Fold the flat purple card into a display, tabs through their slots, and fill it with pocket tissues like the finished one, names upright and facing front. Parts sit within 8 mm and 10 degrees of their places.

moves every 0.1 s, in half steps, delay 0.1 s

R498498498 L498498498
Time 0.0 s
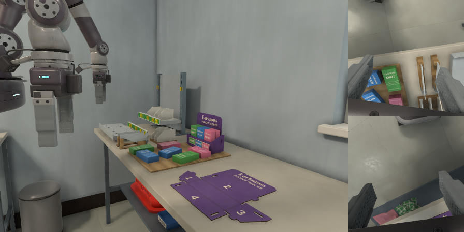C509 R441527356499600500481500598094e415406345 L416523496499600499482500598094e391411462

B502498502
B506493507
B513485513
B520477520
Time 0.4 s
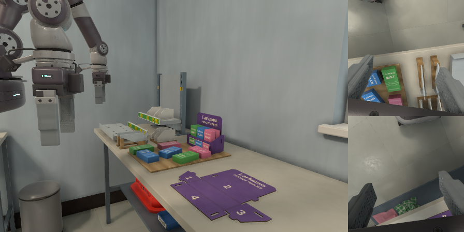C509 R443527356499600499480501598094e417406345 L416523496500600499480501598094e391411461

B526471526
B532465531
B537459536
B541456541
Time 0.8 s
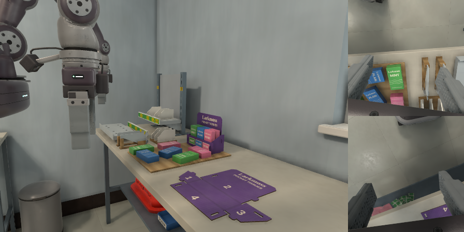C509 R459527351499600500472500596094e431406340 L421523489500600499473501596094e397411453

B544453544
B547450546
B548448547
B548448548
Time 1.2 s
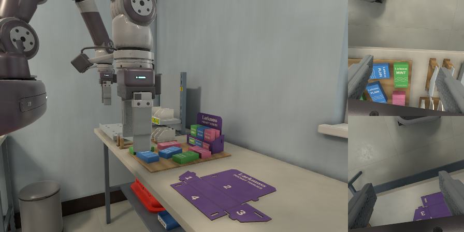C509 R480527349499600499462500592094e457406334 L427523482500600499462501592094e409411443

B547449547
B546451545
B542455541
B539458538
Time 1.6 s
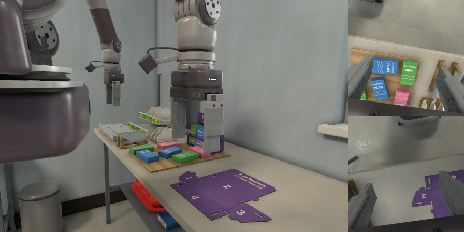C509 R510527349499600499448500585094e486406331 L438523473500600499448500585094e424411432

B533463533
B528469529
B522476522
B516482516
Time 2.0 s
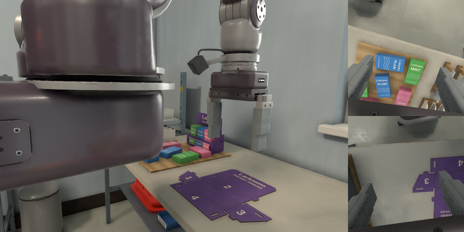C509 R529527352499600499440500580094e507406331 L444523468499600499440500580094e435411426

B509489509
hold
hold
hold
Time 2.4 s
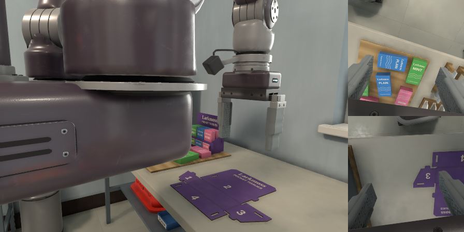C509 R533527353499600499438500579094e514406332 L446523467499600499438500579094e439411424

hold
hold
hold
hold
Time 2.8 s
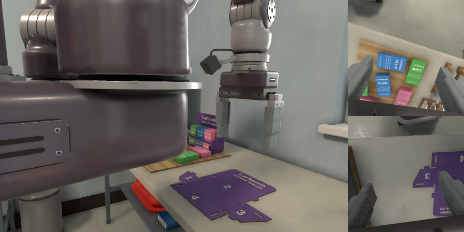C509 R533527353499600499438500579094e514406332 L446523467500600499438501579094e439411424

hold
R498508526506502503460 L517504487500498500500
R499522558513504507460 L542512478500494498500
R500538588519504514460 L575522464498490498500
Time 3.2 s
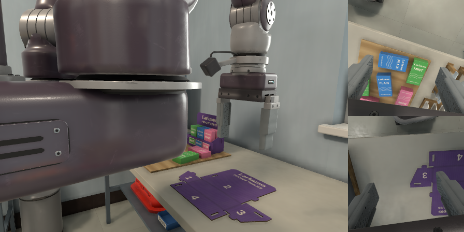C509 R532529357498600502439498579071e515407333 L448524465500600499438501578094e440411424

R503548611523506516460 L602532453498488498500
R502556619527508516460 L613540445498488496500
R500562616529508517481 L613542443498486496468
R499568610531508517500 L611546443496486496500
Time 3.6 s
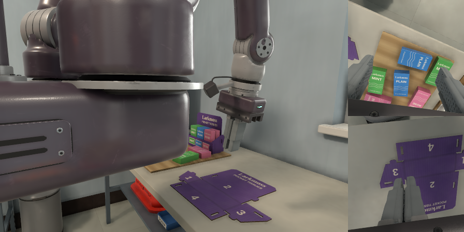C509 R533540380487598517445479581000e521418344 L469531456501600498431502572093e451414423

R499574602529508517500 L611550443497486494500
R500582590529508515500 L609556447499486494500
R502584574527506512500 L605560449499486494500
R502568548521506510500 L601568450497486494500
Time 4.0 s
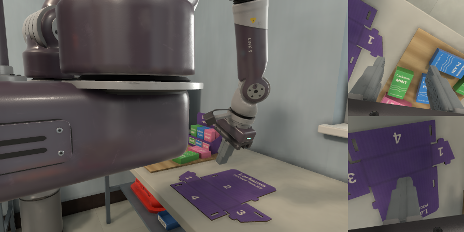C509 R532557400478591535453459578000e527439354 L492543445503600497424504565062e467422422

R500544524515504507500 L592576454497488494500
R499520510 L578578460498488496500
L561572469498490496500
L540556479498492496500
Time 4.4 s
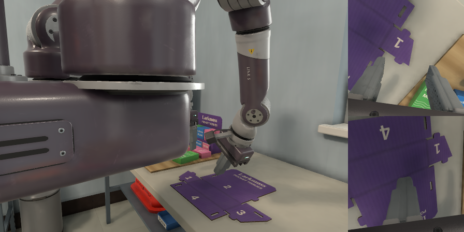C509 R532566405475587543456450575000e529453356 L510559437505600496418506557062e482436421

L521536488
L508516495500498496500
hold
hold
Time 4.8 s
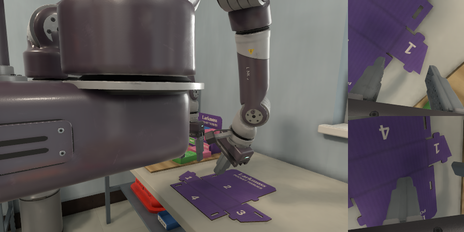C509 R532566405475587543456450575000e529453356 L514566435506600495417508555062e488444420

hold
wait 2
R498498498 L498496498
hold
hold
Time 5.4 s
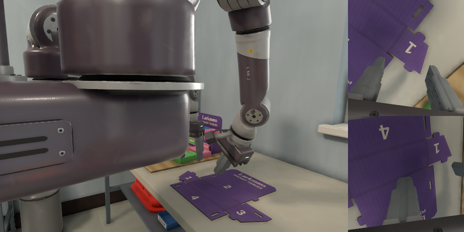C509 R532566405475587543456450575000e529453356 L514566435507600496417508555062e487444420

hold
R500516504 L498518504
R501534512 L495536510500502502500
R501548516 L495550512
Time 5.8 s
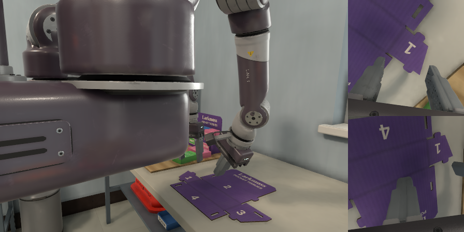C509 R532568406475587543456450575000e529454356 L514568435507600495417508555062e488445421

R501550514 L497552512
R499548508 L497550506
R500542502 L498542502
R500534500 L498534498
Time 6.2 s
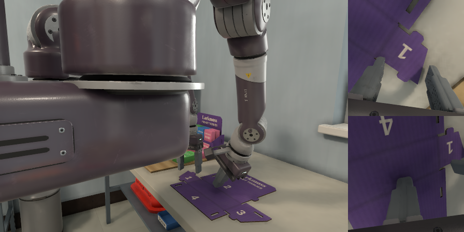C509 R533579409474587543456450575000e530465359 L514579437506600495417508556062e489456424

R500524498 L498524498
R500512498 L498512498
hold
hold
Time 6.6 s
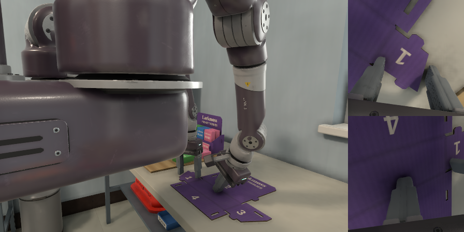C509 R533582409475586544456449574000e530470359 L513582437506600496417507556061e490460425

R496510498 L503506490498504498500
R496508498 L506502482498506498500
L506500482
L505498486
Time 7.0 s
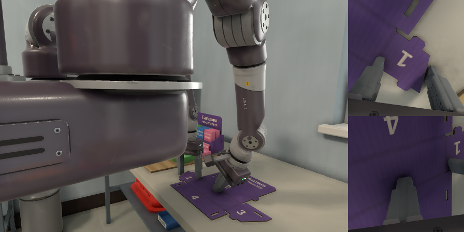C509 R533582409475586543456450574000e530469359 L514582436506600496419507558063e491460424

L503492490
L503484492
L503470490498504500500
L505460486498506500500
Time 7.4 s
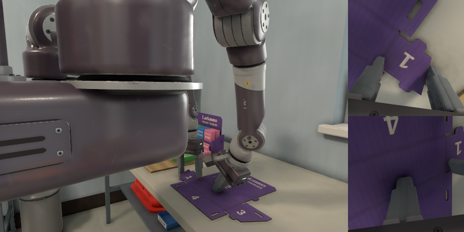C509 R533582409475587543456450575000e530469359 L514581435506600496419507558064e491458423

L508456481498510498500
L510460481498512498500
L498482502500504500500
L488510523500496500500
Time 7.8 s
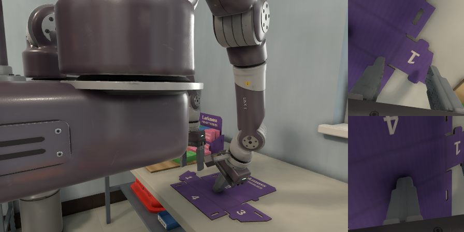C509 R533582409475586544456450574000e530469359 L515573432506600495423508564062e490451420

L490540527498488500500
L497556516500486500500
L502540500500490500500
L507512487
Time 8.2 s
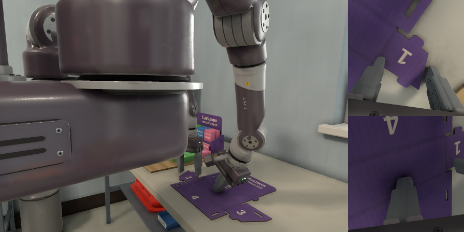C509 R533582409475586543456450575000e530469359 L514581436506600495418508557062e490458424

L510486483502502500500
L508472483502508500500
L510466483506518504500
L504468480511526507500
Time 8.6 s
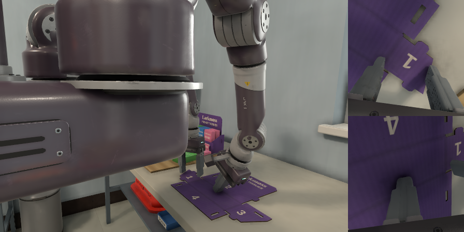C509 R533582409475587544456450575000e530469359 L515578433505600496420507560062e491457422

L504472482516526499500
L503476484515520489500
L503480486513518483500
L503484486514520481500
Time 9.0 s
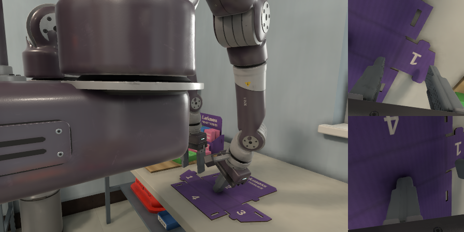C509 R533582409475586544456450575000e530469359 L516573430508599506432501573062e493450416

L503486484514522481500
L501488484515522483500
L501496488513518489500
L503502490509516493500
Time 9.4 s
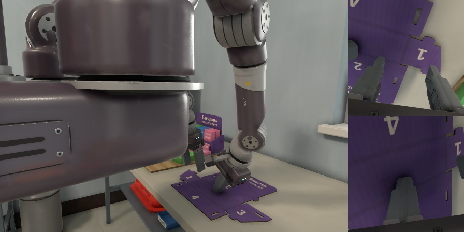C509 R533582409475586544456450575000e530469359 L517570427523596513444502583062e490447412

R494504497 L504506494506512497500
R494502497 L504508500504508498500
L502506502e385554440
Le383550438
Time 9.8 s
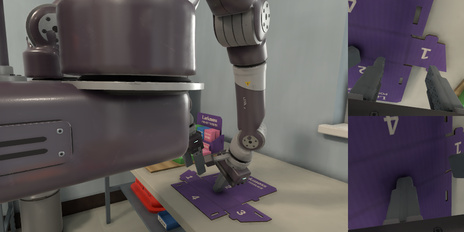C509 R533582409475587543456450575000e530469359 L518572426526595515451499587062e490448411

Le383548438
Le383548438
Le383550438
Le383550438
Le383550438
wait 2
L496490498498498500500
L494482497496494500500
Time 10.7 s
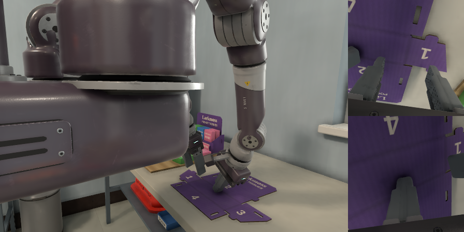C509 R533582409475587543456450575000e530469359 L518572426526595515451500587062e490449411

L496486502496490504500
L495494510494486505500
L495500516489482509500
L494500520487478515500
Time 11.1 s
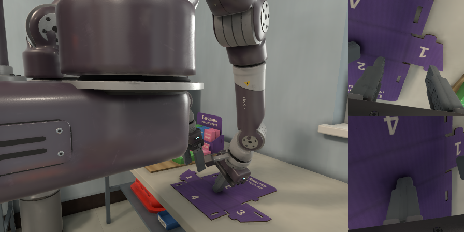C509 R533582409475587543456450575000e530469359 L517570427523596514445501584062e490446411

L494500522487480517500
L492500519487480517500
L491502515485480513500
L493506511485480507500
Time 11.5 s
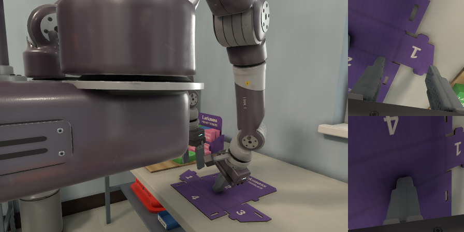C509 R533582409475587543456450575000e530469359 L516570432511599506433502574062e490447415

L495508508484482503500
L495510508486482503500
L496518504
L498524502498496500500
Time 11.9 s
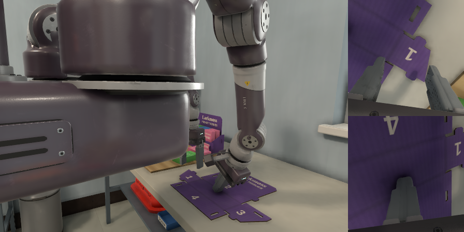C509 R533582409475587543456450575000e530469359 L515572434506600496423507563062e489450420

L500518498
L498506498500500500500
hold
hold
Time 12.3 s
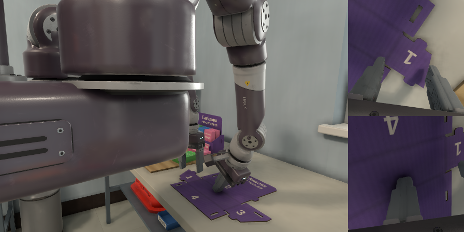C509 R533582409475587543456450575000e530469359 L515576434506600495422508562062e489454421

R494506497 L505498492
R492508499 L507496487
L505496486500502500500
R494508497 L503492488502506500500
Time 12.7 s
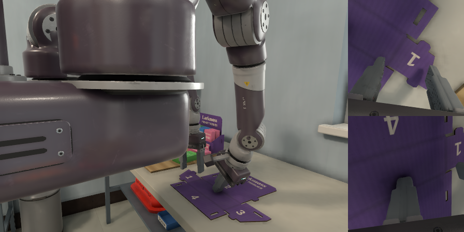C509 R533582409475587544456450575000e530469359 L516575432506600495422508562062e490453420

L501488488512516497500
L499484488523526494500
L501484486523528488500
L505484484517524483500
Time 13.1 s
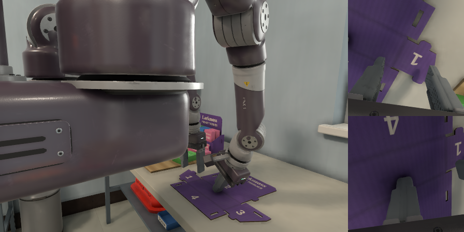C509 R533582409475586544456450575000e530469359 L516573430509599505431503573062e491450416

L503486484515522483500
L501488486513522485500
L503494488511518487500
L505500492509516491500
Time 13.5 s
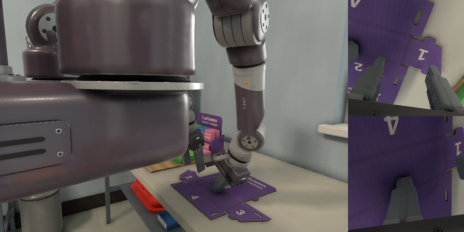C509 R533582409475586544456450575000e530469359 L517570427522597513444502583062e491447412

R494504497 L504506496506512497500
R494502497 L502510500504508498500
L502508500
hold
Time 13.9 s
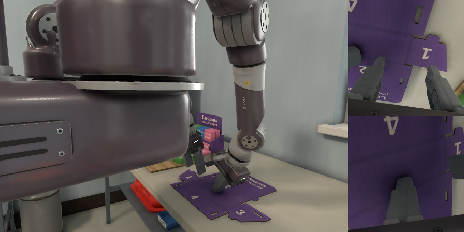C509 R533582409475587543456450575000e530469359 L518572426526595515451500587062e491448411

hold
hold
hold
L492488497500498500500
L486480497498494502500
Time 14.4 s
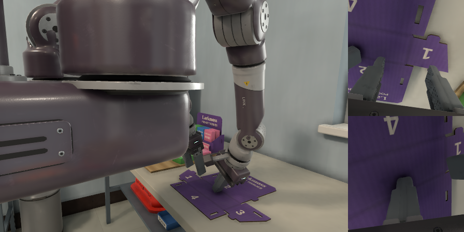C509 R532582409475587543456450575000e530469359 L518572426526595515451500587062e491449412

L486484503496490504500
L491494509492486505500
L495498516489482509500
L494500520487478515500
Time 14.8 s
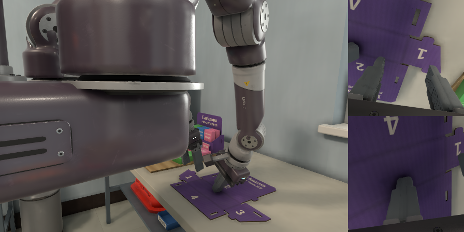C509 R532582409475587543456450575000e530469359 L516570427522597513444502583062e490446412

L494500522487478517500
L492500519487480517500
L493502515485480513500
L493506511485480507500
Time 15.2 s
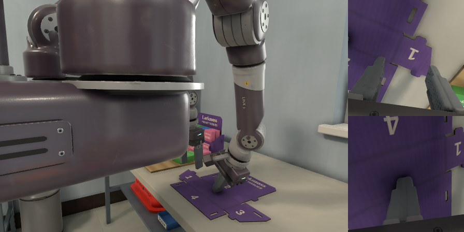C509 R532582409475587543456450575000e530469359 L514570432509599505431502573062e490446416

L495508508484482503500
L496510506486482503500
L498518504492490501500
L498524502
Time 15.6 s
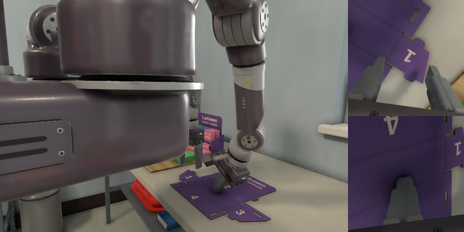C509 R532582409475587543456450575000e530469359 L514572434506600496422507562062e489449420

L498518498500500500500
hold
L498498498500500500500
L498498500
hold
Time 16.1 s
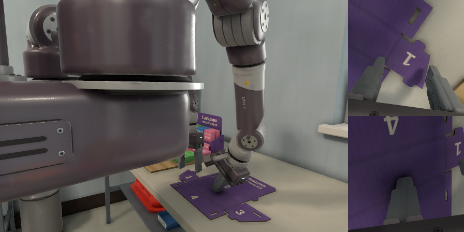C509 R532582409475587543456450575000e530469359 L514575434506600495422508562062e489453421

hold
hold
R494506497 L503498492
R492508497 L505498486
L505496486
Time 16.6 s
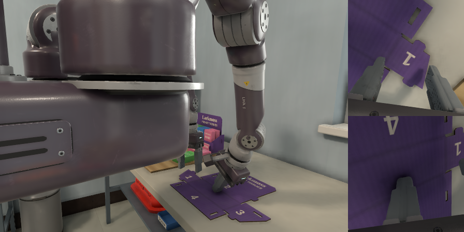C509 R532582409475587543456450575000e530469359 L514575433506600495422508562062e489453421

L505494488502504500500
L501490490512516497500
L499486488525528494500
L501482484523528488500
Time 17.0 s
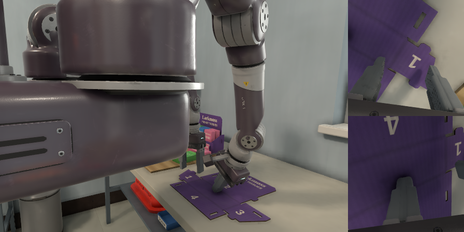C509 R532582409475587544456450575000e529469359 L515574431506600498425506566062e491451418

L506482482515524483500
L503486486515522483500
L501488486515522483500
L501494488511518487500
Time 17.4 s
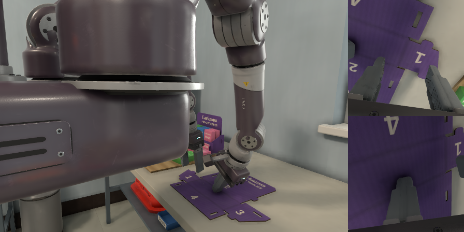C509 R532582409475586544456450575000e529469359 L516571428518598511439502579062e491447413

L503500490509516493500
R494504497 L504508496506512497500
R494502497 L504510500504508498500
L502506502502504498500
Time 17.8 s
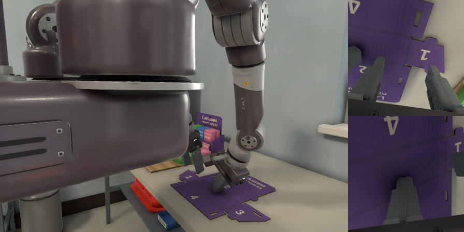C509 R532582409475587544456450575000e529469359 L516571426526596515449500586062e491447412

hold
hold
hold
L500494502498496500500
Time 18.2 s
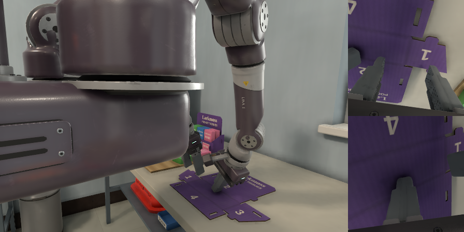C509 R532582410475587543456450575000e529469359 L517572426527595515451500587062e491448412

L502488504498494502500
L499488508496490504500
L495492512492486505500
L494500520489482509500
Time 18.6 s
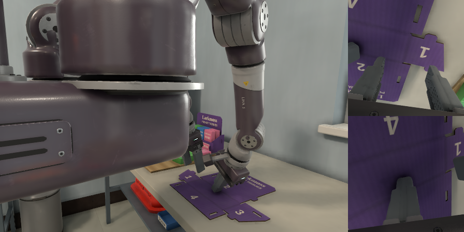C509 R532582410475587543456450575000e529469359 L517570428524596514446501584062e491447412

L494506524487478515500
L492512525487478517500
L490514527487480517500
L488522525485478513500
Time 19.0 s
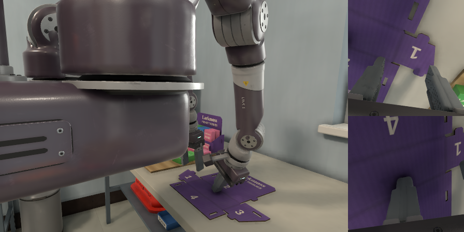C509 R532582409475587543456450575000e529469359 L515572433512599508434502575062e491448416

L490530519483474507500
L493532515484472503500
L493532513486472501500
L495528508492482499500
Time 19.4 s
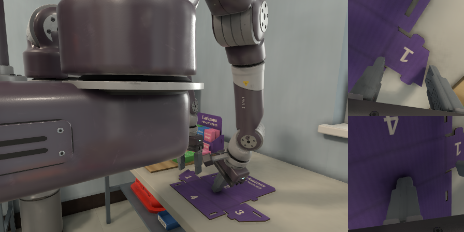C509 R532582409475587543456450575000e529469359 L514579437506600497421507560062e490455422

L496520502498494500500
L498510498
hold
hold
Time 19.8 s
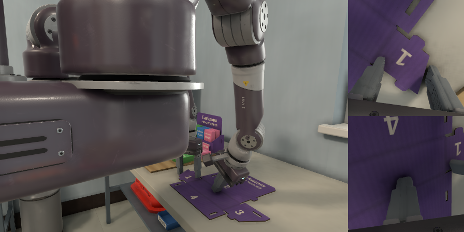C509 R532582409475587543456450575000e529469359 L513582438506600495417508556062e489460425

R496506498 L503502492500502500500
R496508498 L505502486500506500500
L505502486
L505502490
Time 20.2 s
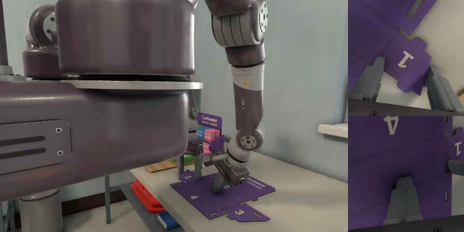C509 R532582409475587543456450575000e529469359 L514582436506600496419507558062e490460424

hold
hold
L503498492498500498500
L503496492
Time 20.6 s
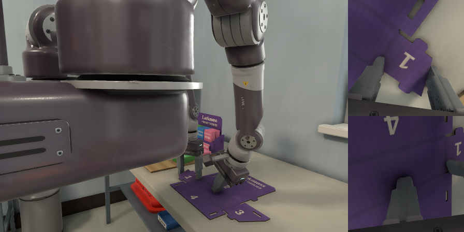C509 R532582409475587543456450575000e529469359 L514582436505600496419507558064e491460423

L503490492
L505482492498502498500
L505472488498504498500
L507466487500506500500
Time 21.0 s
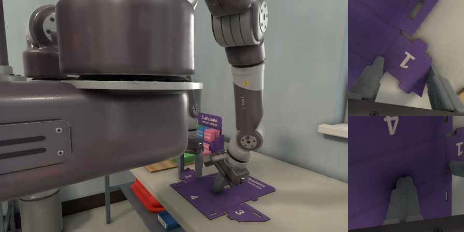C509 R532582409475587543456450575000e529469359 L514580436506600496420508559064e490458423

L508462481500510500500
L510464479498512500500
L507476485
hold
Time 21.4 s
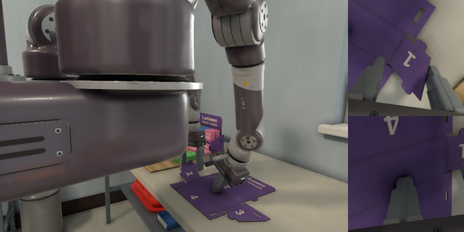C509 R532582409475587543456450575000e529469359 L515573432505600495423507564062e490451420

hold
hold
L502498496506508497500
L503500492512514495500
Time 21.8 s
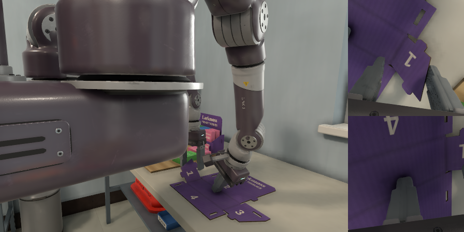C509 R532582409475587543456450575000e529469359 L515573432505600495424507565062e490451420

L503502492516516495500
L503502492516516495500
L505494488515516491500
L505488484513518485500
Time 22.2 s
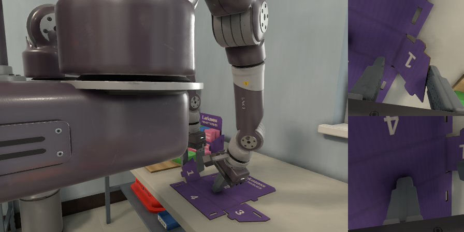C509 R532582409475586543456450575000e529469359 L516573431509599506432502574062e492449416

L505486484516522481500
L503488484515522483500
L503494486511520489500
L503502488509516493500
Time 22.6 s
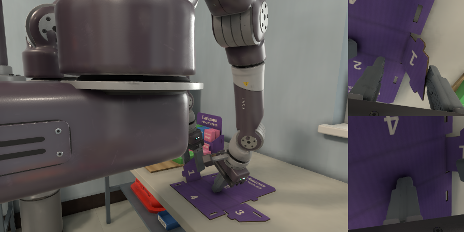C509 R532582409475586544456450575000e529469359 L517570428522597513444501583062e490447413

R494504497 L503508494506512495500
R494502497 L502510498502508496500
L502506500500504498500
Le385548436
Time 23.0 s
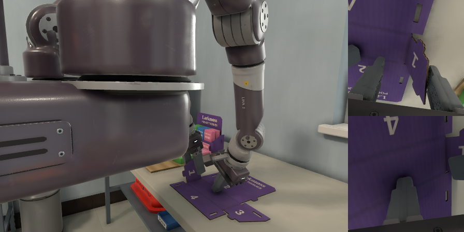C509 R532582409475587543456450575000e529469359 L518572427527595515451500587062e491448412

Le385546436
hold
hold
Le385546436
Le385546436
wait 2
L498498500500500500460
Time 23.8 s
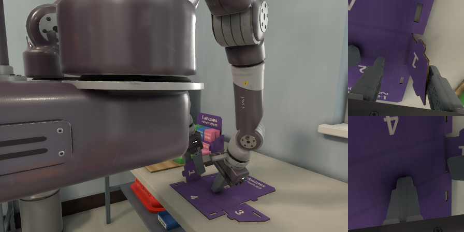C509 R532582409475587543456450575000e529469359 L518572427527595515451500587062e491449412

L498498500500500500460
L500500500500500500468
L500502498
hold
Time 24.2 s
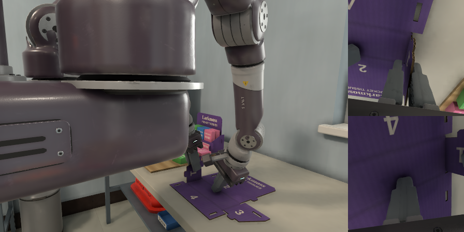C509 R532582409475587543456450575000e529469359 L518572427527595515451500587013e490448412

hold
L498502498500500500486
hold
L500504498
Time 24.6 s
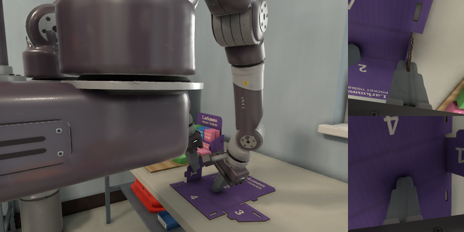C509 R532582409475587543456450575000e529469359 L518572427527595515451500587002e490448412

hold
hold
R506478495500500498500
R519452492502500496500
R543428496502500496500 L498500496502500496500
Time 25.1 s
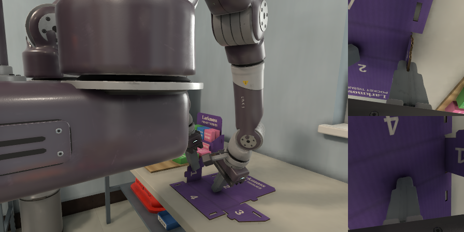C509 R532580409476587543456450575000e529468359 L518572427527595515451500587002e490448412

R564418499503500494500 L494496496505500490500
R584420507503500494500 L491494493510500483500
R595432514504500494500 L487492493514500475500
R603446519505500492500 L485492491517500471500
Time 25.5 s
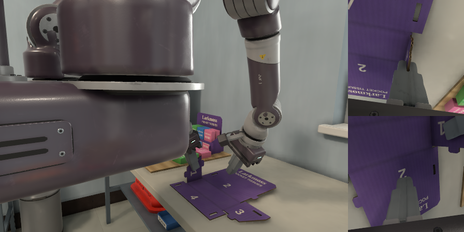C509 R545565410479586546454450574000e534455355 L517571427533592518451500587002e490448411

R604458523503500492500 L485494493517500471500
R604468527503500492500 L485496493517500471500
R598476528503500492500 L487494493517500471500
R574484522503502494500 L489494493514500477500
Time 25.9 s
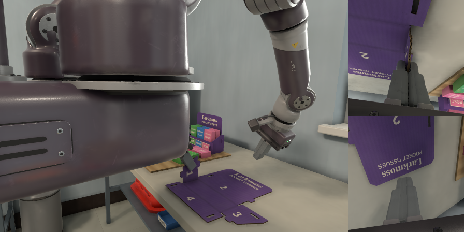C509 R567556415483586548452450572000e542456354 L514570425551581528451500587006e488453411

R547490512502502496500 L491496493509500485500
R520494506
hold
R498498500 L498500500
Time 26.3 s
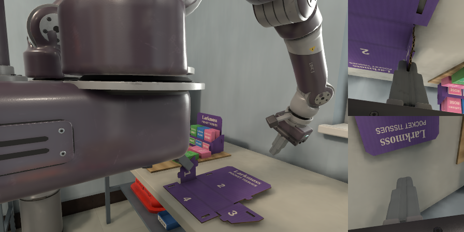C509 R579554418485586549451451572000e547460354 L513569424560572534451500587002e487459410

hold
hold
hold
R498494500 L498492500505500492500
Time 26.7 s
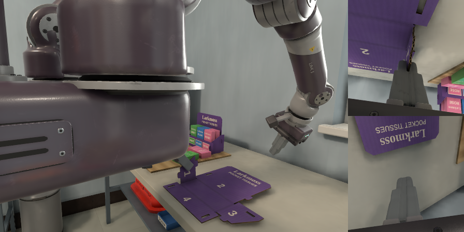C509 R579554418485586549451451572000e547460354 L513569424560573533451500587002e487459410

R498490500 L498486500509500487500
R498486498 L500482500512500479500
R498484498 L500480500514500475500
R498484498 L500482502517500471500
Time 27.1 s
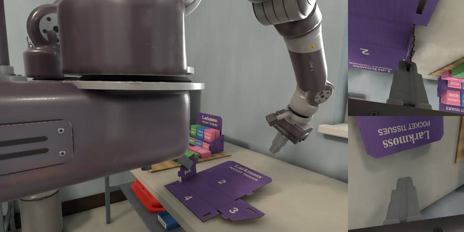C509 R579552419486586549451451572000e546459354 L513567424566565537451500587002e487462410

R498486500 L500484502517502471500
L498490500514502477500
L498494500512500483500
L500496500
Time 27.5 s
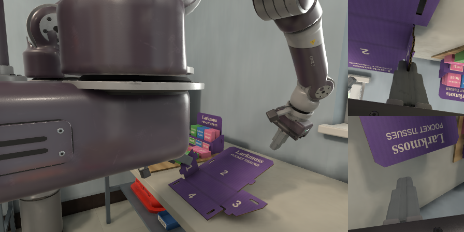C509 R579550419486586549451451572000e546457353 L513564425577548542452500588002e485470410

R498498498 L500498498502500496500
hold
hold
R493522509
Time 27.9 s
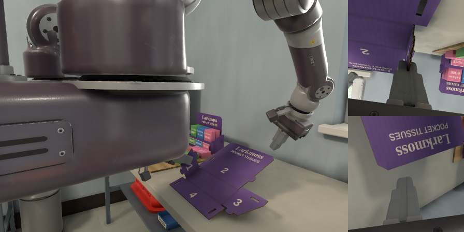C509 R579550419486586549451451572000e546457353 L513563425579544544452500587002e485473409

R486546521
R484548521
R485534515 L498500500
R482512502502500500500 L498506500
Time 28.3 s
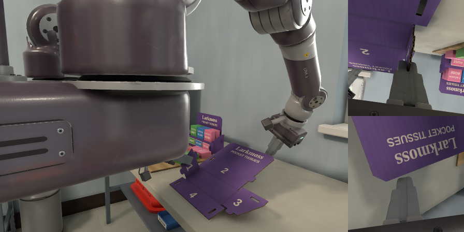C509 R577557422485586549451451572000e546464356 L513564425579544544452500588002e485473409

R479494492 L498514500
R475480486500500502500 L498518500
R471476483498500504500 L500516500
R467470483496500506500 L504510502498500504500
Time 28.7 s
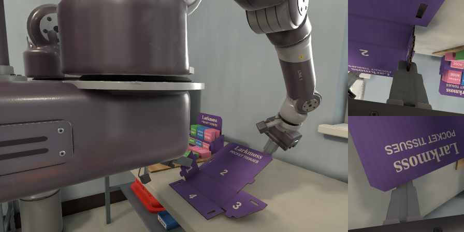C509 R573557421485586550451450571000e544462356 L513566425579544544452500588002e485475410

R463468483496500506500 L506504503493500509500
R462470481495498508500 L512502505491498515500
R460476478495498508500 L513504507488498519500
R458484476495500508500 L517504510486498525500
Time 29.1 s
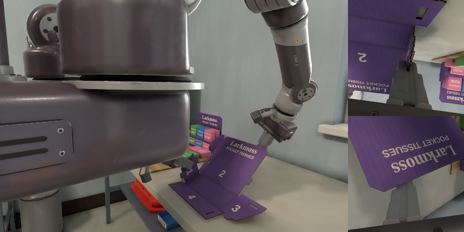C509 R567551418482586547453450573000e541453355 L514568425575552541452499588002e486471410

R456490476495500510500 L517506510484498527500
R452494476495498510500 L517508510484498527500
R450496474495498508500 L513506509484496525500
R450498474497500506500 L509504507488496519500
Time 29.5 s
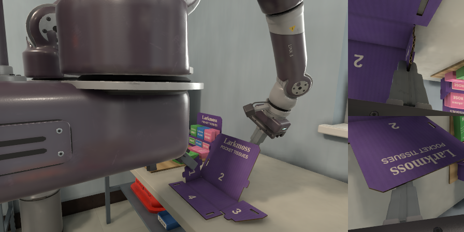C509 R558548413477586545455450574000e539447353 L517569427563570534453499588002e488460411

R452498474 L508502505493498511500
R454498474
R462494479
R464494481
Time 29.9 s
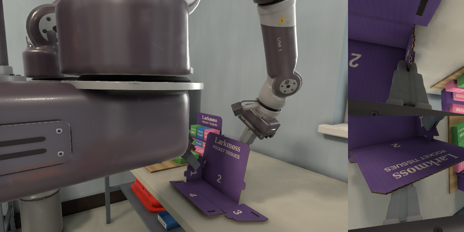C509 R548547407476586544457450575000e534442351 L519570428555578530453500588002e488456412

R465496481
R473498484 L498500500500498502500
R481498488
R489498493 L500500500
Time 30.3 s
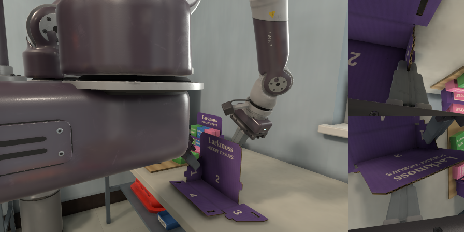C509 R542547404476586544457450575000e531439350 L519570428555578530453500588002e488456412

R492500495
hold
hold
R521496488 L500498504494496497500
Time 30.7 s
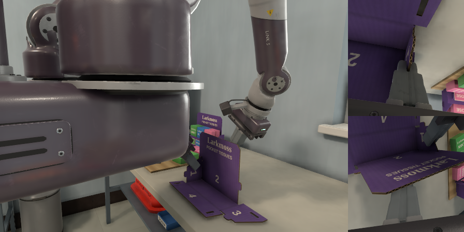C509 R541547403476586544457450575000e530438349 L518570428555578529453500588002e488456412

R547492472 L499496508486496495500
R558494451 L495494510479498490500
R548504432 L493492511473500486500
R533514417 L491494511471500483500
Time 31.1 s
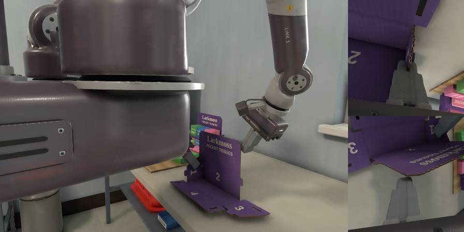C509 R550546396475586544457449575000e535438346 L518570429559578522452512587002e486455416

R522526412 L491494511471500483500
R507542414 L491494509477500486500
R495554421 L494496505483500490500
R487554439
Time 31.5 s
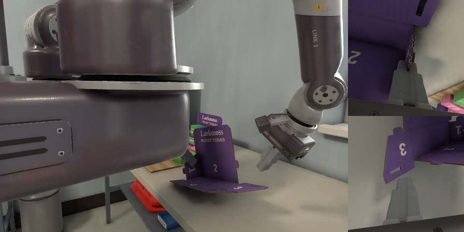C509 R553553378475586544457449574000e541441336 L517569432567574508454533582002e478456427

R483550460 L498498500498500498500
R479540492
R478528518
R484510523 L500496500504500502500
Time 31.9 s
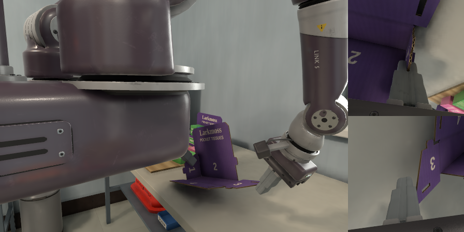C509 R550563373475586544457449575000e543448333 L517569432568573506455535582002e477457429

R493494515 L502494498508500505500
R495488514 L505488492513502507500
R495488516 L509486491519502510500
R492490521 L511484489521502512500
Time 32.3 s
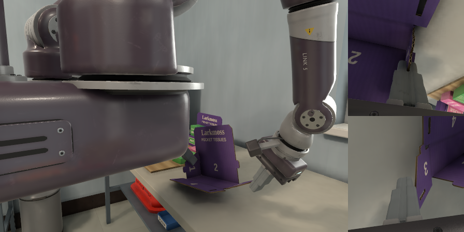C509 R548562376475586544457450575000e541448336 L517568432564576512453527584002e479455426

R490494525 L511486489521502512500
R490500527 L511486489521502512500
R490506527 L511486491521500512500
R492508523 L507488491517500510500
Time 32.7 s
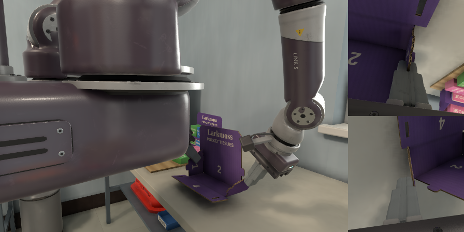C509 R547562382475586544457450575000e539448339 L520565430557578524452509587002e484451416

R492506517 L505490492512500505500
R490500517 L503494494506500503500
R488496519
R486496519
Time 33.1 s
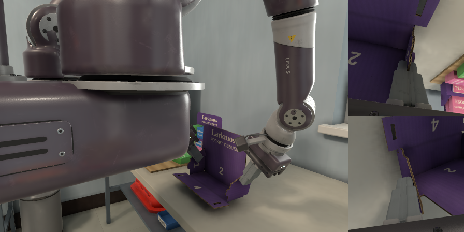C509 R545563386475586544457450575000e538450342 L521564429554579530451500587002e487449410

R488498517
R493498509
hold
hold
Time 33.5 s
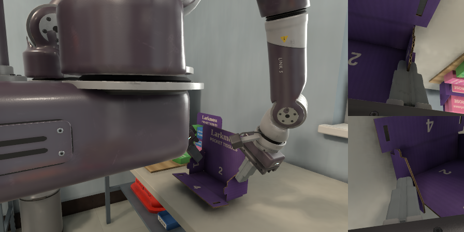C509 R544563389475587543457450575000e537449344 L521564429554579531451499587002e487449410

R484500475
R468500449
R445502441
R428502450502500498500
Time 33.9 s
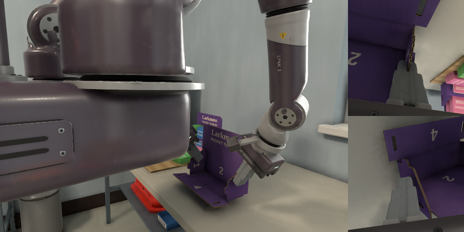C509 R539563382475586544457450575000e536448342 L521564429554579530451500587002e487449410

R418508477508498497500e457504490
R415516509517498493500
R415526537525498492500
R419530553529496488500e449550528
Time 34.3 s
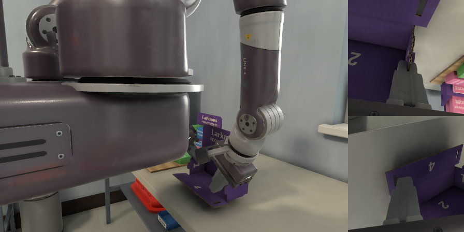C509 R522566380478583551454445570000e526449339 L521564429554579530451500587002e487449410

R425530556529496488500
R435528555527498488500e464550551
R448524550521500492500e470546550 Le502500500
R464524545514500495500
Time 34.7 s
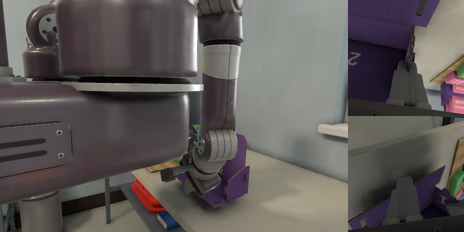C509 R509572390483575564449438559000e515460346 L521564429554579530451500587002e487449410

R478520540
R487520537
R491520537
R493516534
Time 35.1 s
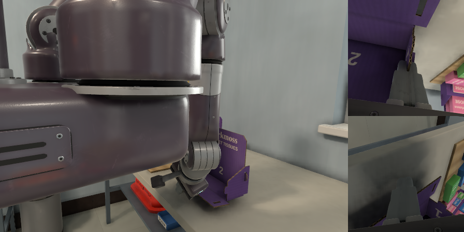C509 R504578400484572568447436555000e510467352 L521564429554579530451500587002e487449410

R498502522500500502500 L500500500
R503488510497500506500 L500502500
R508480503493500511500 L498508498
R512480503491498515500 L498514498
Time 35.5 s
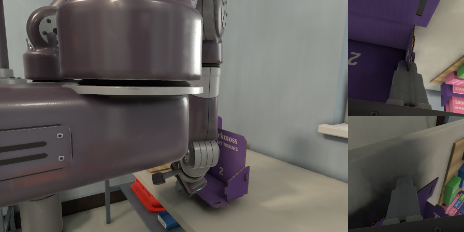C509 R504578404482572567449435556000e510468354 L521564429554578530451500587002e487449410

R515484507490498517500 L498520498
R519488512492500517500 L496522496
R523488516493502515500 L495520494
R527488516493502515500 L493518491
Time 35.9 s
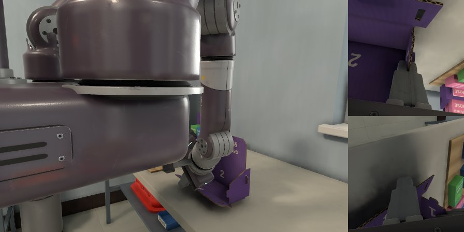C509 R506576405472574561457433561000e516465356 L522568430555577532450500586002e488454411

R527490516495502512500 L491512489
R523492514497500508500 L489506489
R523492516498500504500
R527492518498502502500
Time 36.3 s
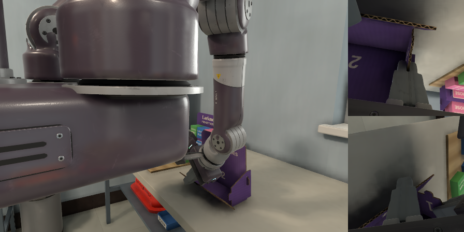C509 R510574407465574557463433564000e521464358 L522570430556577532449500586002e489456411

R530496521
R531500519
R525502516
R515500509
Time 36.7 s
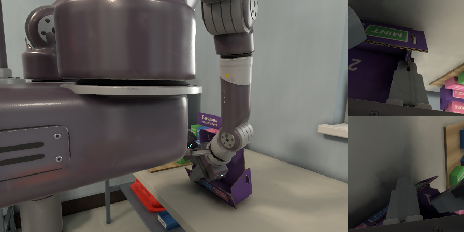C509 R515573410464574557464433565000e524464359 L522569430555577532450500587002e489456411

hold
hold
R502500502 L491508493
hold
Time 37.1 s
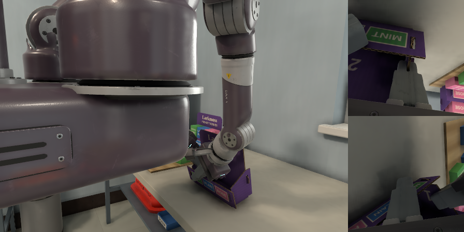C509 R516573410465574557464433565000e525464359 L522569430555577532450500587002e489455411

R500498500
R487494485 L491510493
R477486468 L491512493500504504522
R480474448
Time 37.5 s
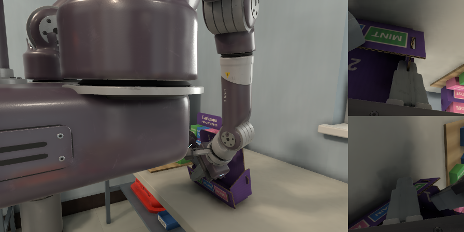C509 R515572409466574557464433565000e524463358 L522569430555577531451500587002e489455411

R493464439
R500466450 L498494498
R501472462500500502500 L496486496
R506468448492500505500 L485472491
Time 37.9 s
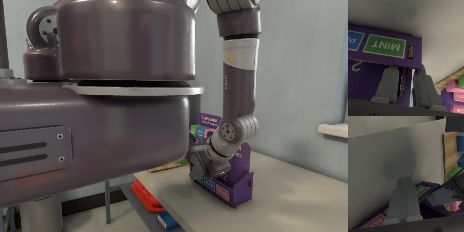C509 R513566398466574557464433565000e524456352 L521570429554578530452500587024e489456411

R511460423481502510500 L475460486
R519458395472510518500 L477460488
R525460376468520521500 L483466492500500502500
R528462366468528523500 L478460500501506514500
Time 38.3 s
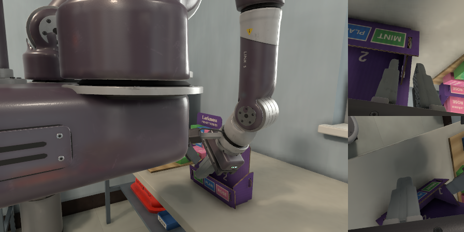C509 R516557380462578549473440575000e529446345 L517563427554578530452500588024e486449410

R528462364468532521500 L467448507500512528500
R528460366470534520500 L443434529499514540500
R528458366472538518500 L423422552496514546500
R527458368475542514500 L414416563492508542500
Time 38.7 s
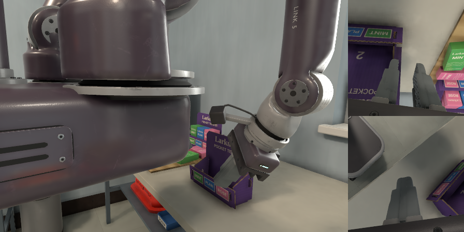C509 R523549353460582542502455589000e538434327 L508551431539589526460491591024e479434410

R527460370477544510500 L414414565491504535500
R525466378477542506500 L414414565491500529500
R524474386478536504500 L412410565490500523540
R520484405480528502500e504470434 L408408568490498519540e454466498
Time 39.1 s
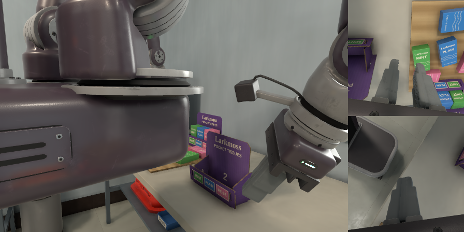C509 R528541327468586541532469589000e539423305 L491533444518597519466488593024e463416412

R514490425484522503500 L408408568488498517540e433458488
R508496449488514501500 L408408564489498515538e439466487
R505500466492508501500 L411408559489496511500e447472487
R501498484494504499500 L413414551491494507500
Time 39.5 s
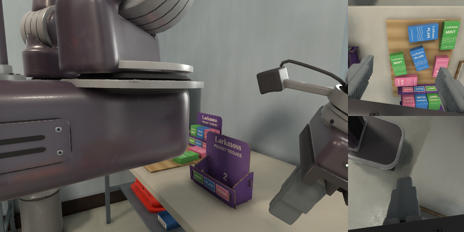C509 R531539313473589537545478586000e538419293 L473514457508599511466492594094e448406410

R501500494 L418426543492494505500
L427446534492494503500
L438464525492492501500
L457480514494492501500
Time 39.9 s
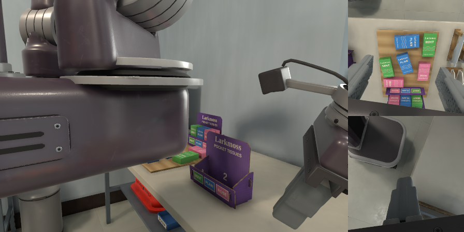C509 R532539312474590536546479586000e538418292 L457500466506600505462498592094e440402408

L471492508496494502500
L486496505498498502500
L494498501
hold
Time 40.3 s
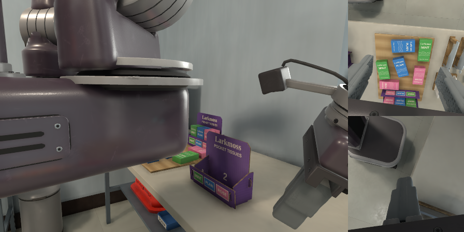C509 R532539312474590536546479586000e539418293 L452499467505600502459500591094e438402410

hold
B500502497
B499509490
B497518478
R496496502500500500500 B496528466
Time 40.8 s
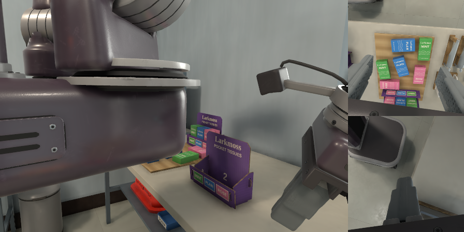C509 R530539311474589536548479585000e537418293 L454498468504600502461500592094e438402411

B496537456
R494498503 B496546446
B495553437
B495558431
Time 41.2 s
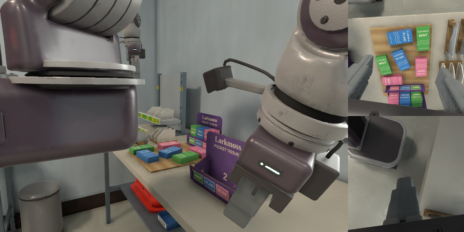C509 R514539313479589540559479578000e521418293 L460499479505600501474500596094e437402423

R500498500 B494562425
B495564423
B495567420
B495567420
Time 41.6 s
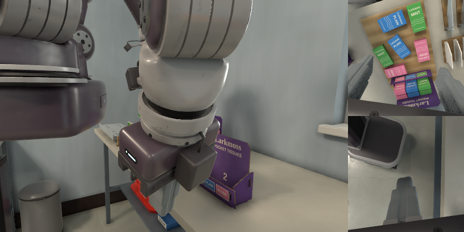C509 R491539319489589543575479563000e494418298 L475498493505600500496500600094e440402443

B495565421
B495562425
B495558431
B495553437
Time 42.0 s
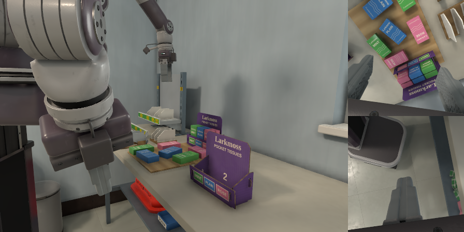C509 R469539331499589545587479544000e467418309 L493499505505600499518500598094e448402463

B495545446
B496537455
B497529465
B498519477
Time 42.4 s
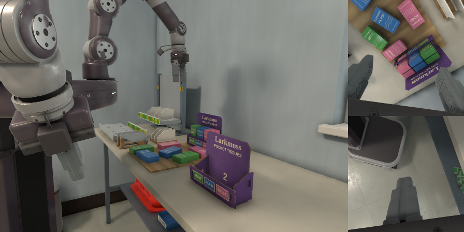C509 R457539342506590544593479530000e450418322 L507499510505600498533500594094e456402476

B498509489
hold
hold
hold
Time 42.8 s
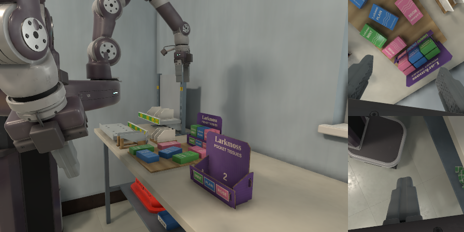C509 R455539344507589544594479528000e446418325 L509499510505600498536500593094e459402479

hold
hold
L492510495502506498500
L485526483504516496500
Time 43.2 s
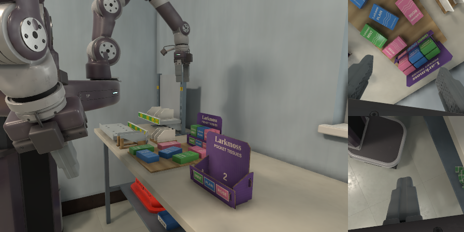C509 R455539344507589544594479528000e446418325 L509499510505600498536500593094e459402479

L479554464510538495500
L476578450517558491500
L473592445519572488500
L472596447519576488476
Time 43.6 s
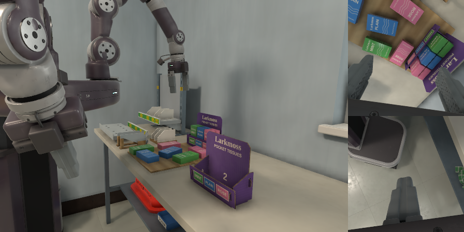C509 R455539344507589544594479528000e446418325 L505512502510599505564490576094e458403477

L474592456519572490500
L475584462519566492500
L473586462516566495500e551546510
L470592457516568499500e567558514
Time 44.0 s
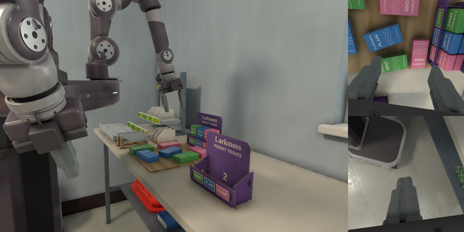C509 R455539344507589544594479528000e446418325 L500531492521597510592477533070e463409476

L465602459522574504500e580578505
L461606465531582511500
L462594475535580515500
L465578483535570515500
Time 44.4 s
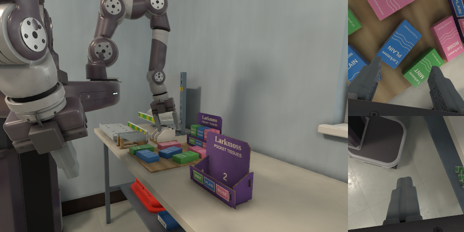C509 R455539344507589544594479528000e445418326 L492553484522596515595482475070e479425477

L473560488529558511500
L479544490521546508500
L487526493514530505500
L492514497510518503500
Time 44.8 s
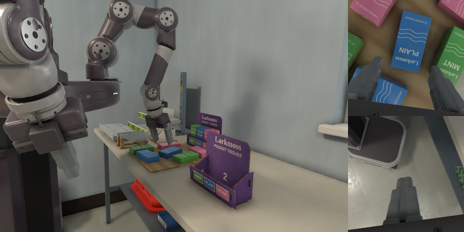C509 R455539344507589544594479528000e445418326 L487565482522594524578497438070e490441471

L496506500
L498502500
L500500500500500500500
hold
L500502500
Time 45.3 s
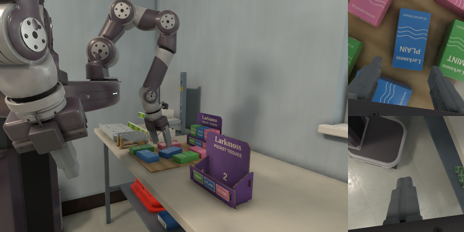C509 R455539344507589544594479528000e446418326 L487566481523594526575500434070e491445468

L502518498500498500500
L506536499498496502500
L508544501
L506544504500498500500
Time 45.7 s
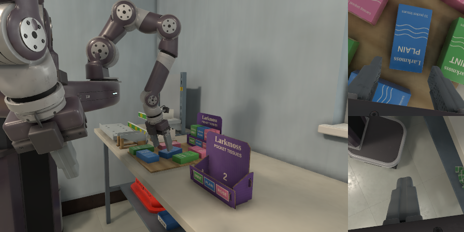C509 R455539344507589544594479528000e445418326 L488571481522594526576500435070e493449468

L502538504
L500528504
L500516502
L502506502
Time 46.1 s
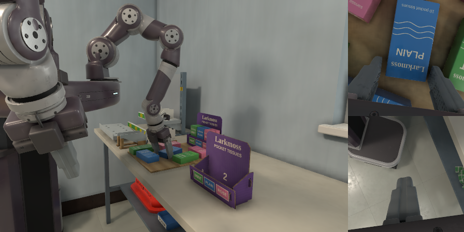C509 R455539344507589544594479528000e445418326 L489579482522594526576500435070e495457469

L500502500
hold
hold
L498498502500500500473
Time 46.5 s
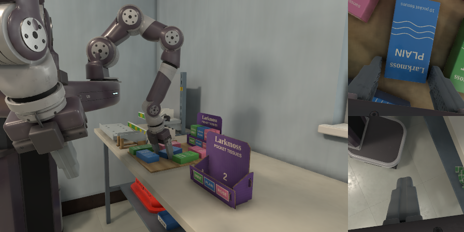C509 R455539344507589544594479528000e446418326 L489579482522594526576500435070e495458469

hold
hold
hold
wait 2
L500486500
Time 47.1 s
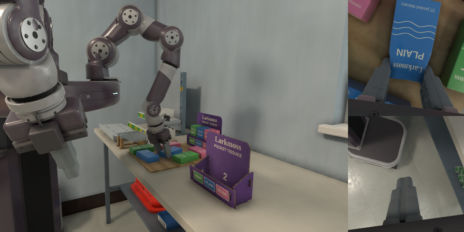C509 R455539344507589544594479528000e446418326 L489579482522594526576500435044e495458469

L500470500500498498500
L504448498501484492500
L513430491500468482500
L539414469497454464500
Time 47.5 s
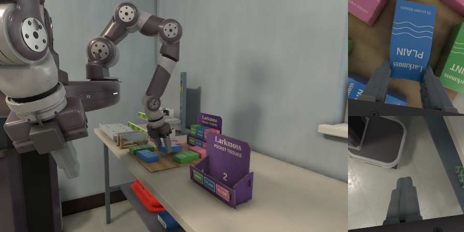C509 R455539344507589544594479528000e446418326 L490571481523593528581497441044e494452467

L561404447494442447500
L568404430487440437500
L567408421480442432500
Re500500498 L559420419470444431500e431462420
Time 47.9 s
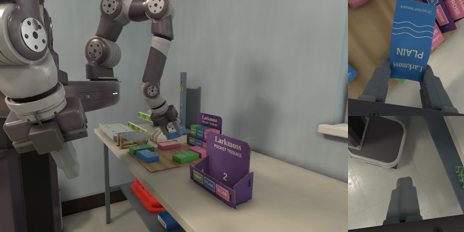C509 R455539343507589544594479528000e446418326 L502552470545582536589461478044e486437449

L549428416462446432500
L539438415455450434500
L533444415451452436500
L527454414447456439500
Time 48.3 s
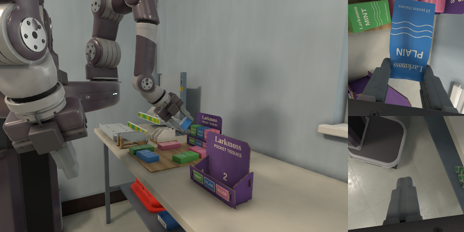C509 R455539344507589544594479528000e446418325 L512537452566565537559424526044e472431434

L521464414445458443500
L519476413441458443500
L517488413437458444500
L519504413436460448500
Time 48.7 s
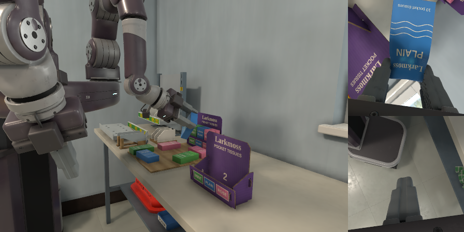C509 R455539343507589544594479528000e446418325 L517531433579548538510429570044e464434423

L521516414436462450500
L523526422438464455500
L524534432443466461500
L525534448453472468500
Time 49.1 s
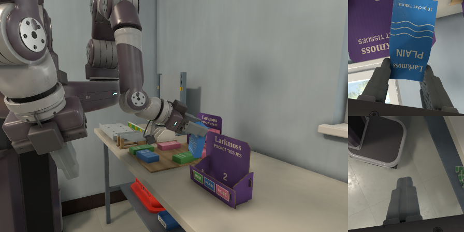C509 R455539343507589544594479528000e446418325 L522535416583538542468471590044e461446413

L521530462464480477500
L514522477475488484500
L509514487485494491500
hold
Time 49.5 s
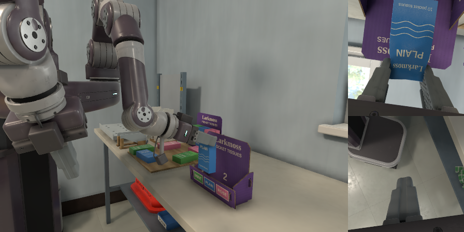C509 R455539343507589544594479528000e446418326 L526541408582534546452498588044e463458407

L502500500498500500500
hold
hold
hold
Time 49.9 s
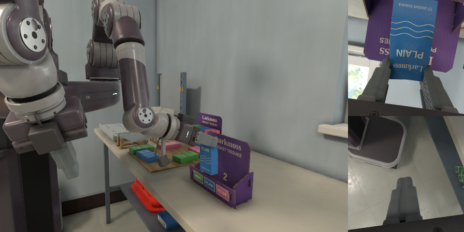C509 R455539343507589544594479528000e446418325 L526541407582535545452500588044e463459407

hold
L498498504
hold
hold
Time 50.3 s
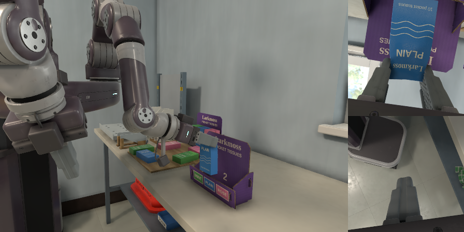C509 R455539343507589544594479528000e446418325 L526541407582535545452500588044e463459407

hold
hold
L519500514500496502500
L540500526500494504500
L550508530500496504500
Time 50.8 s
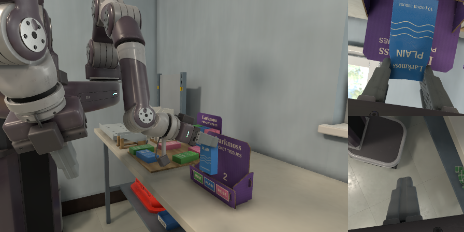C509 R454539343507589544594479528000e446418325 L528541408582535546451500587044e464459408

L548516528
L536530523500500500500
Re500500496 L525542518e517546512
L513548511
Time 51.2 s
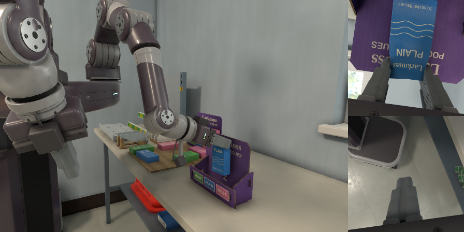C509 R455539344507589544594479528000e446418325 L538545414580537548449499586044e472462411

L507550507
L502544504
L500536502
L498524502
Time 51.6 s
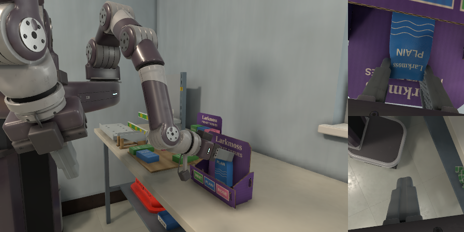C509 R455539343507589544594479528000e446418325 L540556415580536548449498586044e474473411

L498512502500500500514
L498504502
hold
hold
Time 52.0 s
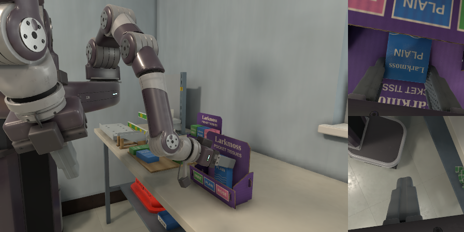C509 R455539343507589544594479528000e446418325 L540559415580536548449498586058e474476411

hold
hold
L496486500
L494472499
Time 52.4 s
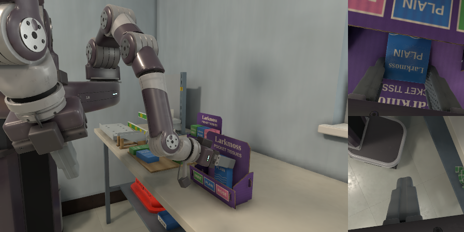C509 R455539343507589544594479528000e446418325 L540559415580536548449498586058e474476411

L490454497504504502500
L486440499511510509500
L480444504524522522500
L473456514539532533500
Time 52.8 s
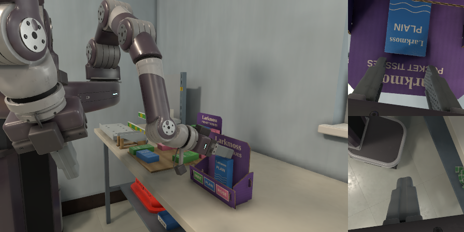C509 R455539343507589544594479528000e446418325 L538549415581538546454491588058e472467411

L464468527549538538500
L459474537553542543511
L454482544554546549500
L452486550556550551500
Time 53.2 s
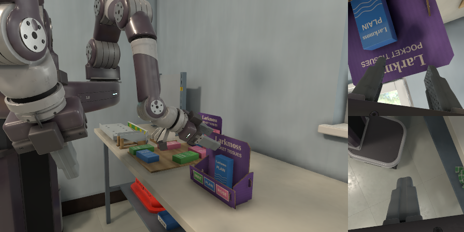C509 R455539343507589544594479528000e446418325 L530543420580547536489451587069e470452415

L451490558556552553500
L451492562554552553500
L452496566552554553500
L452500568548556554500
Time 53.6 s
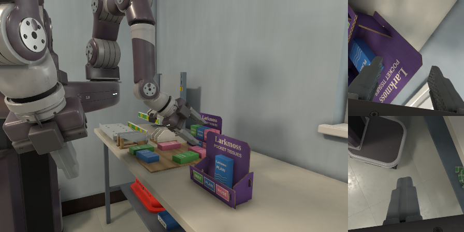C509 R455539344507589544594479528000e446418325 L520541432571564529542428555069e469438423

L454506572543556556500
L455508576541558558500
L457514581535562557500
L459524585529564559500
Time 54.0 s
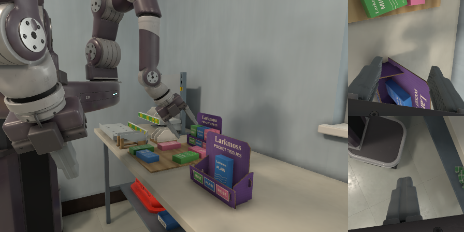C509 R455539343507589544594479528000e446418325 L510542447553581524583444507069e472427435

L463538585523566558500
L469550580515568556500
L480560565508566547500
L490566543503562536500
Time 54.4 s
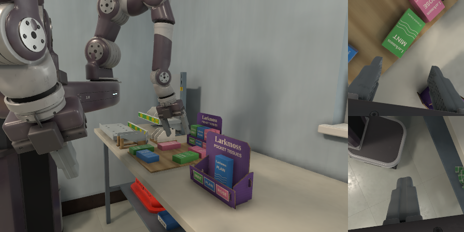C509 R455539344507589544594479528000e446418325 L503551463526595517589484457069e483426452

L496564524502554528500
L499554510500542520500
L502538502499530512500
L502522500499518506500
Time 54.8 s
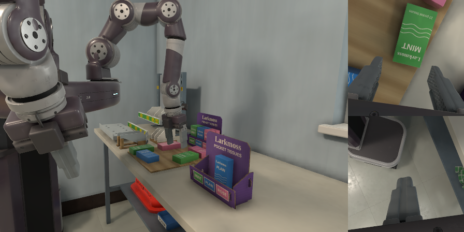C509 R455539344507589544594479528000e446418325 L503564468511599510569500427069e494437461

L500510500
L500502500500502498500
hold
hold
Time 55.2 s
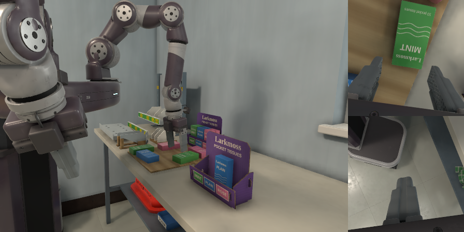C509 R455539344507589544594479528000e446418325 L503567467511599510564500423069e496440462

L502518500498500500500
L504538498
L502546500
L502544502
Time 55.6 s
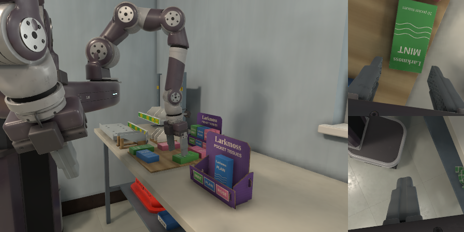C509 R455539344507589544594479528000e446418325 L504572467511599509564500423069e497444462

L500536502
L500528502
L498516502
L498508500
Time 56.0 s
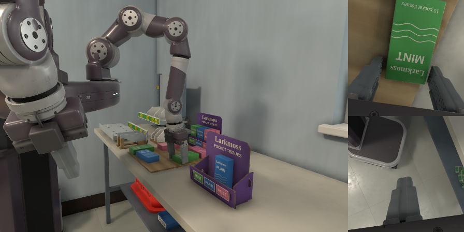C509 R455539344507589544594479528000e446418325 L504579467511599509564500423069e500452462

L498502500
hold
hold
L498498502500502500474
hold
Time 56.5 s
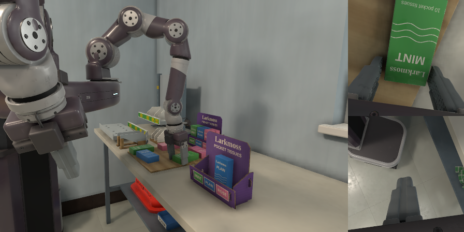C509 R455539344507589544594479528000e446418325 L504580467511599509564500423069e500453462

hold
hold
hold
hold
Re500500498 L500486500e488486501
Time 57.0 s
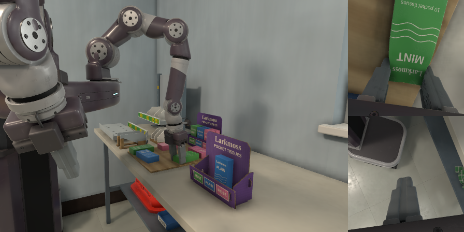C509 R455539344507589544594479528000e446418325 L504580467511599509564500423044e500453463

L500468502500496500500
L500444504501480494500
L500424504501460486500
L504410502500436476500
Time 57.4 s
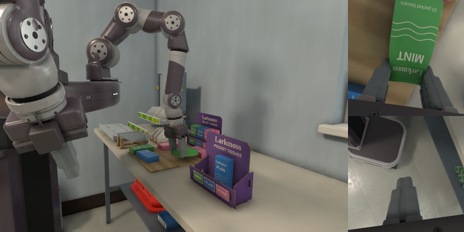C509 R455539344507589544594479528000e446418325 L504574468512599510568499427044e497447462

L506402497499418466500
L509404487496414457500
L514408477492416451500
L519416467487420447500
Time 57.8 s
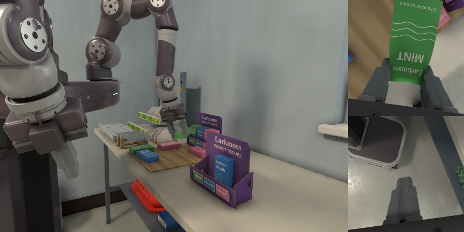C509 R455539344507589544594479528000e446418325 L506552466530593520594474479044e486430456

L522426458481424444500
L524436450475428440500
L525444446469432437500
L527454444463438437500
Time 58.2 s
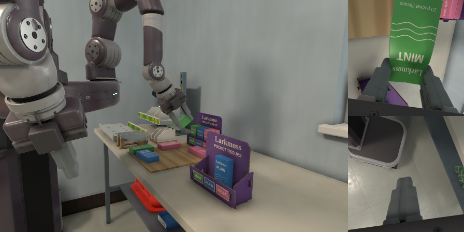C509 R455539344507589544594479528000e446418325 L511537457553579531572439534044e473422445

L529464440457442436500
L529476440453444436500
L529486440451446436500
L529496442449450435500
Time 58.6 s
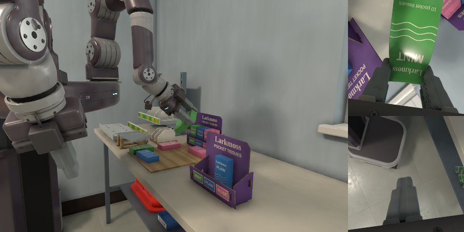C509 R455539344507589544594479528000e446418325 L517530445570562535524433570044e466427434

L529504444447454435500
L527510448447460439500
L524516456451466444500
L519518465458472452500
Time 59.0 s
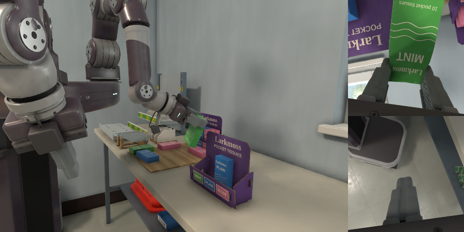C509 R455539343507589544594479528000e446418325 L524531432581539543466472590044e465440422

L514518473467480463500
L510512483478488476500
L507506491485492485500
L502502498
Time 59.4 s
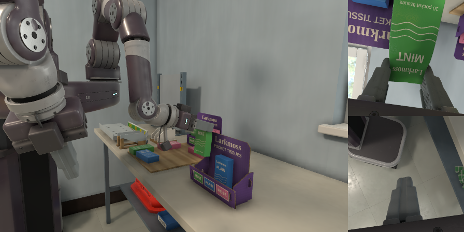C509 R455539343507589544594479528000e446418325 L527535427583528548450501586044e465452416

hold
L498500502500502500500
hold
hold
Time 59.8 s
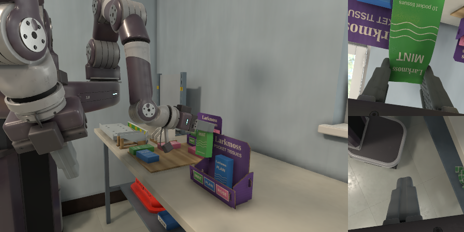C509 R455539344507589544594479528000e446418325 L527535426583528548449504586044e466453416

L517498513505500488500
L532500525510498477500
L525508518508498477500
L508518505502500480500
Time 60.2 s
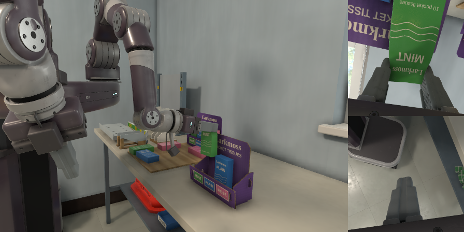C509 R455539343507589544594479528000e446418325 L531535429585517550449505586044e468458416

L496532500497500484500
L492544501495500490500
L496550502495500494500
L498550504
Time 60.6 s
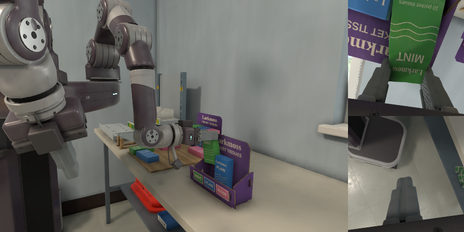C509 R455539343507589544594479528000e446418325 L531543429586509550449512585044e469470414

L498550504
L500548500
L502544498503502508500
Re500500498 L506536497509502517500e495526512
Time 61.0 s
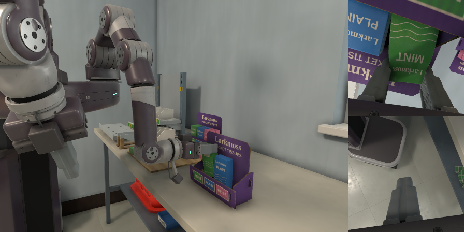C509 R455539343507589544594479528000e446418325 L531554429586509550449512585044e470481413

L506526499509502517500
L504516500505502514514
L502508500
hold
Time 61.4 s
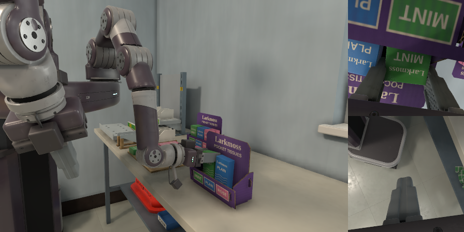C509 R455539343507589544594479528000e446418325 L532559428585516550449502586058e470484415

hold
hold
hold
hold
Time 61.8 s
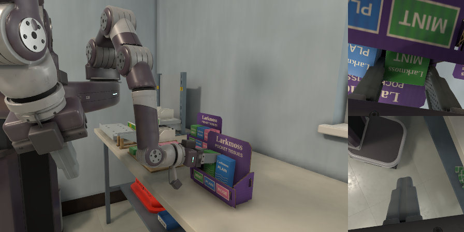C509 R455539343507589544594479528000e446418325 L532559428585516550449502586058e470484415

hold
hold
hold
hold
L498488502
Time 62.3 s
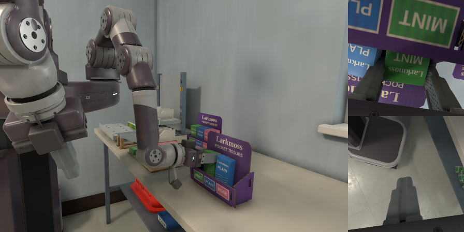C509 R455539343507589544594479528000e446418325 L532559428585516550449502586058e470484415

L496474502
L490454499502500502500
L486442499506502504500
L481450506511508513500
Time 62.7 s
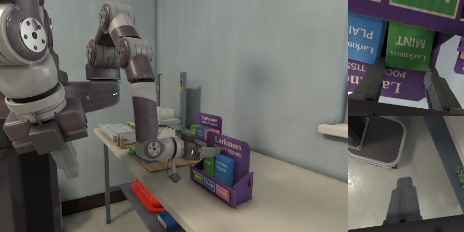C509 R455539343507589544594479528000e446418325 L531553428585517549450500586058e469479415

L476468518514514521500
L478480526513520531500
L479488530511522535500
Re500500498 L484494521506514523500e494458526
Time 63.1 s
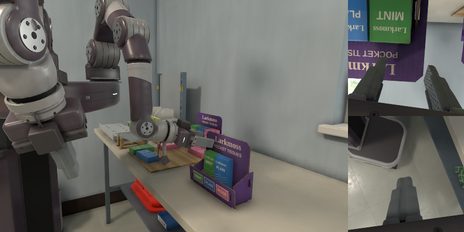C509 R455539343507589544594479528000e446418325 L527546431587529541462484591058e467464418

Re500500496 L493498509503504508500e488490519
L498498504502500504507e488496517
Re497500506 L492498517498510522500e502456528
Re497500508 L483498535494522546500e512414551
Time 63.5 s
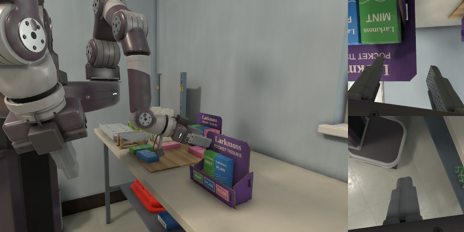C509 R455539343507589544594479528000e446418324 L525546433586536537469479593065e465459423

L476500550487526559500
L475502556480524565500
L479504558481524563500
L485504557485528555500
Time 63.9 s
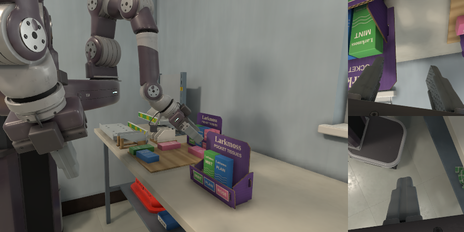C509 R455539344507589544594479528000e446418325 L521547443567572517496481598065e468440438

L491506555492534549500
Re500500498 L497508554496540544500e486494573
L501510562506546543500
L502512572517550540500
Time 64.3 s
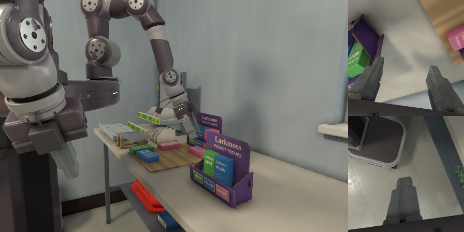C509 R455539344507589544594479528000e446418325 L520549454540592498527490596065e468432457

L510518575519552540500e571508536
Re502500500 L516528572515550539500e587516536
L528540569513550537500e583540533
Re498502504 L538552570515552533500e576568529
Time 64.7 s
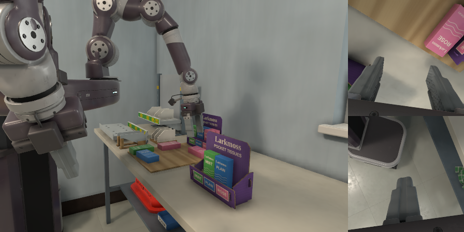C509 R455539344507589544594479528000e446418325 L522553469511599499563494578065e478434466

L541554562516548525500
L538550545515538517500
L530542527513526511500
L521528512510516505500
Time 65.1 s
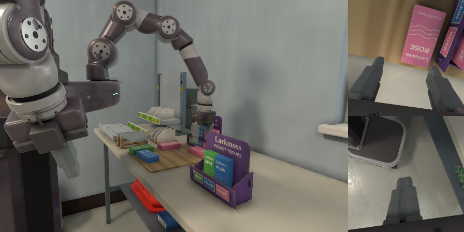C509 R455539344507589544594479528000e446418325 L529562481495600507583500556065e492448471

L512516503506510501500
hold
hold
hold
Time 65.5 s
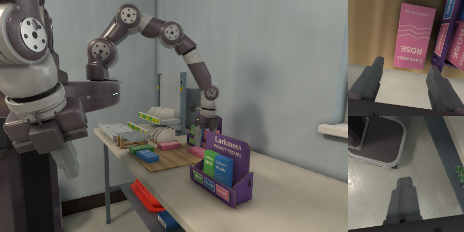C509 R455539344507589544594479528000e446418325 L532566483493599512587500549065e495454470

hold
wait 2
L498500498
hold
hold
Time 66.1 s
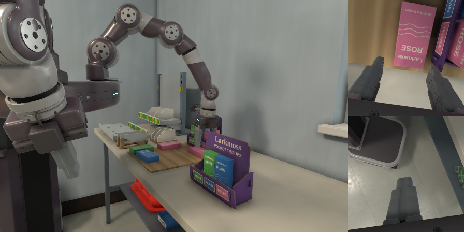C509 R455539344507589544594479528000e446418325 L532567482493599512587500549065e495454470

hold
L504518500498498500500
L508540501498496500500
L504550502
L500546502
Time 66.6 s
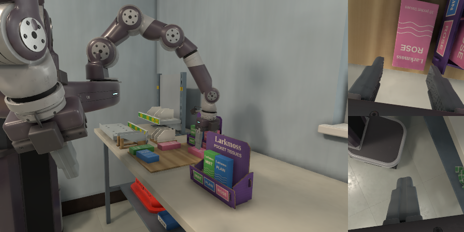C509 R455539344507589544594479528000e446418325 L533571482493599511586500550065e496458470

L498536502
L498528502
L498516502
L498508500
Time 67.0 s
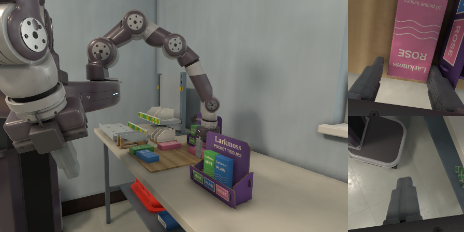C509 R455539344507589544594479528000e446418325 L533579482493599511586500551065e498465471

hold
hold
L498498502500500500478
L498498502
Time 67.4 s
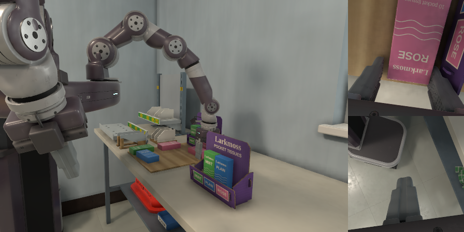C509 R455539344507589544594479528000e446418325 L533580482493599511586500551065e498466471

hold
hold
hold
hold
L498486500
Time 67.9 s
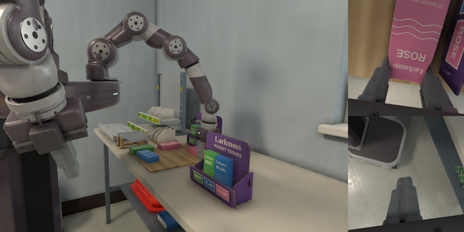C509 R455539344507589544594479528000e446418325 L533580483493599511586500551043e498466471

L498468500
L496440498500498498500
L493414489498498498500
L483398468496498496500
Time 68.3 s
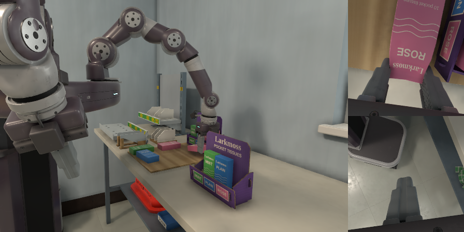C509 R455539344507589544594479528000e446418325 L533572482494599511586499551043e497460471

L471396443493496493500
L463402421489494487500
L460414402485490483500
L463426390484484477500
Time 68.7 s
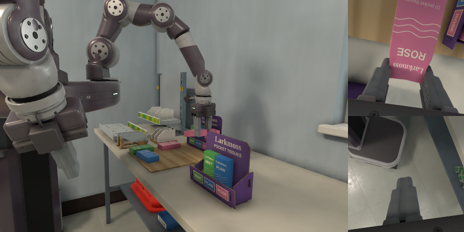C509 R455539344507589544594479528000e446418325 L527551469502600506584495554043e487440465

L470436385482480470500
L478444388479476464500
L485454398475476464500
L491468421476480472500
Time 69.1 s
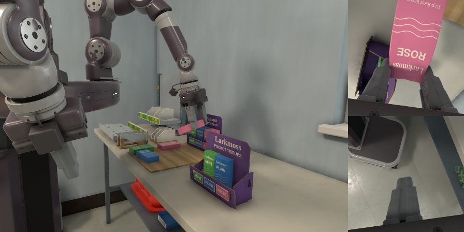C509 R455539343507589544594479528000e446418325 L522538446526597496572484567043e471426456

L495482443481486482500
L498486452483488487500
L498486454483490487500
L498484458485490487500
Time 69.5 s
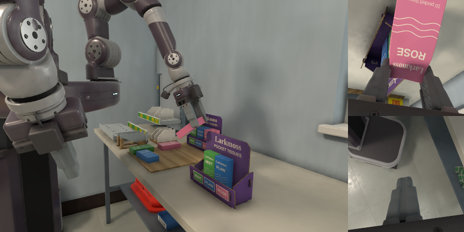C509 R455539344507589544594479528000e446418325 L522534434540591487562484577043e463424453

L498484452483490487500e493496483
Re496500504 L504486448485486485500e521480468
L509488447487484483500
Re497502508 L510490453492482481500e518494459
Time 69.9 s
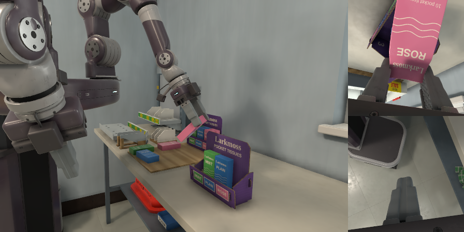C509 R454539344507589544594479528000e446418325 L522532424551584482553486584043e461423450

L510486455490484481500
L519486441490478471500
L535488423492466455500
L547492418493454445500
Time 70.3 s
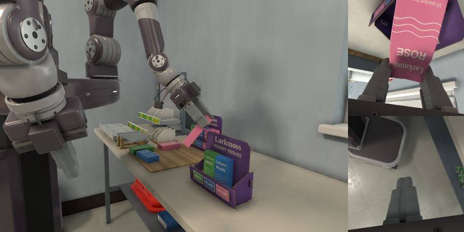C509 R454539344507589544594479528000e445418326 L526529412568572487536483592043e463423440

L550500430495446445500
L548506452496444451500
L541512471496444457500
L533516489491448465500
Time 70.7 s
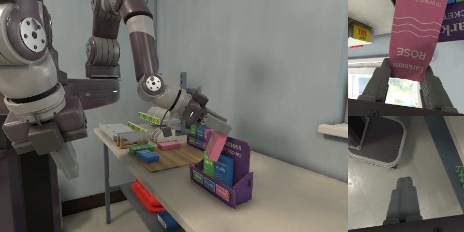C509 R455539343507589544594479528000e445418326 L537530398589542516491481598043e466441417

L526518498488454475500
L520516502488462481500
L514514505489468487500
L510510505491478491500
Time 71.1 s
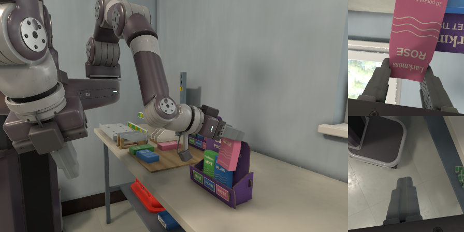C509 R455539343507589544594479528000e445418326 L542534398586529543458492590043e470459406

L506506504494486496500
hold
L500500502498498498500
hold
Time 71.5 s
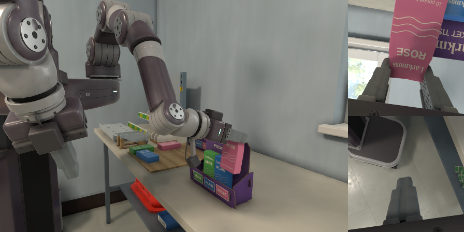C509 R455539343507589544594479528000e445418326 L544535398582528550449496586043e471464404

hold
hold
hold
hold
L498496504
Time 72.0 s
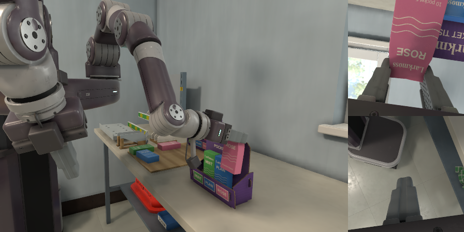C509 R455539343507589544594479528000e445418326 L544535398582528550449497586043e471465404

hold
hold
hold
Re495502510 L519496514509500489500
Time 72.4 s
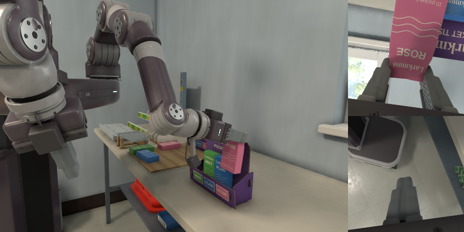C509 R455539343507589544594479528000e445418326 L544535398582528550449497586043e471464404

L534496523516502479500
L525504518517502483500
L507512509515502489500
L496530502513502493500
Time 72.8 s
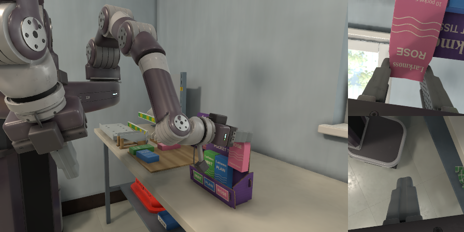C509 R455539343507590544594479528000e445418327 L548535401585515551449494586043e474472405

L494544497512500497500
L496550498508500501500
L500552500504500502500
L500550502502502502500
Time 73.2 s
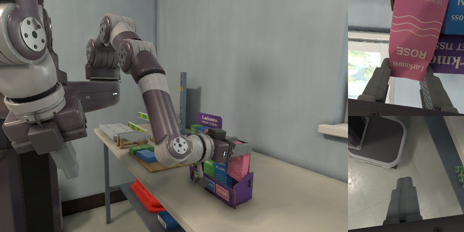C509 R455539343507589544594479528000e445418327 L548544400585509552449488585043e474484404

L498548504
L497542508490500499500
L499536510480500498500
L499526510480500498500
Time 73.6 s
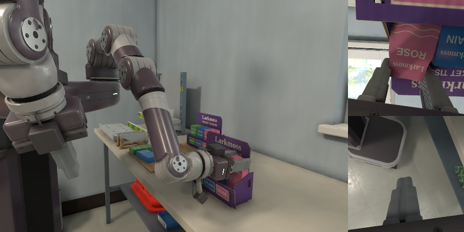C509 R455539343507589544594479528000e445418327 L548554401585510552449489585043e474494405

L499518510484500501514
hold
hold
hold
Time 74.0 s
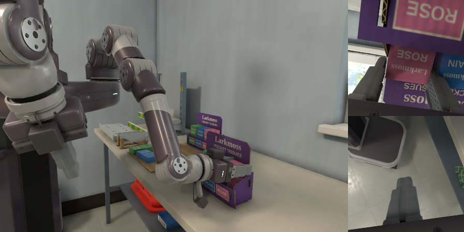C509 R455539343507589544594479528000e445419327 L548558402585516551449499586057e474494406

hold
hold
hold
L498488502
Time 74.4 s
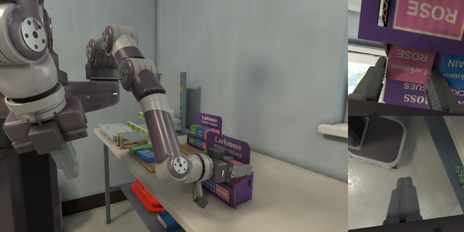C509 R455539343507589544594479528000e445419327 L548558402585516551449499586057e474494406

L494476499
L490456497500502502500
L484442497504504504500
L474448502509510509500
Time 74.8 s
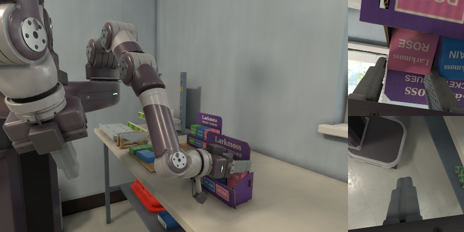C509 R455539343507589544594479528000e445419327 L547554402585516550450499586057e474488405

L463466509513516513500
L461478515513522515500
L458484519508524519512
L456488522502526522500
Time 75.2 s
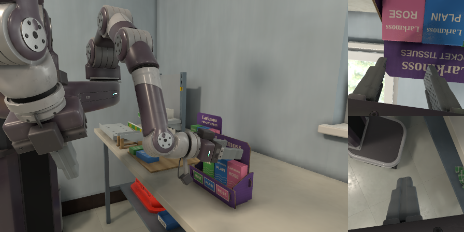C509 R455539343507589544594479528000e445419327 L541546403589520541461488591057e471473406

L453492528496526528500
L449496536489524533500
L442500543478522540500
L433506558465512551500
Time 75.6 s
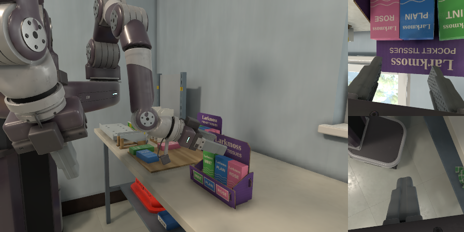C509 R455539343507589544594479528000e445419327 L531544408589539523482485597069e467456412

L421510574456500563500e485398605
L409516581448484572500
L401522582445470578500
L398524588451458578500
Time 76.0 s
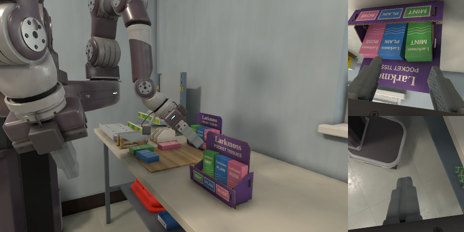C509 R455539344507589544594479528000e445418327 L515546421565576503485509599069e464436432

L406520594463452575500
L421516602485452563500
L439516603502458550500
L452518596510466543500
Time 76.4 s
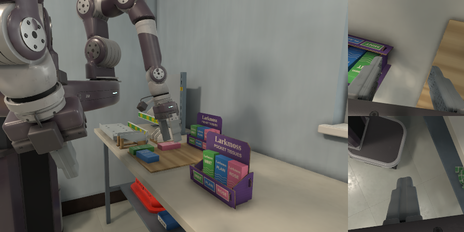C509 R454539344507589544594479528000e445419327 L496550441520598494448516584069e463428452

L464516569509476533500
L474512542504484522500
L480508528503488516500
L480506524503490514500
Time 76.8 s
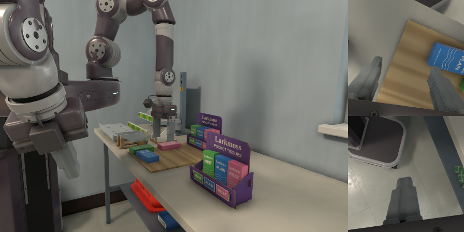C509 R455539344507589544594479528000e445419327 L488553455496600499431498573069e482426456

L480506522503492514500
L482506523501492514500
L486504523501490514500
L484504525501490514500
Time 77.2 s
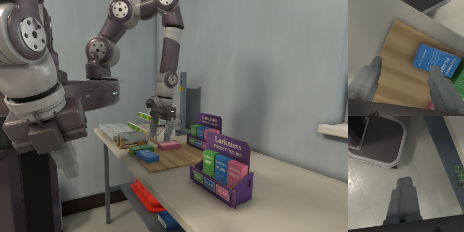C509 R455539344507589544594479528000e445419327 L485554459487599500428490569069e493428460

L471510536498482518500
L462514549498472522500
Re500500502 L459514559498466524500e507530587
L466512549490462521500e486526593
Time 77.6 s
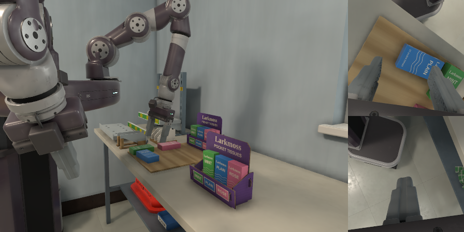C509 R455539344507589544594479527000e445418326 L479556467473596495421481558069e502431471

L469512535483454513500
L478508522476448502500
L480514522474442494500
L480516528475436490500
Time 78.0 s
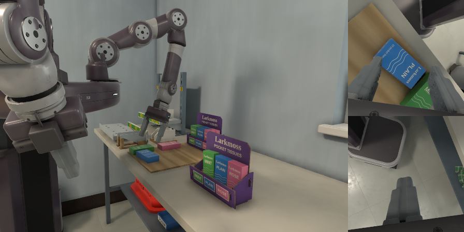C509 R455539344507589544594479528000e444419327 L472559474468591474408478532069e497437493

L477514532477430486500
L477514532481428484500
L478514528487430483500
L480512526494434481500
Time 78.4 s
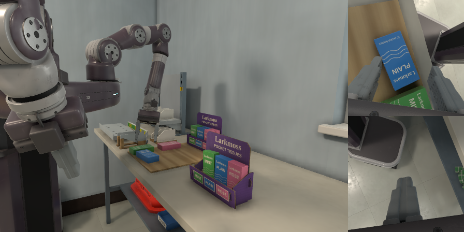C509 R455539344507589544594479528000e444419327 L468562480497586449402488486069e478444520

L482510523499446484500
L484510519503456488500
L489508513503470494500
L491504507502482496500
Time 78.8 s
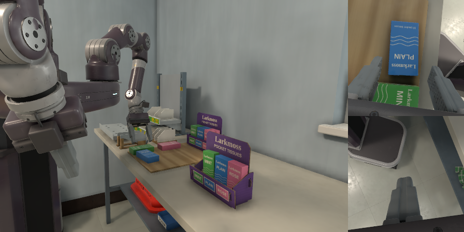C509 R454539344507589544594479528000e444419327 L465565485528583452415498448069e454451532

L496502504502490498500
hold
Le495486459
hold
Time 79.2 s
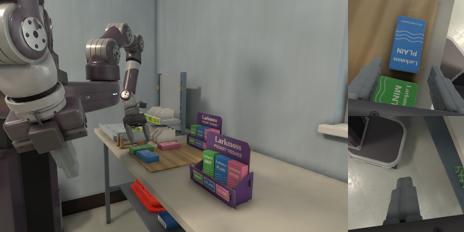C509 R454539344507589544594479528000e444419327 L463566486534583456420500440069e448452533

Le495486461
Le495486463
L500498498
L500498496
Le495488459
L500500498
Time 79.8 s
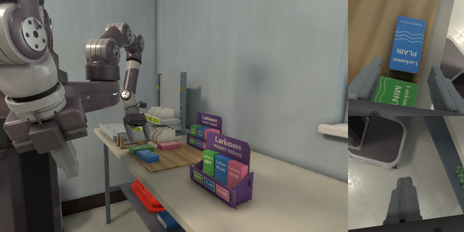C509 R454539344507589544594479528000e444419327 L464566486534583456420500440069e449452533

hold
hold
L502516498498502500500
L504532494
L507542493
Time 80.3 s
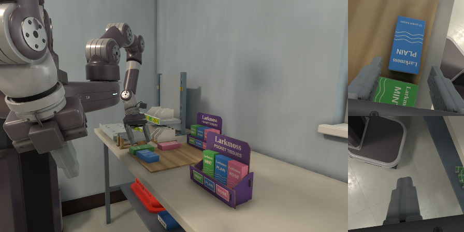C509 R454539344507589544594479528000e444419327 L464567485533583455420500441069e449453533

L507542493
L504536494
L503528494
L502518496
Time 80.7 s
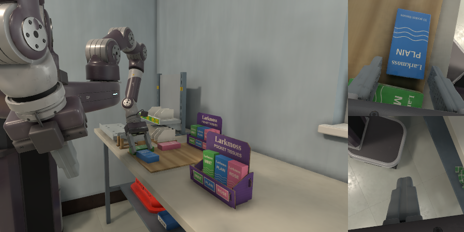C509 R455539344507589544594479528000e444419327 L465576484533582454419500441069e452463534

hold
hold
hold
hold
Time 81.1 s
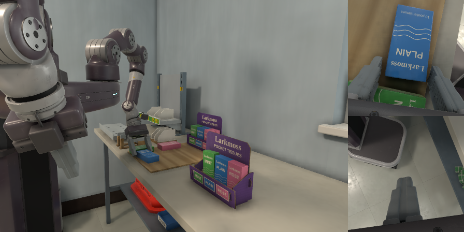C509 R455539344507589544594479528000e444419327 L466578483533583454419500441069e453465533

L500500500500500500473
hold
hold
hold
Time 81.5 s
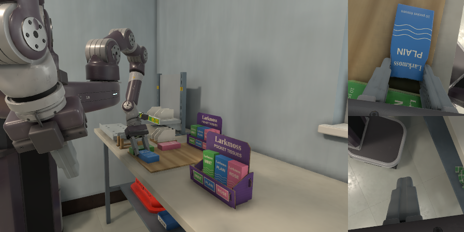C509 R454539344507589544594479528000e444419327 L466578483533583454419500441043e453466533

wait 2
L498486498
L498470498500502502500
L500448498498506504500
L503430492494514505500
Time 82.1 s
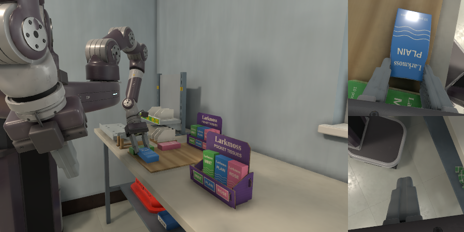C509 R454539344507589544594479528000e444419327 L465574483532583454419499442043e453462533

L507420485495536512500
L512420477500556518500
L518428473510566519500
L518440475517566517500
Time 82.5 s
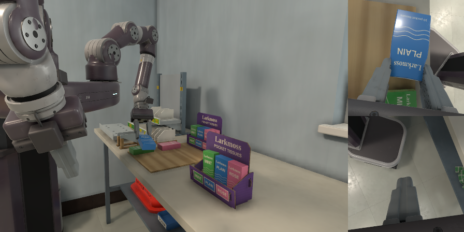C509 R454539344507590544594479528000e444419327 L467558480509585448406490467043e466444526

L507458491521556516500
L495476510525542514500
L488482521525534512500
L488482521525532512500
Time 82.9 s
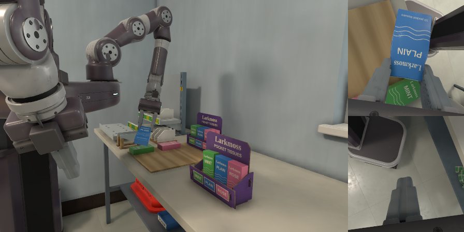C509 R455539344507589544594479528000e444419327 L468550480482592464402481502043e482429506

L494482518525534510500
L527470490522540498500
L562454455517548483500
L577444424514552475500
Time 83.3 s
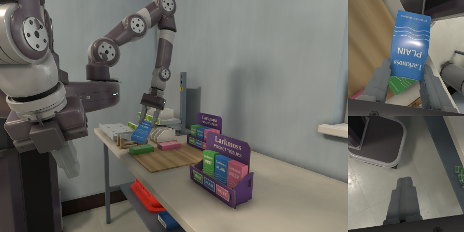C509 R455539344507590544594479528000e444419327 L471545480474596487406478525043e486422492

L580444411511550469500
L580450412506542456500
L579456420501532446500
L565464439496524451500
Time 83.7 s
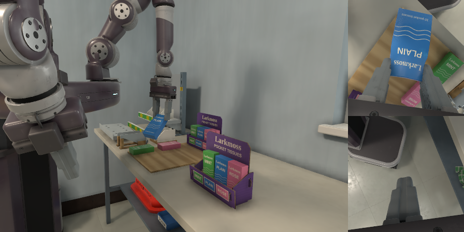C509 R455539343507589544594479528000e444419327 L488535462499600500416499554043e480409464

L546472458495514467500
L527486468494506479500
L520496476495504486500
L520496478497504488500
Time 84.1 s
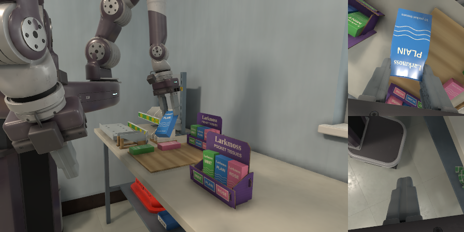C509 R454539344507589544594479528000e444419327 L497530454521598497423518561043e473405458

L520494478497506486500
L518492479497506486500
L517492483497504486500
L520494480497504486500
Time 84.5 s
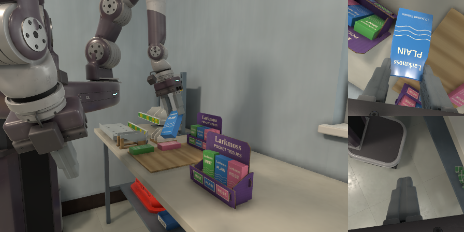C509 R455539344507589544594479528000e444419327 L501529449530595494428526564043e472405455

L525496470499508486500
L527498464501510486500
L527498464503510484500
L527500466505510484500
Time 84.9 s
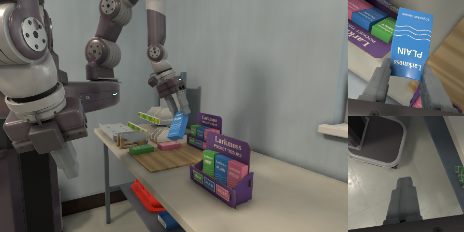C509 R455539344507589544594479528000e444419327 L507528442539592493435533568043e473407451

L529500466505510484500
L531500463508510483500
L545510440520516474500
L562524413537522463500
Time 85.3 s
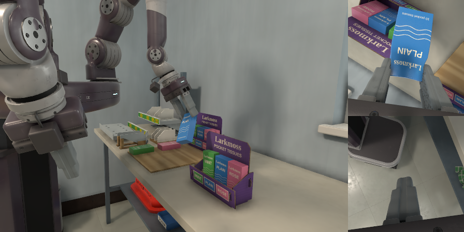C509 R455539344507589544594479528000e444419327 L513529435548588494443537573043e475410443

L564534407552518460500
L553536418559508463500
L536530437553496472500
L520524456544488482500
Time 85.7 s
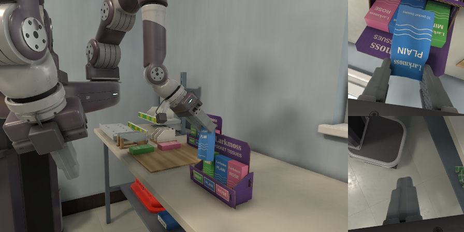C509 R455539343507589544594479528000e444419327 L527536416571568518460517590043e478426417

L513516471529484488500
L508512481519486494500
L503508488510488497500
L500504496506492499500
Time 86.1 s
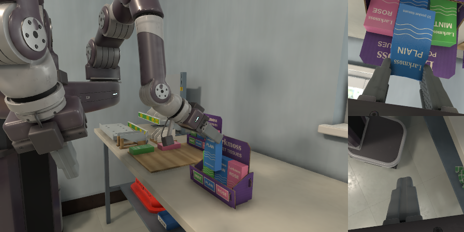C509 R455539344507589544594479528000e444419328 L530540410572557539452502588043e475440404

L500500498
hold
hold
hold
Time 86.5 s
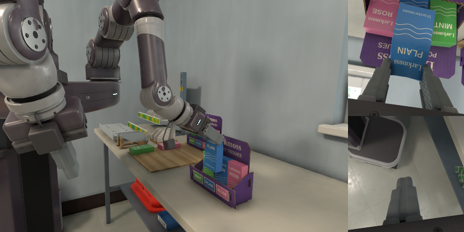C509 R455539343507589544594479528000e444419327 L530540409571556542449500586043e475442402

hold
hold
L498498504
L497498506
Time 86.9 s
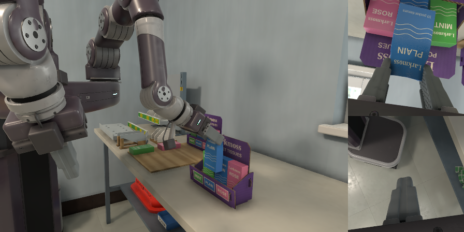C509 R455539343507589544594479528000e444419327 L530540409572556542450500586043e475442402

hold
hold
hold
L515504509498500502500
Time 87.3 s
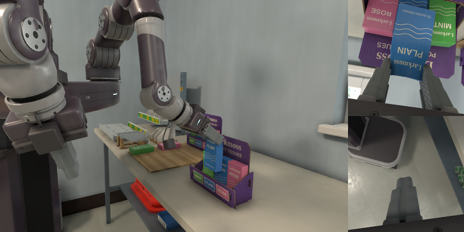C509 R455539343507589544594479528000e444419327 L530540409571556542450500586043e475442403

L529514517496500502500
L523530514
L505544506498500500500
L494552499
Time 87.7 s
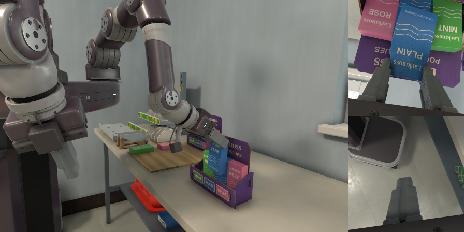C509 R455539344507589544594479528000e444419327 L534545411571558541449501586043e479445404

L490552497
L492548497
L494540497
L494526499
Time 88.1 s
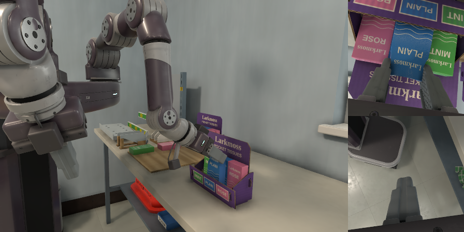C509 R455539343507589544594479528000e444419327 L533556411571557541449501586043e480455401

L496514500498500500515
L498506502
hold
L498498502
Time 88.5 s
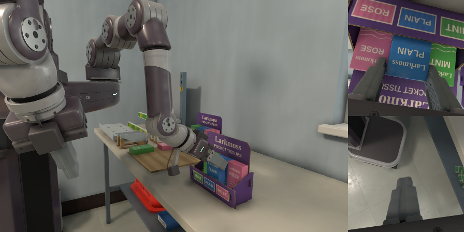C509 R455539343507589544594479528000e444419327 L533559411571558541449502586058e480459400

hold
hold
hold
hold
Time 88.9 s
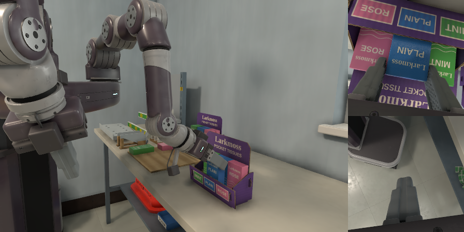C509 R455539343507589544594479528000e444419327 L533559411571558541449502586058e480459400

hold
hold
hold
hold
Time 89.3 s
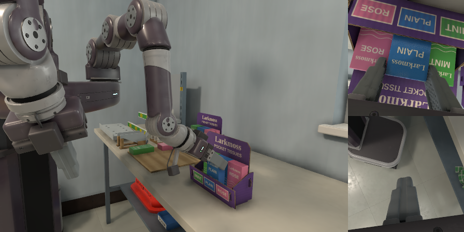C509 R455539343507589544594479528000e444419327 L533559411571558541449502586058e480459400

hold
L496486502
L494470499500502500500
L490456499498508504500
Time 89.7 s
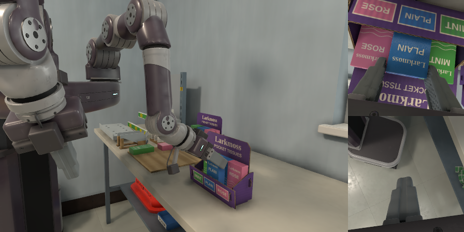C509 R455539343507589544594479528000e444419327 L532558410571558540449502586058e480458400

L485448507493516509500
L478460540486524523500
L467480577481526536500
L456494611474516546500
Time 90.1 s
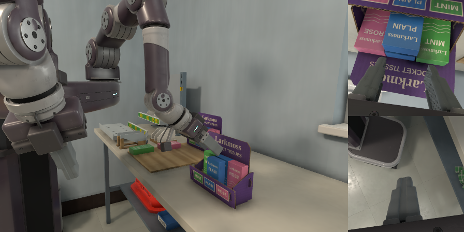C509 R455539343507589544594479528000e444419327 L529549415568568526461503592058e480443406

L452500618474504548500
L467500579483500531500
L485500531
L495500510498498504512
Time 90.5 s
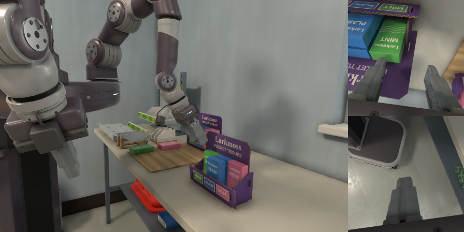C509 R455539344507589544594479528000e444419327 L521549433549587512464508593058e488430428

L482502543492494517500
L468504590483490531500
L462508617477488536500
L462512619477490538500
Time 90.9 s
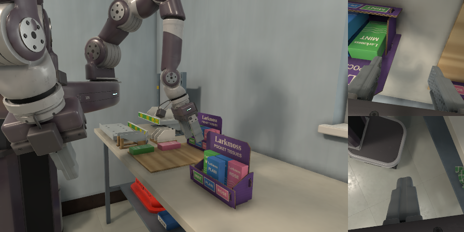C509 R455539343507589545594479528000e444419327 L518549442538592508460509591070e491427440

Re500500498 L463516627489494539500e505500631
L466518634501496538500
L472516616503498532500
L480514591498500526500
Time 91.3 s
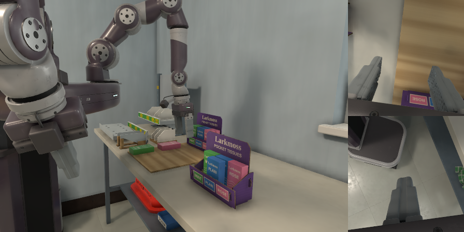C509 R455539344507589544594479528000e444419327 L510553471508600500452504588070e493427468

L487514579494500524500
L487518583492498521500
L481526605492498523500
L484530621490498521500
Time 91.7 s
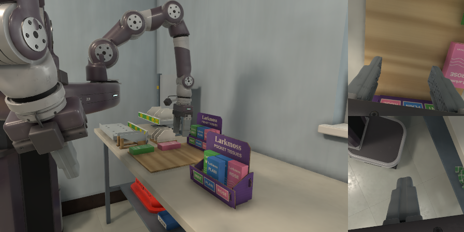C509 R455539344507589544594479528000e444419327 L506557489491599495452500588070e494431484

L485534623493496515500
L489532609495494510500
L491524586497496506500
L495516564500498504500
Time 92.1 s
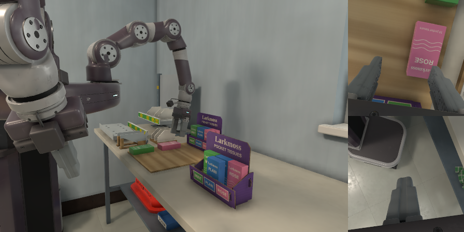C509 R455539344507589544594479528000e444419327 L503564513480597488448500586070e492442503

L498510542
L500506524
L499502510500500498500
hold
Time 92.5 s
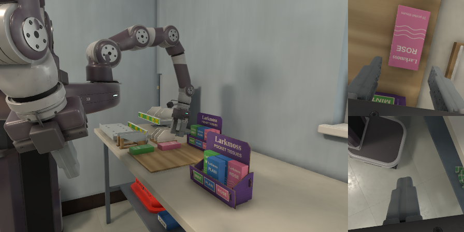C509 R455539344507589544594479528000e444419327 L502566522479597487448500585070e490447509

L500500498
hold
L500506498
L502526496502502500500
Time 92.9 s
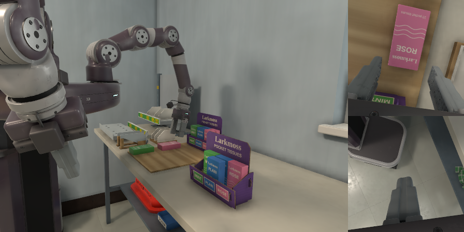C509 R455539344507589544594479528000e445419327 L503566522479597487448500585070e490448509

L501542494502504500500
L498548496
L496542498
L496534498
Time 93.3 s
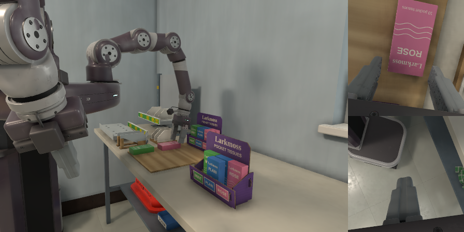C509 R455539344507589544594479528000e445419327 L503575521479597488449500586070e492454510

L496524498
L496514498
L498504500
hold
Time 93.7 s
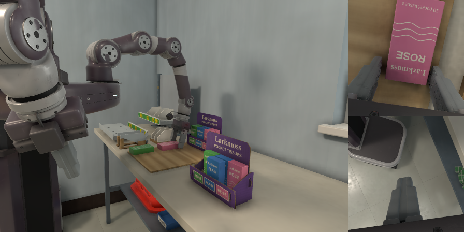C509 R455539344507589544594479528000e445419327 L502580520479597488449500586070e493460510

L498498500500500500473
hold
hold
hold
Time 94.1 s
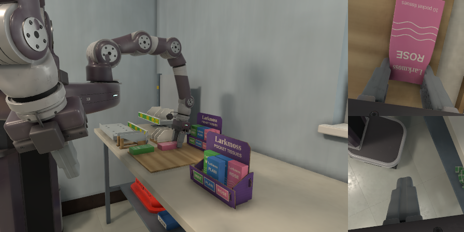C509 R455539344507589544594479528000e445419327 L502580520479597488449500586044e493460510

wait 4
L498498498
hold
L498500498
L498500498500500500497
L498498500500500500509
hold
L498498500
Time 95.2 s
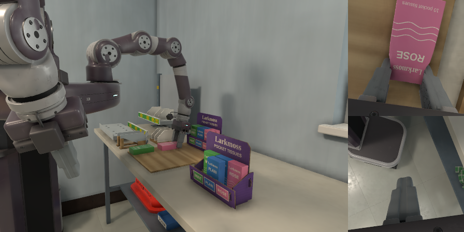C509 R455539344507589544594479528000e445419327 L502580520479597488449499586044e493460510

hold
hold
L496484500
L496468498500502498500
L500448480498508500500
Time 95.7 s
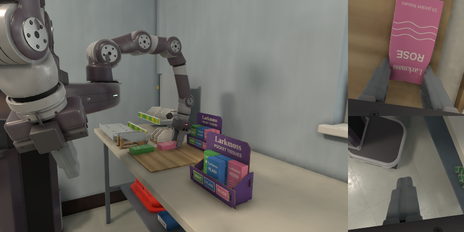C509 R455539344507589544594479528000e445419327 L502578520479597488450500586044e493459510

L504432452498516504500
L509428416497524506500
L512434389496534506500
L515440375496540506500
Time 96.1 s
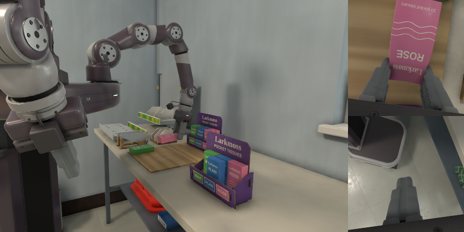C509 R455539344507590544594479528000e445419327 L504565508476597491462499593044e494446502

L515442373498542504500
L517444373498542498500
L519448371499540492500
L521452369500528478500
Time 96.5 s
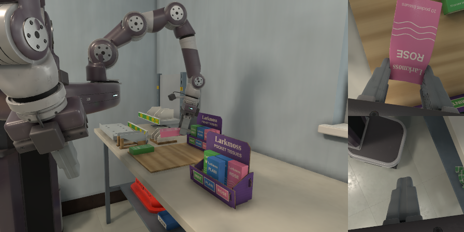C509 R455539344507590544594479528000e445419327 L508553482474597499492499600044e497434480

L526454366499518464500
L529456368494510453500
L531458372490506451500
L526464390488502455500
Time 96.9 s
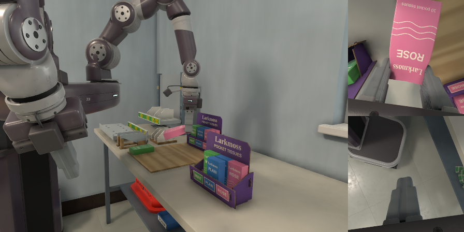C509 R455539344507589544594479528000e444419327 L513545457496600501504499600044e490422459

L522472412485500463500
L521476419485498467500
L525472400481496464500
L525470376475496460500
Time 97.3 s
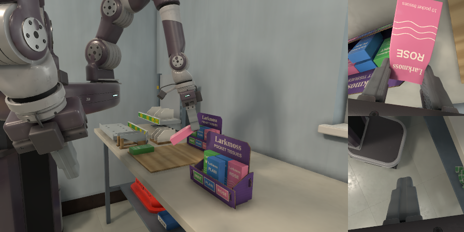C509 R455539344507589544594479528000e445419327 L519538435528596492505507600044e481417448

L531472368482496450500
L541472373497492442500
L548480388512484435500
L547490400522476434500
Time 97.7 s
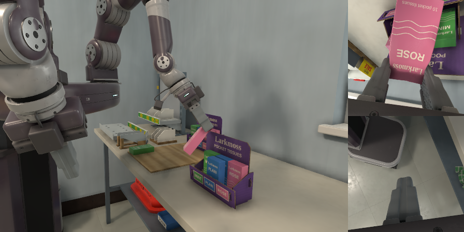C509 R455539344507589544594479528000e445419327 L526533409561578488504512599044e475420432

L539500425525468440500
L530510452525460448500
L524518476520454460500
L519522494514454473500
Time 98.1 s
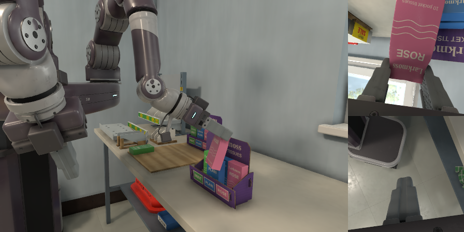C509 R455539343507589544594479528000e445419327 L535534394586547518481497598044e471439406

L514522503508460483500
L507518509503468490500
L503512508501476494500
L501508506500486498500
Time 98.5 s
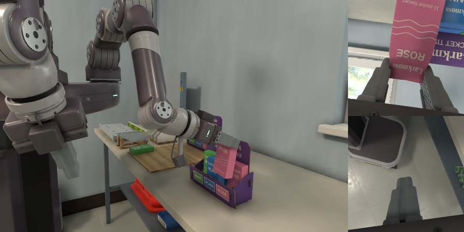C509 R455539343507589544594479528000e445419327 L538538395582536544454496589044e472456398

L501504506500494498500
L500500504
L498498502498498500500
hold
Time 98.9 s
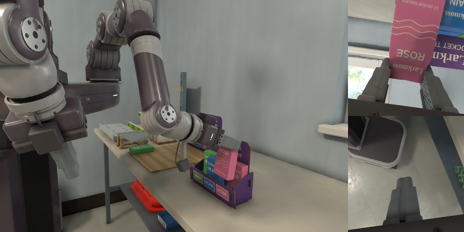C509 R455539343507589544594479528000e444419327 L538539395581535548450496587044e473459397

L500498502500500500500
hold
hold
L517496513505500490500
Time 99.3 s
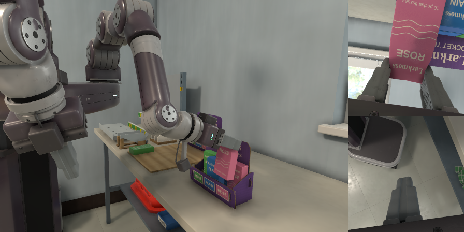C509 R455539343507589544594479528000e444419327 L538539395580535548450496586044e473459397

L532496523511500485500
L527506518513500489500
L511516509512500499500
L502530502510502505500
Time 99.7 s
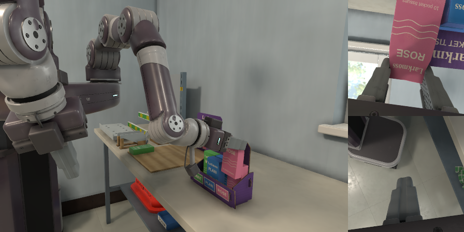C509 R455539344507589544594479528000e445419327 L544540398582526551449493586044e476464398

L498544498508502505500
L494554497
L492554497
L490552501492500497500
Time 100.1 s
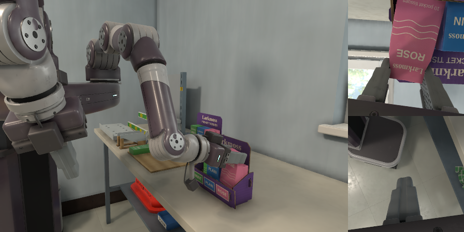C509 R455539343507589544594479528000e444419327 L543550397582526552450488586044e476474397

L490544505487500493500
L492530505485502491500
L496516506489502493514
L497508506492500497500
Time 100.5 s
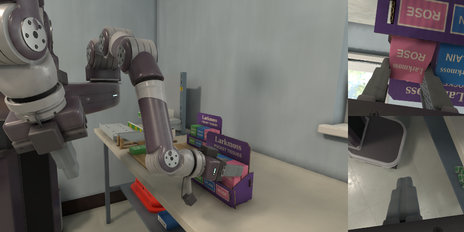C509 R455539343507589544594479528000e444419327 L542558398583526549450498586048e475482397

L498502504
hold
hold
hold
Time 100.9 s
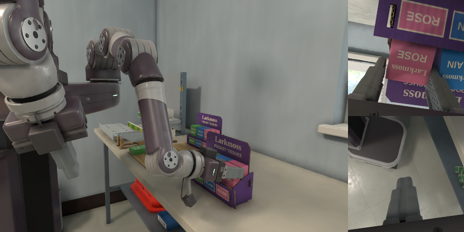C509 R455539343507589544594479528000e445419327 L542559398583527549450500586058e475483397

hold
hold
L500498504
L499498506
hold
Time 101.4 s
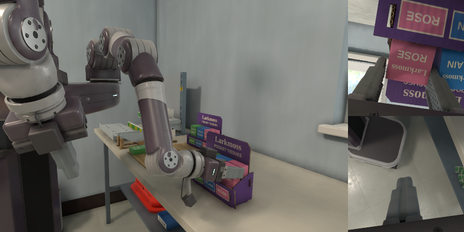C509 R455539343507589544594479528000e445419327 L542559398583527549450500586058e475483397

hold
hold
hold
L496484500
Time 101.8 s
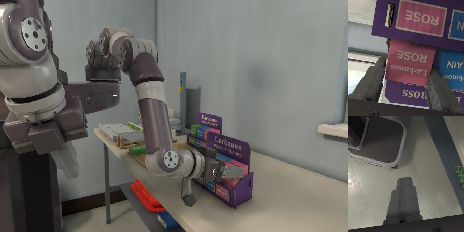C509 R455539343507589544594479528000e444419327 L542559399583527549450499586058e475483397

L494468499
L490446497494506496500
L488430497487510489500
L485430507473518486500
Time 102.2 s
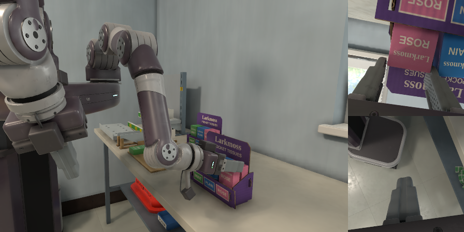C509 R455539343507589544594479528000e444419327 L541553398584527547451501587058e475476397

L484440523459524486500
L478458546446520493500
L474474568438514503512
L464488589427502514500
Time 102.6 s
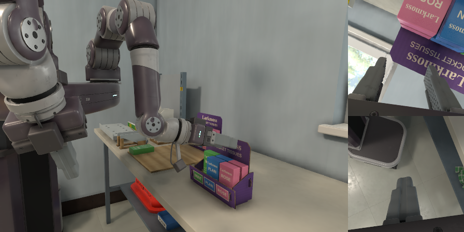C509 R455539343507589544594479528000e445419327 L538542400592528529464525590058e474457402

L457500603418490523500
L451508608415476529500
L449514608417464531500
L447518604423454532500
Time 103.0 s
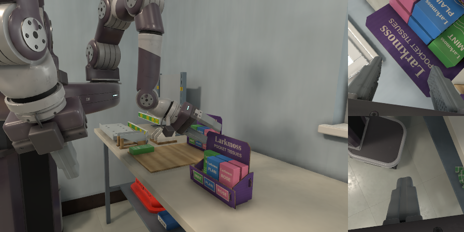C509 R455539344507589544594479528000e445419327 L529540422585552506454568558070e478441419

L447522600427448532500e526470597
L445522598431442530500e526478597
L441522597435434529500e522484600
Re500500502 L438522595439430527500e518490598
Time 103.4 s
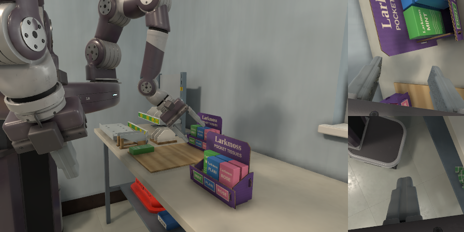C509 R455539343507589544594479528000e445419327 L517544443569572501428569496070e483434440

L436524593444426525500
L434524591448424522500
L430524590452420520500
L424526588458420519500
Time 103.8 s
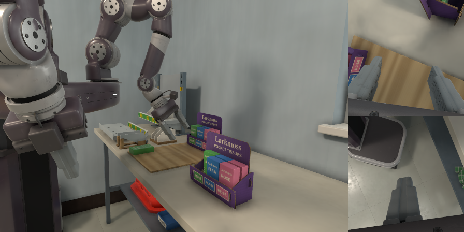C509 R455539344507589544594479528000e445419327 L504549462554584500437541434070e486433462

L420526586465420515500
L410528587475424514500
L400532586485430517500
L393534577488434517500
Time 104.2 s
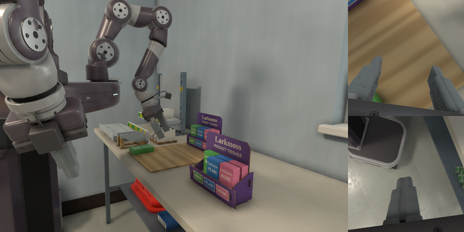C509 R455539344507589544594479528000e445419327 L489554477544590503476515404070e481437488

L392532563491434515500
L400530542491438513500
L410528524491444511500
L425524512491454509500
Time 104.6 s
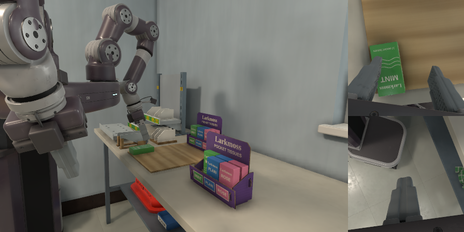C509 R454539344507589544594479528000e445419327 L465562492529595512528503404070e466444510

L441518505493464507500
L460512501496474506500
L476508498498484504500
hold
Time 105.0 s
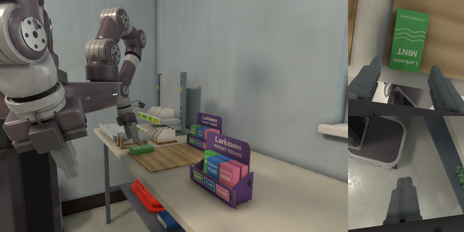C509 R454539344507589544594479528000e445419327 L454565493522597513552500415070e452450518

L496500500
hold
hold
hold
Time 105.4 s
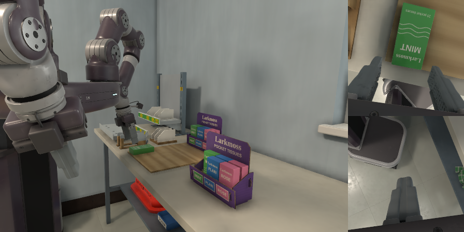C509 R454539344507589544594479528000e445419327 L451566493520597513556500417070e451450519

hold
L502500500
hold
L500500500
hold
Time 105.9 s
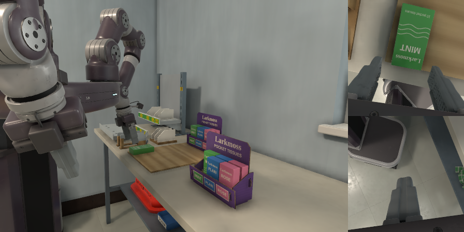C509 R455539344507589544594479528000e445419327 L452566493520597513556500417070e451450518

hold
L504518498500502500500
L506536497500506500500
L506544497
L506544501
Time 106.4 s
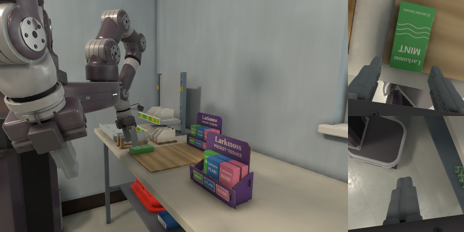C509 R454539344507589544594479528000e445419327 L452570493520597513555500416070e453455519

L504538502
L502528500
L500516500
L500506500
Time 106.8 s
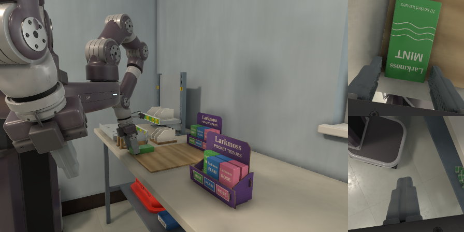C509 R455539344507589544594479528000e445419327 L453579493520597513554500416070e455464519

hold
L500500500
L500500500500500498473
hold
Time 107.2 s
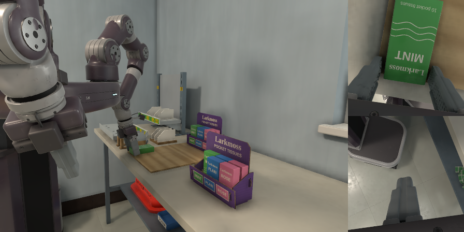C509 R454539344507589544594479528000e445419327 L453580493520597513554500416070e455465519

L498498500500500500500
hold
hold
L500500500
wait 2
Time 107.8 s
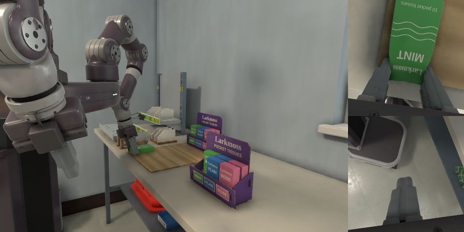C509 R454539344507589544594479528000e445419327 L453580493521597513554500416044e454465520

L500486500
L502470500500502500500
L520450502502512498500
L542436502506526497500
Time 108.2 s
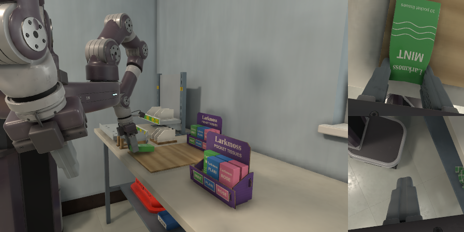C509 R454539344507589544594479528000e445419327 L454576493521597513553500415044e455462519

L576432501513544493500
L605436495517558487500
L624434483519564484500
L627434473522564482500
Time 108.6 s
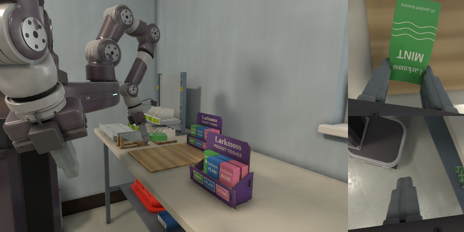C509 R455539344507589544594479528000e445419327 L471562493531594514522507403044e469446508

L612440463531570485500
L594446460541576489500
L578452455549578496500
L566458451554578499500
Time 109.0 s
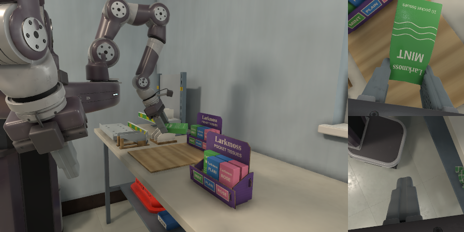C509 R455539344507589544594479528000e445419327 L493550485546587516473531409044e480433485

L557462449558576501500
L549464446558574501500
L543468441560572501500
L538470437564570501500
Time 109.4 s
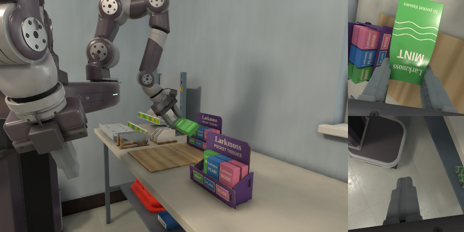C509 R455539344507589544594479528000e445419327 L505542474556579523433560457044e483428463

L532472432566568504500
L528474426568566504500
L527478422570562502500
L523482416574560502500
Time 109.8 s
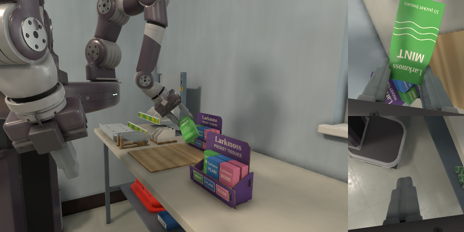C509 R455539344507589544594479528000e445419327 L512537460568568529427563525044e481428442

L522486406576554501500
L523490398578548499500
L523500398574536498500
L524510404566524498500
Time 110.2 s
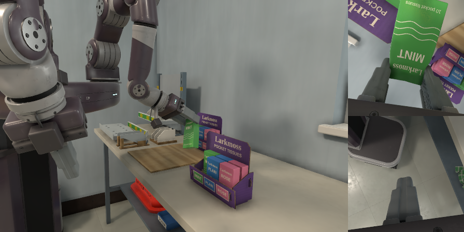C509 R455539343507589544594479528000e445419327 L517534439580549534446533578044e475435418

L524516428548508500500
L522516456530498501500
L516512477516496501500
L509508491508498501500
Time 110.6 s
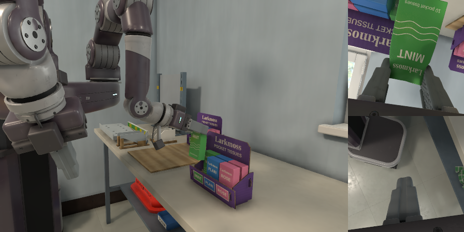C509 R455539343507589544594479528000e445418327 L522537425582537545450506587044e471447404

L504502498
L500500500500500500500
hold
hold
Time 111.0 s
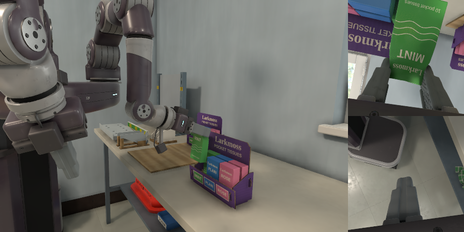C509 R455539344507589544594479528000e445419327 L523538424581536546450503586044e472449403

hold
L500498504
hold
hold
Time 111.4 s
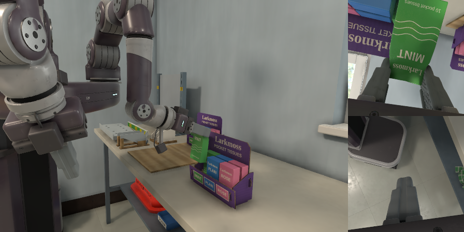C509 R455539343507589544594479528000e445419327 L523538424581536546450504586044e472449403

L498498502
L500498502500500498500
L509500509503500488500
L521504516504498480500
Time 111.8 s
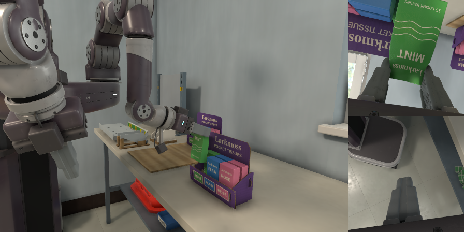C509 R455539343507589544594479528000e445419327 L524538424582535546450504586044e472449403

L517510513498498482500
L509516507491500487500
L499530506491502491500
L496544506493500493500
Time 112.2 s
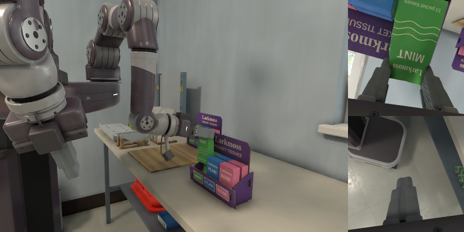C509 R455539343507589544594479528000e445419327 L527541426585526546450512586044e475456403

L494552501494500497500
L492556497
L494554496506502504500
L497546494513502509500
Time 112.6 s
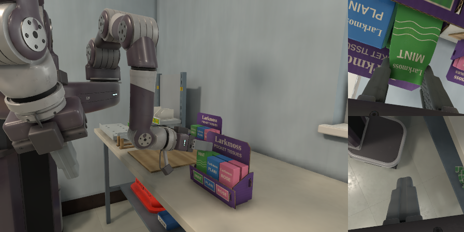C509 R455539343507589544594479528000e445419327 L526553426585526546450515585044e475467401

L499532492513500509500
L501520494511500507514
hold
hold
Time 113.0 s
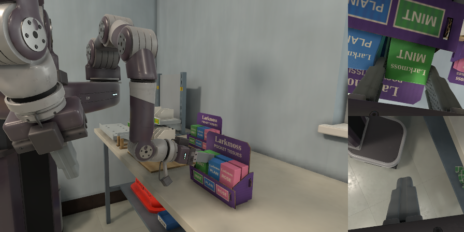C509 R455539343507589544594479528000e445419327 L526559424584526548450504586058e475475400

L498500502
hold
hold
hold
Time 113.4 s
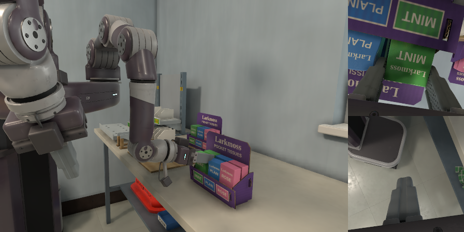C509 R455539343507589544594479528000e445419327 L526559424584526548450504586058e475475400

hold
hold
L498486502
L494472499502500502500
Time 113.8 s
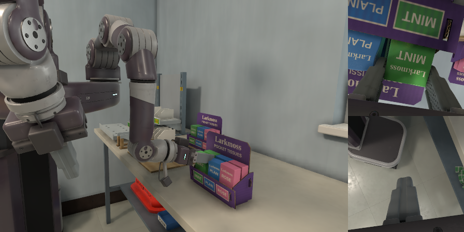C509 R455539343507589544594479528000e445419327 L526559424584526548450504586058e475475400

L488452497501494506500
L484438497503488516500
L481438490499478540500
L476444480491470563500
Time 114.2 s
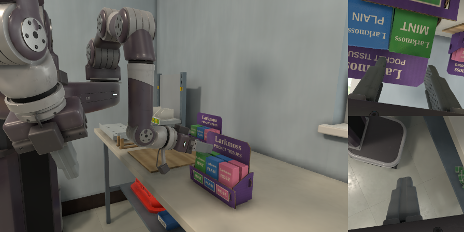C509 R455539343507589544594479528000e445419327 L524549423578533553445498583058e473464399

L475448460476476574500
L479448440460490573536
L486444429451504562500
L492442427448514548500
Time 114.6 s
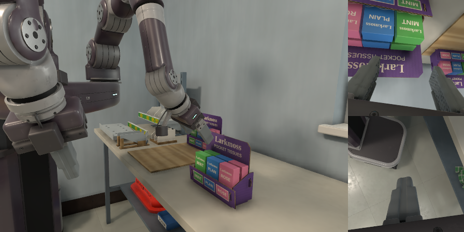C509 R455539343507589544594479528000e445419327 L519538413544575549440484579089e474436408

L497450440453518532500
L498464456462516521500
L498480474475510514500
L501490488485506507500
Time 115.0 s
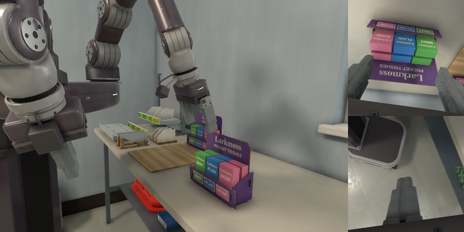C509 R455539344507589544594479528000e445419327 L518529402530593519452497588094e472420420

L500496498492504503500
hold
hold
hold
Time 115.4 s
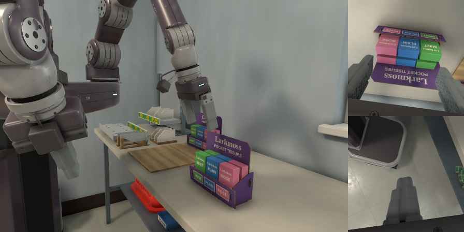C509 R455539343507589544594479528000e445419327 L518529401528595514454500589094e473418422

hold
hold
L498498504
L496498504
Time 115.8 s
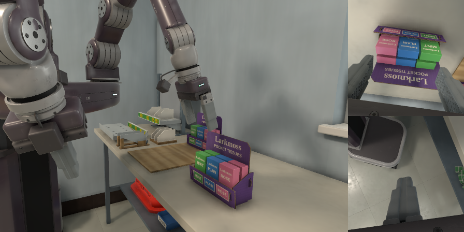C509 R455539343507589544594479528000e445419327 L518529401528595514454500589094e473418422

hold
hold
hold
L497498510504506498500
L494500524512514497500
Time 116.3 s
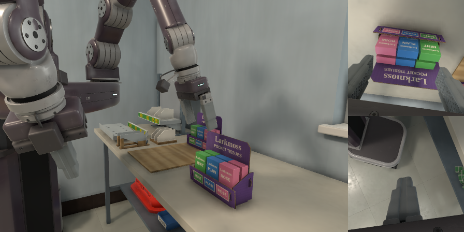C509 R455539343507589544594479528000e445419327 L518529401528595514454500589094e472418422

L493512558529530494500
L494524590545544494500
L496538612554558497500
L500548614556568501500
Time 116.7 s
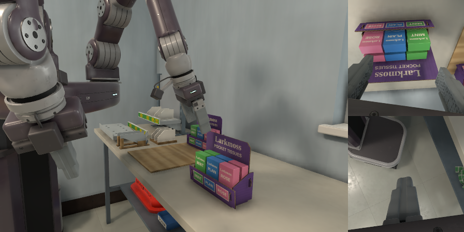C509 R455539343507589544594479528000e445419327 L517532412535590526473483595094e472419422

L503552603548572504500
L505552583538572505500
L503552562523570508500
L502552546509564511500
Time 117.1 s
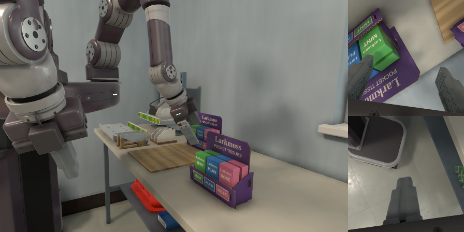C509 R455539343507589544594479528000e445419327 L518542433548581534522452585094e478428423

L501550534493556511500
L500548524481548512500e543528580
L496546518469540511500e546528590
L497544512461536511500
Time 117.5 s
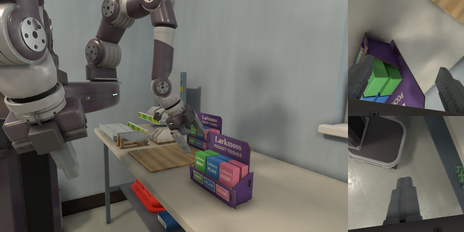C509 R455539343507589544594479528000e445419327 L519553440551585510558457569094e487435435

L497538508451532508500
L498534504447528506500
L498530504448526502500
L498524504450524498500
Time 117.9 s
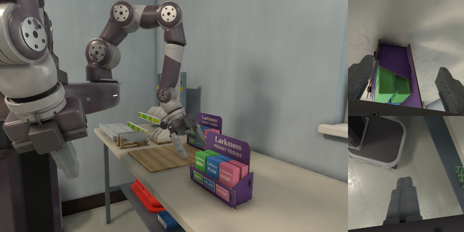C509 R455539344507589544594479528000e444419327 L518562441544585471576482563094e496444458

L496516504458522496500
L498510504468518495500
L498506504478514496500
L498504504488510497500
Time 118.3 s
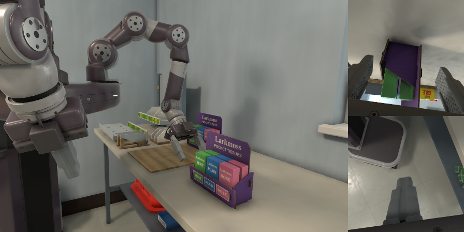C509 R455539344507589544594479528000e444419327 L518566441538571441585498553094e500456477

L498502502494504497500
hold
hold
hold
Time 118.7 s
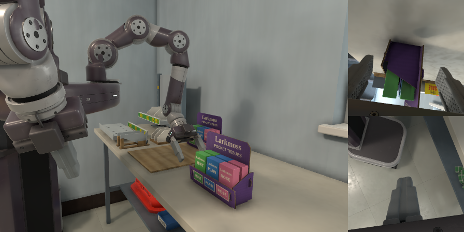C509 R455539344507589544594479528000e444419327 L518567441536567435587500549094e501459481

hold
hold
L500496500
hold
L500498500
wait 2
L501506490
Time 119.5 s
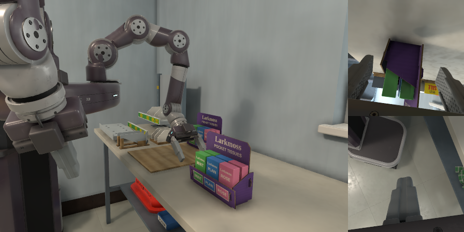C509 R455539344507589544594479528000e444419327 L518567441536567435587500549094e501459480

L504514478
L507518468
L509520469
L508516477
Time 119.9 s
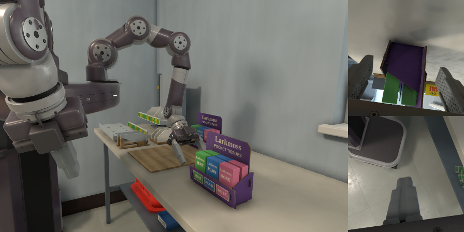C509 R455539344507589544594479528000e444419328 L519570437536567435587500549094e502462476

L505512484
L503504492
hold
hold
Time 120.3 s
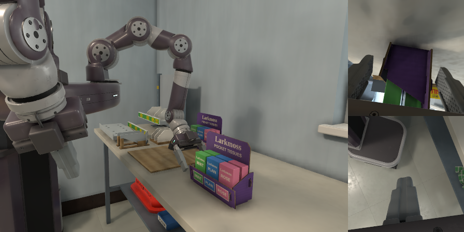C509 R455539344507589544594479528000e444419328 L521573433536567435587500549094e503465472

hold
L498498502500500500485
hold
hold
hold
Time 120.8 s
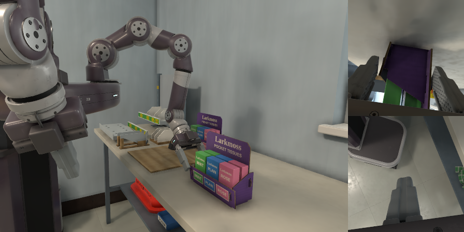C509 R455539344507589544594479528000e444419327 L521572433536567435587500549079e503464472

L500500500500500500491
hold
hold
hold
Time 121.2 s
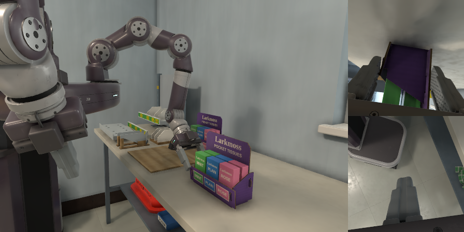C509 R455539344507589544594479528000e444419327 L521572433536567435587500549072e503464472

L498500500500500500490
hold
hold
hold
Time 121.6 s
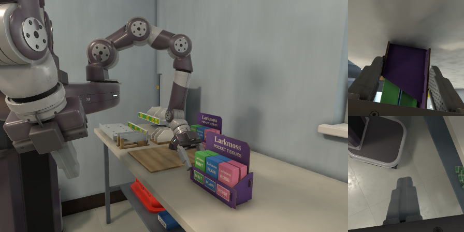C509 R455539344507589544594479528000e444419327 L521572433536567435587500549067e503464472

L498500500500502498494
hold
L496500500500500500500
hold
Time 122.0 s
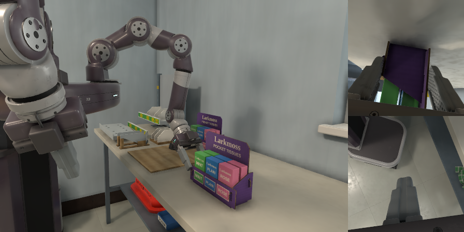C509 R455539344507589544594479528000e444419327 L521572433536567435588500548066e503465472

L498500502
hold
hold
hold
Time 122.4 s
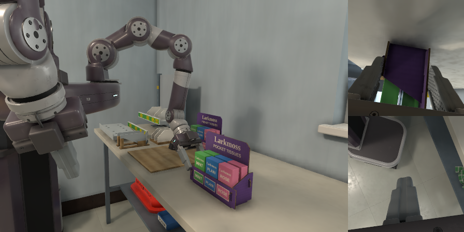C509 R455539344507589544594479528000e444419327 L521572433536567435587500549065e503465472

hold
L498500502502500498510
L498500502502500498508
L498498500500500500518
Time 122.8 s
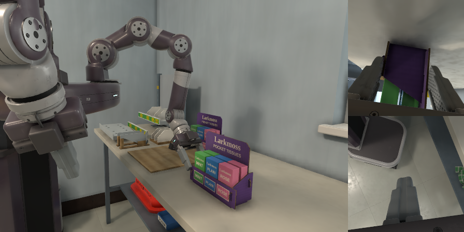C509 R455539344507589544594479528000e444419327 L521572433536567435587500549066e503465472

hold
hold
hold
hold
L495494508
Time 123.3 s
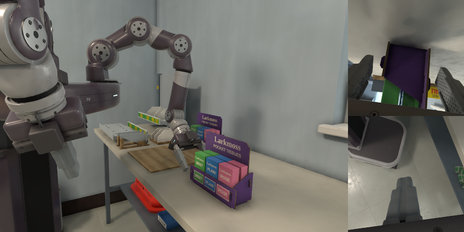C509 R455539344507589544594479528000e444419328 L521572433536567435587500549094e503464472

L491488515
L483476529
L476464542
L472458550
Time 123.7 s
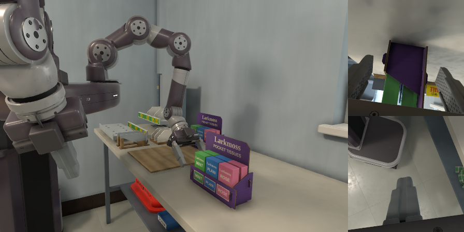C509 R455539344507589544594479528000e444419327 L519569437536567435587500549094e502462475

L469458552
L474464544
L481472533
L488484517
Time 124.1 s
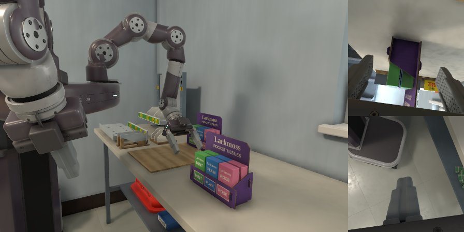C509 R455539344507589544594479528000e444419327 L514562446537567435587500549094e497454486

hold
L498498502
hold
hold
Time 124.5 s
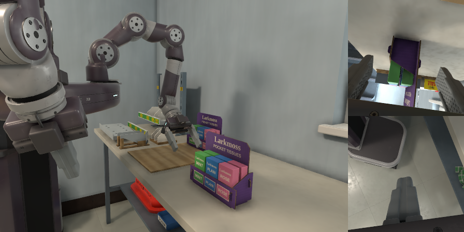C509 R455539344507589544594479528000e444419327 L512560448536567435587500549094e496452489

hold
hold
hold
hold
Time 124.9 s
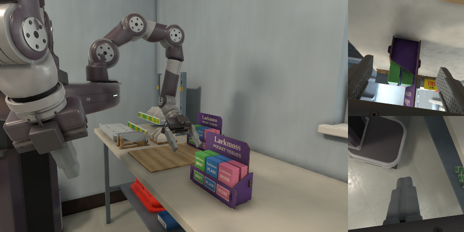C509 R455539344507589544594479528000e444419327 L512560449536567435587500549094e496452489

hold
hold
hold
hold
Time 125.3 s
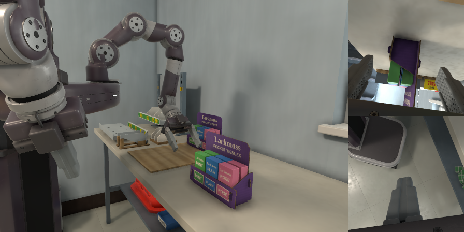C509 R455539344507589544594479528000e444419327 L512560449536567435587500549094e496452489

done
